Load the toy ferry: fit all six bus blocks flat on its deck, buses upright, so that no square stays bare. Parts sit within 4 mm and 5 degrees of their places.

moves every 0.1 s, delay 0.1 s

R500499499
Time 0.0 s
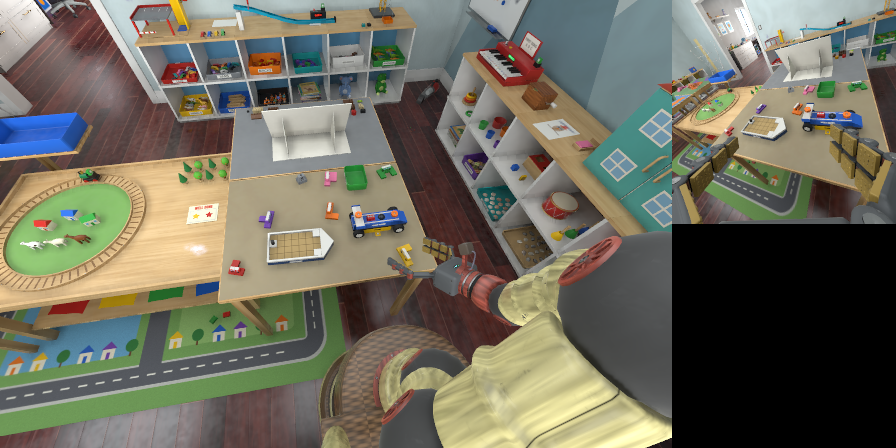C557 R552667336443547567582527550132e555542259

B503496500
B510487500
B519475500
B527464501
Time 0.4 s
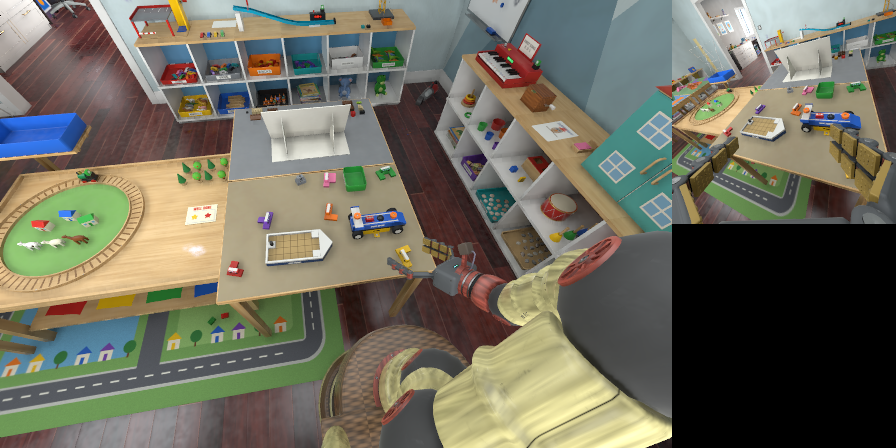C557 R553667337443547568582527550132e557541261

B533456501
B536452499
R491501504 B535454499
B530461501
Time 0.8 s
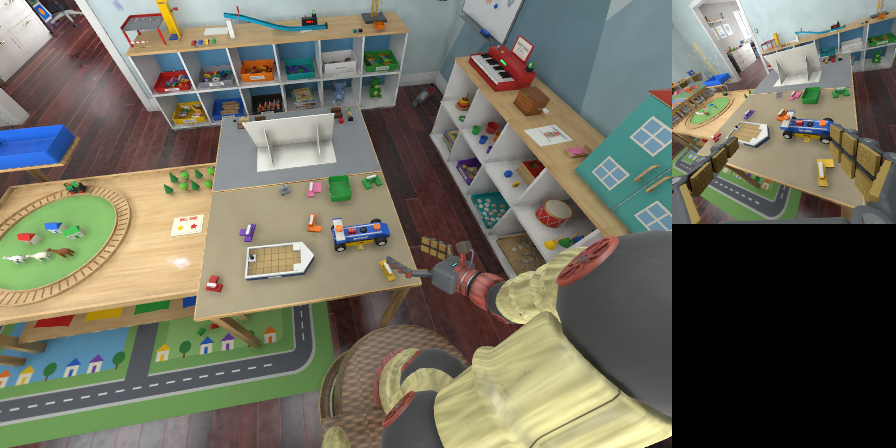C557 R548668338443547567582528550132e547542260

B522471501
B513483501
hold
hold
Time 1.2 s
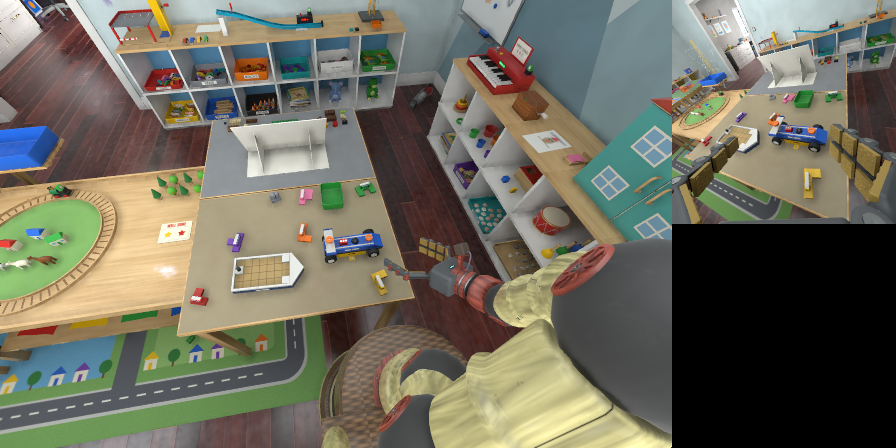C557 R550667335443548567582527550132e552541256

hold
hold
hold
hold
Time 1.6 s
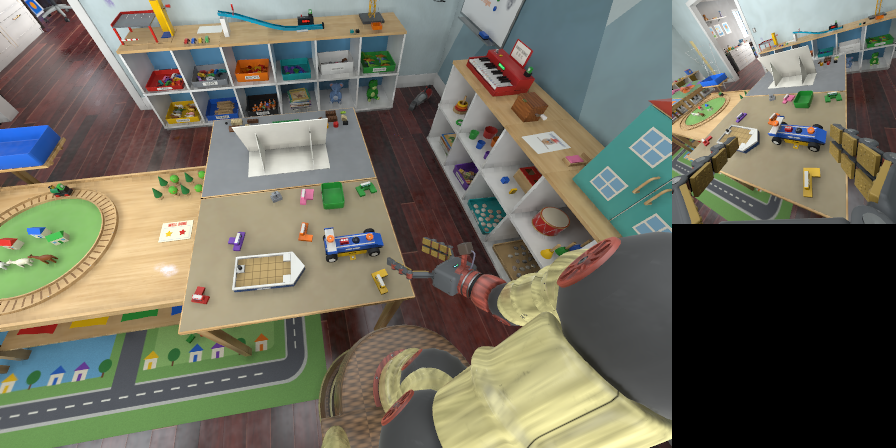C557 R551667337443547567582528550132e554542259

hold
hold
R498499500500497499460
R498499501500494498460
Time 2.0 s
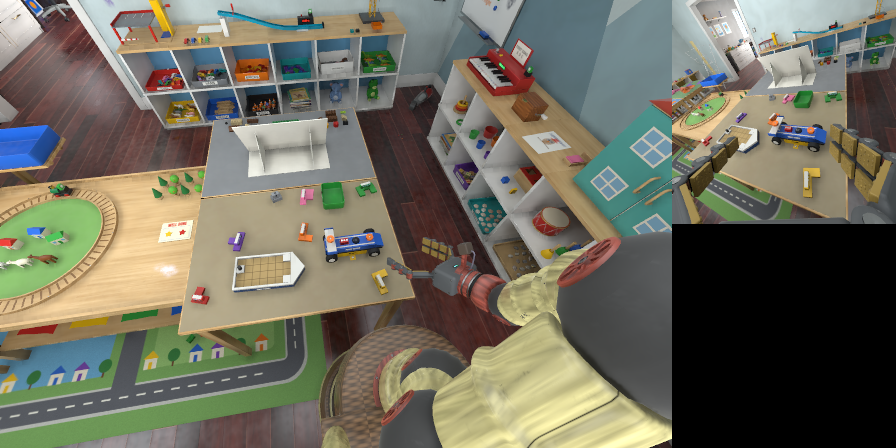C557 R551667337442547566581527551132e554542260

R498500502499491497460
R497501502499488496500
R495503503500485495500
R495505503500483494460
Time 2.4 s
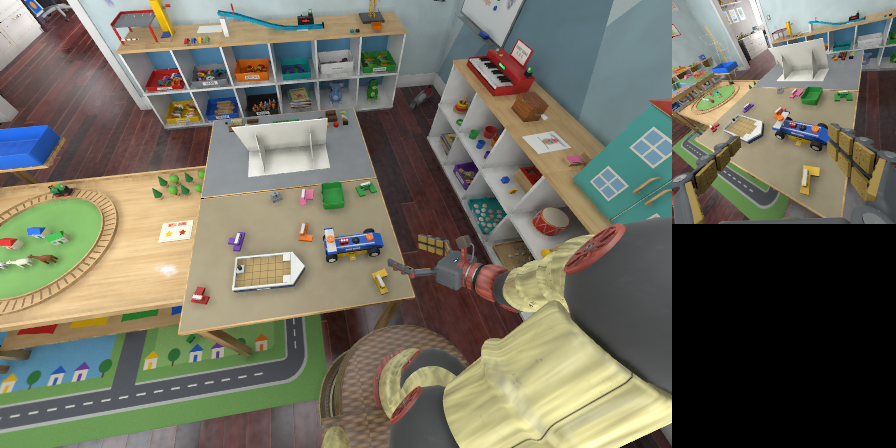C557 R550668337435551556573523564120e557542264

R495506503500482494460
R496507503500482494462
R496507503501482494500
R496507502501482494500
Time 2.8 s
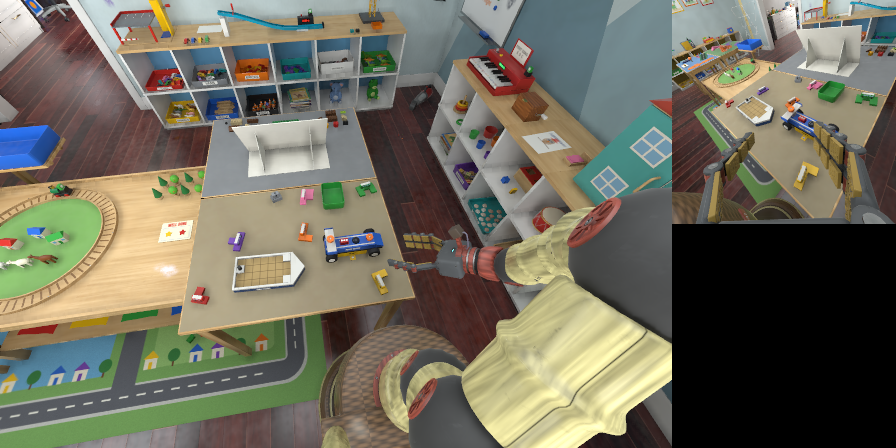C557 R549671339427557537555517582084e562543271

R496508502501482494500
R496509502501482495500
R496509502502482495500
R496509502502482495500
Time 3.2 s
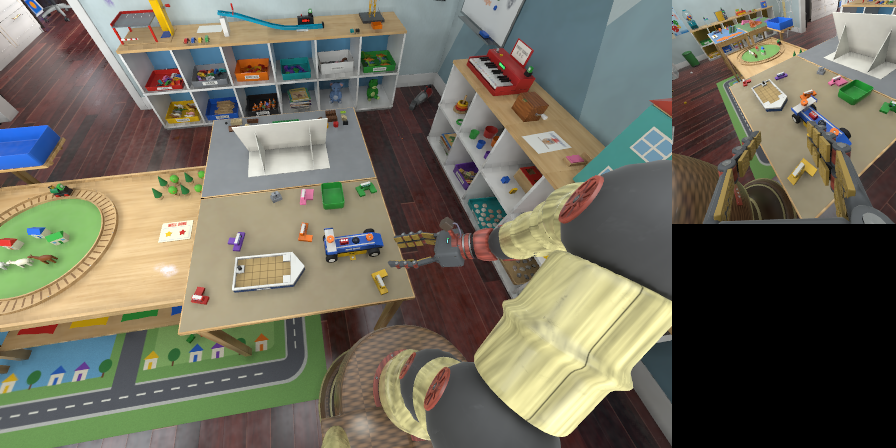C557 R547675340424562518532513594073e565545280

R496509502503482494500
R496510502503482495500
R496511502503483495500
R496513502503483495500
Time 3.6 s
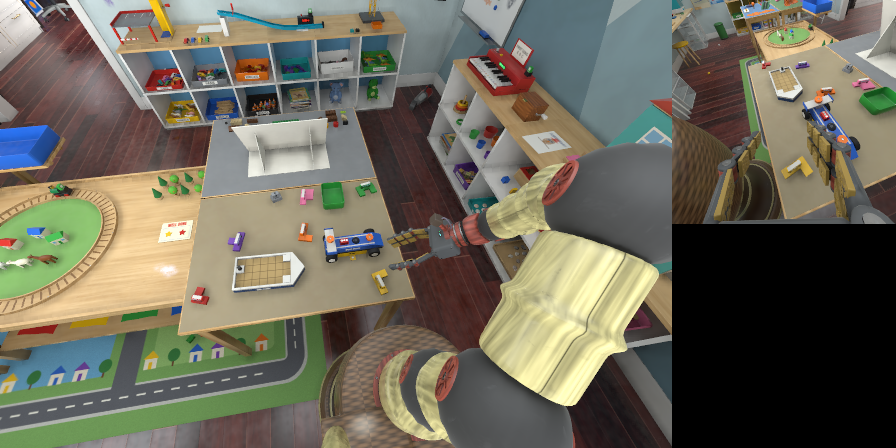C557 R546680341426567502510508599073e566547286

R496513502504482495500
R497514502504482496500
R497516502503483496500
R497518502503484496500
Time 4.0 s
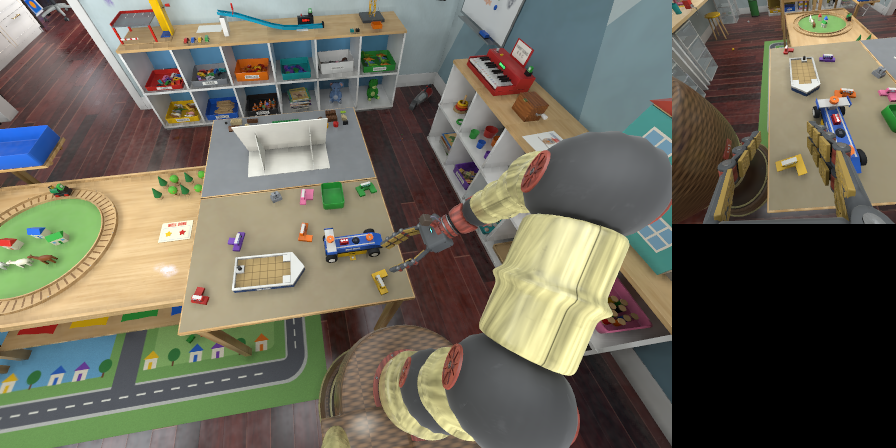C557 R545687342432572485481503598073e566552296

R497519501503486497500
R497520500503488498500
R498519500502492498500
R499517500502496499500
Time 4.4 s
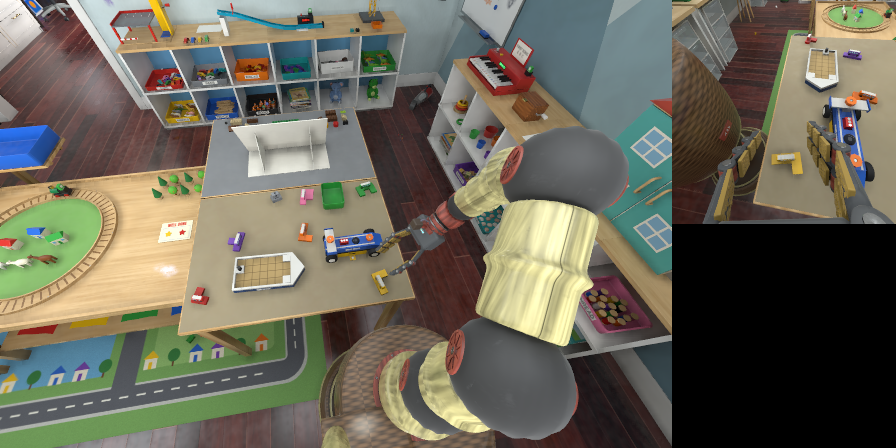C557 R544696342438575476464501593073e566557304

R499512499
R499507498
R499503499
hold
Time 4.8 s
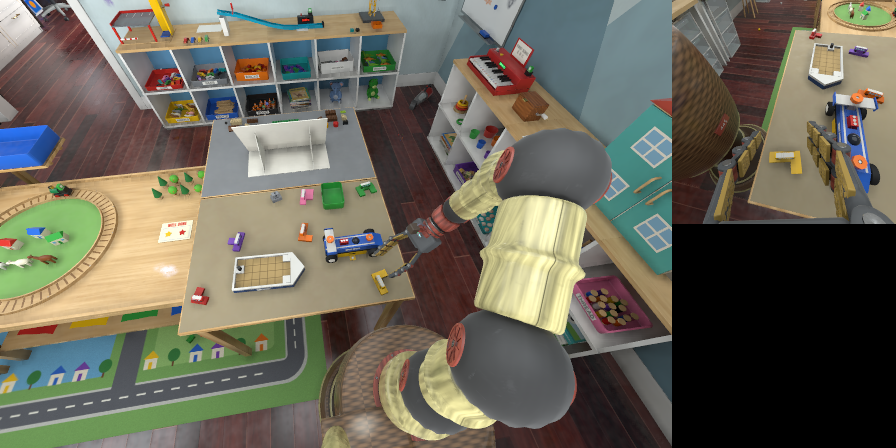C557 R544700342438575476463500593073e566559306

hold
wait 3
R499498498
hold
R499498498
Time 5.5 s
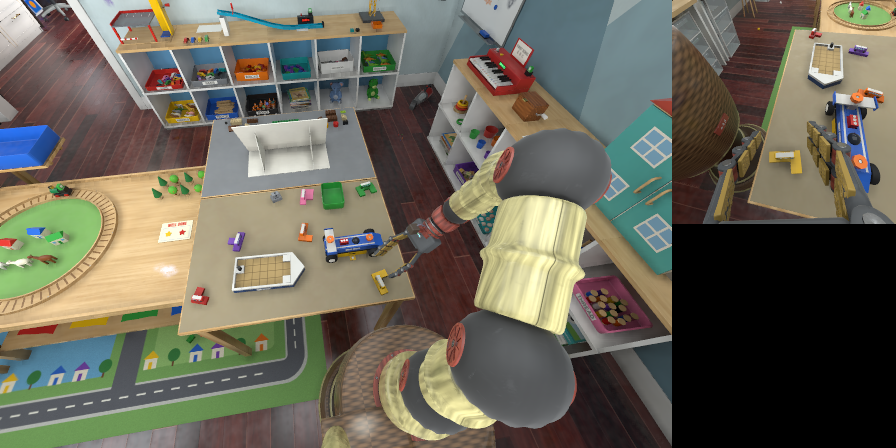C557 R544700342439575476463500593073e566559306

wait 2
R499499499
R499503499e500506500
R499510499e500513500
R499518498e500521500
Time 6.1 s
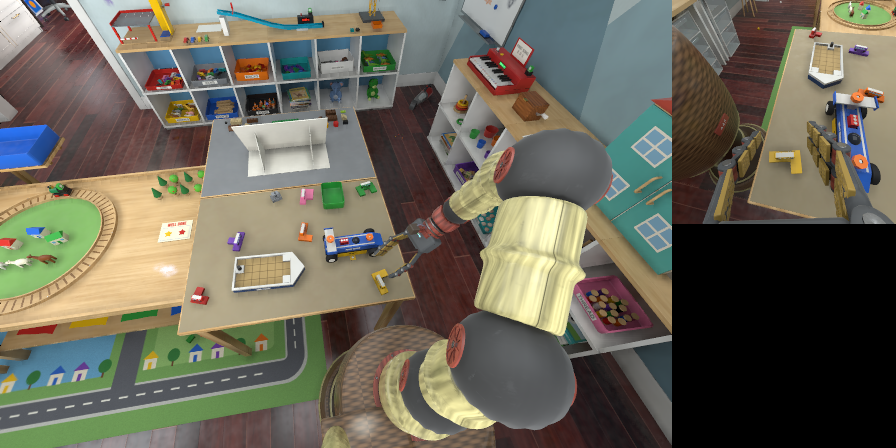C557 R544699342439575476463500593073e566559305

R499523499e501526501
R499528499e502529503
R499527499e502528504
R499524499e501525502
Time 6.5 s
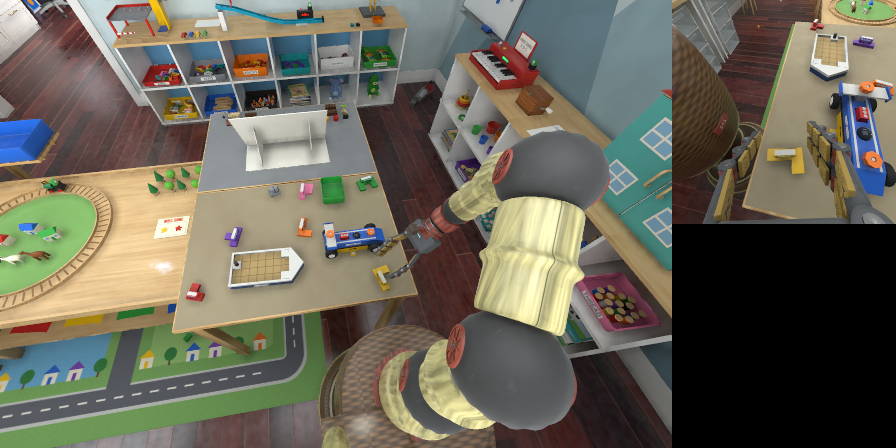C557 R544701342438575476463500593073e567560306

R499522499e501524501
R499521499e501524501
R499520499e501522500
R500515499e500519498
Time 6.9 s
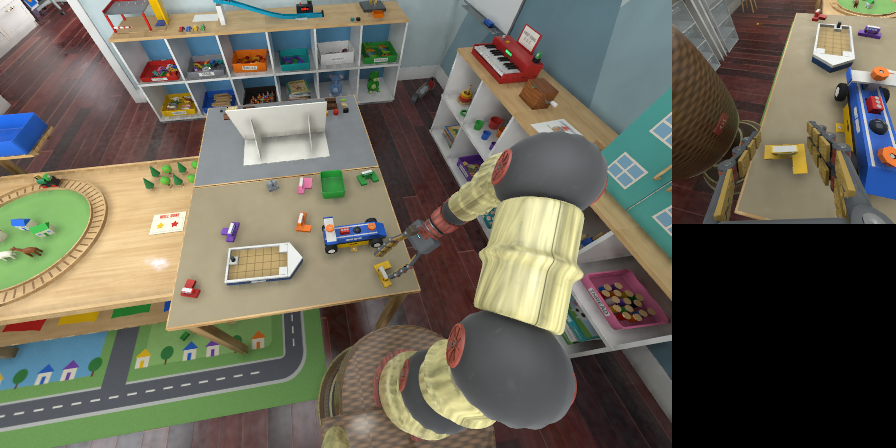C557 R544701342439575476463500593073e566560306

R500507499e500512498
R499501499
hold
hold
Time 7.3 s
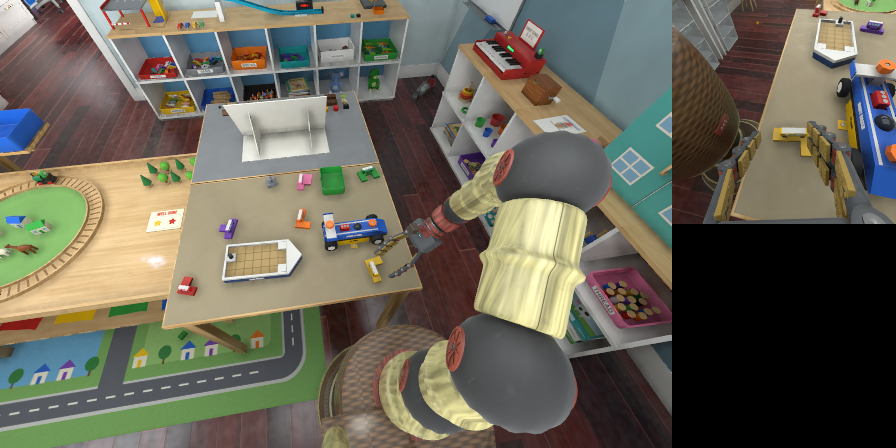C557 R544699342439575476463500593073e566559305

hold
R495497500500501499500
R489495501500502499500
R482497503500503500500
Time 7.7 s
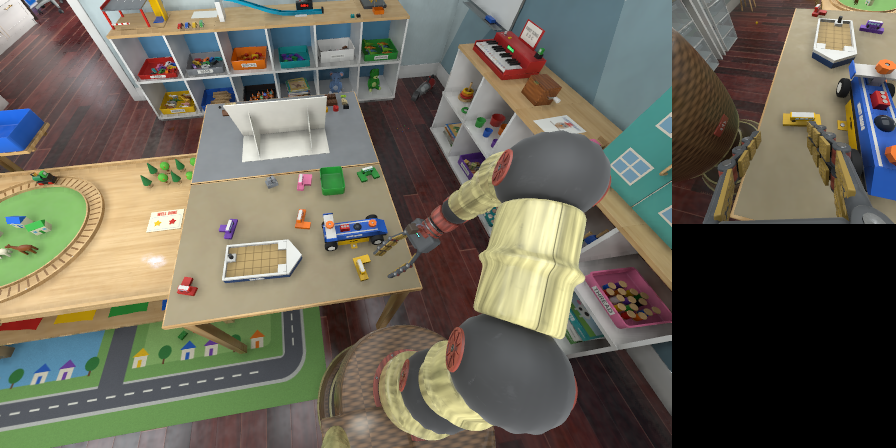C557 R542699343439576477465500593073e565559304

R479503504500504500500
R483508503500504500500
R490509501
R495507500
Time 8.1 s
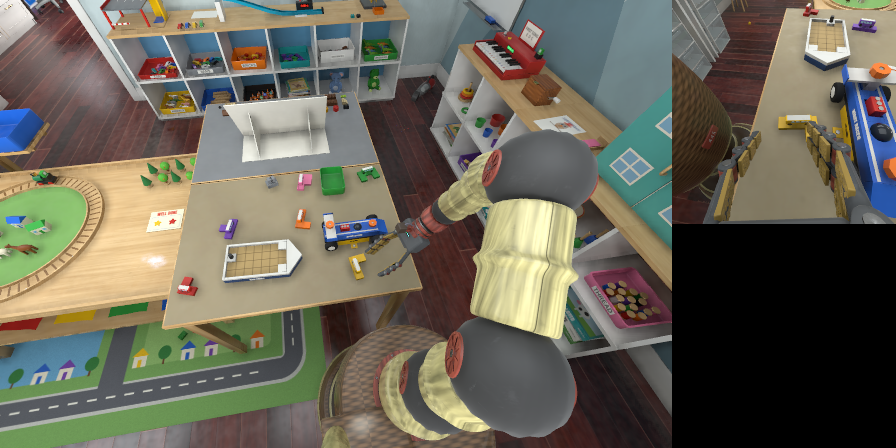C557 R536702344438576479469500595073e563560306

R498505500
R499502499
hold
hold
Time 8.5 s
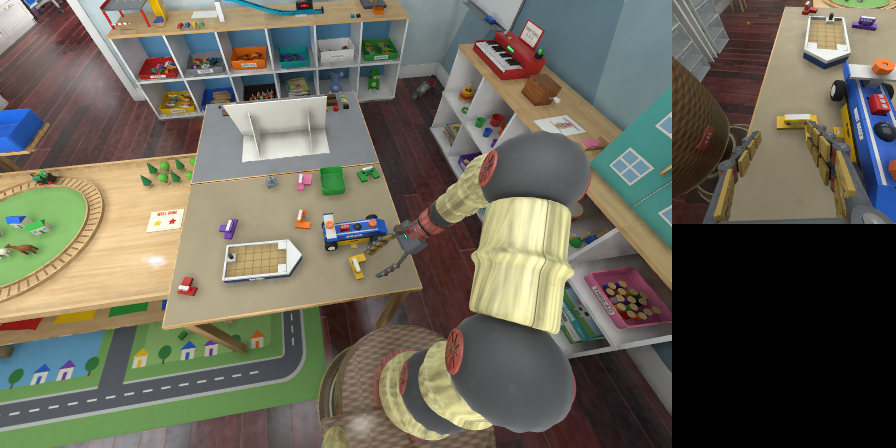C557 R535703344438576479469500595073e563561307

hold
R496495500
R491491501500501500500
R483490502
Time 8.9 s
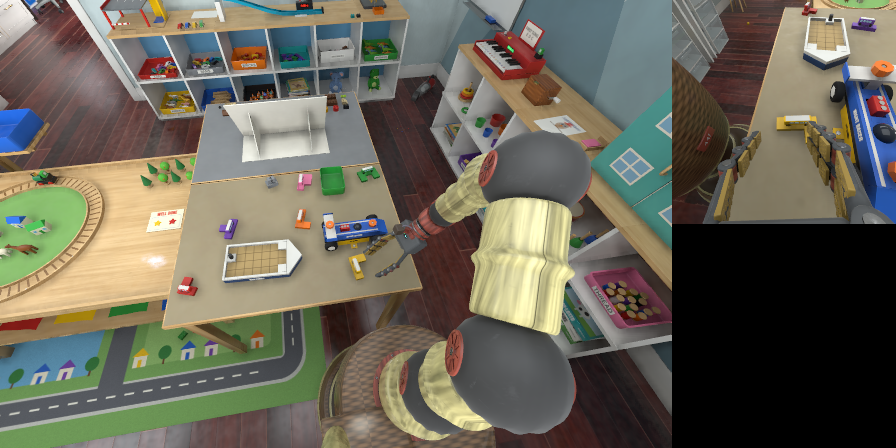C557 R534702345438576480469500595073e561560306

R476492503
R474496504
R476500504500501500500
R482504503
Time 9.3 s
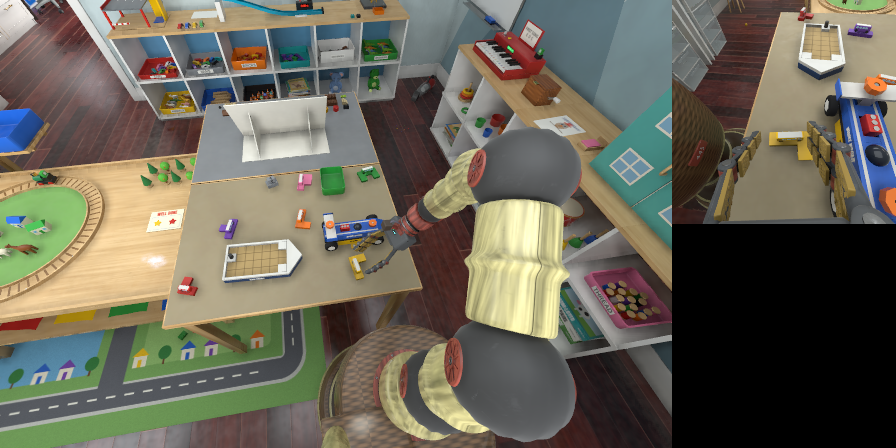C557 R524700347438576480470501595073e557559306

R488506501
R495506500
R498504499
hold
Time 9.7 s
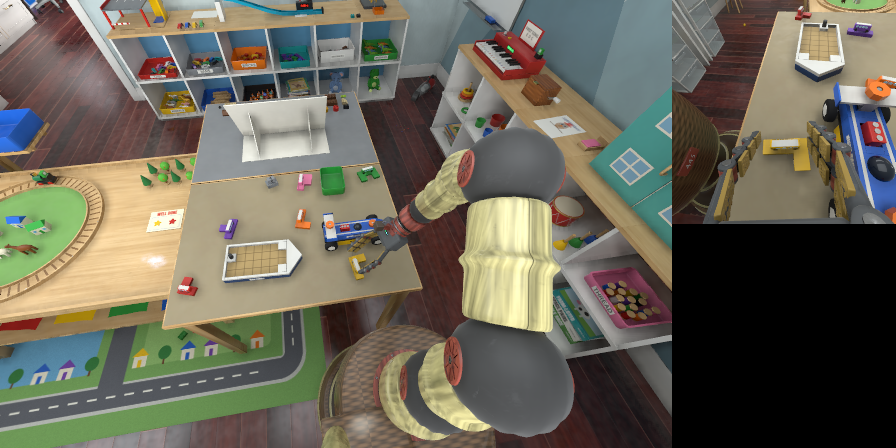C557 R521703347438576480470501595073e555560308

R499500499
hold
hold
hold
R500507500
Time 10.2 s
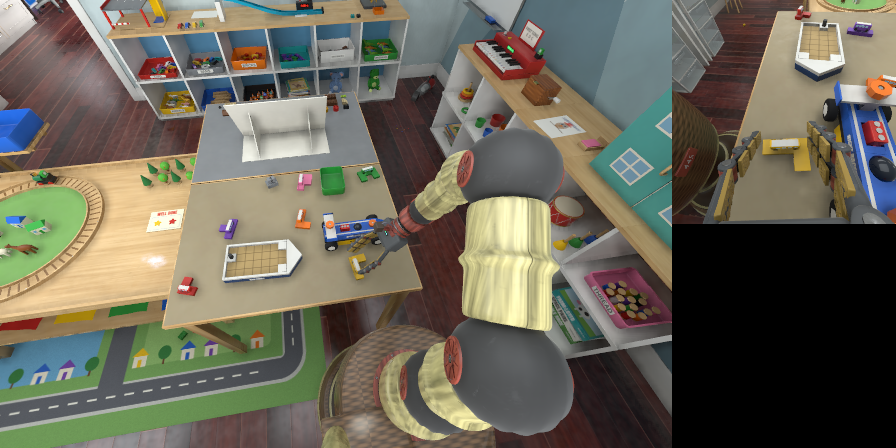C557 R521703347438576480470500596073e555560308

R500514499
R500517499
R500514499
R499510499501500500500
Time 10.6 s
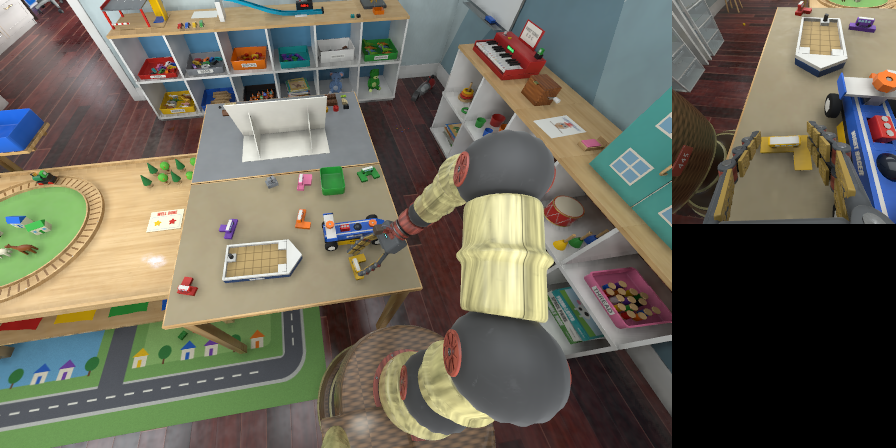C557 R521709347438576480470501596073e556565312

R499505499
hold
hold
R499499499500500500460
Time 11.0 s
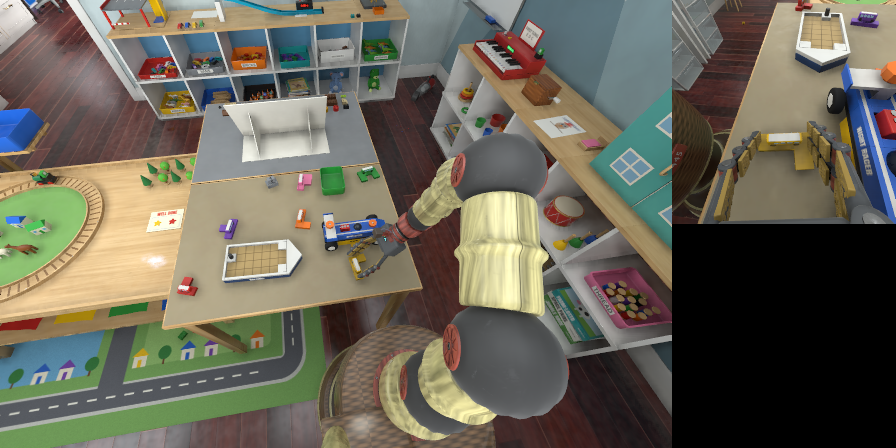C557 R521711347437575481470500596073e556566313

R499499499500500500460
R499499499500500500460
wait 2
R500499499
R500499499500500500460
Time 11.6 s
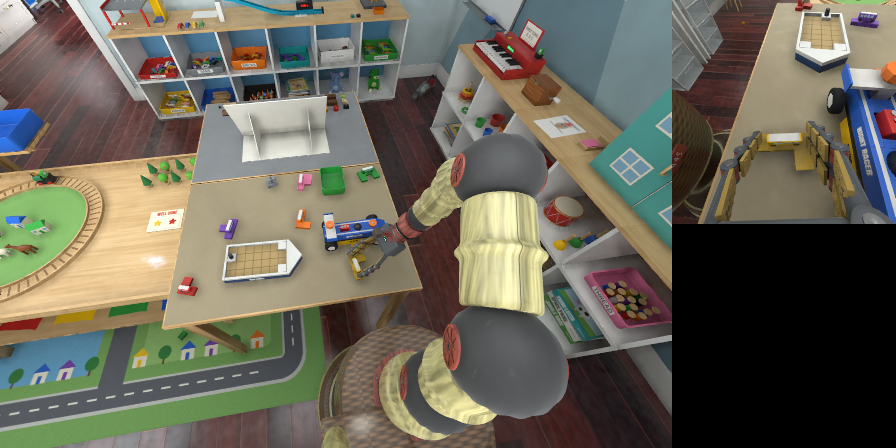C557 R521711347437575481470500596063e557566313

R499499499500500500460
R499499499500500500490
R499499499500500500490
R499499499500500500490
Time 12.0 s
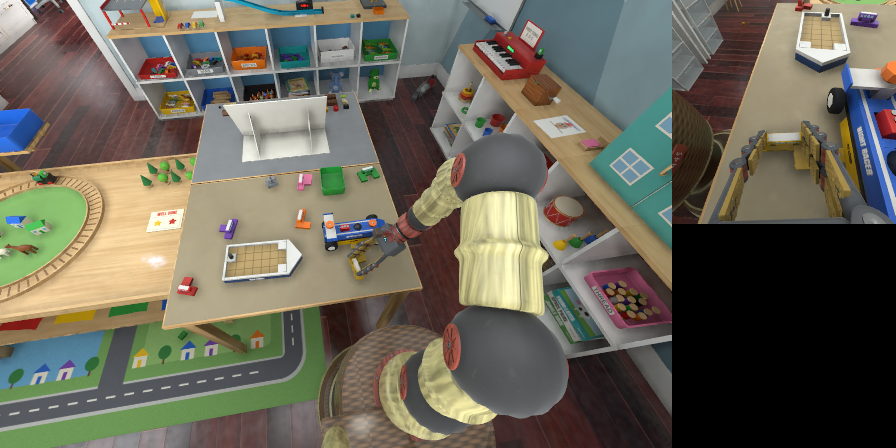C557 R521711347437575481470500596055e557566313

hold
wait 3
R500493499
R499486499
R498476499501501500500
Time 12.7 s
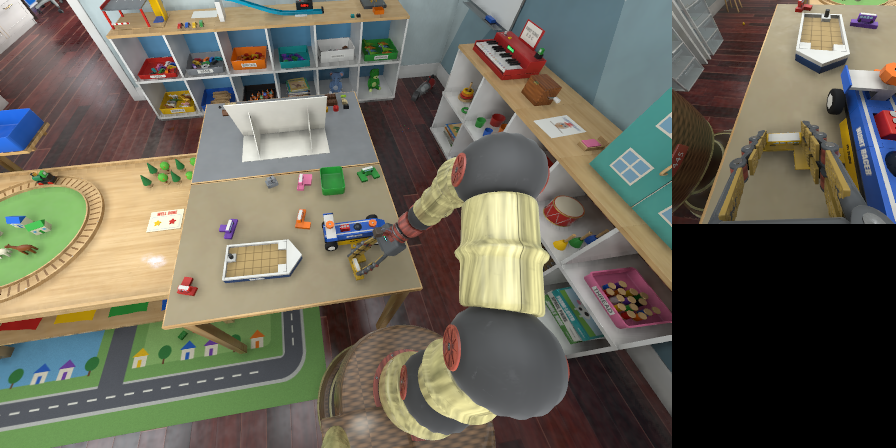C557 R521709347437575481471500596055e556564311

R495468499500502500500
R490459500500504500500
R482455502500508500500
R472455503500512500500
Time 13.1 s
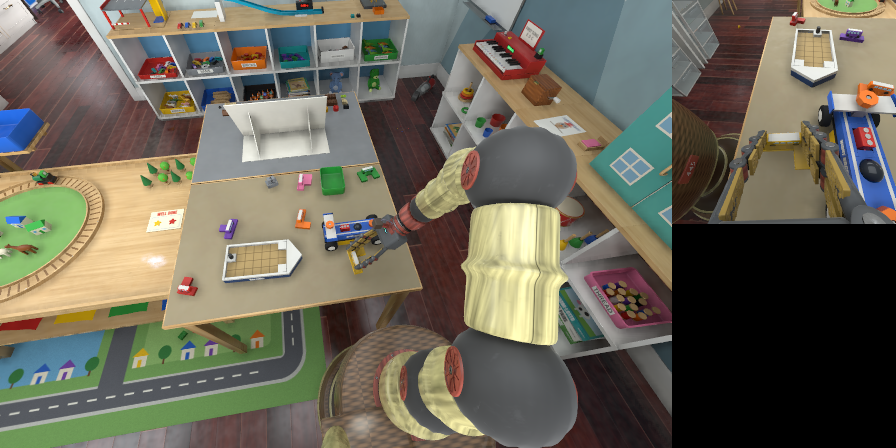C557 R517694348437576486477499597055e553554300

R464460503500516501500
R459468504500518501500
R458476505500520501500
R457483506500520501500
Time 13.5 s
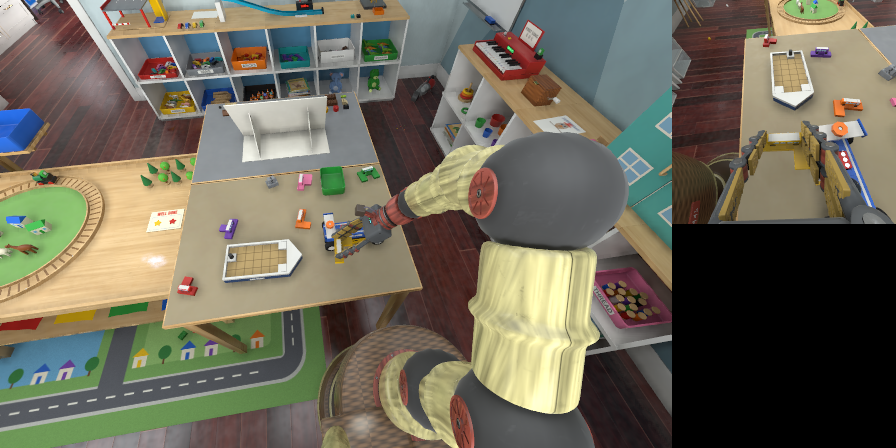C557 R502680350435576502502499600055e546545284

R457488505500520502500
R457492505500520502500
R458494505500520501500
R458497505500520500500
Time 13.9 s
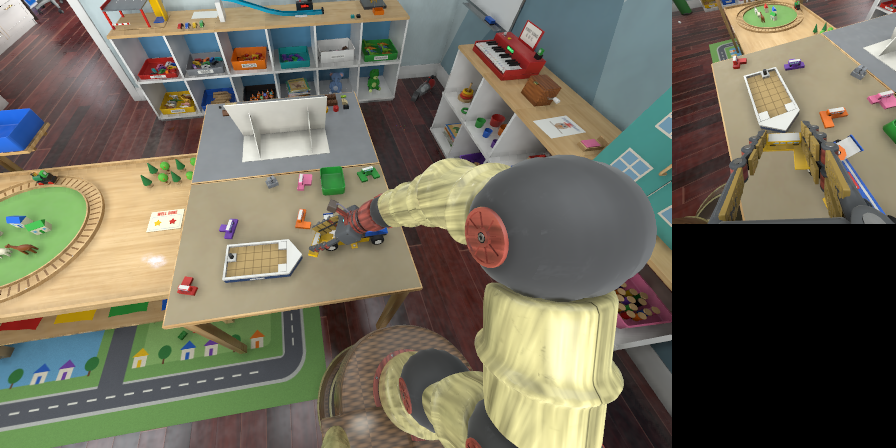C557 R486677352437576518527500596055e543543277

R458499505500520501500
R458501505501520501500
R458502505501519501500
R458503504500520500500
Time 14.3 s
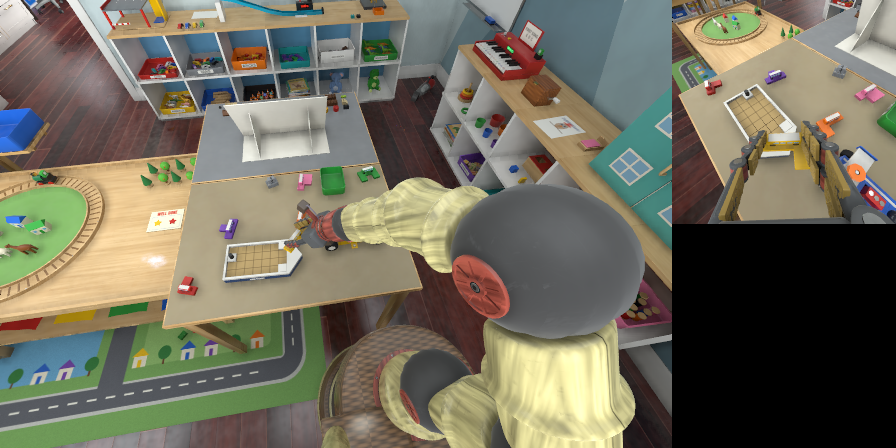C557 R467677355446575537556500583055e537546270

R458505504500520500500
R458506504500520500500
R458508504500519501500
R458509504500519501500
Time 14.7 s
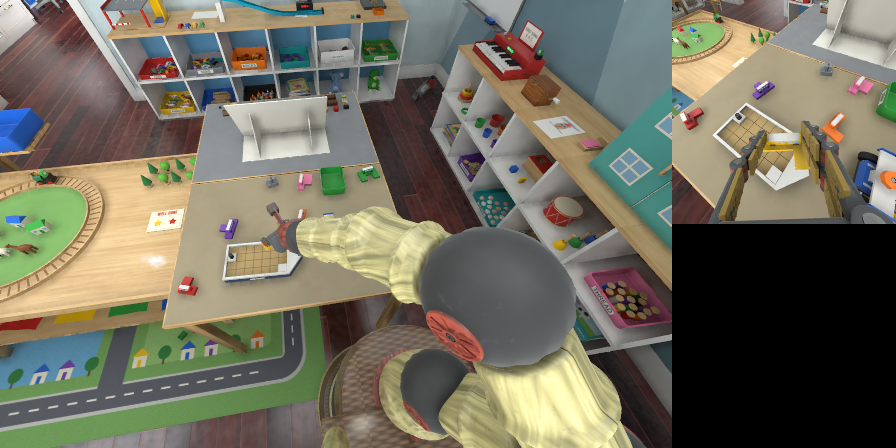C557 R452679357457576549575500566055e534554268

R458510504500520500500
R458511504501520500500
R458513505501519500500
R460514505501518501500
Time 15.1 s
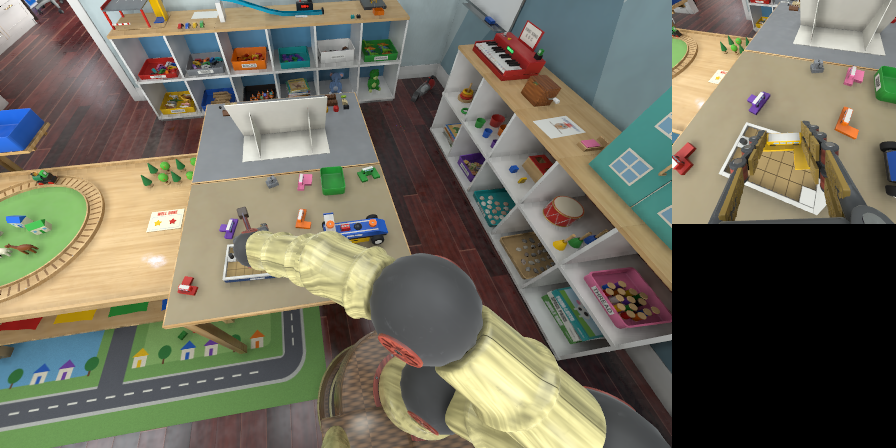C557 R433684359476576560592499538055e521572271

R462513505501517501500
R467513503500515501500
R472513502500513500500
R479513501500509500500
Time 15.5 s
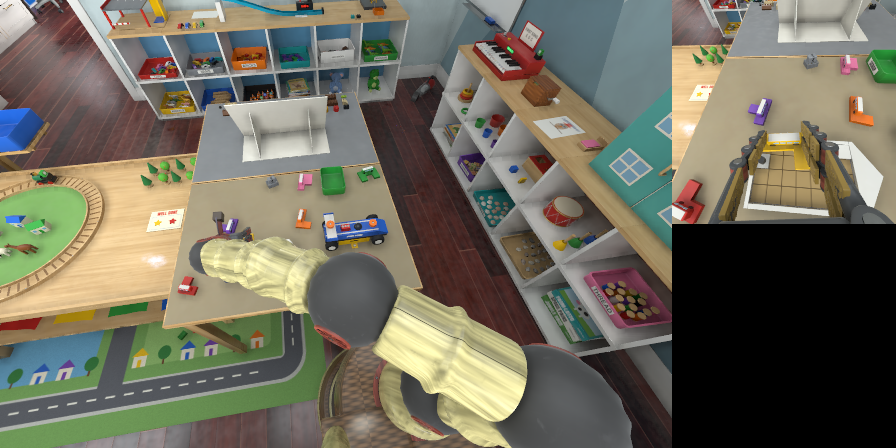C557 R419690361490576564599500516055e504581276

R485511501501506500500
R493508501501503501500
R498506500
hold
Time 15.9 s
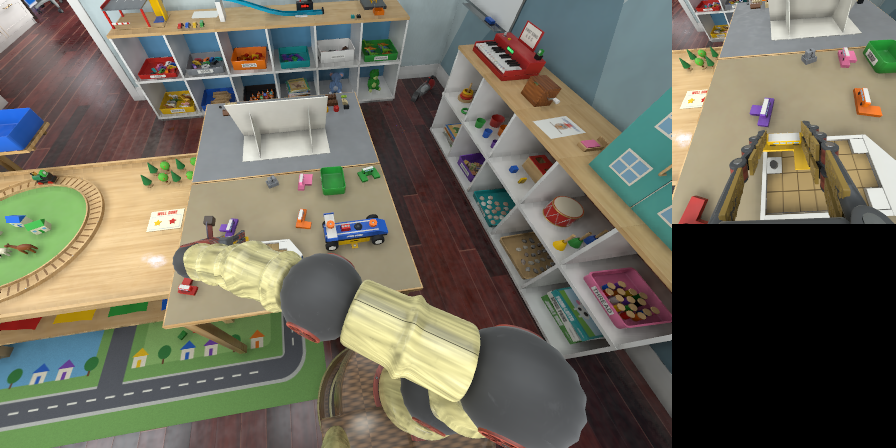C557 R415694361493575566599500510055e498585278

R500500499
R500499499
hold
hold
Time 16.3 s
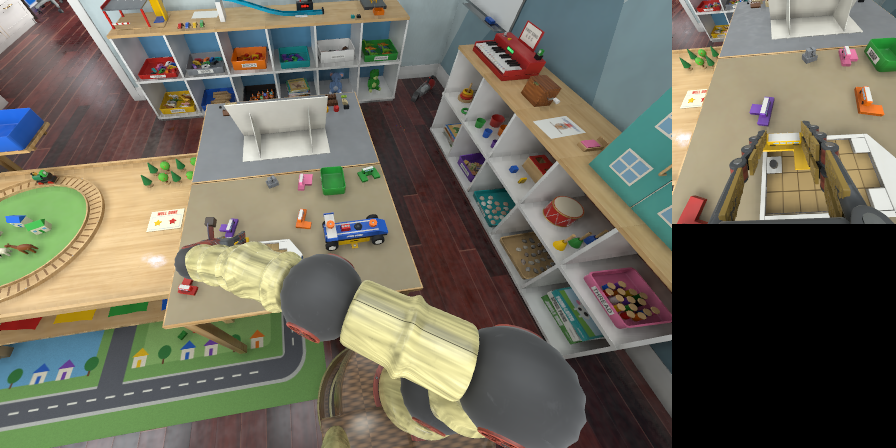C557 R415694361493575566599500511055e498586277

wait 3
R501499500
hold
hold
R500498499
hold
R500500499
R503508499500500499500
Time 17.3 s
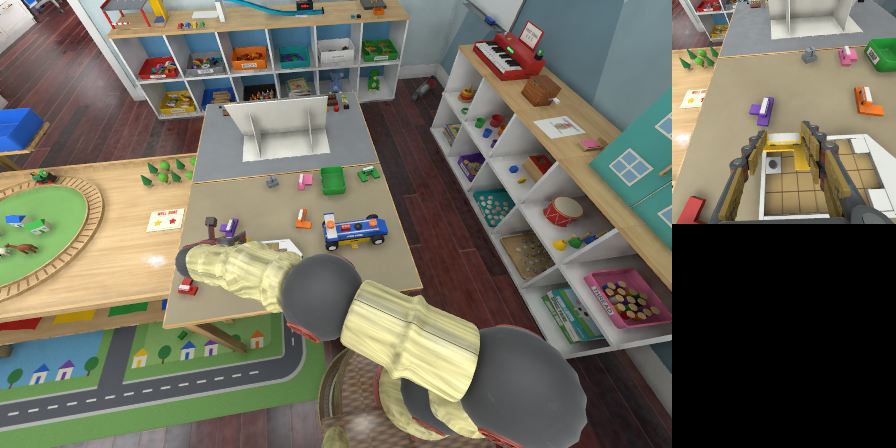C557 R415694362493575566599500511055e499585278

R506515498
R505516498
R503511499
R501507499
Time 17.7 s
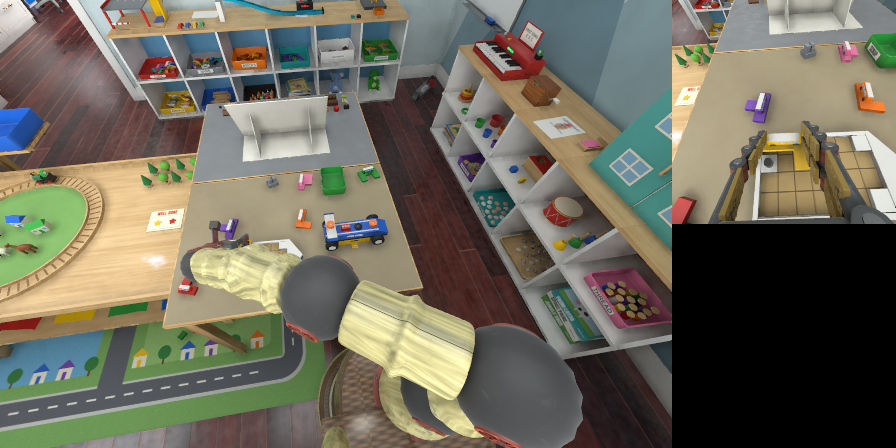C557 R417700361494575566599499511055e498588278

hold
R500500499
hold
hold
R500501499
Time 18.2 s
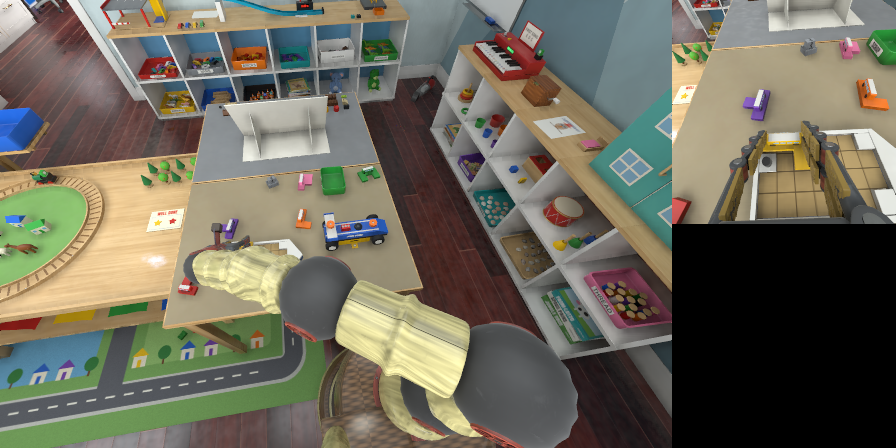C557 R417702361494575565599499511055e497589278

R500503499
R500504499
R500504499
R500505499
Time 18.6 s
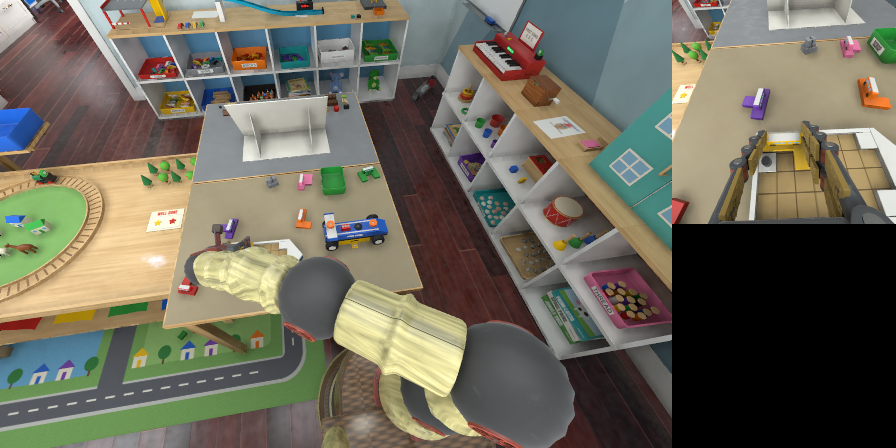C557 R417704361494575565599499511055e497590279

R500506499500499500500
R500504499
R500503499
hold
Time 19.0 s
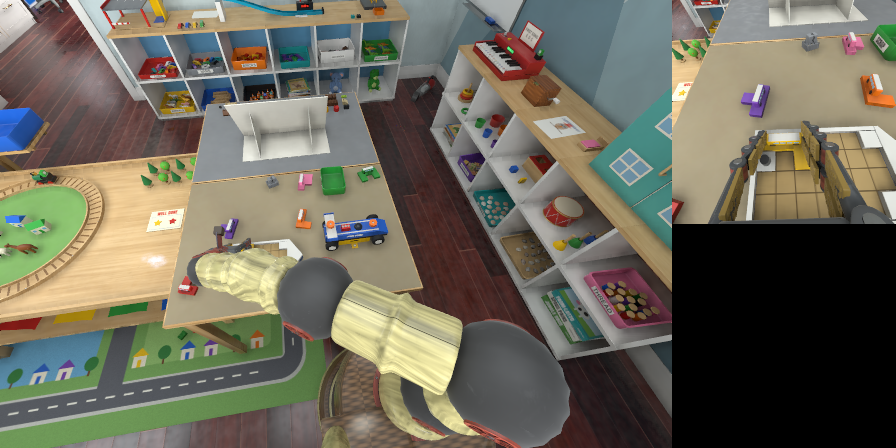C557 R417706361493575565599499511055e496591279

hold
hold
hold
hold
R501499499500500500513
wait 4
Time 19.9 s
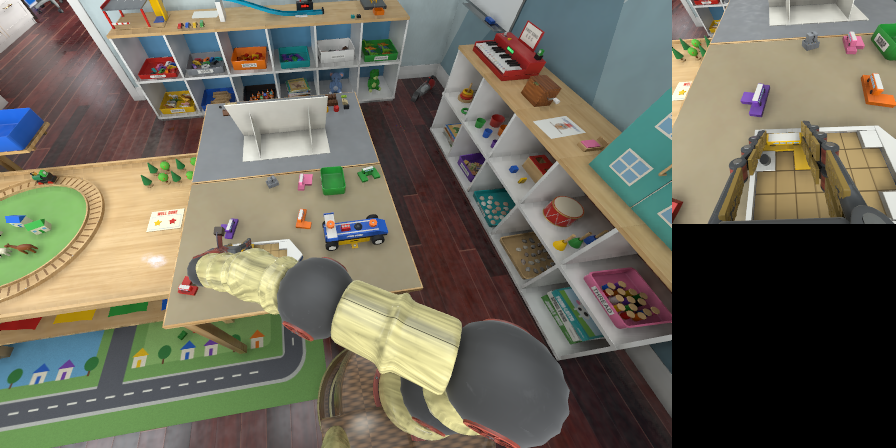C557 R417706361493576565599499511060e496591279

hold
hold
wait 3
R500493499
R500486499
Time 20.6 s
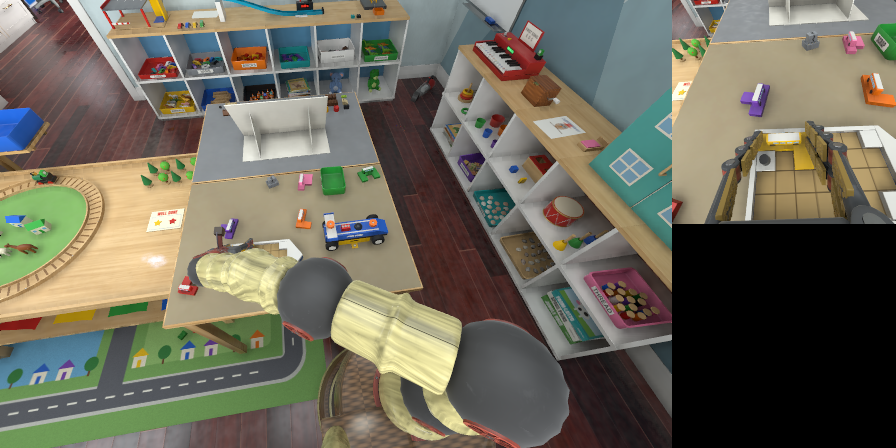C557 R417706361493576565599499511068e496591279

R500478499
R500477501500501500466
R494479509501502500500
R487484519501504500500
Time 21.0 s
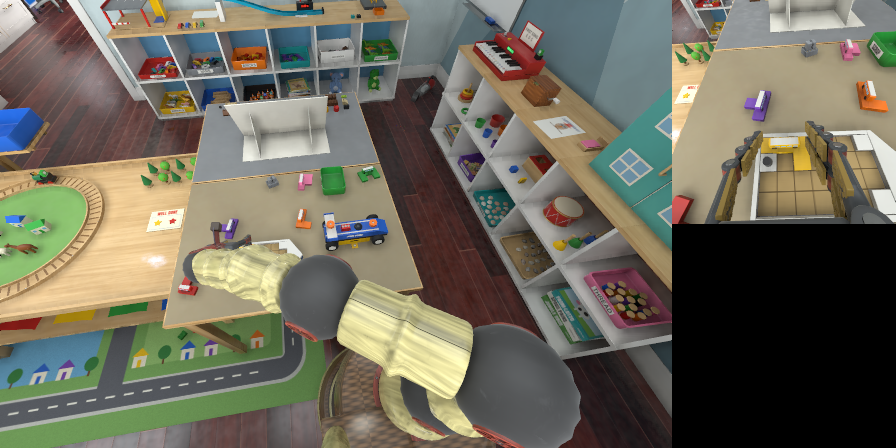C557 R417698362493575565599499511068e497586279

R480490529502506500500
R475495535503507501500
R475501536503508501500
R476504534503507501500
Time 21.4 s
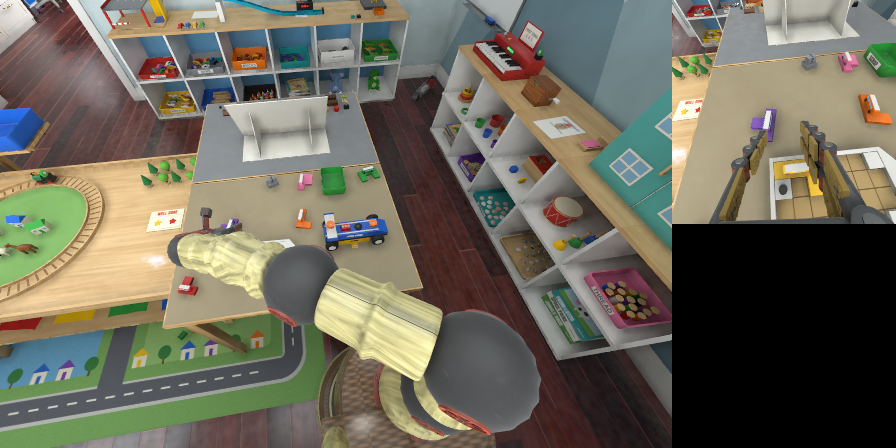C557 R408695374499574568600499502043e486593286

R480507529503506501500
R484508523503504500500
R489509515502503500500
R493510509
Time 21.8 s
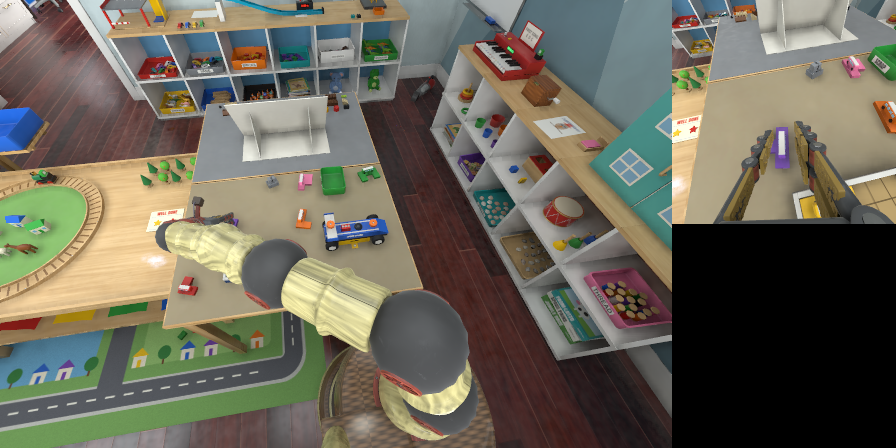C557 R401698385505572569600499494034e478600292

R497508503
R500505500501500501500
R501502499
hold
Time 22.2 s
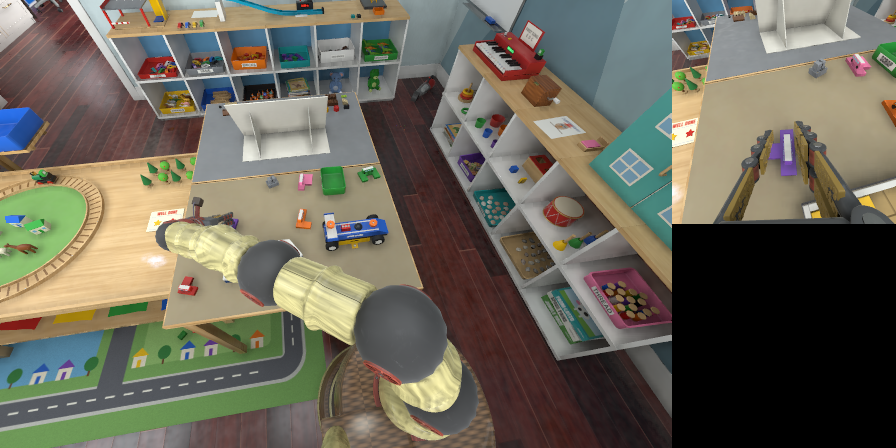C557 R399702388506571570600500492034e476605294

hold
hold
R503507498
R505515498500499500500
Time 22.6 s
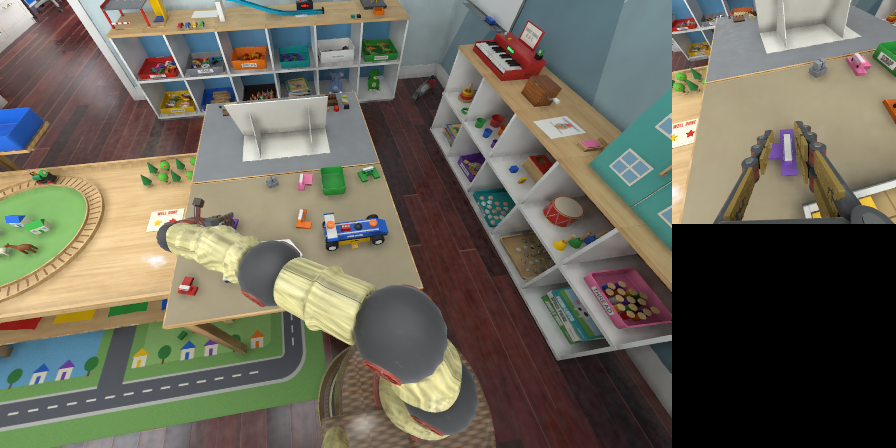C557 R399703387505571570600500492034e476605294

R505519498
R502515499
R501511499
R501506499
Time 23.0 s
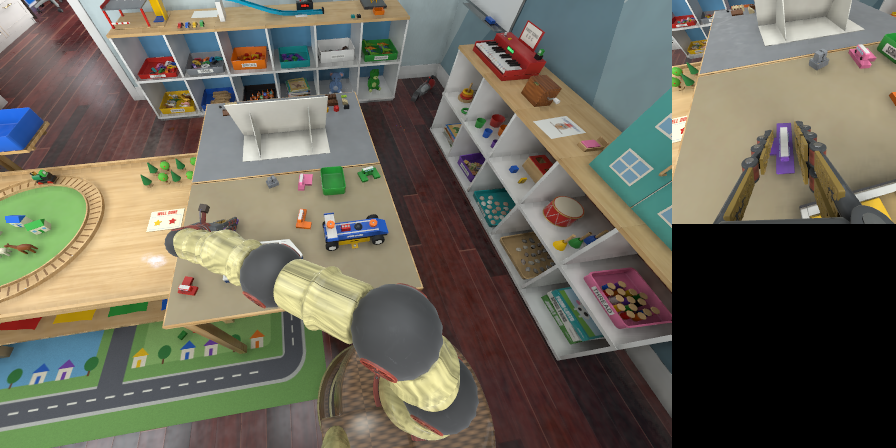C557 R400711387505571570600500493034e475609294

hold
hold
R500499499500500500466
hold
Re497492502
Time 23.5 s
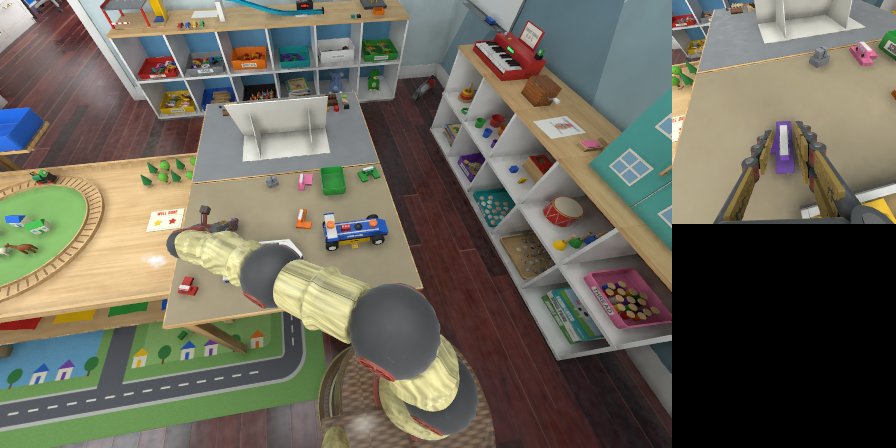C557 R400711387505571570600500493034e475609294

R501498500
hold
hold
hold
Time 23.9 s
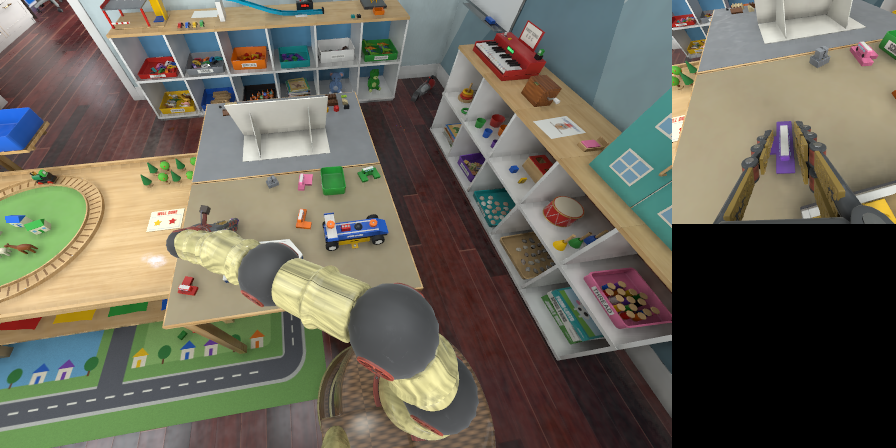C557 R400711387505571570600500493034e475608295

hold
hold
hold
hold
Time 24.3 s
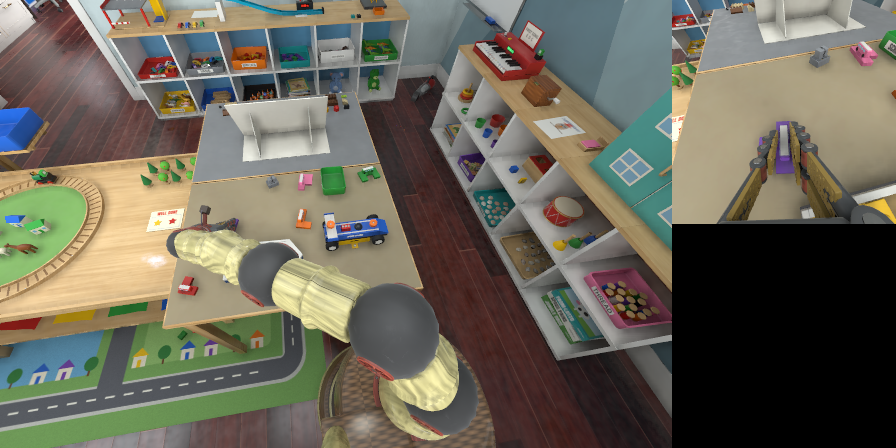C557 R400711387505571570600500493015e475608295

hold
hold
hold
R501493499
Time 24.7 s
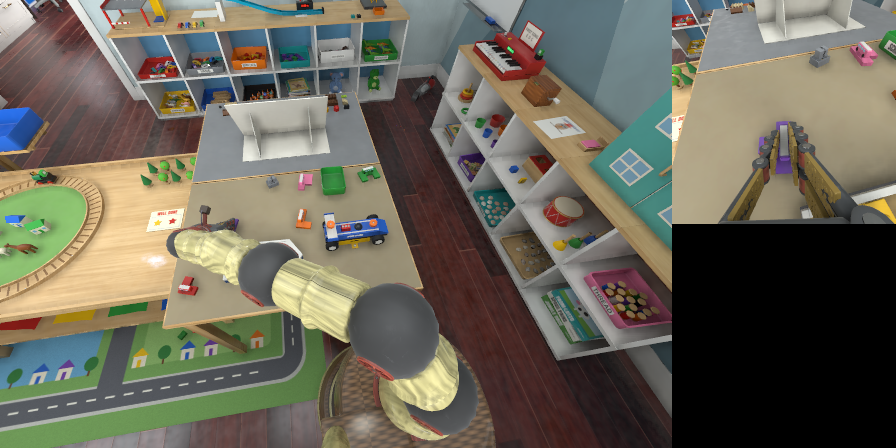C557 R400711387505571570600500493014e475608295

R501486499501499500500
R504478497501496500500
R507475496500492500500
R511475494499487500500
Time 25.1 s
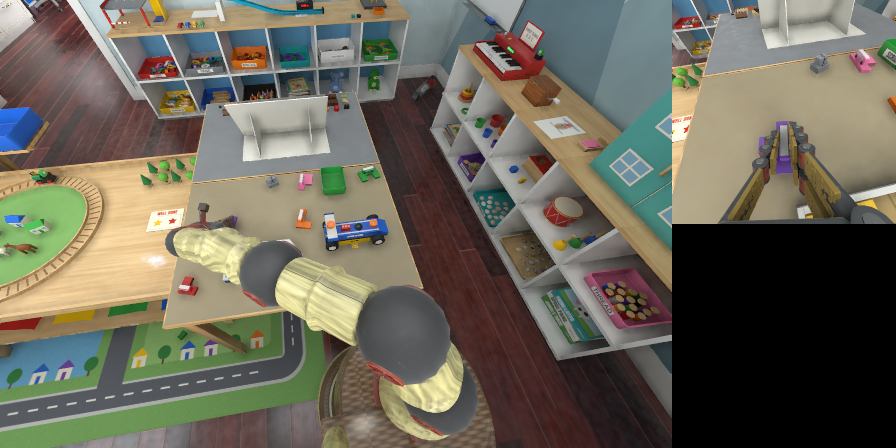C557 R402704386501570571600500499014e479602293

R514479493499484500500
R516483492500482500500
R516486492500481500500
R516488492500481500500
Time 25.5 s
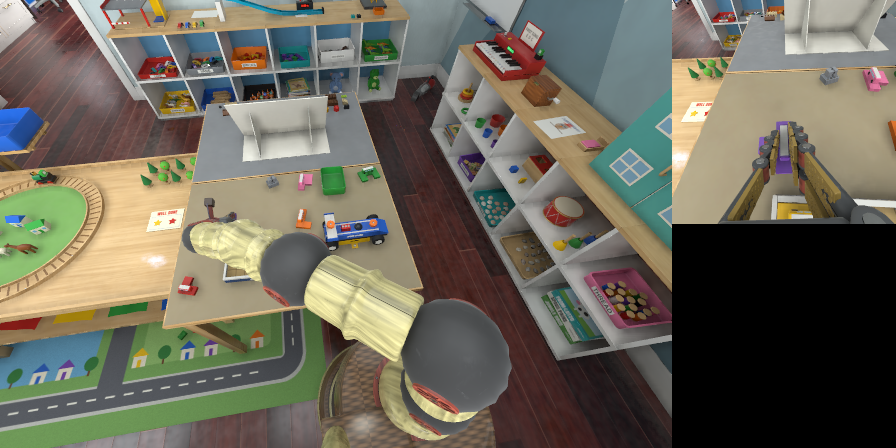C557 R407697384483571568597500525014e492590289

R516490491500481500500
R517492491500481500500
R516492490500480500500
R516493491500480500500
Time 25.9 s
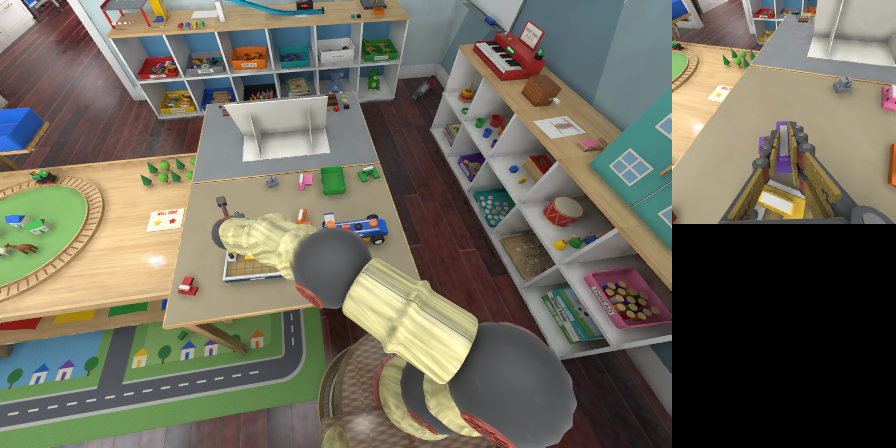C557 R414694380464571561586500551014e505582286

R516494491500481499500
R516495491500481499500
R516494491500481500500
R516495491499480500500
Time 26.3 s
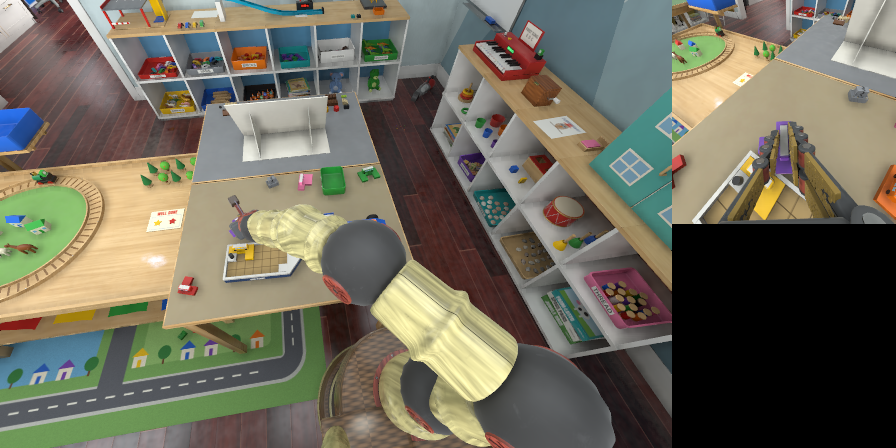C557 R419692377450571550571500571014e512578286

R516496491500480499500
R516498491500480499500
R516498491500481500500
R515498491499481500500
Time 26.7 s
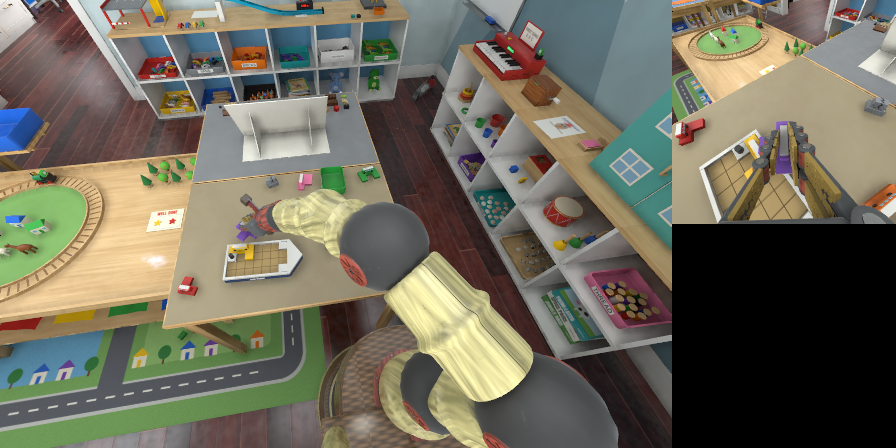C557 R427691372437571532545500589014e519572290

R515498492500480500500
R516500491500480499500
R516500491500481499500
R514501492500482500500
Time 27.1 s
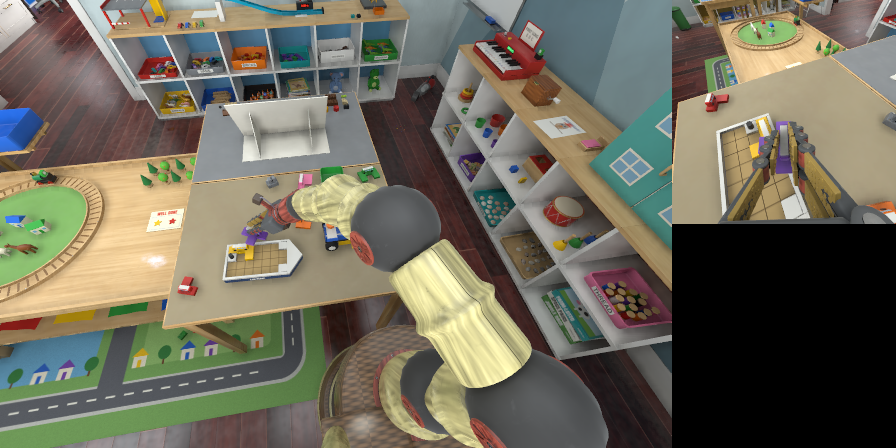C557 R434691369431571513518500598014e522570295

R513501493500482500500
R512503493500484500500
R510503495500487499500
R507505495500490499500
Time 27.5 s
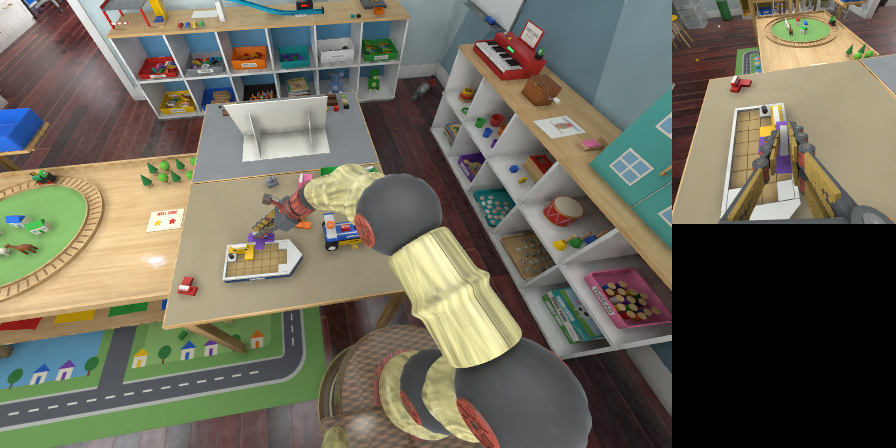C557 R439692366430571496495500600014e523571300

R505506496500493500500
R502506497
R500505499500499500500
R499503499
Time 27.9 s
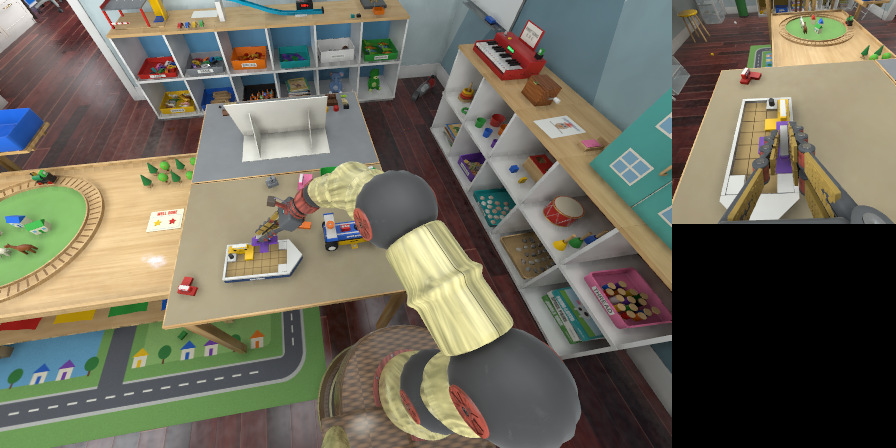C557 R441695365430571491489501599014e522573303

hold
hold
R499499499
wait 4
R499499499
hold
hold
R497508498
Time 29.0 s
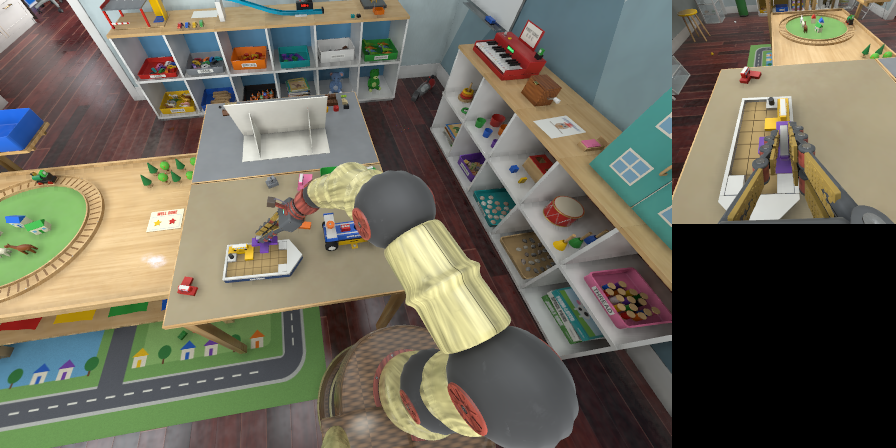C557 R440695365430571491489501599014e522574303

R496516497
R497517497
R499510498
R499505499
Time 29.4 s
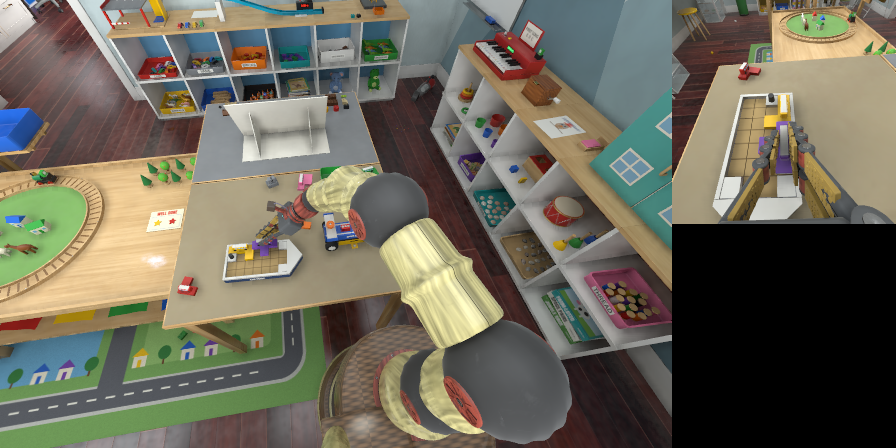C557 R440701364430571491488501599014e521577305

hold
hold
R500499499
hold
hold
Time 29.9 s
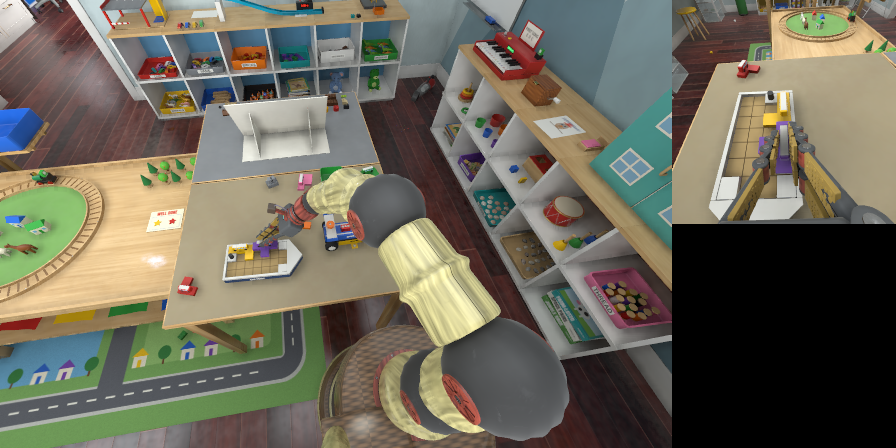C557 R440702364430571491489501599014e521577305

hold
R500500499
R500501499
R500502499
R499504499
R499505499
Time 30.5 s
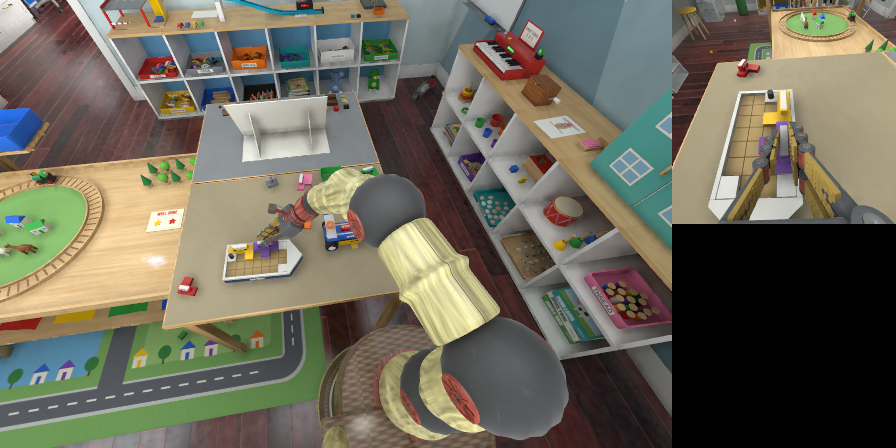C557 R440703364430571491488501599014e520578306

R499506499
R499504500
R499503499
R500501499
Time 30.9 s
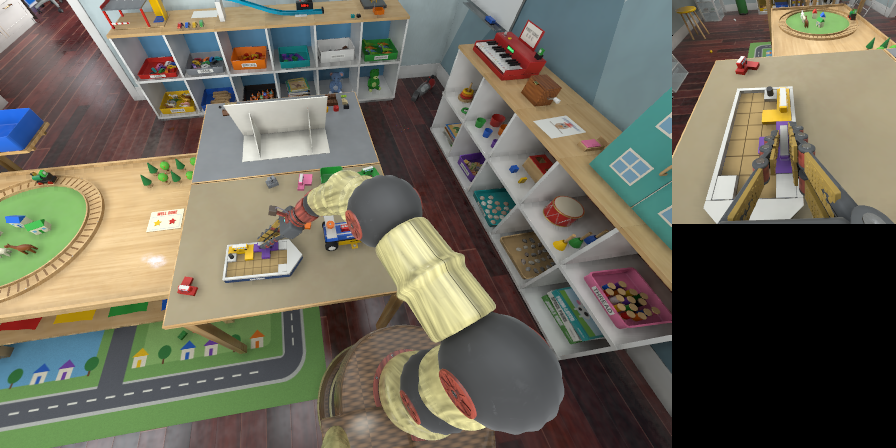C557 R440705364430571491488501599014e520580307

Re500505500
hold
R499500499
hold
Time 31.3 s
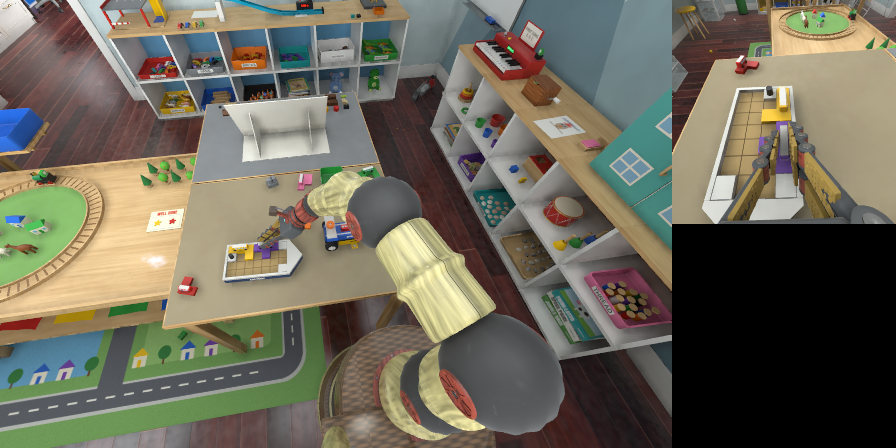C557 R440706365430571491488501599014e520580307

hold
R499500499500500500514
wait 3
R499500499
hold
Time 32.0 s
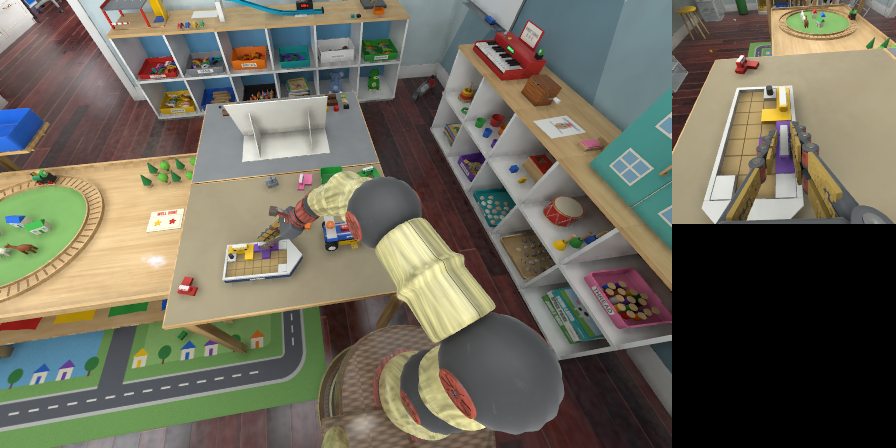C557 R440706364430571491488501599028e520580307

hold
hold
R500493499
R500486499
R499479499
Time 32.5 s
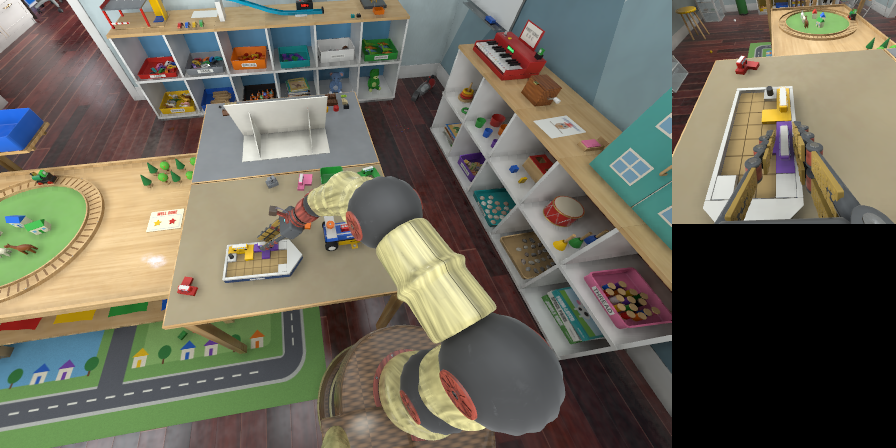C557 R440703364430571492489501599028e521579306

R497477497500500499506
R487479491500501500500
R474483485500503500500e494492486
R462491477499504500500e488496483
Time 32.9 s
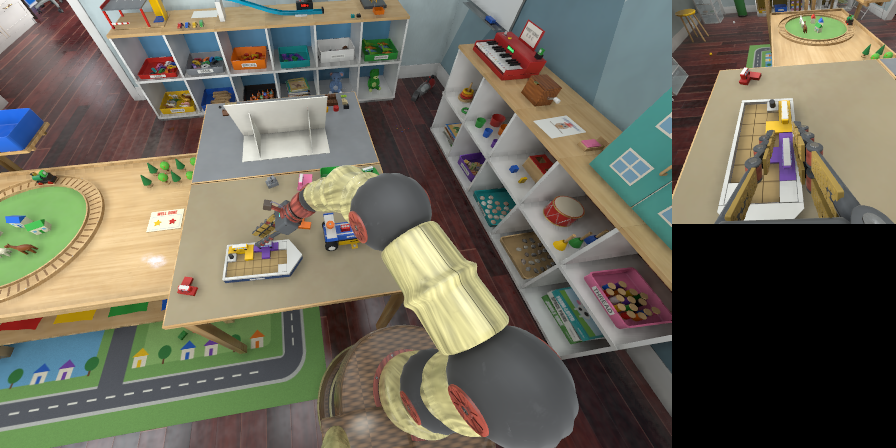C557 R435695361430571493491501600028e520573301

R454493473500505500500e485497482
R451496471500506500500
R451497470500506500500
R451500470500506501500
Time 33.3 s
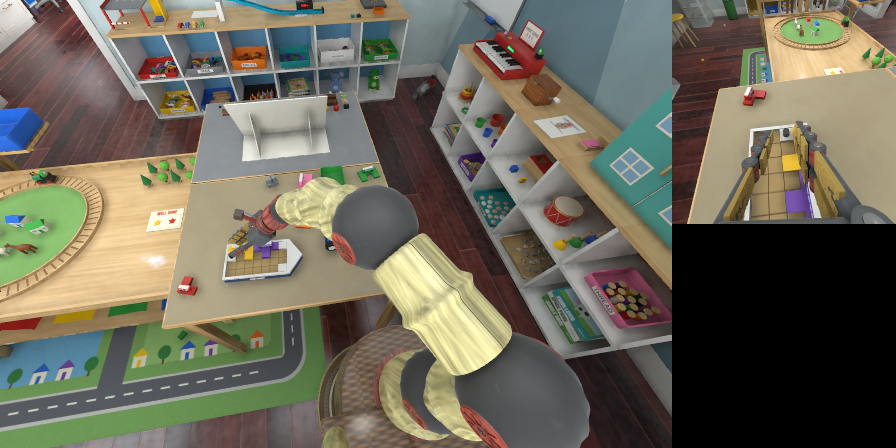C557 R415693350430572498498501600034e513572294

R451501471500506501500
R452502470500506501500
R452502471501506501500
R454504472501505500500
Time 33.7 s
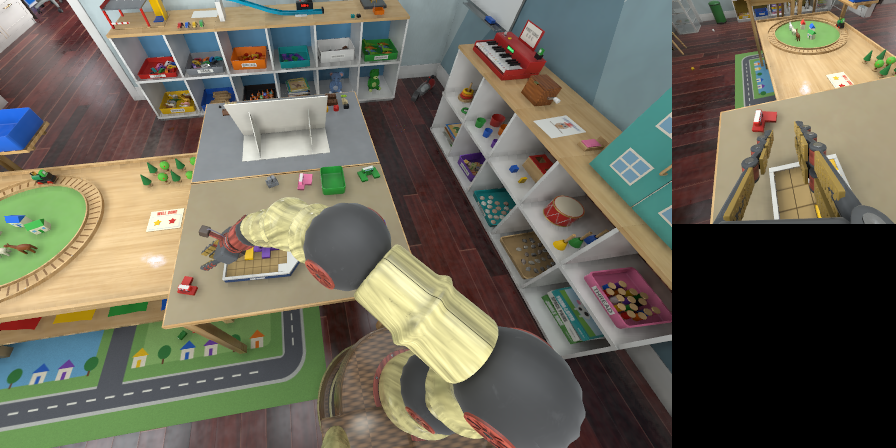C557 R395694338430571505507500600034e504574288

R457506474500505500500
R463507478500504501500
R469508481500504501500
R478509487
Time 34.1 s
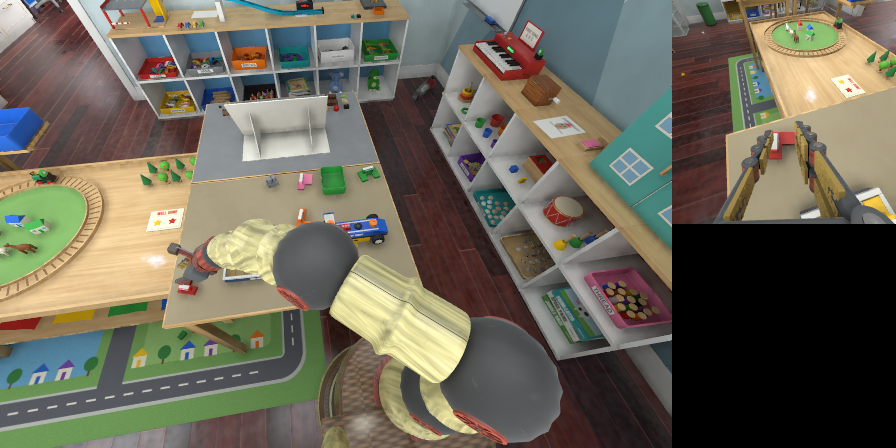C557 R380697329430571509513500599034e495578284

R486510491500502501500
R494508496
R498506498
R500503500
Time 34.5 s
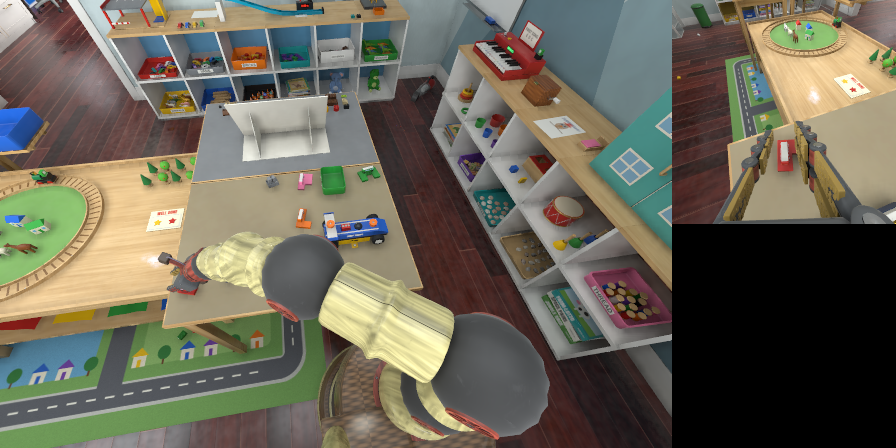C557 R376701327430571511515500599034e493582283

hold
R501499500
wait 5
R501499500
hold
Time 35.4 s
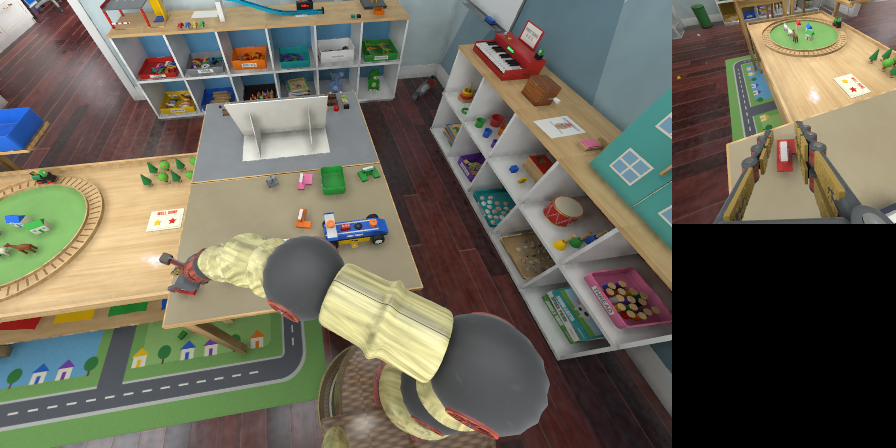C557 R376702327430571510515500599034e493583283

hold
R501498499
hold
R502503498
R505511497
R507516497500499500500
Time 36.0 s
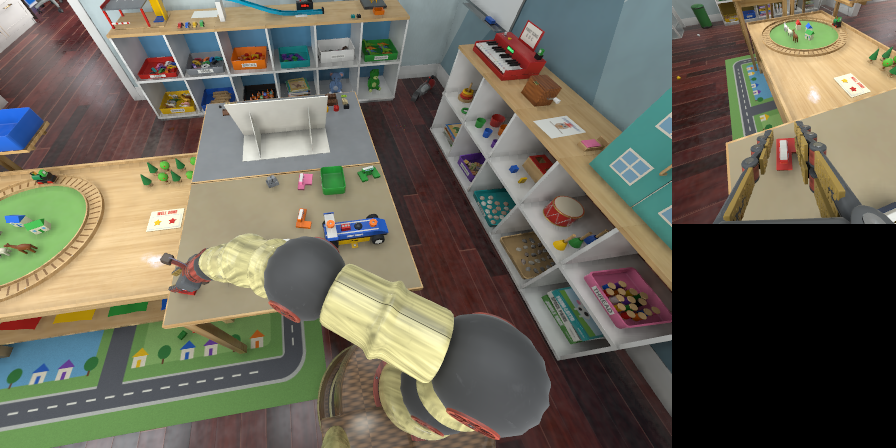C557 R377703327430571510515500599034e493583283

R505516498
R502513499
R500509499
R500503499
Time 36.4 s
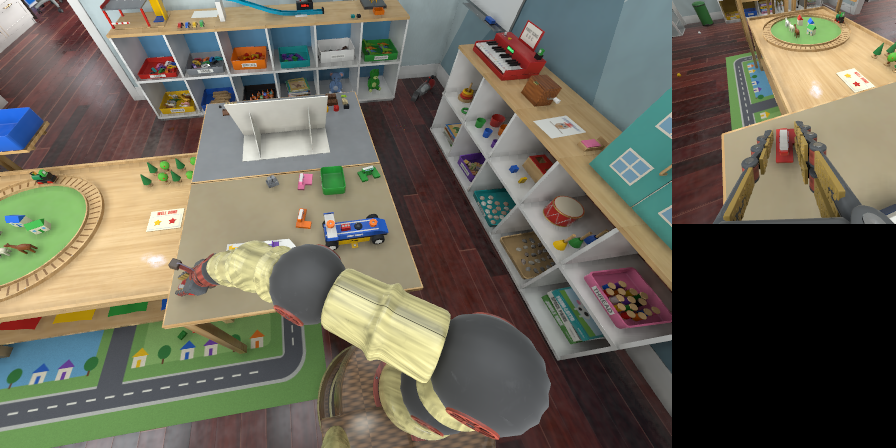C557 R378710326430571510514500599034e493589283

hold
hold
hold
R500498499501500500466
hold
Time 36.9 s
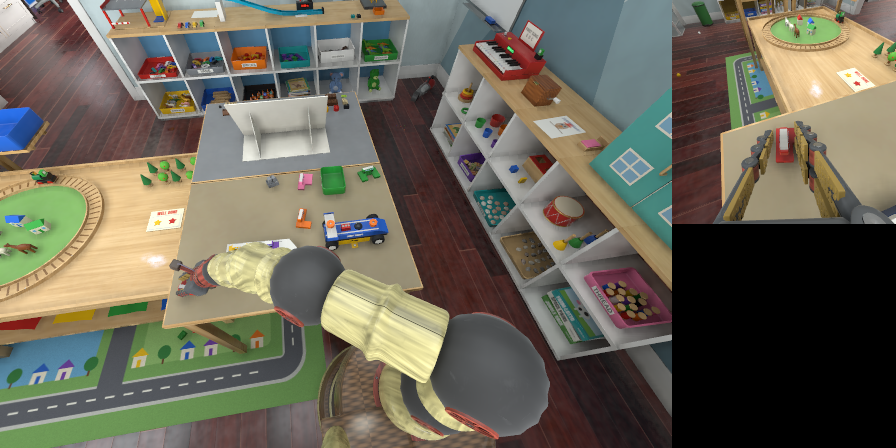C557 R378710326430571510514500599034e494590283

hold
R500499500
hold
hold
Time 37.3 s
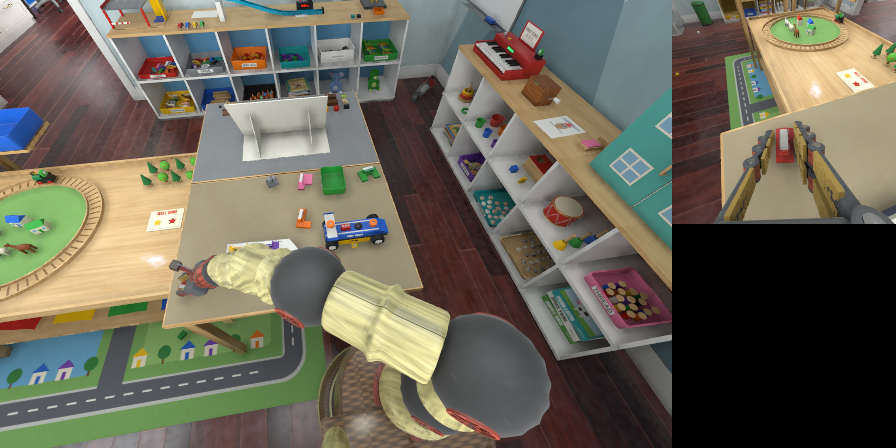C557 R378710326430571510514500599025e494590283

hold
hold
hold
hold
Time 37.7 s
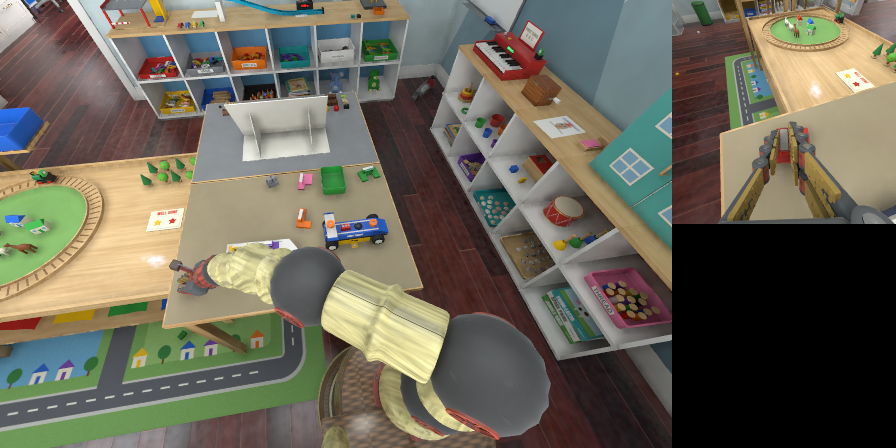C557 R378710326430571510514500599014e494590283

hold
hold
R501493499
R501486499
R504477501500499500500
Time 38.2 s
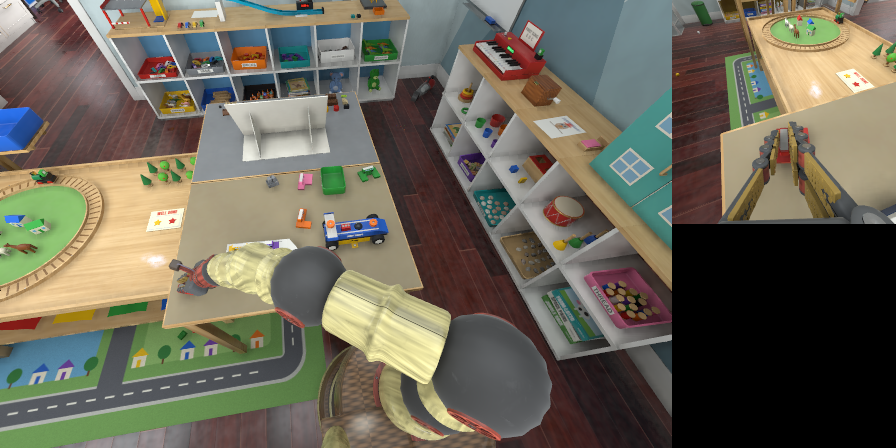C557 R378708326430570510514500599014e494588282

R510472502500498499500
R522469506500496500500e517472502
R532469510500494500500
R542474514500492500500
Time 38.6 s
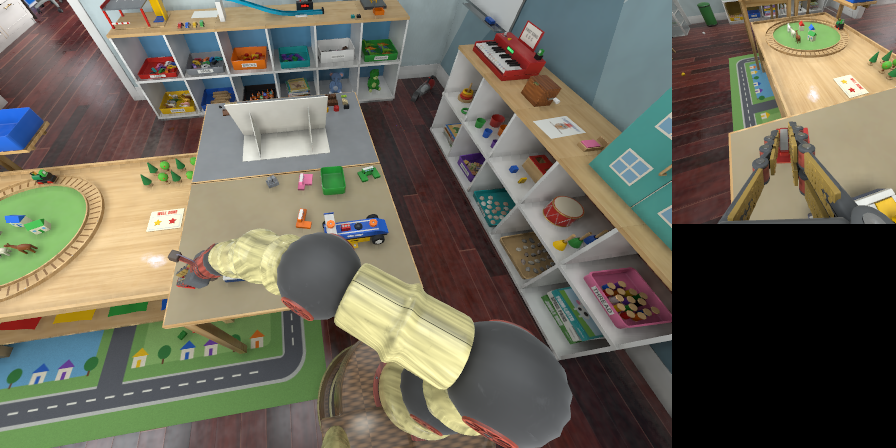C557 R386697329429570507509499600014e501578283

R547481516500491499500
R548487516500491499500e526486507
R546493515500491499500
R541498513501492499500
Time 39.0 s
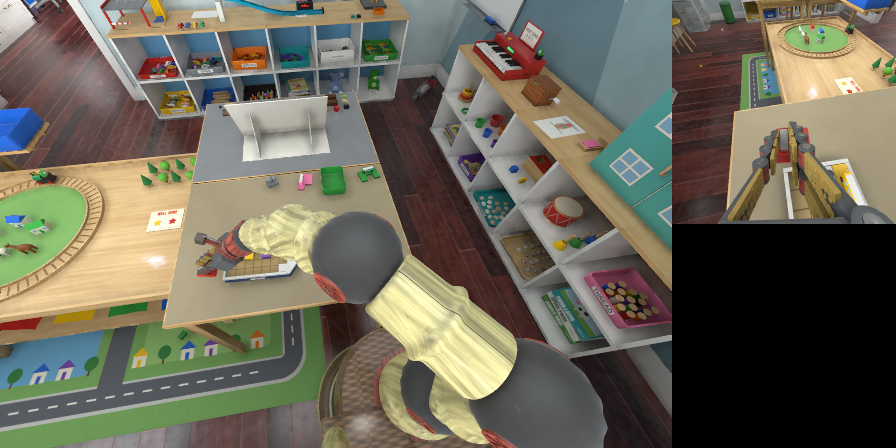C557 R405690336429570498497499600014e511571285

R534502511501494500500
R524507507500496500500
R516510504500497499500
R507508502
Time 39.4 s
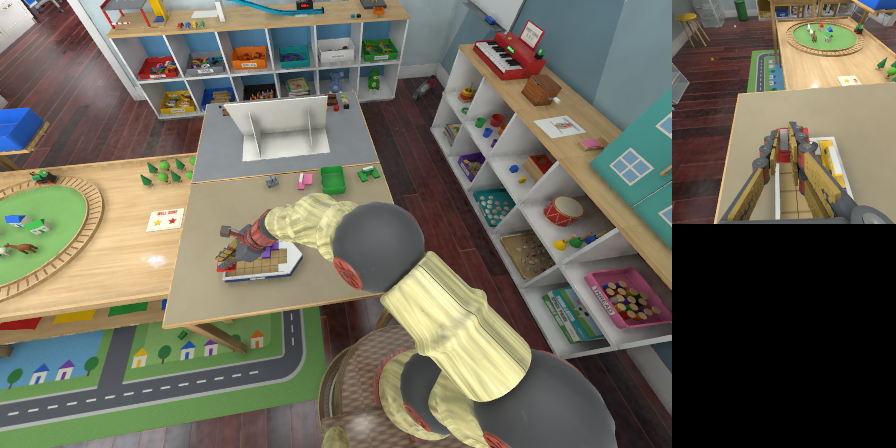C557 R416692339429570494490499599014e515571288

R502506500
R500504499
hold
hold
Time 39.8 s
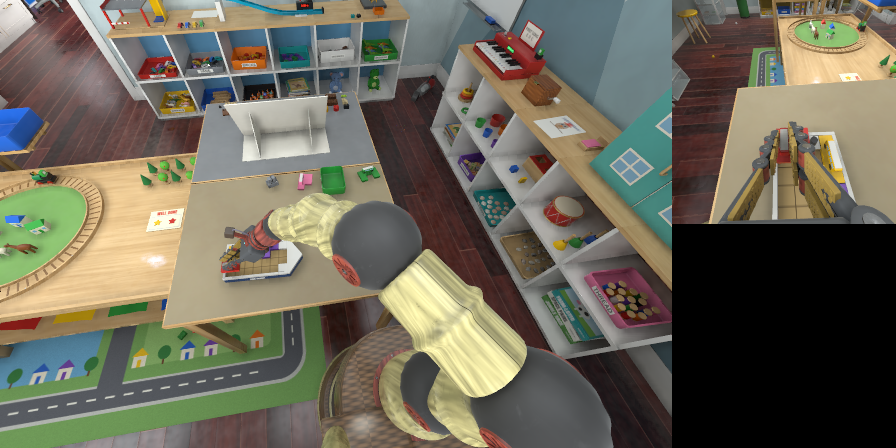C557 R417694339430571493489499599014e515572289

hold
R500508500
R501516500499500500500
R501518500
R500511500
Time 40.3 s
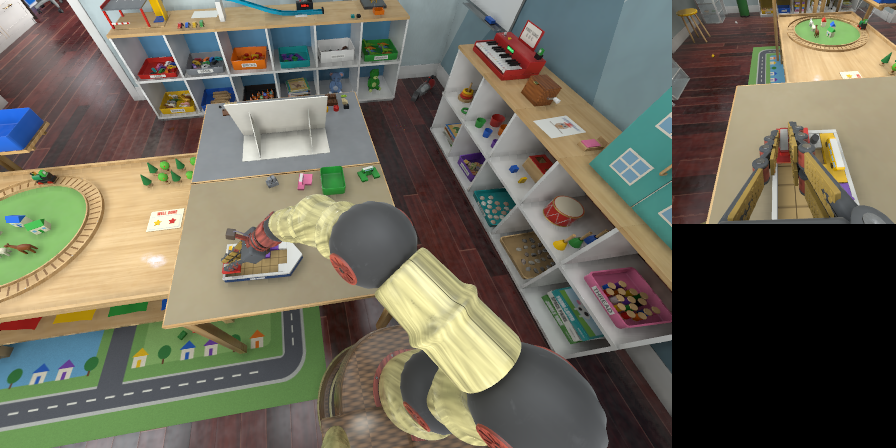C557 R417699340430571493489500599014e514575291

R500505499
R500501499
R500500499
hold
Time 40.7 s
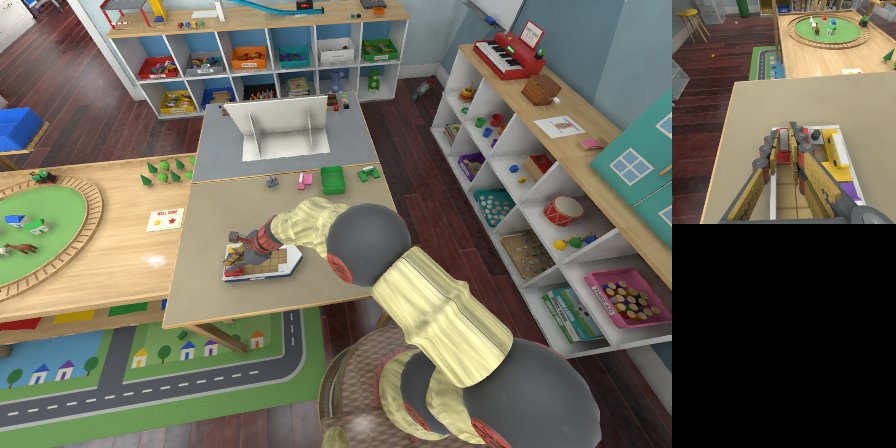C557 R417701340430571493489500599014e513576291

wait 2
R500500499
R500501499
R500502499501499500500
R499503499
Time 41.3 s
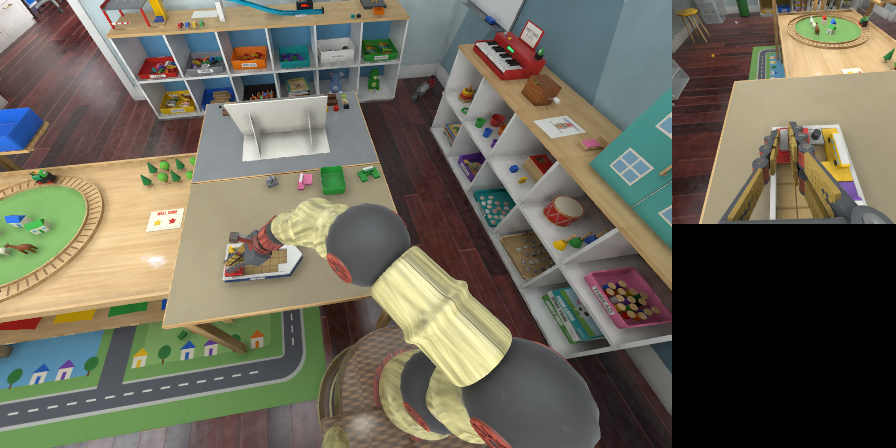C557 R417702340430571493489499599014e513577292

R499505499500500500500
R499506499
R500505499
R499503499
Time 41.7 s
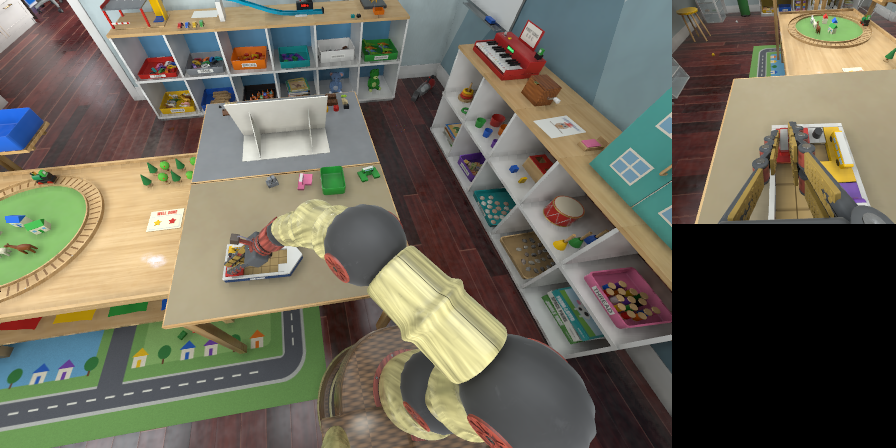C557 R417705340430571492489499599014e512578292

R499501499
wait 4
R499501499500500500514
hold
hold
hold
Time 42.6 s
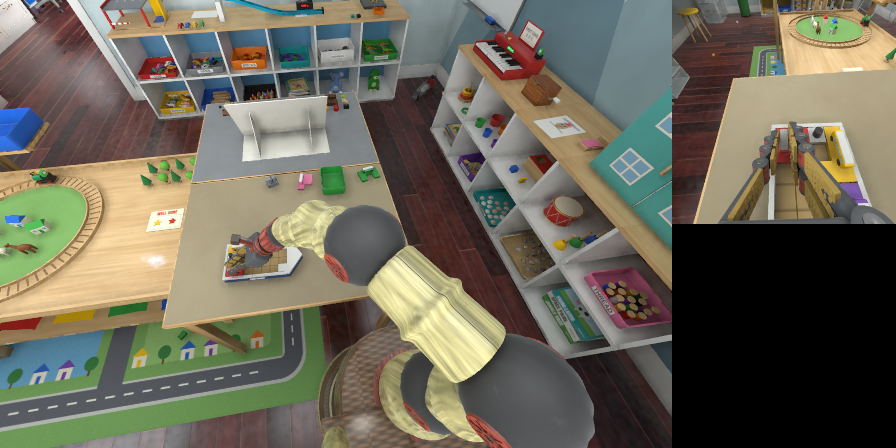C557 R417705340430571492489499599014e512579293

hold
hold
hold
hold
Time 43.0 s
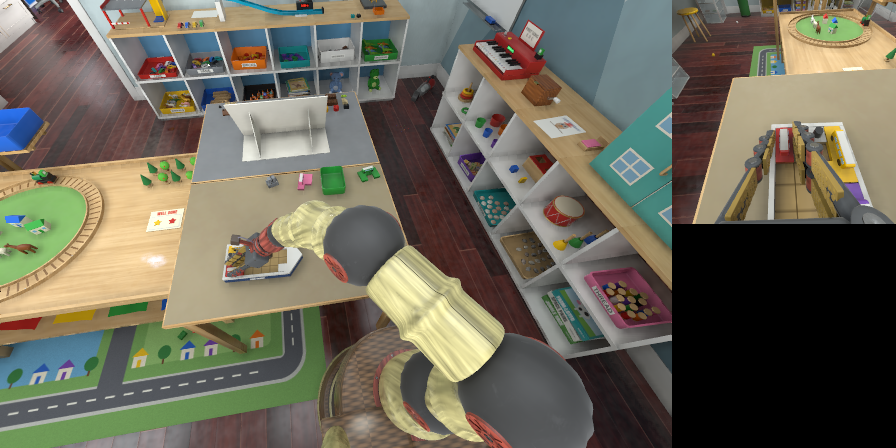C557 R417705340430571492489499599028e512579293

R500499499
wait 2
R500493499
R500486499
R499479499
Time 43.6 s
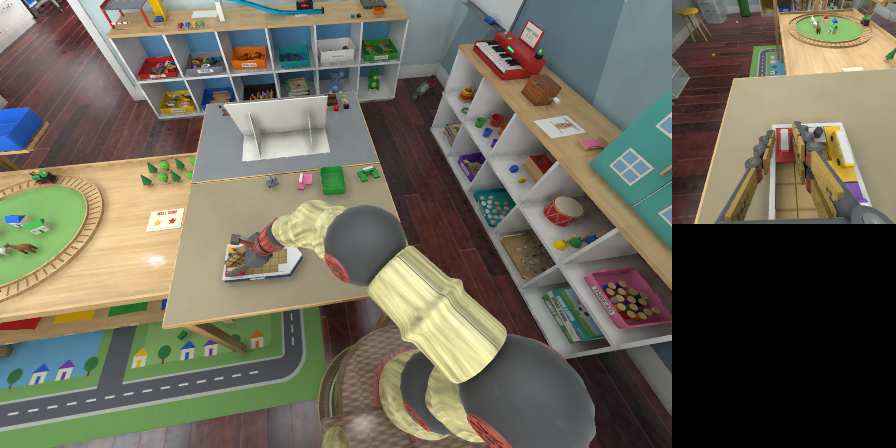C557 R417703340429570493489499599028e513577292

R501479500500501500506
R507482507500505499500
R515488516500510499500
R521492523500515499500
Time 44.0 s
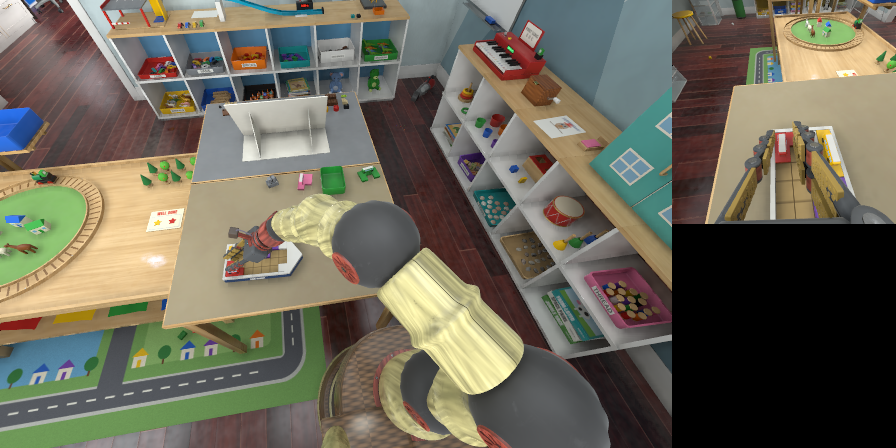C557 R420696343430571498496499600033e516572289

R525496526500518499500
R527496529500520499500
R527497529500520498500
R527497528500519498500
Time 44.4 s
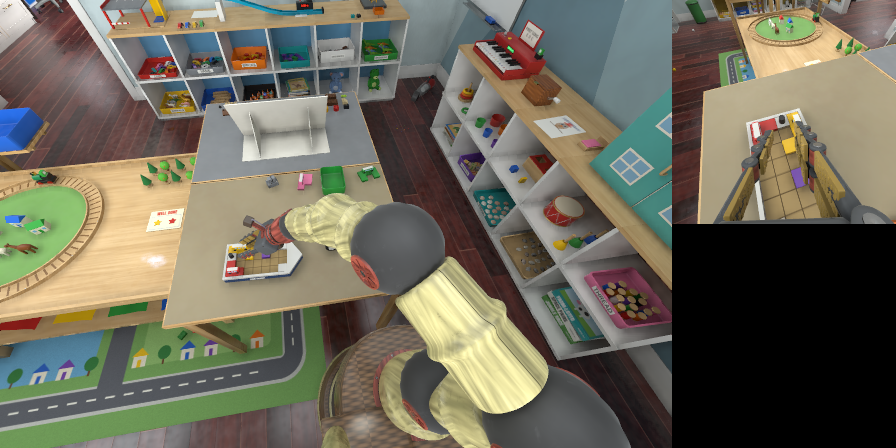C557 R431694355433572516523500597034e522569286

R526498528500519498500
R527498528499520498500
R527498529499520498500
R527498529500520498500
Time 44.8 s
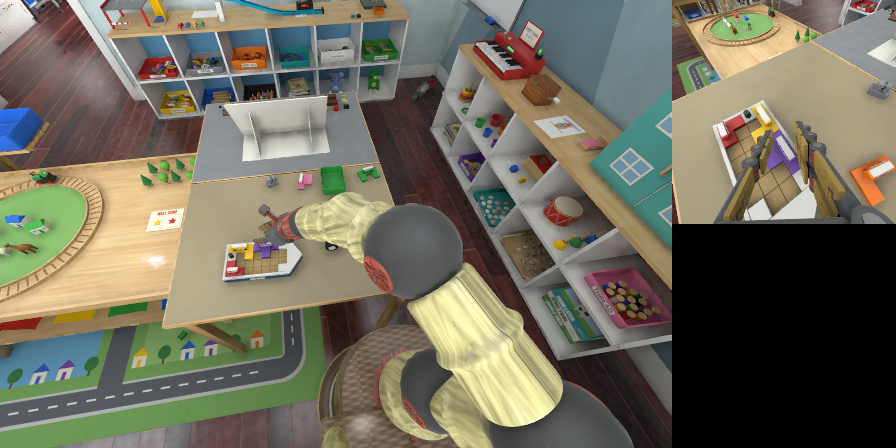C557 R442694368441574533549500587034e525568285

R527499528500520498500
R527499528500520499500
R526498529500519499500
R527498529499519499500
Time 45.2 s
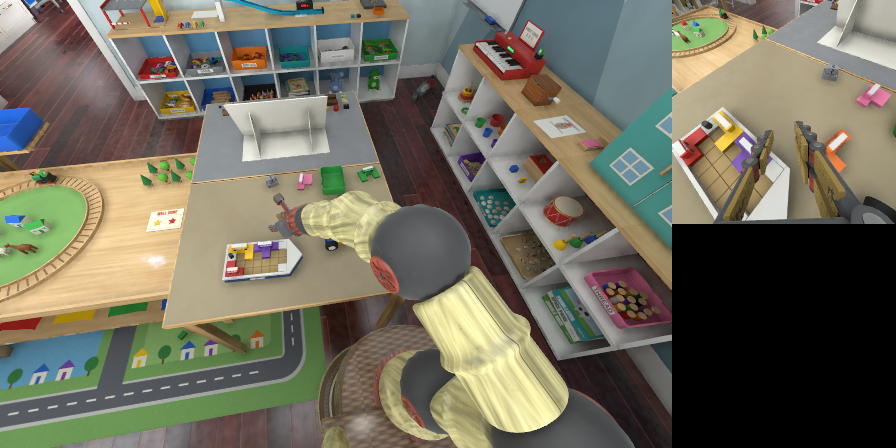C557 R454693380454575547571500570034e526568285

R527499528499520499500
R527500528500520499500
R527499528500520499500
R527498528500520499500
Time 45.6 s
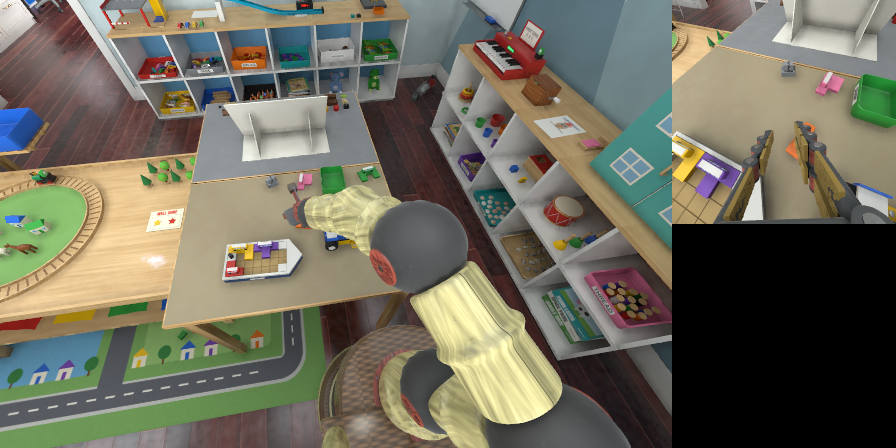C557 R466694392469576557588500548034e526569287

R527499528500520499500
R527499528501520500500
R527499529501520500500
R527499528501520500500
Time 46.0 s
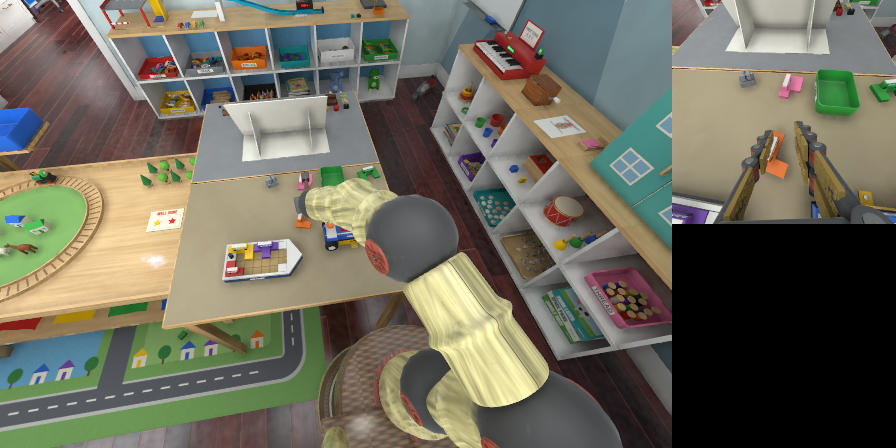C557 R477694404486576563598500521034e525572292

R527499528502519499500
R527499528502519499500
R526499528502520500500
R526499528502520500500
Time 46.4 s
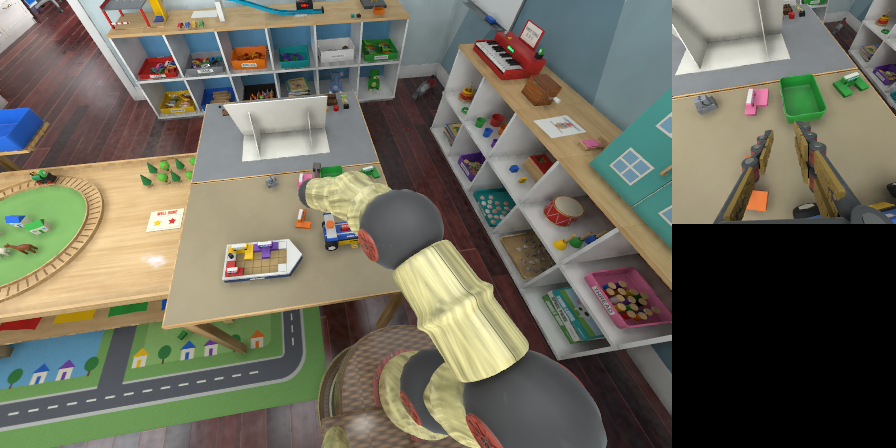C557 R489694416505575566600500493034e523577298

R527499528502519499500
R527499528502519499500
R527499528502520499500
R527500527502520499500
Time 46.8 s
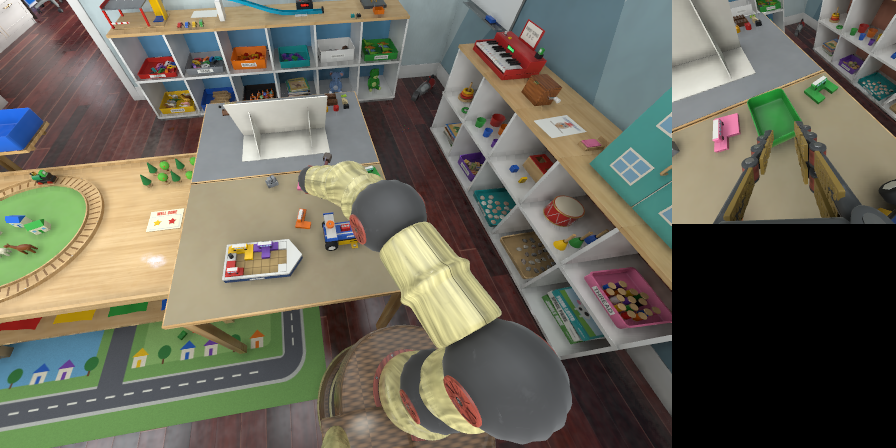C557 R501695428524574563594500465034e521582308

R527500527502519499500
R527501527503519499500
R526501527502519499500
R527501527502519498500
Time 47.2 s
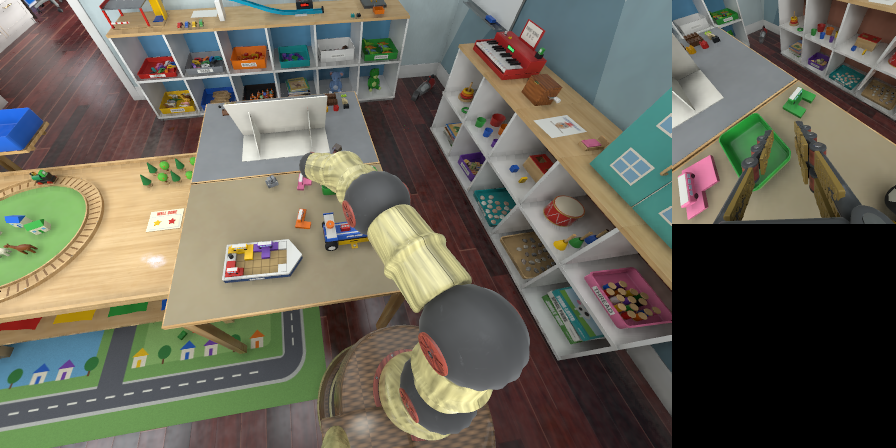C557 R513696439541573555580500441034e519589319

R526500528502519498500
R527502527502520499500
R527501527502519499500
R526503525501518499500
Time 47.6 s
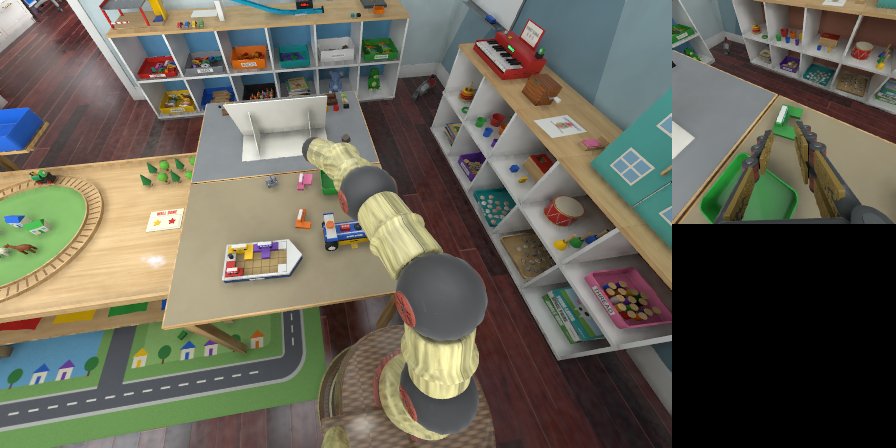C557 R524697451556571542560500420034e517601333

R524503523501517499500
R520503519501515499500
R517503516501512499500
R513504512501509499500
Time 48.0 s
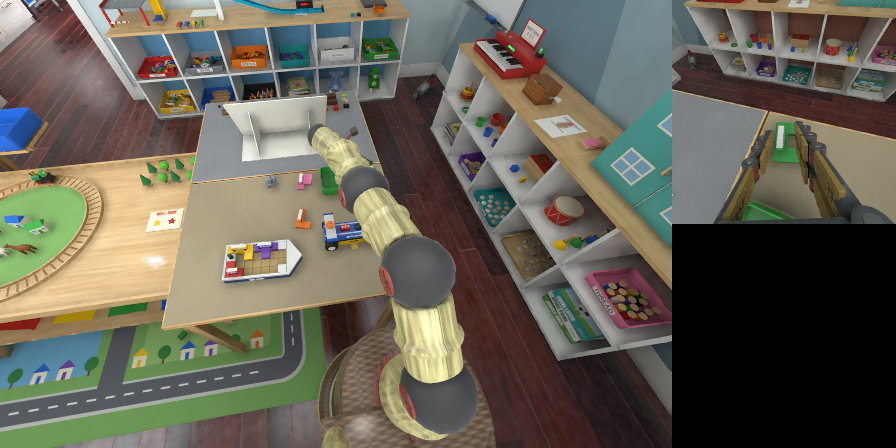C557 R533699460565571529541499409034e517615345

R509505508501506499500
R505505503501503499500
R501504500
R499502499
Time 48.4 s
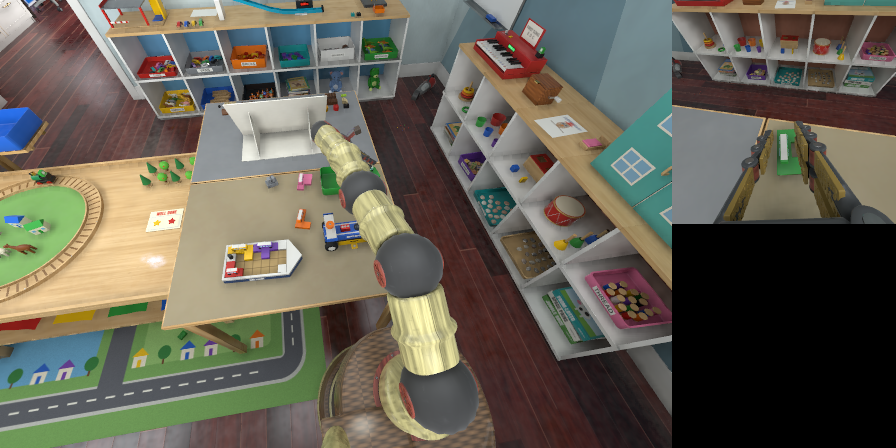C557 R536701462567570525535499406034e518621349

R499501499
hold
hold
hold
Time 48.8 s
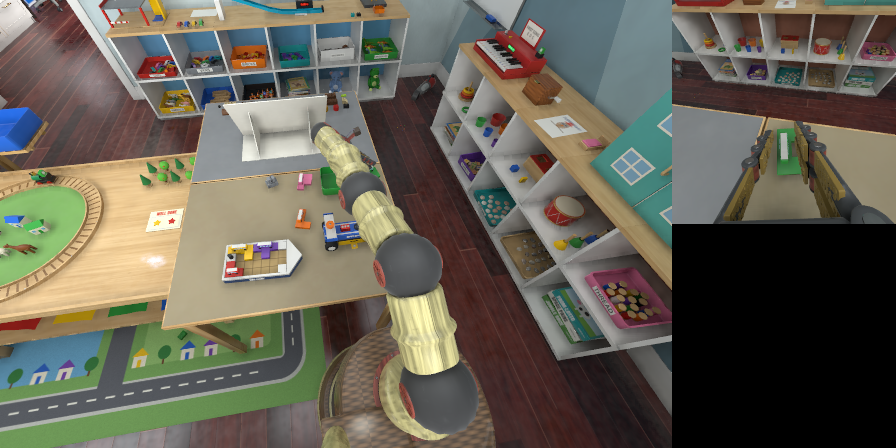C557 R536702463567570525536500407034e518621349

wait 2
R499498498
R499497497
hold
R499498498
hold
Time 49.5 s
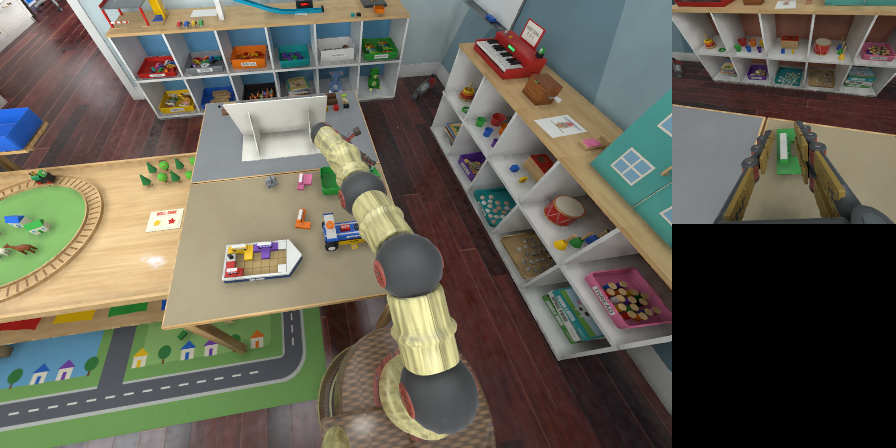C557 R535702462567570525536500407034e518621349

hold
R500507500
R501515500
R501518499500499500500
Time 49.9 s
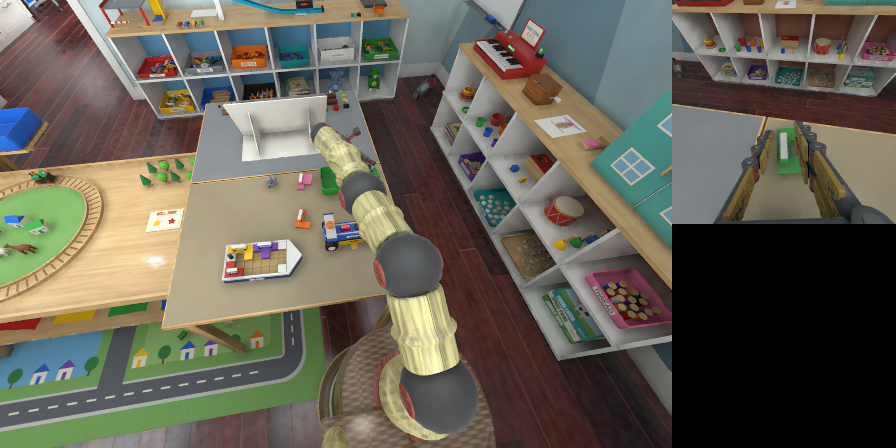C557 R536704463567570525536500407034e518624350

R501513499
R500509498
R499505499
R499501499
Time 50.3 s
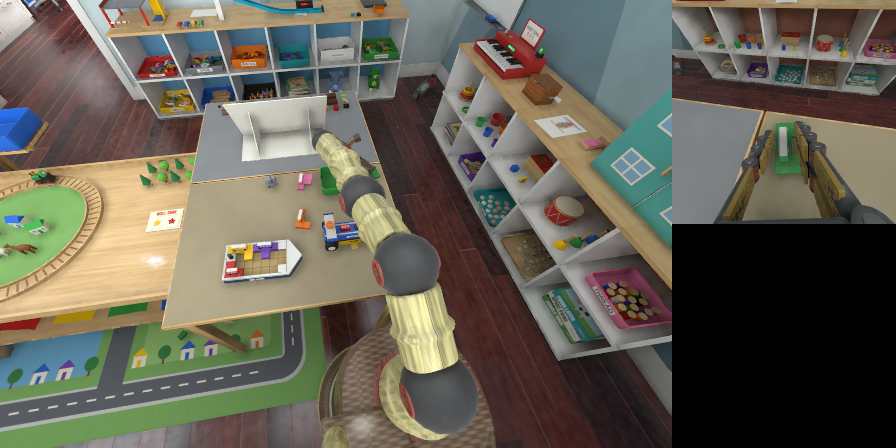C557 R536710462567570526536500407034e518626350

hold
R500499498500500500466
hold
hold
hold
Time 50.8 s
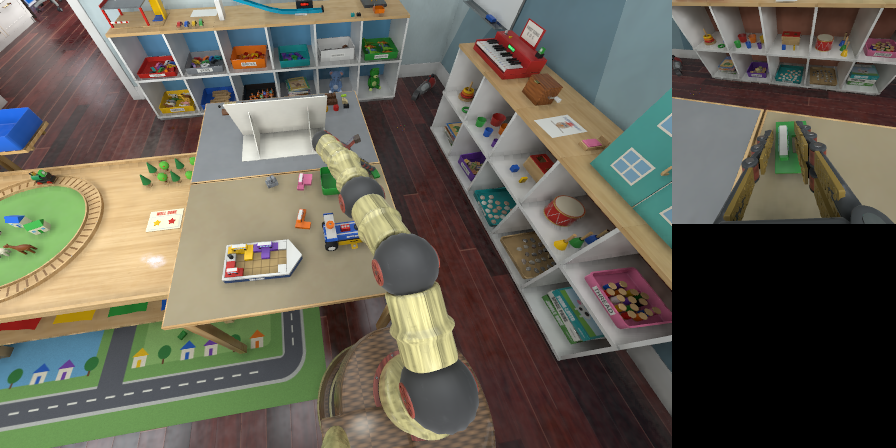C557 R536710463567570526536500407034e518626350

hold
hold
hold
hold
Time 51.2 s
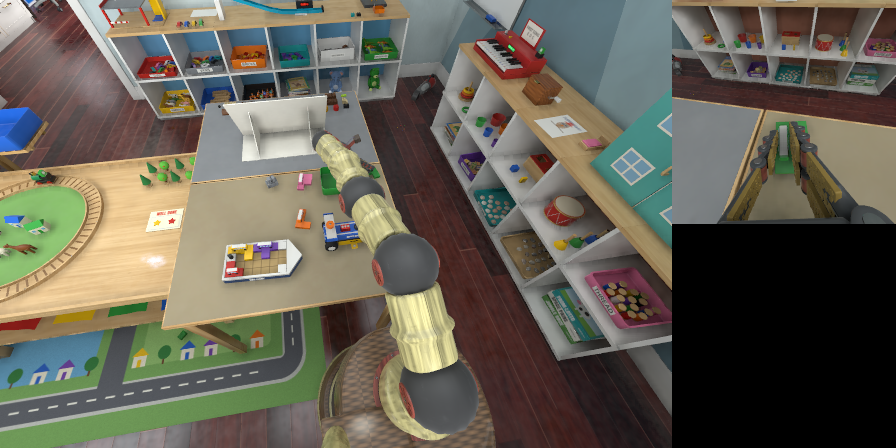C557 R536711463567570526536500407015e518626350

hold
hold
hold
hold
R499492498
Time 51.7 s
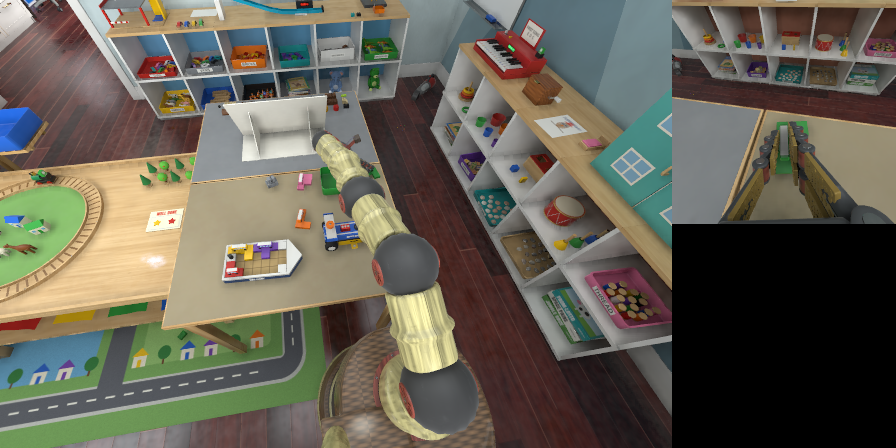C557 R536711463567570526536500407014e518626350

R498485497
R494477494501497500500e500486493
R490473489500493500500
R484473483500488500500
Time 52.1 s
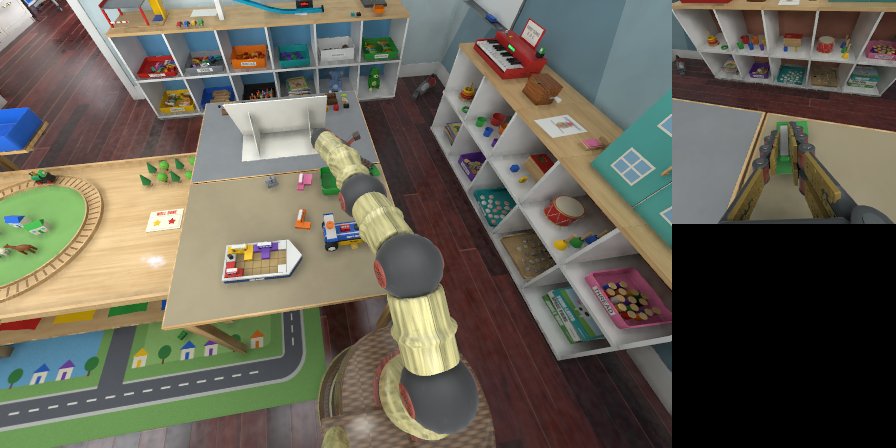C557 R534704460565569530541500409014e518618345

R479477478500485500500
R475481475499483500500
R474483474499482500500
R474486473499481500500
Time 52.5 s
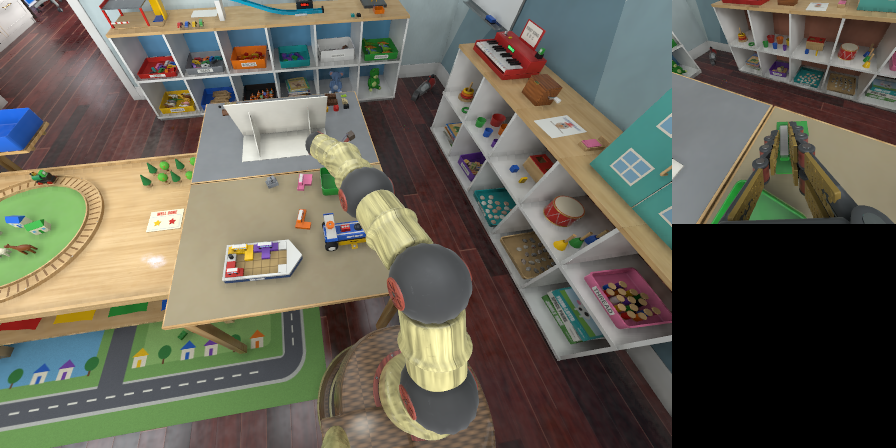C557 R525695451556570545562500422014e518600332

R474489472499481500500
R474490473499481501500
R473490473499480501500
R473491473499480500500
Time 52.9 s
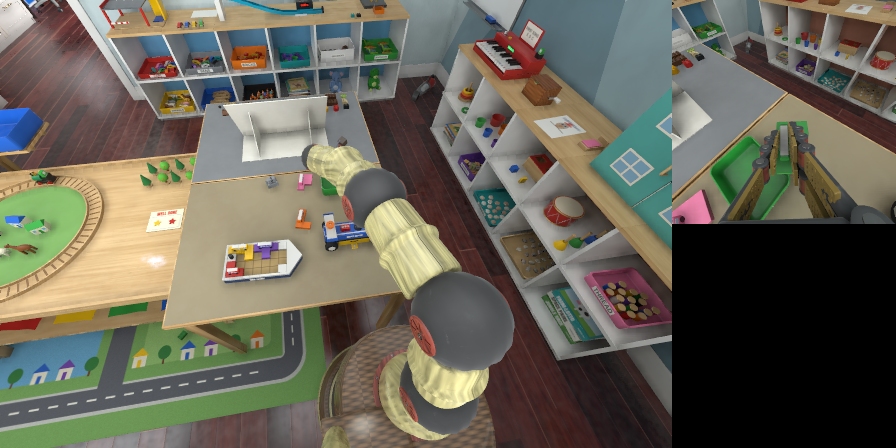C557 R514692440541570558582500443014e520588317

R473492472499481500500
R473493472499481500500
R474493473499481501500
R474494473499480500500
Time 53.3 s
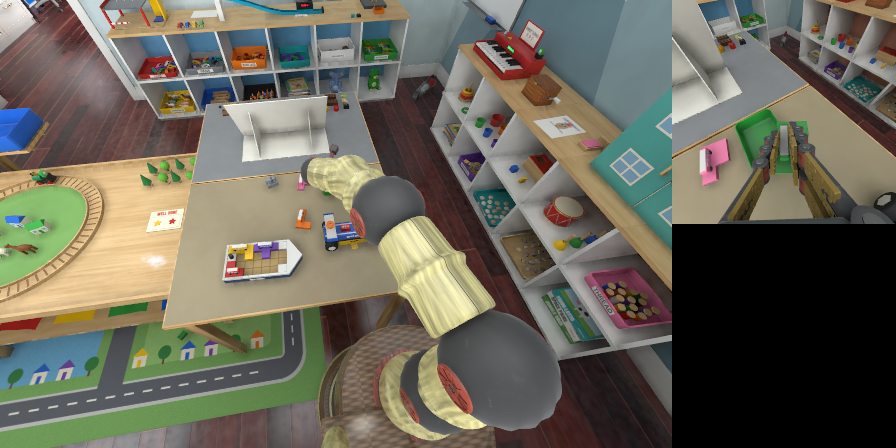C557 R503689429523571567595500468014e523580305

R473494473499480500500
R473495473499481500500
R473495473499481500500
R474496472499480500500
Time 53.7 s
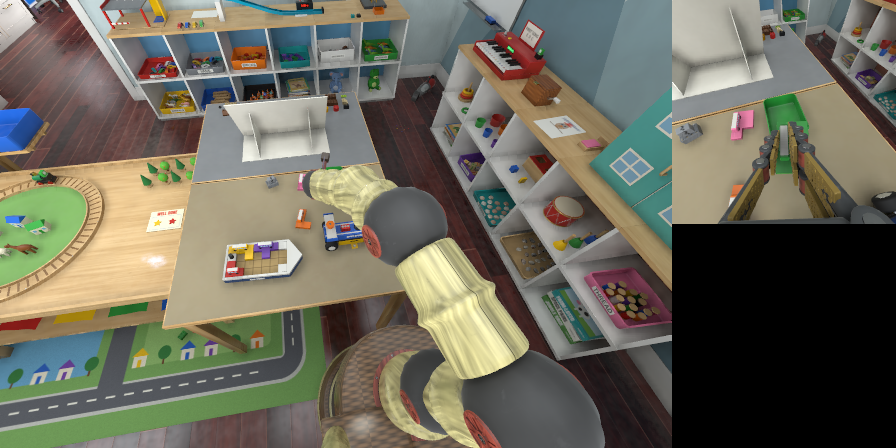C557 R492687418503571570600500496014e526574295

R473495473499480500500
R473496473499480500500
R473496473499480500500
R473496472500480501500
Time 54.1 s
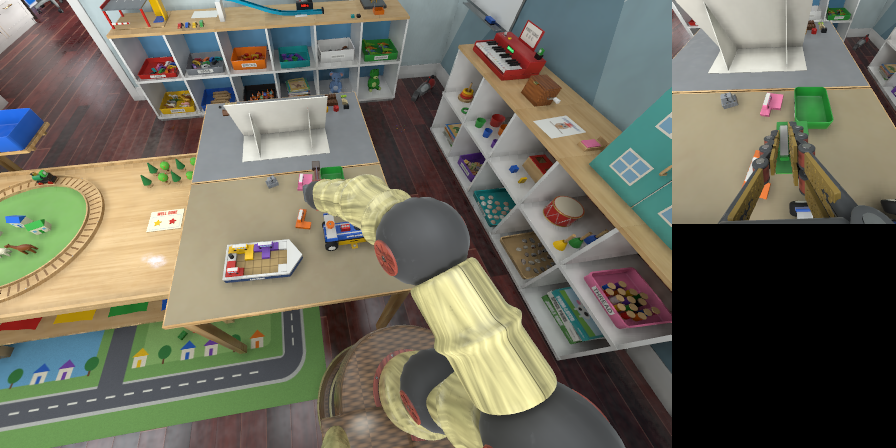C557 R481686407483572567597500524014e529570288

R473496473500481501500
R473497473500480500500
R473497473500480500500
R474497473500480500500
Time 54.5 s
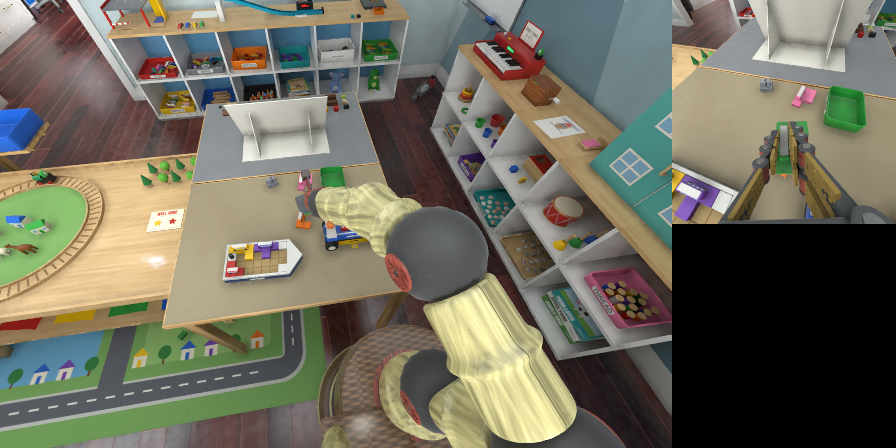C557 R470685395465572560586500551014e531568283

R474498472500480500500
R473499473500480500500
R473499473500480501500
R473499473500480501500e500501500
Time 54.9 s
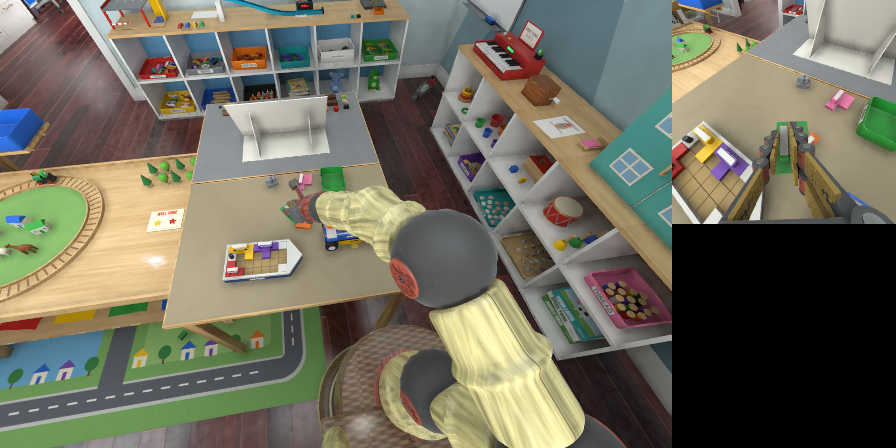C557 R459686383449572547568500573014e532566282

R473498473500480501500e499502501
R473499473500480500500
R473500473501480500500
R473501473501480501500
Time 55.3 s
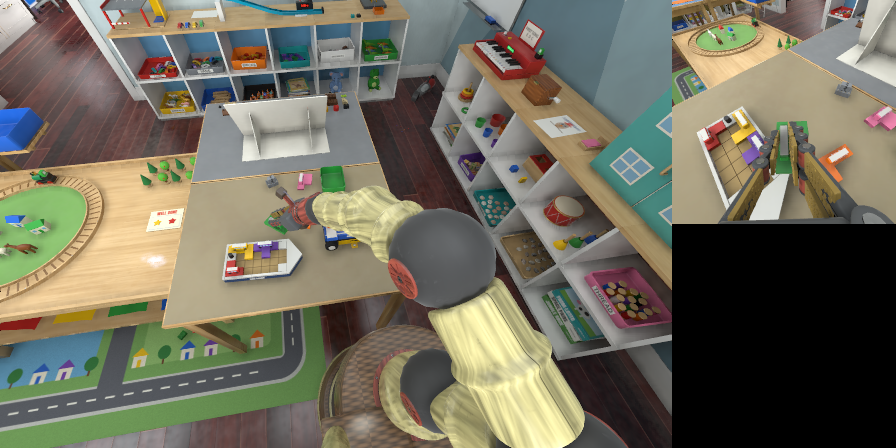C557 R448685372437571531545500589014e530566282

R473501472500480501500
R473502472500480501500
R473503473500481501500
R475504474500481501500
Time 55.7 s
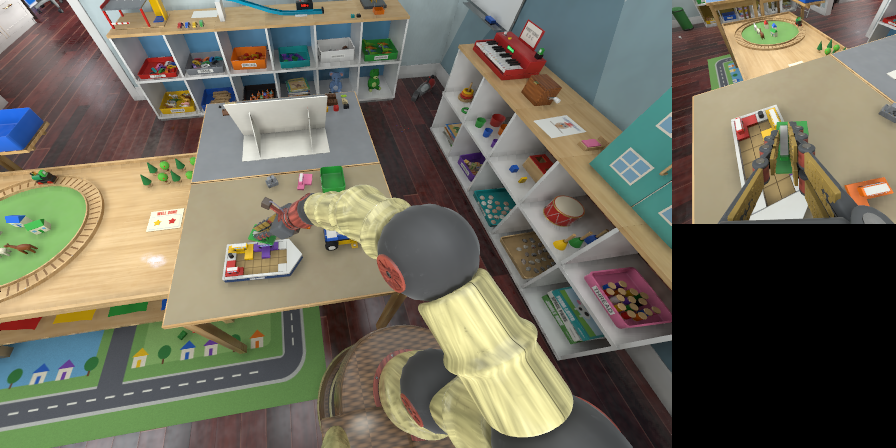C557 R438687360430571512518500598014e527568285

R476505476500482501500
R479506479500484501500
R482507482500487500500
R486509486500490500500
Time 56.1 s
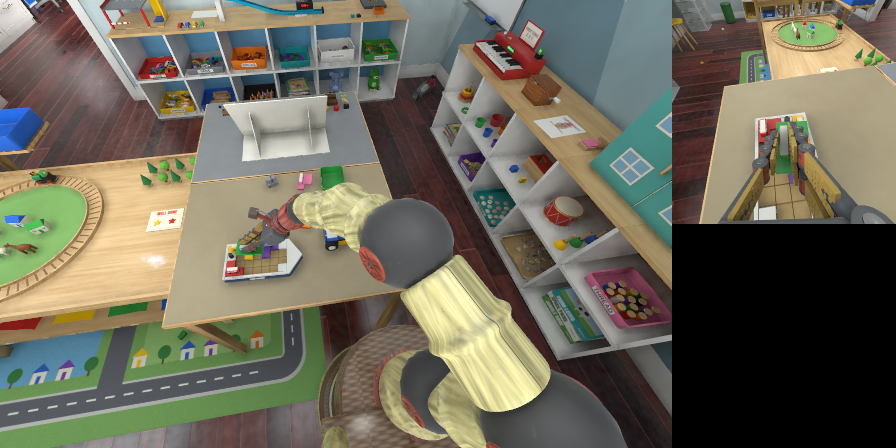C557 R429690350429570496494500600014e522571289

R490510490500494500500
R495509494500497501500
R498506497
R499503499
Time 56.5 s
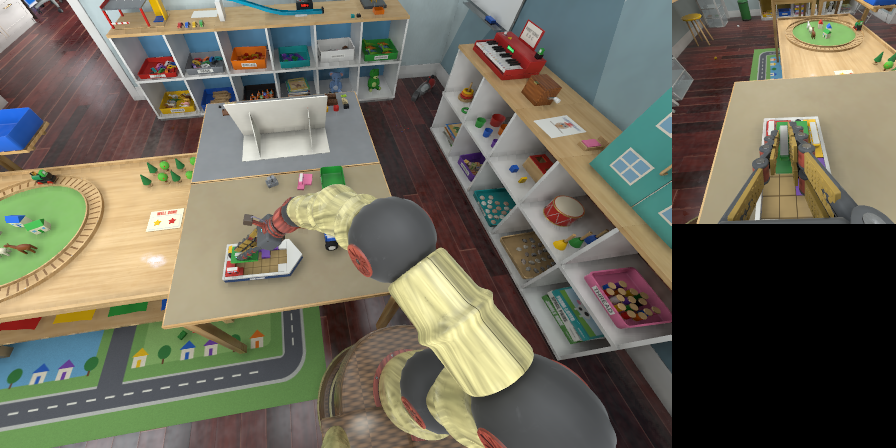C557 R427694348429570491488501599014e520574292

R499501500
hold
hold
R500499499
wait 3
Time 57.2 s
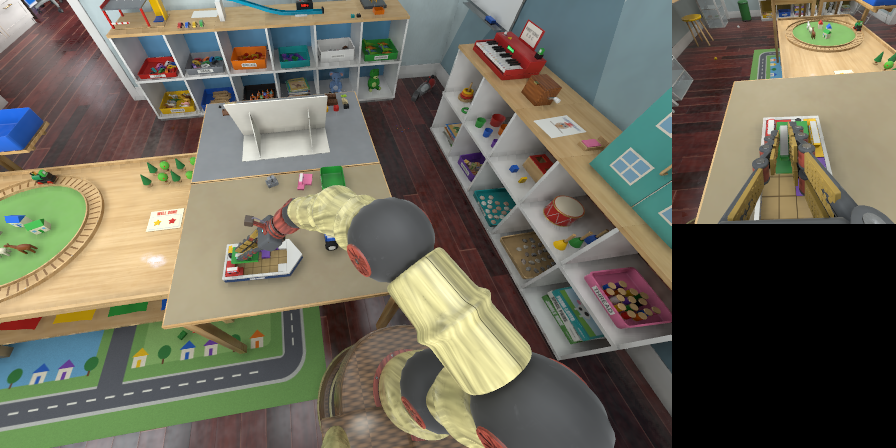C557 R427694348429570491488501599014e520574292

hold
R499500500
hold
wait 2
R499508499500499499500
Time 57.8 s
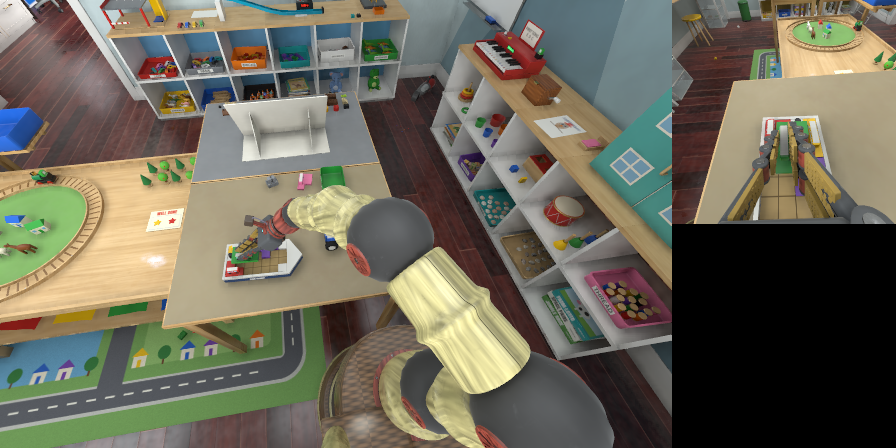C557 R427694348429570491488501599014e520574292

R499516500
R499518500
R499511500
R500506499
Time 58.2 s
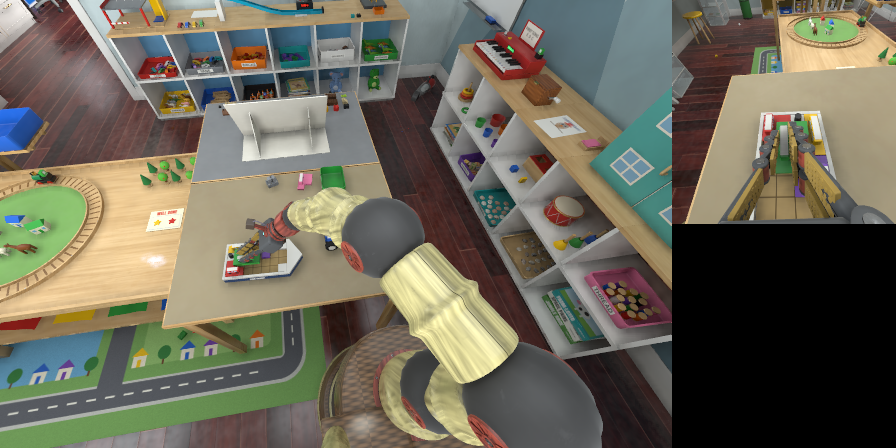C557 R427701348429570490487501599014e518578295

R499502499
R499500499
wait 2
R499500498
hold
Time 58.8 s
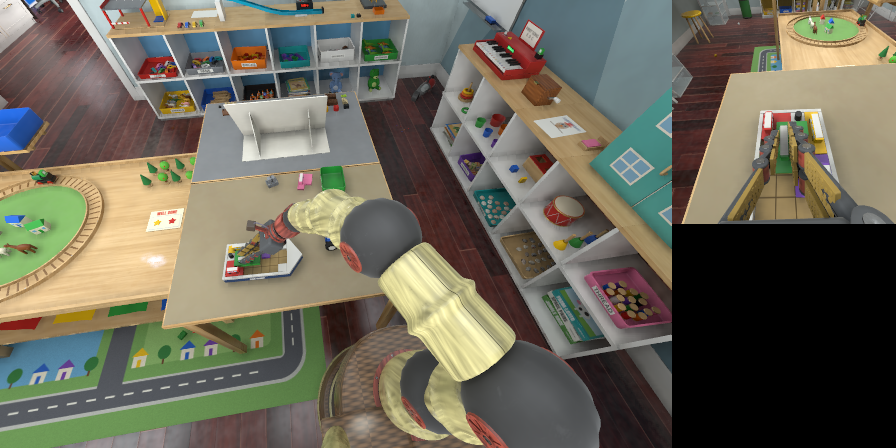C557 R427701348429570491488501599014e518578295

R500502498
R500503499
R499505499
R499507499
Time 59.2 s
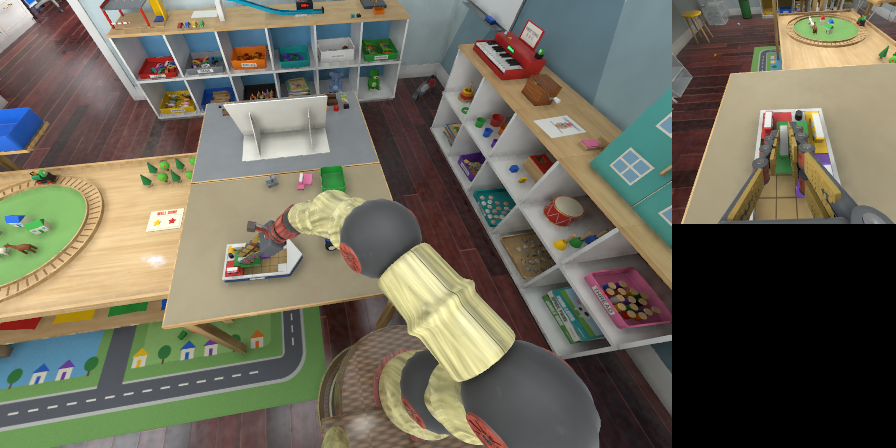C557 R427702348429570491488501599014e517579295

R498507499
R499504499
hold
hold
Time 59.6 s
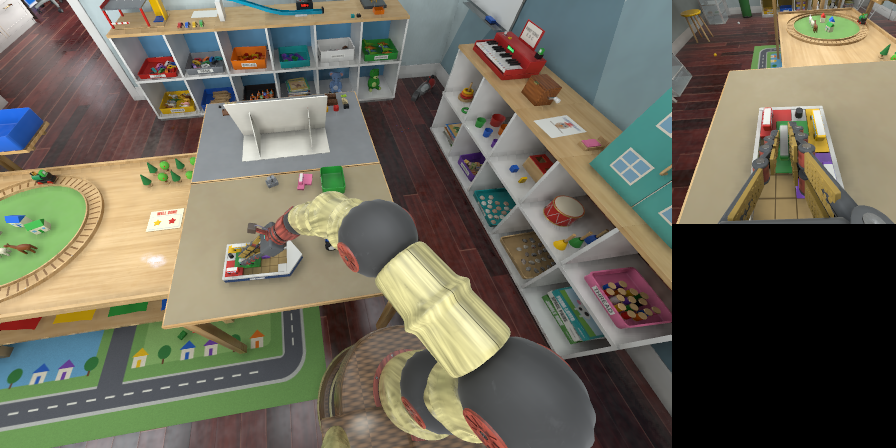C557 R427704348429570491488501599014e517580296

hold
hold
hold
R500501499500500500514
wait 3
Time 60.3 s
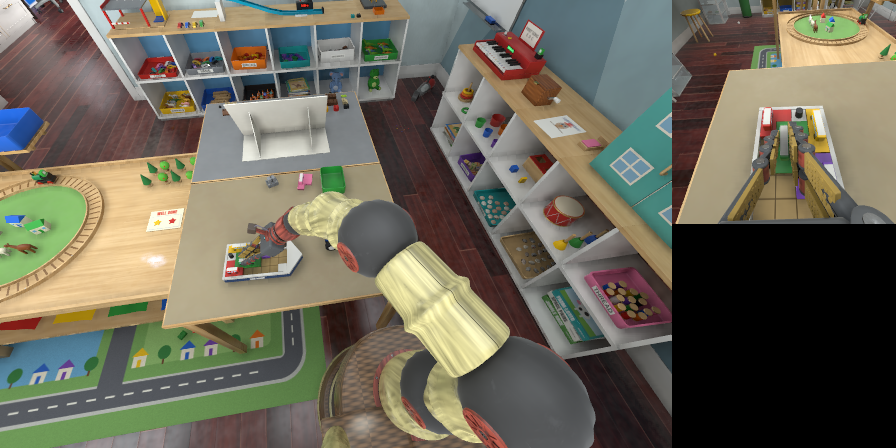C557 R427705348429570491487500599014e517580296

hold
R499499499
hold
hold
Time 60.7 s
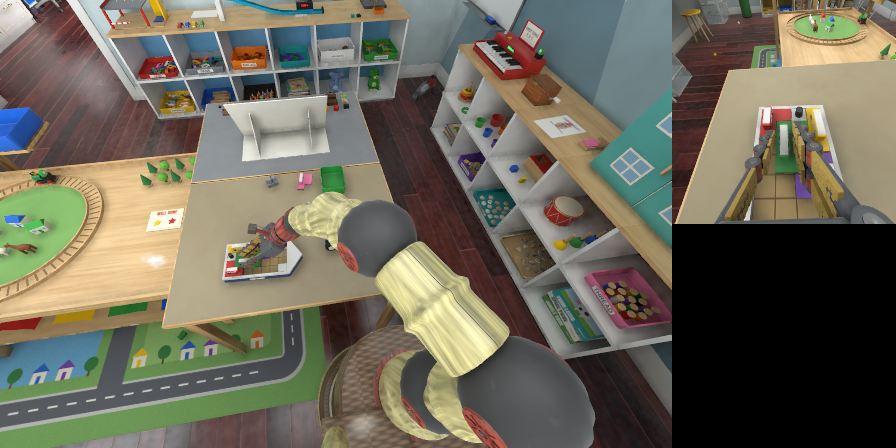C557 R427705348429570491488501599028e517580296

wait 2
R500493499
R500486499
R499480499
R499478500500501500506
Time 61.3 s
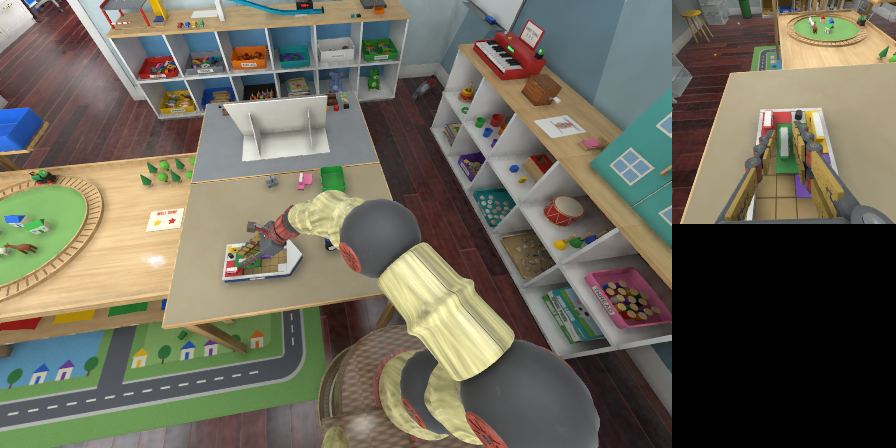C557 R427700348429570491488500599028e518577294

R503481509500505500500
R507486520500510500500
R510491531500515500500
R512494536500518500500
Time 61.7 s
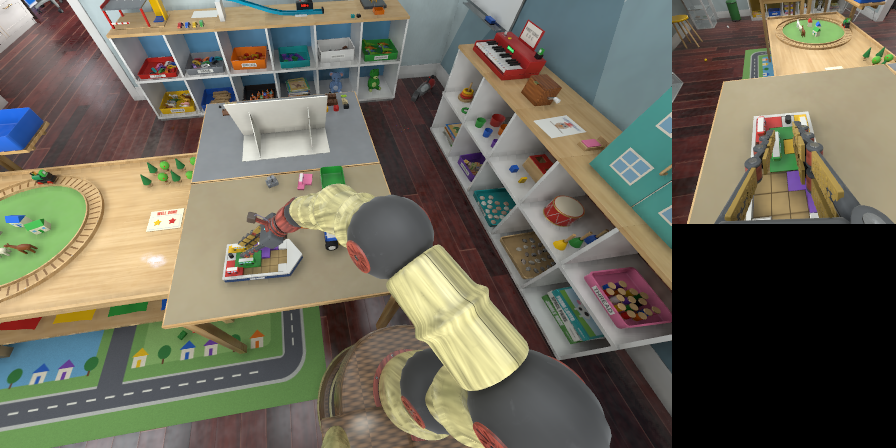C557 R429694356429570500501500600033e521574293

R514496537500519500500
R514496537500519500500
R513497537500519500500
R513498538501519499500
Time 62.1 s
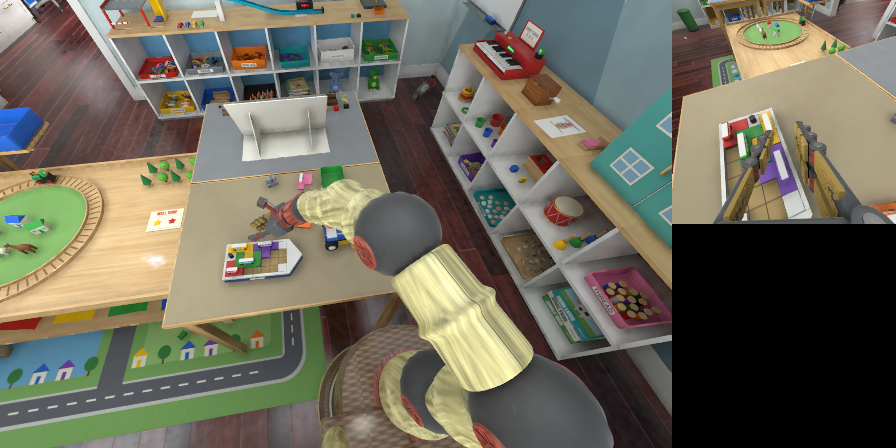C557 R435693372431570519528501596034e522573294

R513499538501520499500
R513499538500520500500
R513499537500520500500
R514499538501519499500
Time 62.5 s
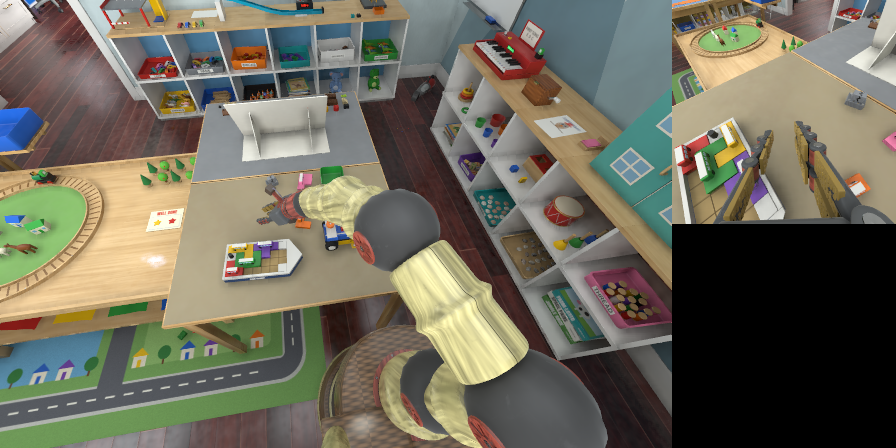C557 R441693388439570537553501585034e522574296

R514499537501519499500
R513500537501520500500
R513499537501520500500
R513501537500520499500
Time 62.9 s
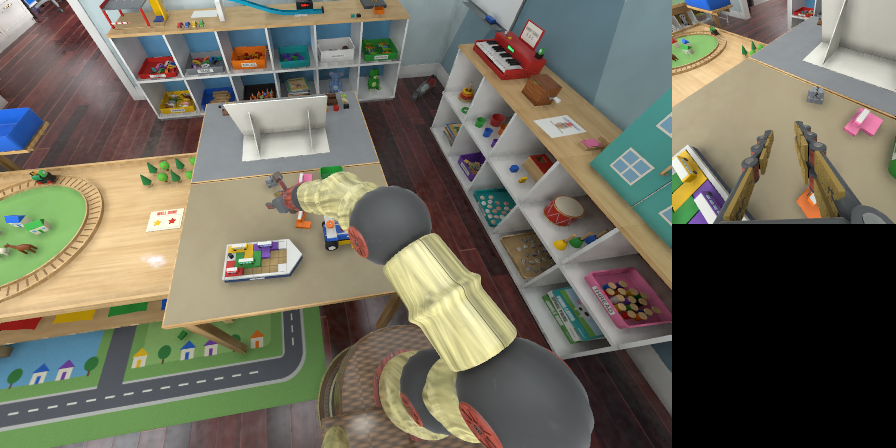C557 R447694404452570552574501567034e520577299

R513500538500519499500
R513501537501519500500
R514501537501520500500
R514501536501520500500
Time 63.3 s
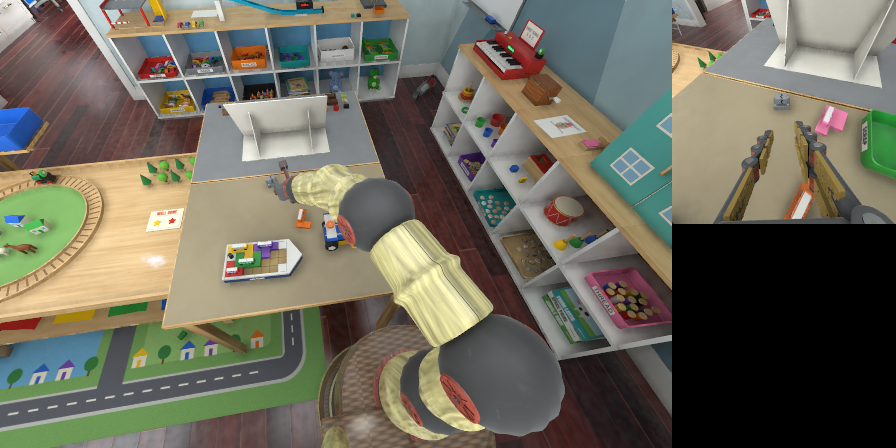C557 R453695420468571563590501544034e516580306

R513501537501519499500
R513503536500519499500
R512503535500519500500
R511504533501517500500
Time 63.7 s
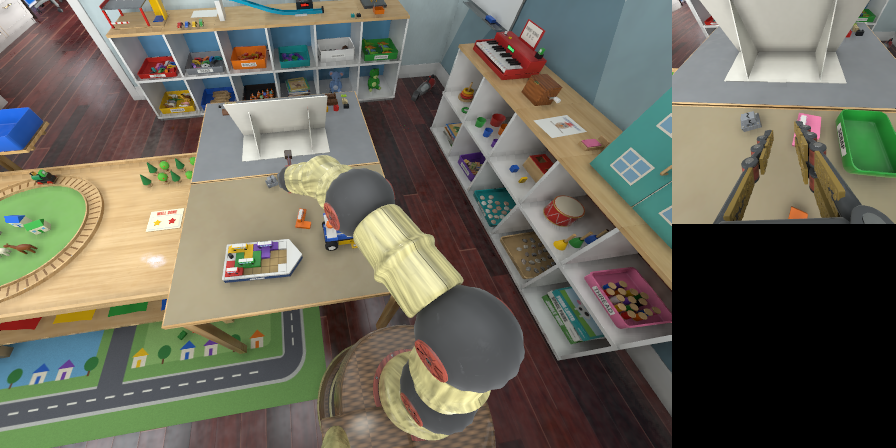C557 R459696436487571569598501518034e510584315

R510505528501515499500
R508505523501513499500
R506506517501510500500
R504507512501507500500
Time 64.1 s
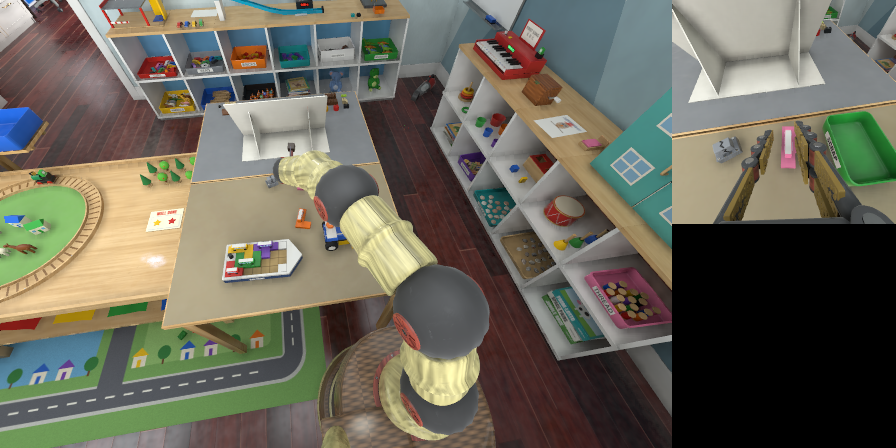C557 R463699446500571570600500500034e506590322

R501507506
R499505501
R499503498
R499500499
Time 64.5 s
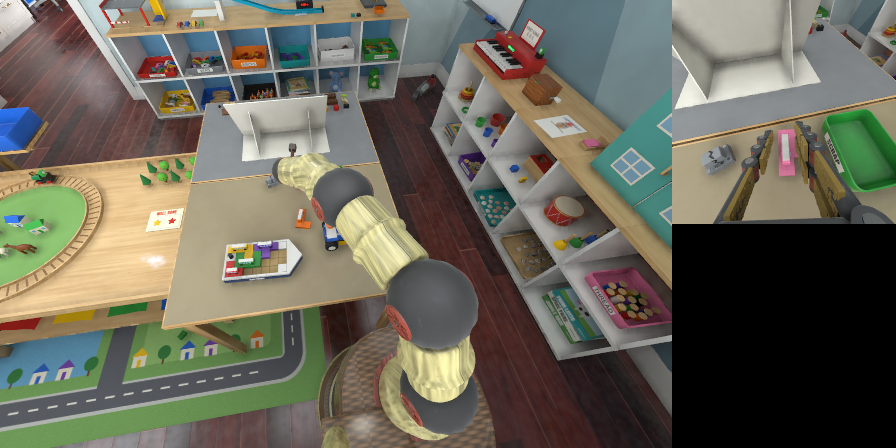C557 R463702448502571571600500497034e505593324

hold
hold
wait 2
R501507498
R502516498500499500500
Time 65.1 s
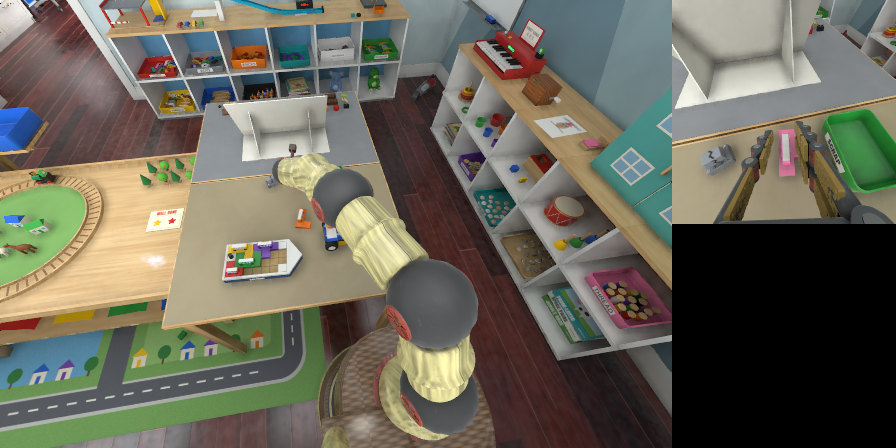C557 R463702448502571571600500497034e505594324

R501520498e498511507
R500515499
R499510499
R500507498
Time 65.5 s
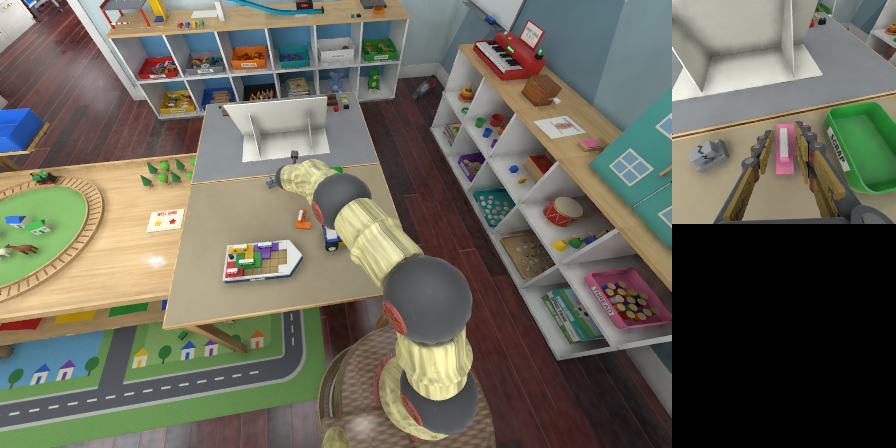C557 R464711448502571571600500498034e505600326

hold
hold
R499499499500500500466
hold
hold
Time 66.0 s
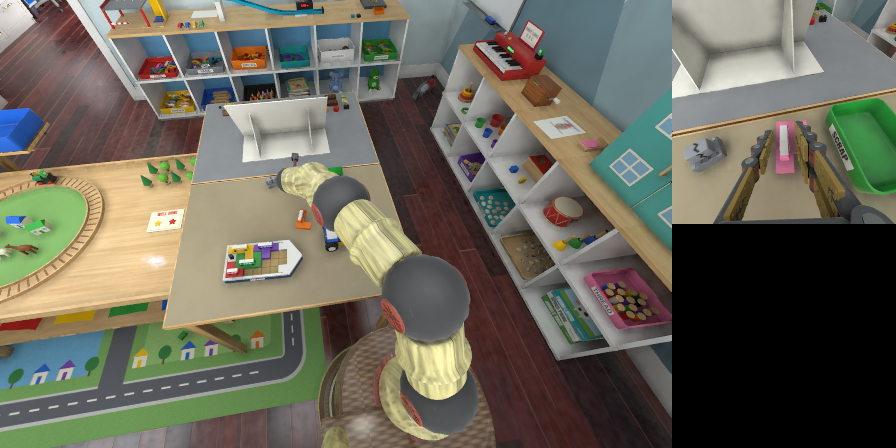C557 R464712448501571571600500498034e505600326

hold
hold
hold
hold
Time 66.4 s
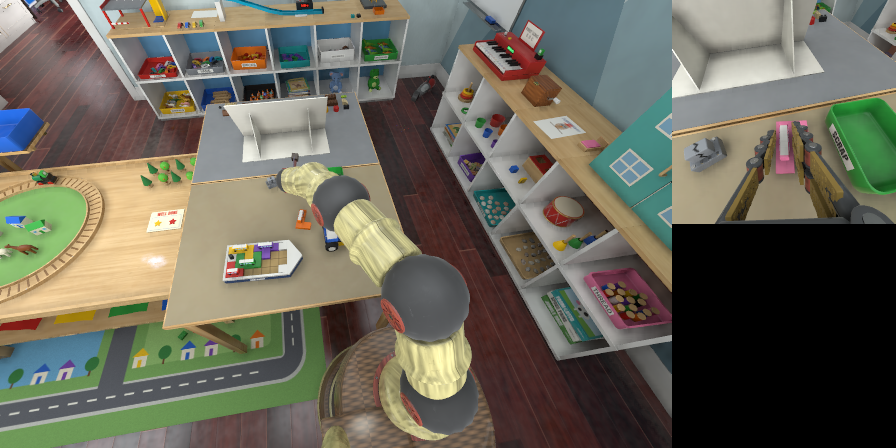C557 R464712448501571571600500498017e505600326

hold
hold
hold
hold
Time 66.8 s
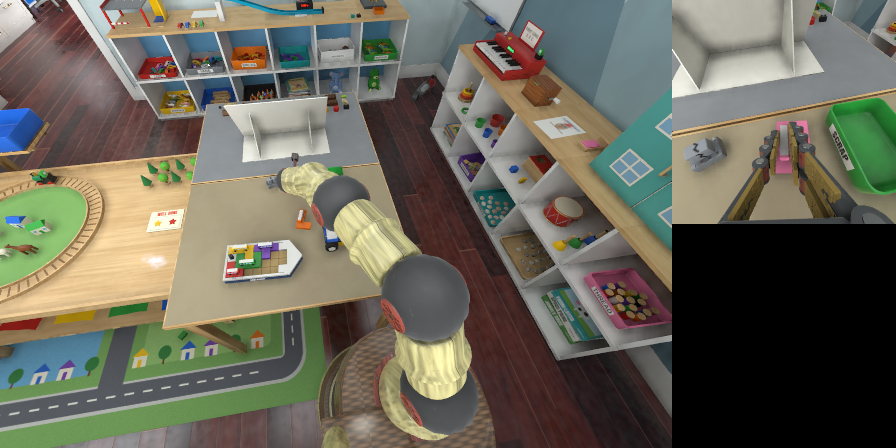C557 R464712448501571571600500498014e505600326

hold
R500493498
R500486497
R498478492
R496475484500499500500
R494475471
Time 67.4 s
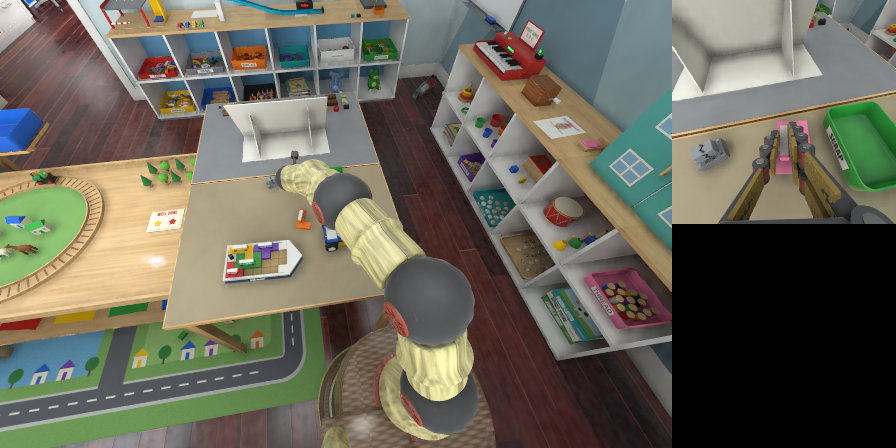C557 R464706445501571571600500498014e506594322

R493477460500498499500
R492481452
R491485449499498500500
R491488448499498500500
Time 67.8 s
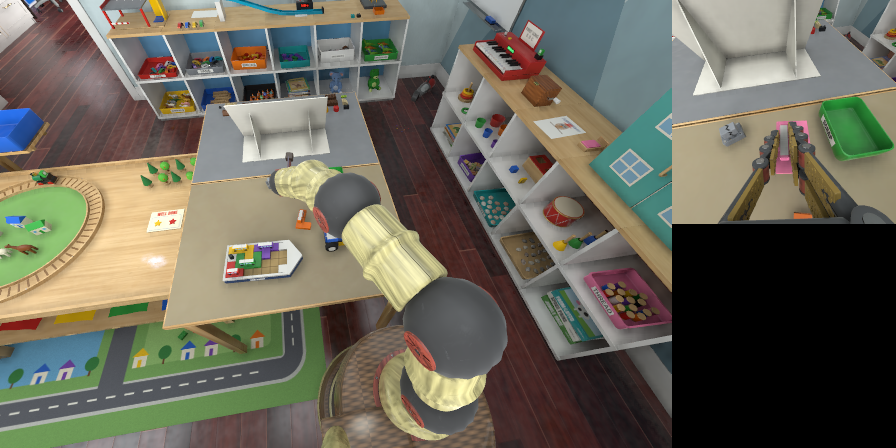C557 R461698432500570571600500500014e507586313

R491490447499498500500
R490492446499498500500
R490493446499498500500
R490494446500498499500
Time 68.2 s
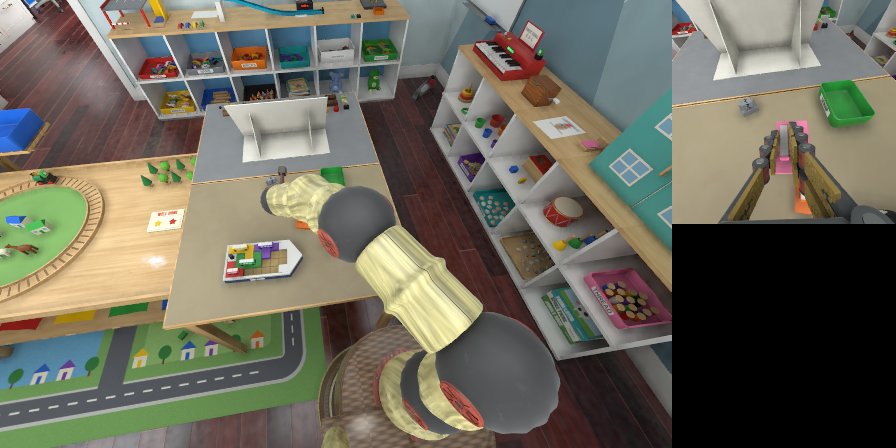C557 R458693408497571571600501504014e511576295

R491495446500498499500
R490497445499498500500
R490497446499498500500e508491471
R490498446499498500500e508493472
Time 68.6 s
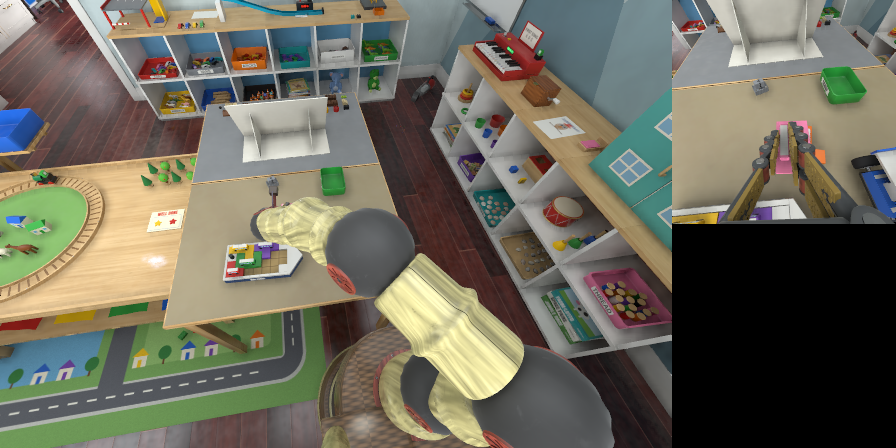C557 R454691385495571571600500507014e514572282

R491499446499498500500e509493474
R491500448499498500500e507493476
R491502451499498500500e506496480
R492503458499498500500
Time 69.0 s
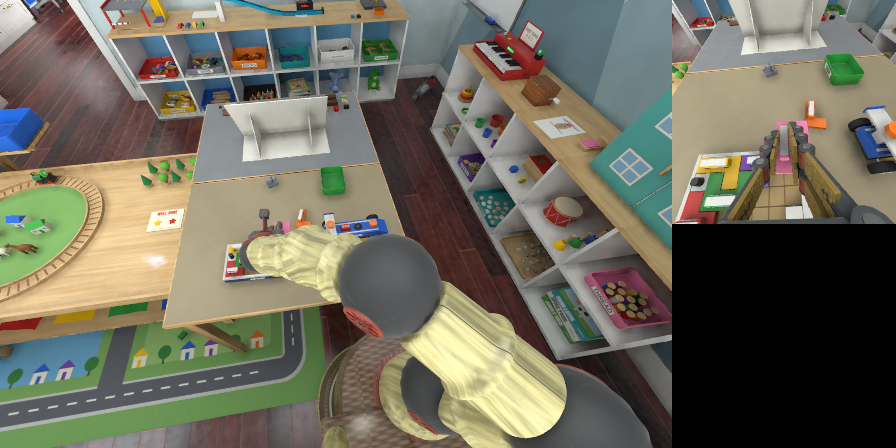C557 R450690364493571570600500510014e518569272

R494504465
R495506474499499500500e498498493
R497508481
R498507490
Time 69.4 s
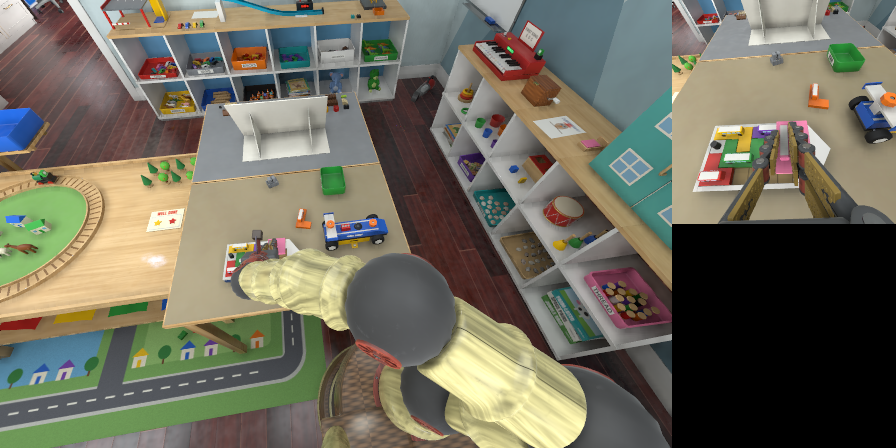C557 R448693351491571570599501512014e518569269

R499506496
hold
R499501500
hold
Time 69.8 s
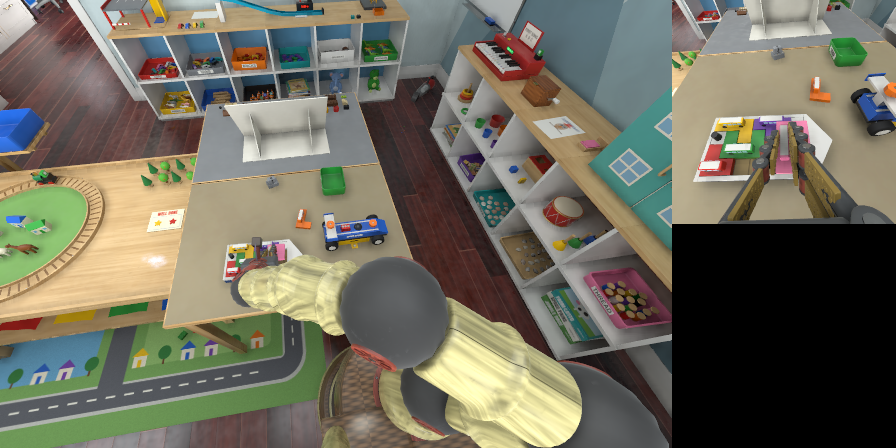C557 R448695349491571569599501512014e517570269

hold
hold
R500507501501500499500
R501515502
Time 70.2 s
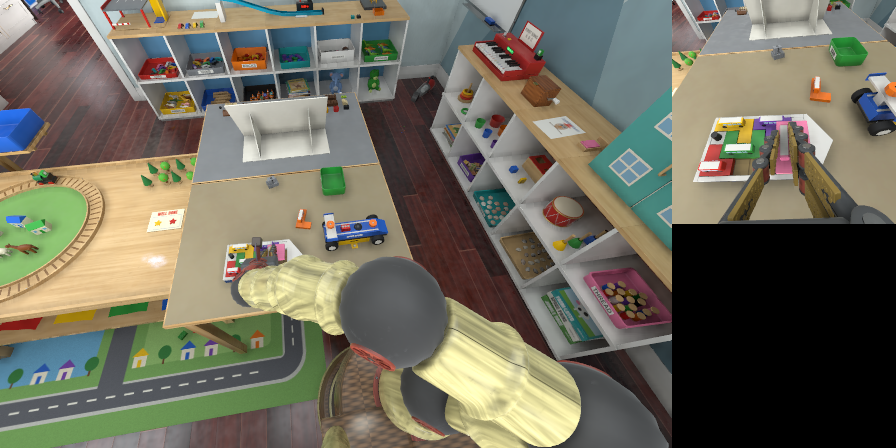C557 R448696350491571570599501512014e517571269

R501517501
R500511500
R500505499
R500502499
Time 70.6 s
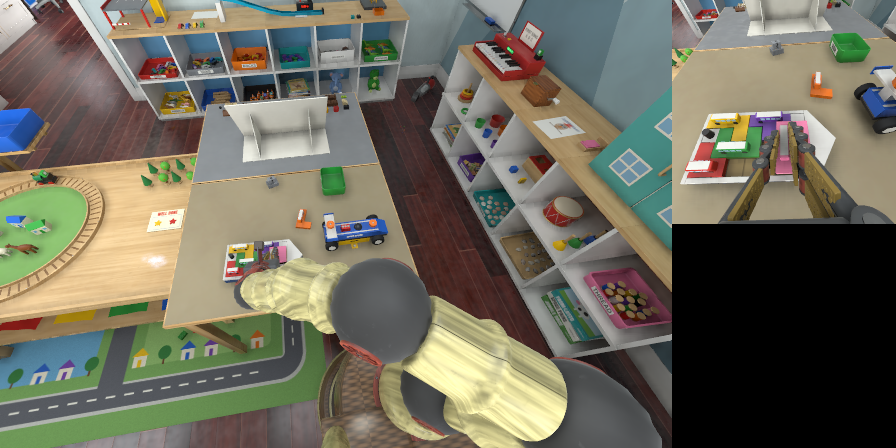C557 R448702350492571570599500512014e514574270

hold
hold
hold
R499500499
R500501499
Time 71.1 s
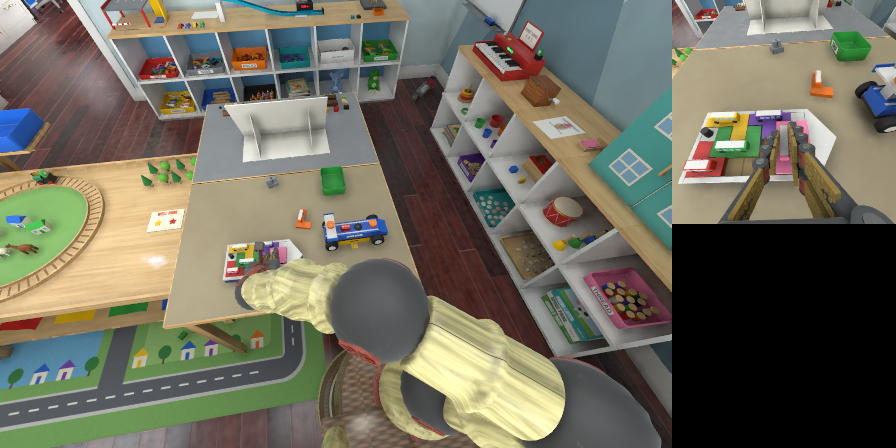C557 R448702350492571570599500512014e514575270

R500502499
R500503499
R499505499
R499506499
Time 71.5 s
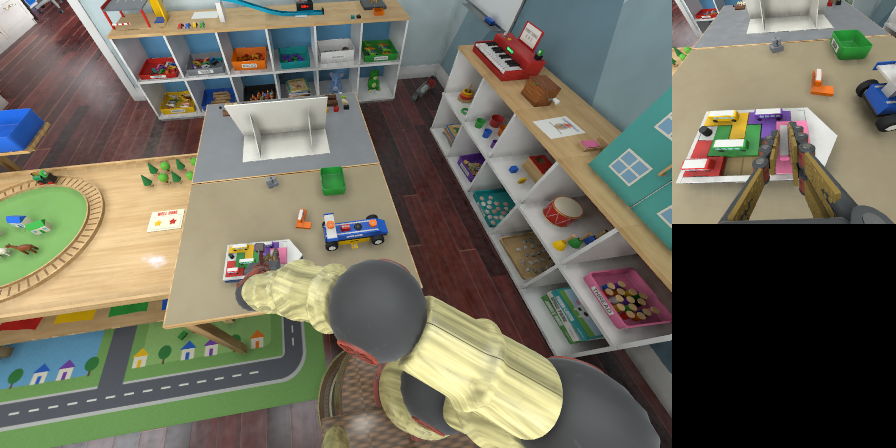C557 R448704350492571570599500512014e514576271

R500505499
R500503499
R500502499
hold
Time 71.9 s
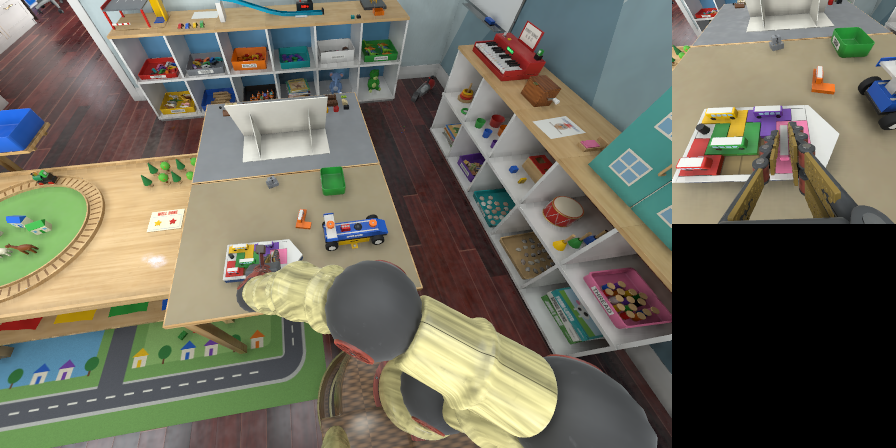C557 R448706350492571570599500512014e513577271

hold
hold
hold
R500500500500500500514
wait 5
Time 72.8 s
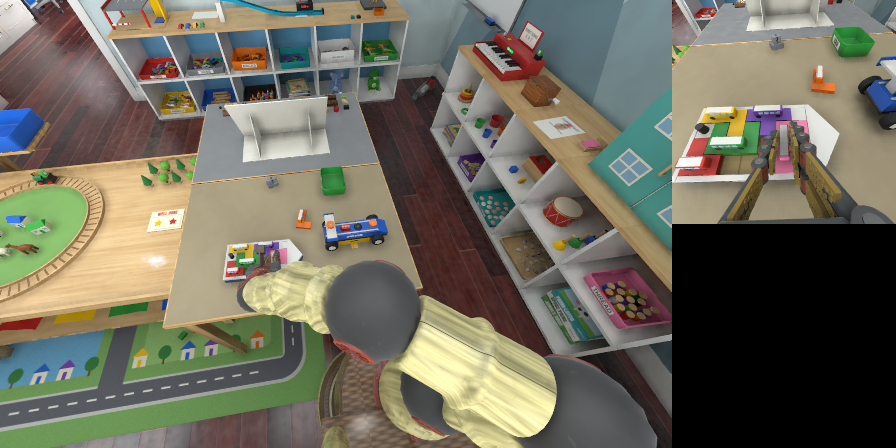C557 R448706350492571570599500512023e513577271

hold
hold
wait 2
R499493499
R500487499
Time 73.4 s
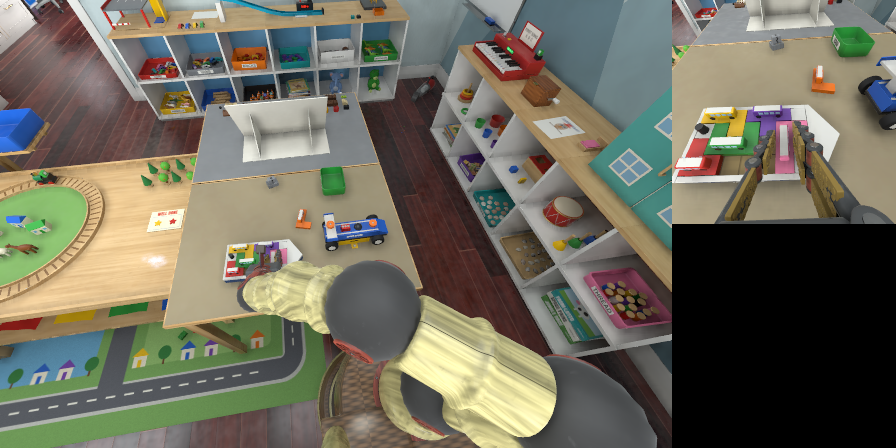C557 R448706350492571570599500512028e513576271

R500480499
R501478501500500500506
R504478513499502500500
R510484525499504499500
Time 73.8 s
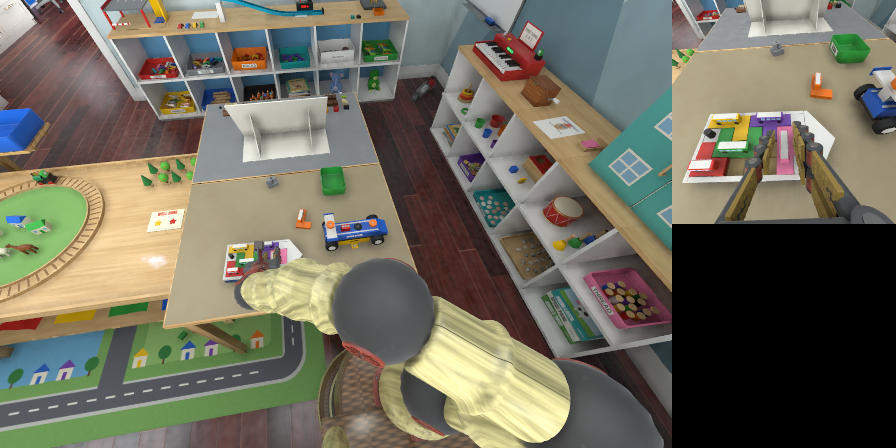C557 R449698351492571570599500512028e516571270

R514489539499506499500
R518494546500507500500
R519497550500508500500
R520501550499508500500
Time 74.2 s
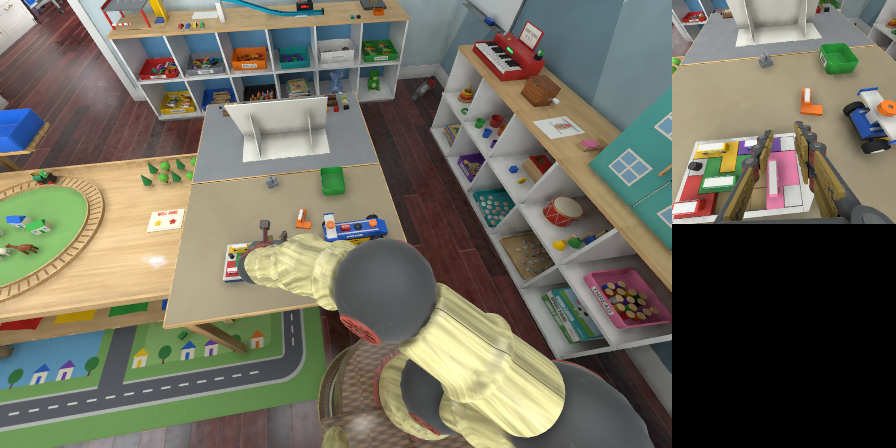C557 R455694367498572569600500503034e515570278

R518503548500507500500
R517505544500506500500
R515507537500506500500
R511508530500505500500
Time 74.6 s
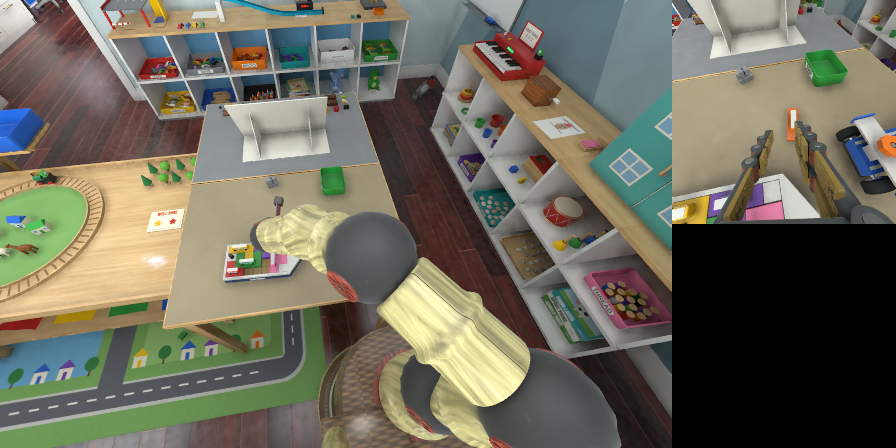C557 R462696387505573568600500493034e512573289

R508511520501503500500
R504510512501502500500
R502509505
R500506501
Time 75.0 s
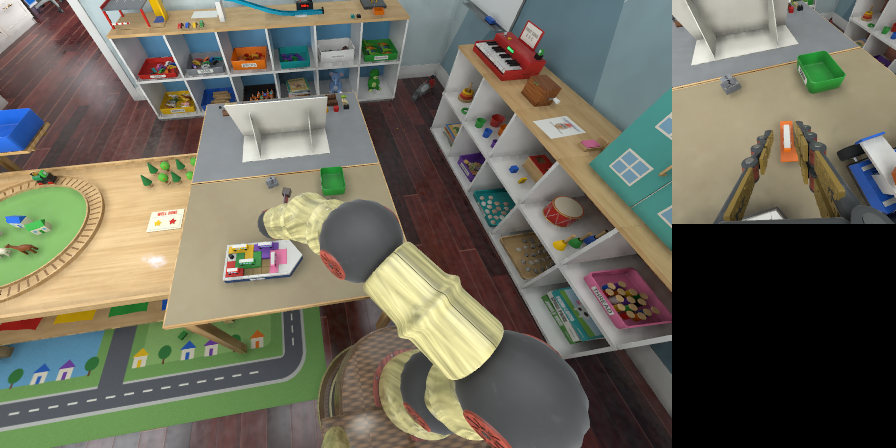C557 R465701395508574567599500489034e510577293

R499503499
hold
hold
hold
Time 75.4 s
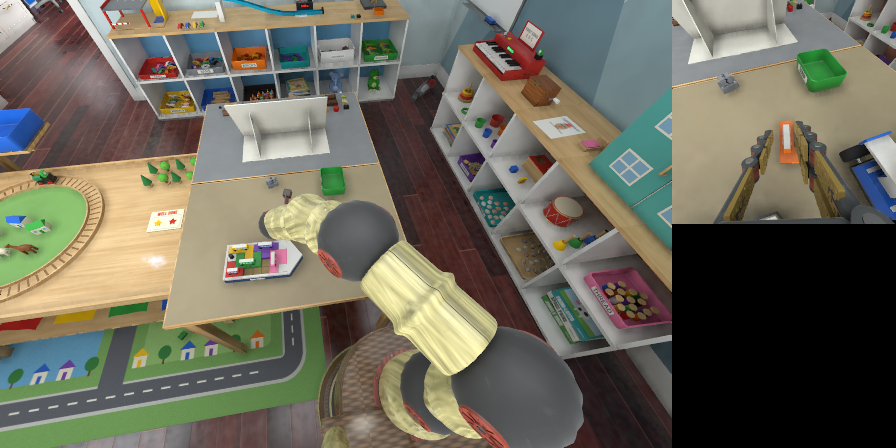C557 R465702395508573568599500489034e510578294

R502508498
R503516498500499500500
R503519498
R501514500
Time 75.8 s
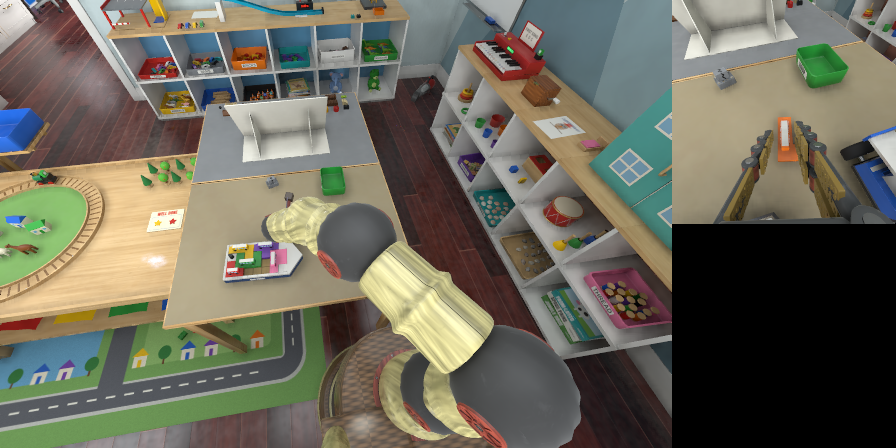C557 R466708395507573568599500489034e509581295

R500510499
R499506499
hold
hold
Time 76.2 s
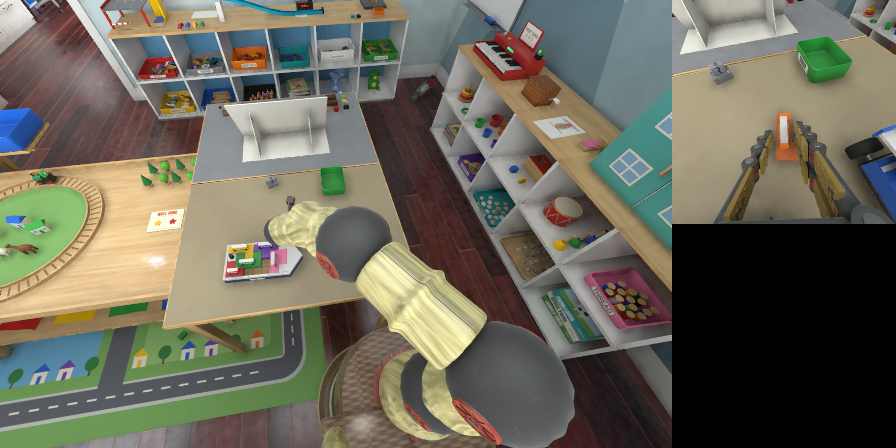C557 R467711395507573568599500489034e509584295

hold
R500499499500500500466
hold
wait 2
R499499499
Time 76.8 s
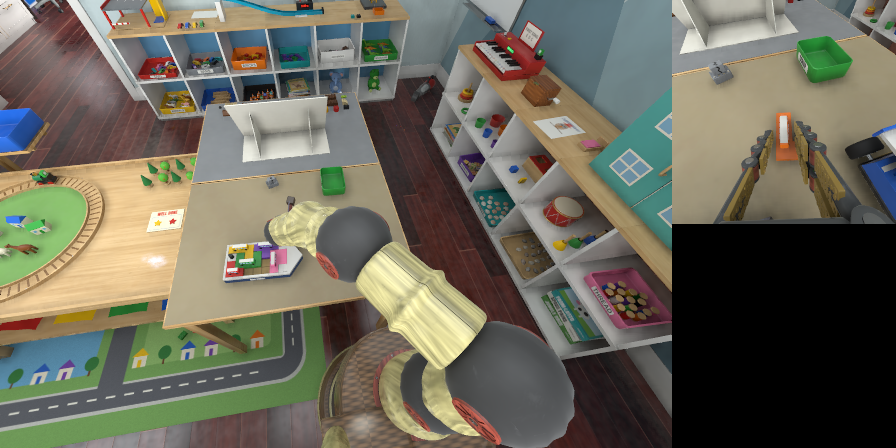C557 R467711395507573568599500489032e509583295

hold
hold
hold
hold
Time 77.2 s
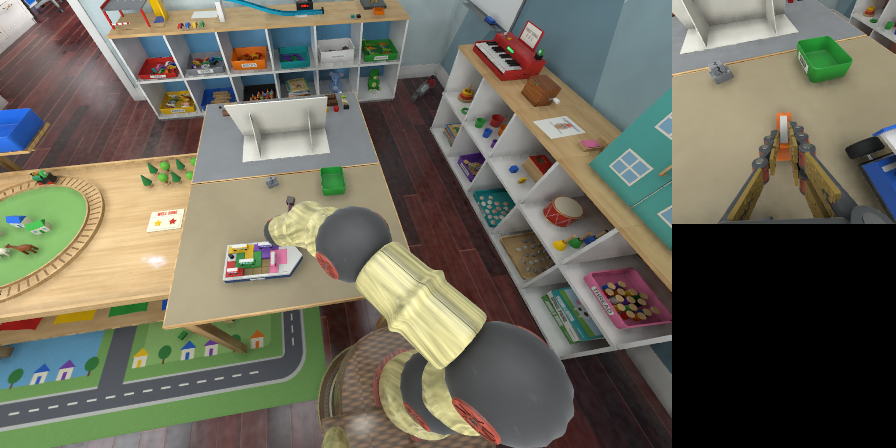C557 R467711395507573568599500489014e509584295

hold
hold
hold
R500493499
R499486498500499500500
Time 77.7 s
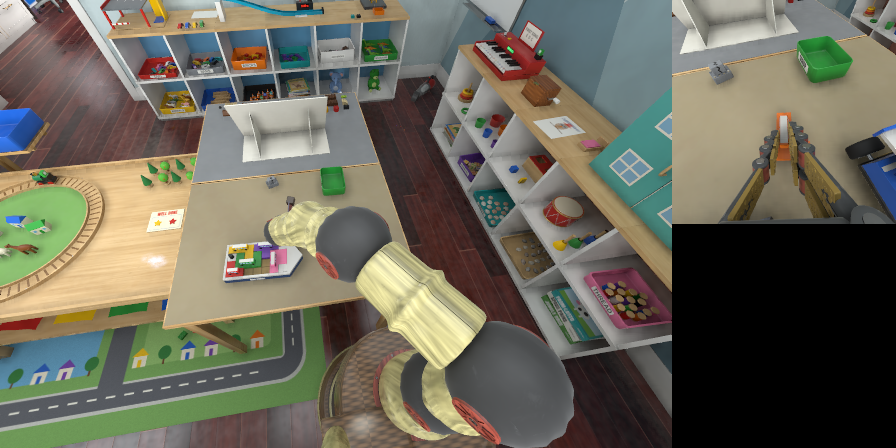C557 R467711395507573568599500490014e509583295

R497478495500496500500
R495476491500492500500
R492477486499487500500
R491481483498484500500
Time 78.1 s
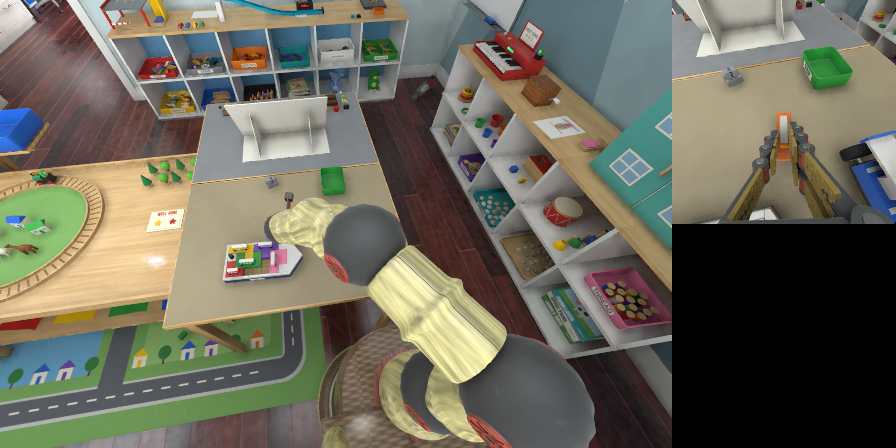C557 R465702392499574568600500501014e514576290

R490484481498481499500
R489487480498480499500
R489489479498480499500
R489490479498480499500
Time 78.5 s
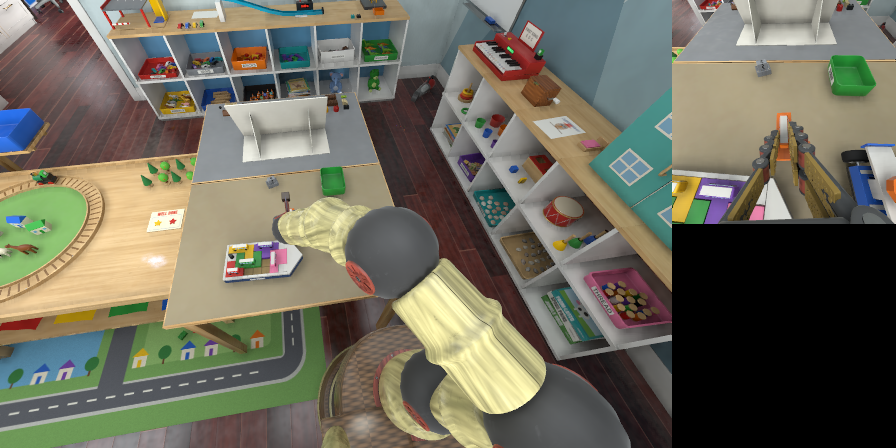C557 R461696384482576563596500528014e520569284

R489492479498480500500
R489493479498480500500
R489494479499480499500
R488494480499480499500
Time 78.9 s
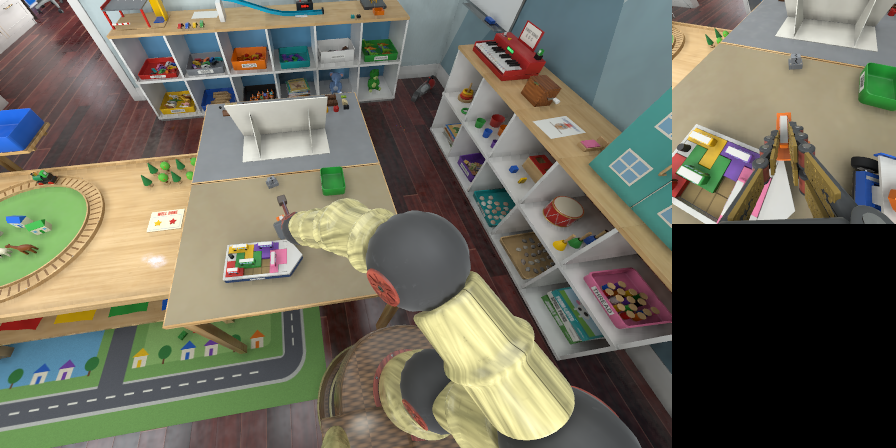C557 R456693375465577554584500555014e526566280

R489495479499480500500
R489495479500479500500
R489495479501479501500
R488496479501480501500
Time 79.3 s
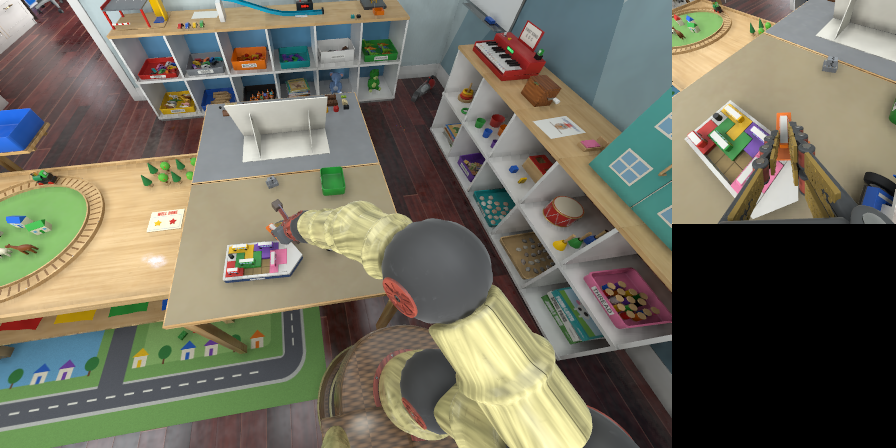C557 R452692367451577541564500577014e530567277

R489497479500480501500
R489498479500480501500e502502502
R489498480501480502500
R489499479501480502500
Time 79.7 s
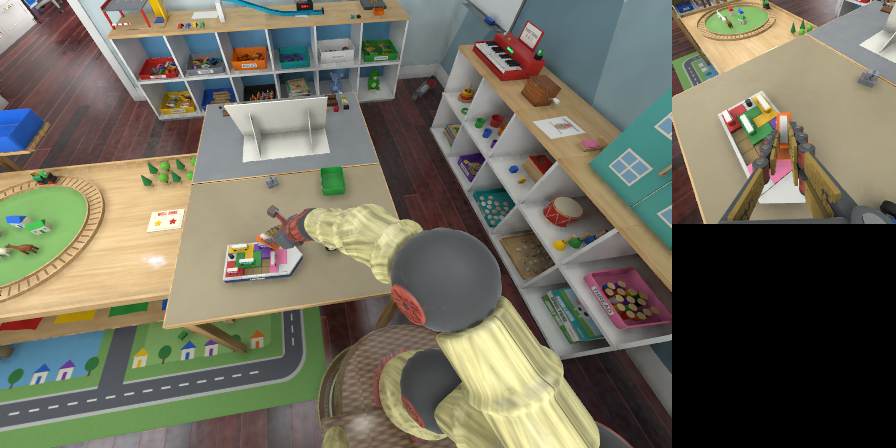C557 R447691358440576526539500592014e532568276

R489499478501479502500
R489499479500480502500
R490501480500481501500
R490501481500482501500
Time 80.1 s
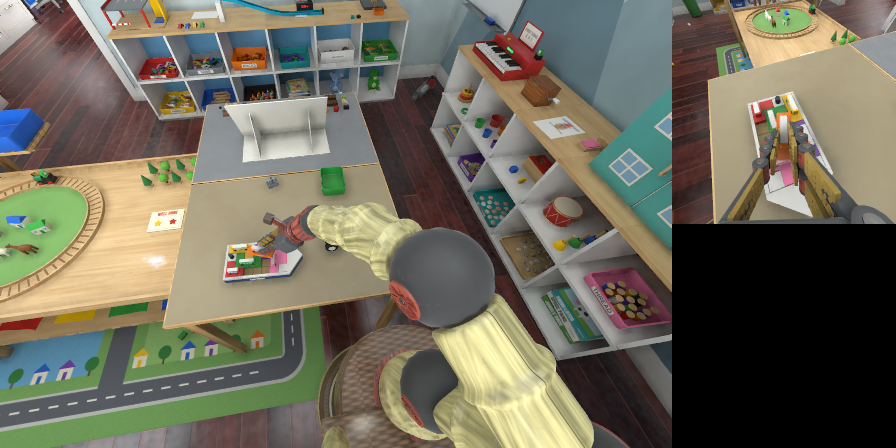C557 R443691350433574508511500599014e531570279

R491502483500484501500
R493503486500487501500
R494505489500490500500
R496505491500493500500
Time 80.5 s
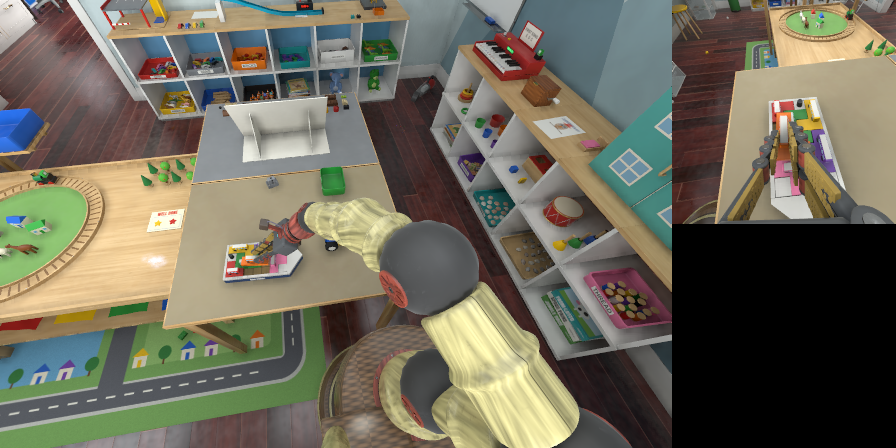C557 R440693344432573494491500600014e529572282

R497505495500496500500
R499505498
R499504499
hold
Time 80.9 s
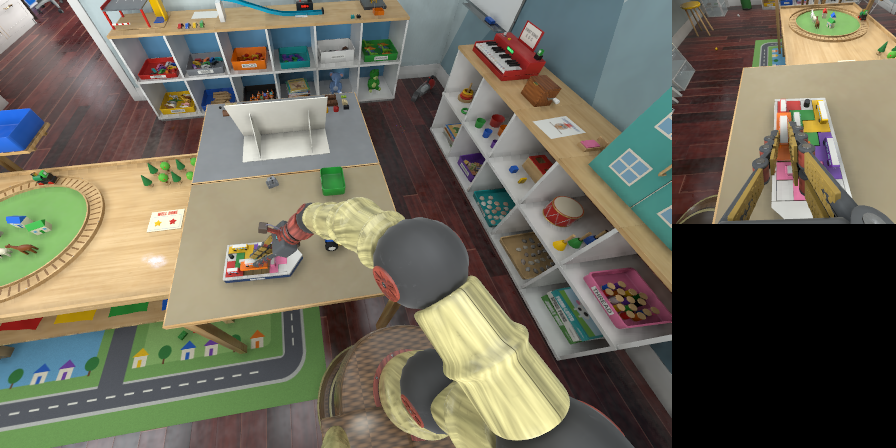C557 R440695343433573491488500599014e528574284

hold
hold
R498508498
R498517498
R498518498499500500500
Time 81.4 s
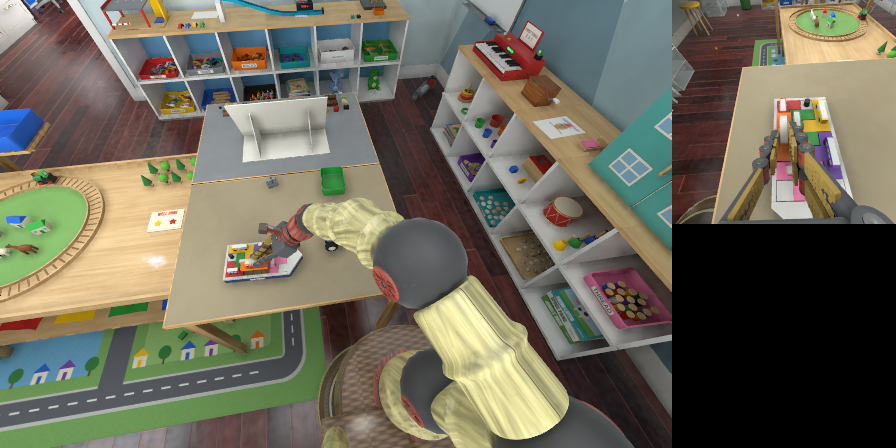C557 R439698342433574492488500599014e526576285

R499511499
R499505499
hold
R499500498
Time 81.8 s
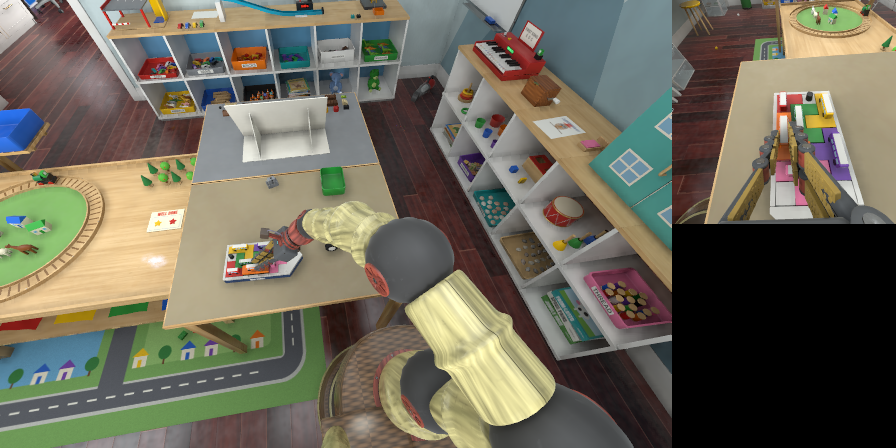C557 R439702342433573491488501599014e526578286

R500500499
R500500499
hold
hold
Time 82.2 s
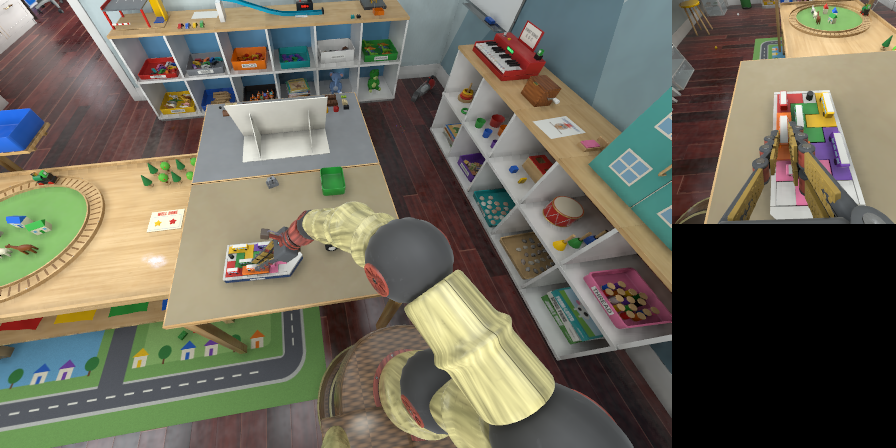C557 R439703342433573491488501599014e526578287

R500500499
R500501499
R500502499
R499503499
R500505499
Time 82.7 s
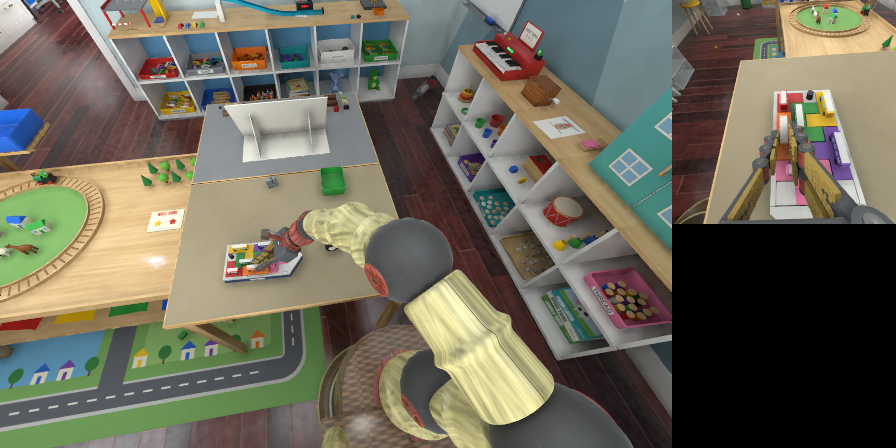C557 R439703342433573491488501599014e525578287

R500506500
R499504500
R499503499
hold
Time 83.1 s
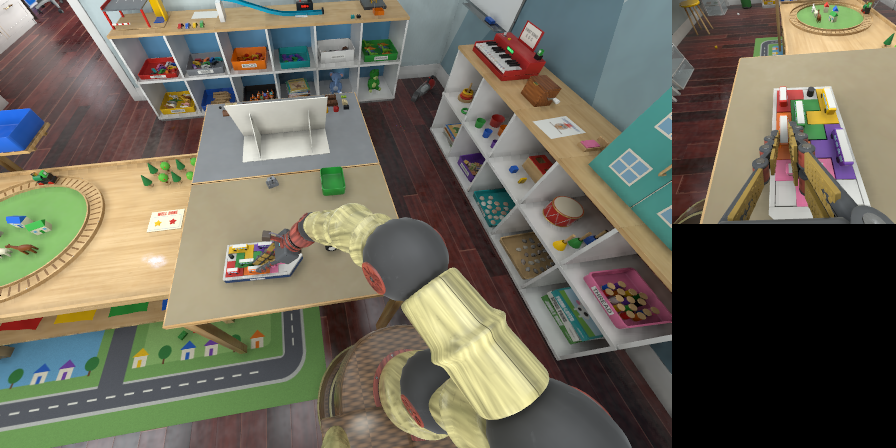C557 R440706342433573491488501599014e525580288

hold
hold
hold
hold
R499501499500500500510
R499501499500500500509
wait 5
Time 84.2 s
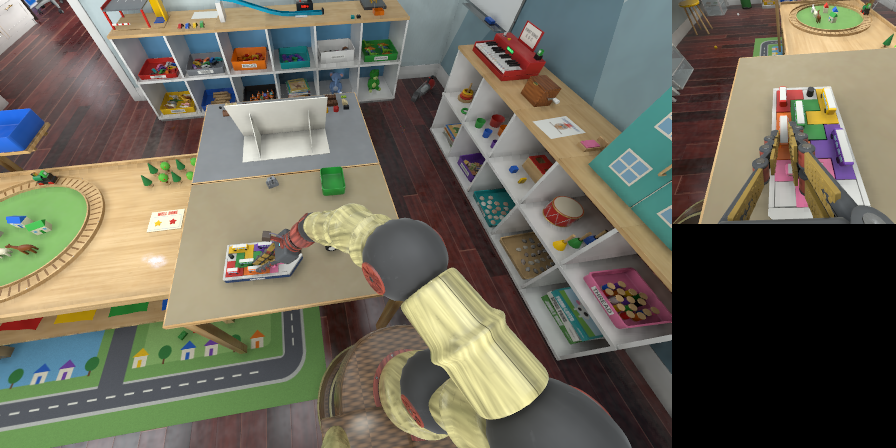C557 R439706343432573491488501599014e525580288

hold
hold
hold
hold
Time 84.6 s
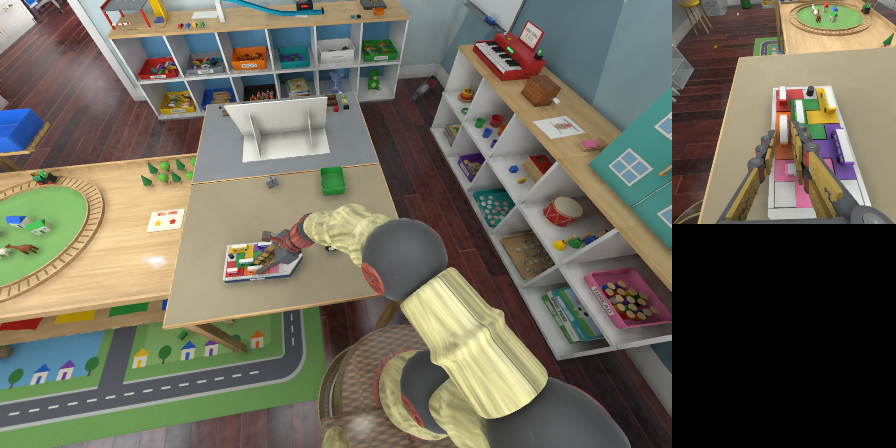C557 R439706342432573491488501599023e525580288

hold
R500493499
R500486499
R499479499
R500477499500500499540
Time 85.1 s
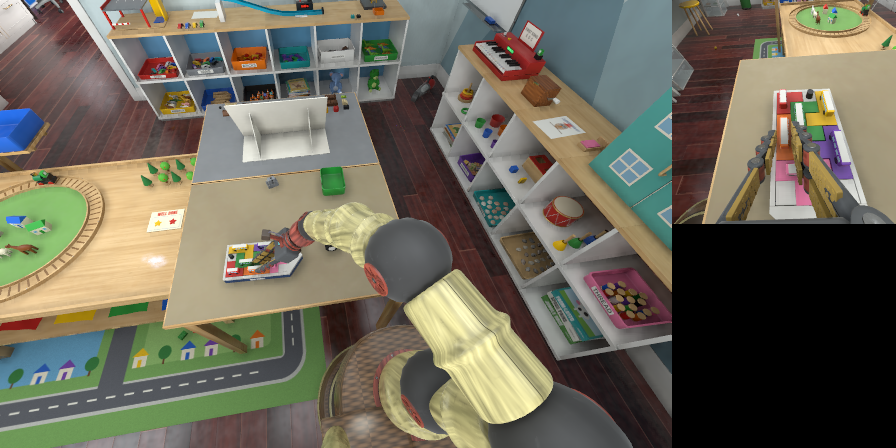C557 R440702342432573491488501599023e526577286

R505475500500500499540
R511472501500499500540
R519472501500499500540
R524473502500500500540
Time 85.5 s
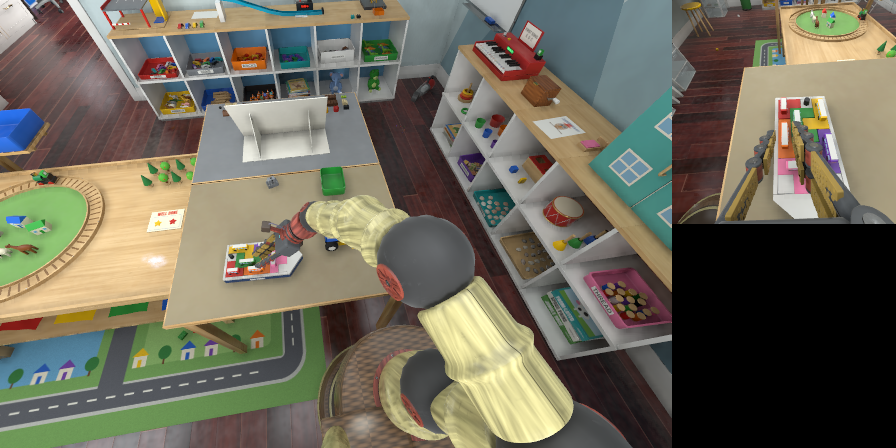C557 R444691343433573491488501599034e530570282

R524476502500500500540
R519479502500500500540
R511484501499500499540
R506488500499499499540
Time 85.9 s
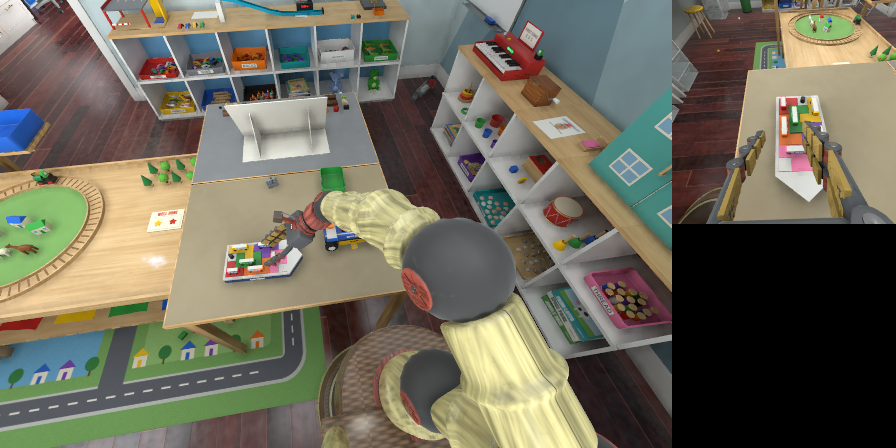C557 R452682344432573492488501599069e535565278

R502493499500499499540
R500496499500500500540
R499498499500500500540
R499499499500500500536
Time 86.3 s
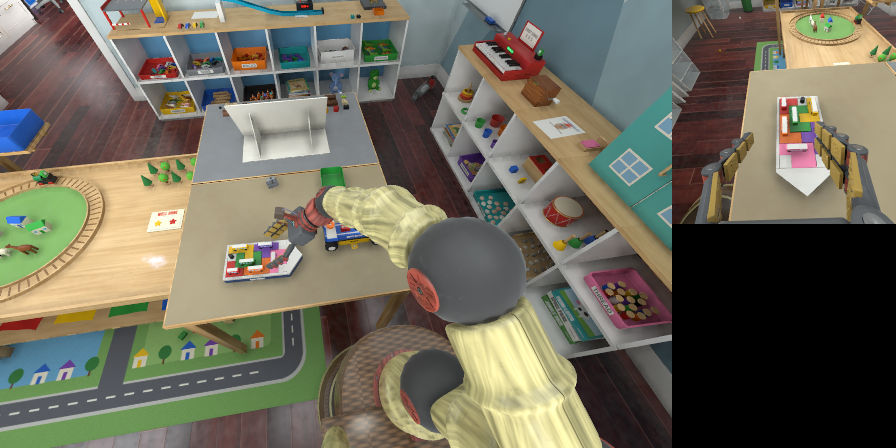C557 R453680344433573491488501599104e535564277

hold
hold
hold
hold
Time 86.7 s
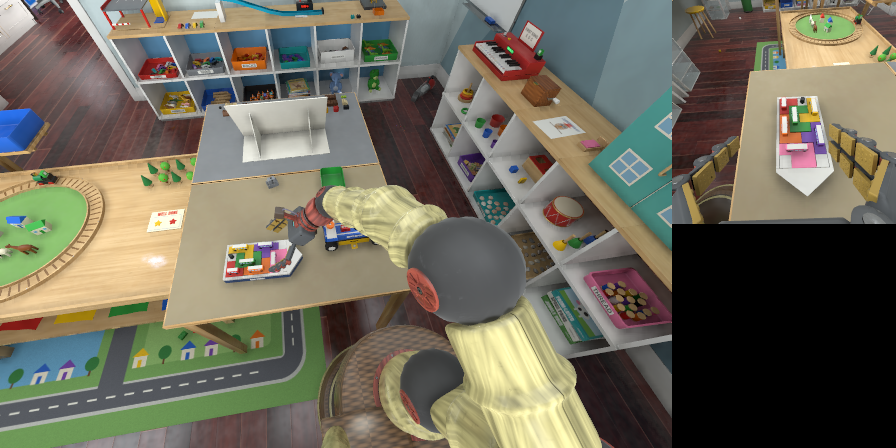C557 R453680344433573491488501599132e535564277

hold
hold
hold
hold
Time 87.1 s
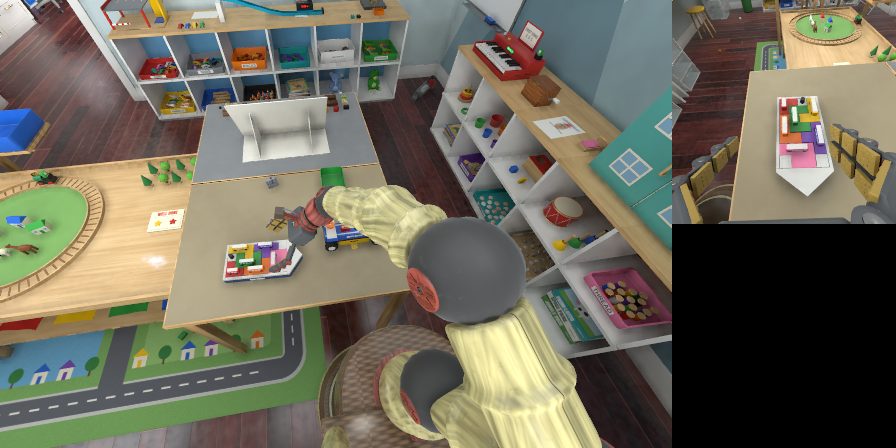C557 R453680344433573491488501599132e535564277

hold
hold
hold
hold
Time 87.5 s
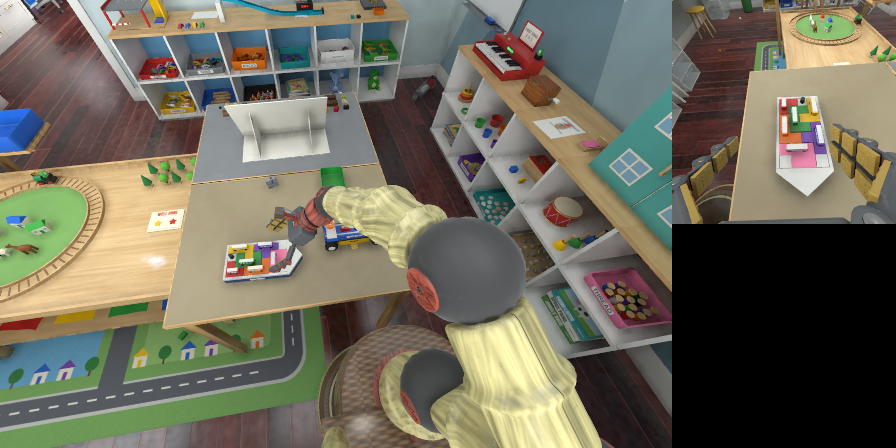C557 R453680344433573491488501599132e535564277

done
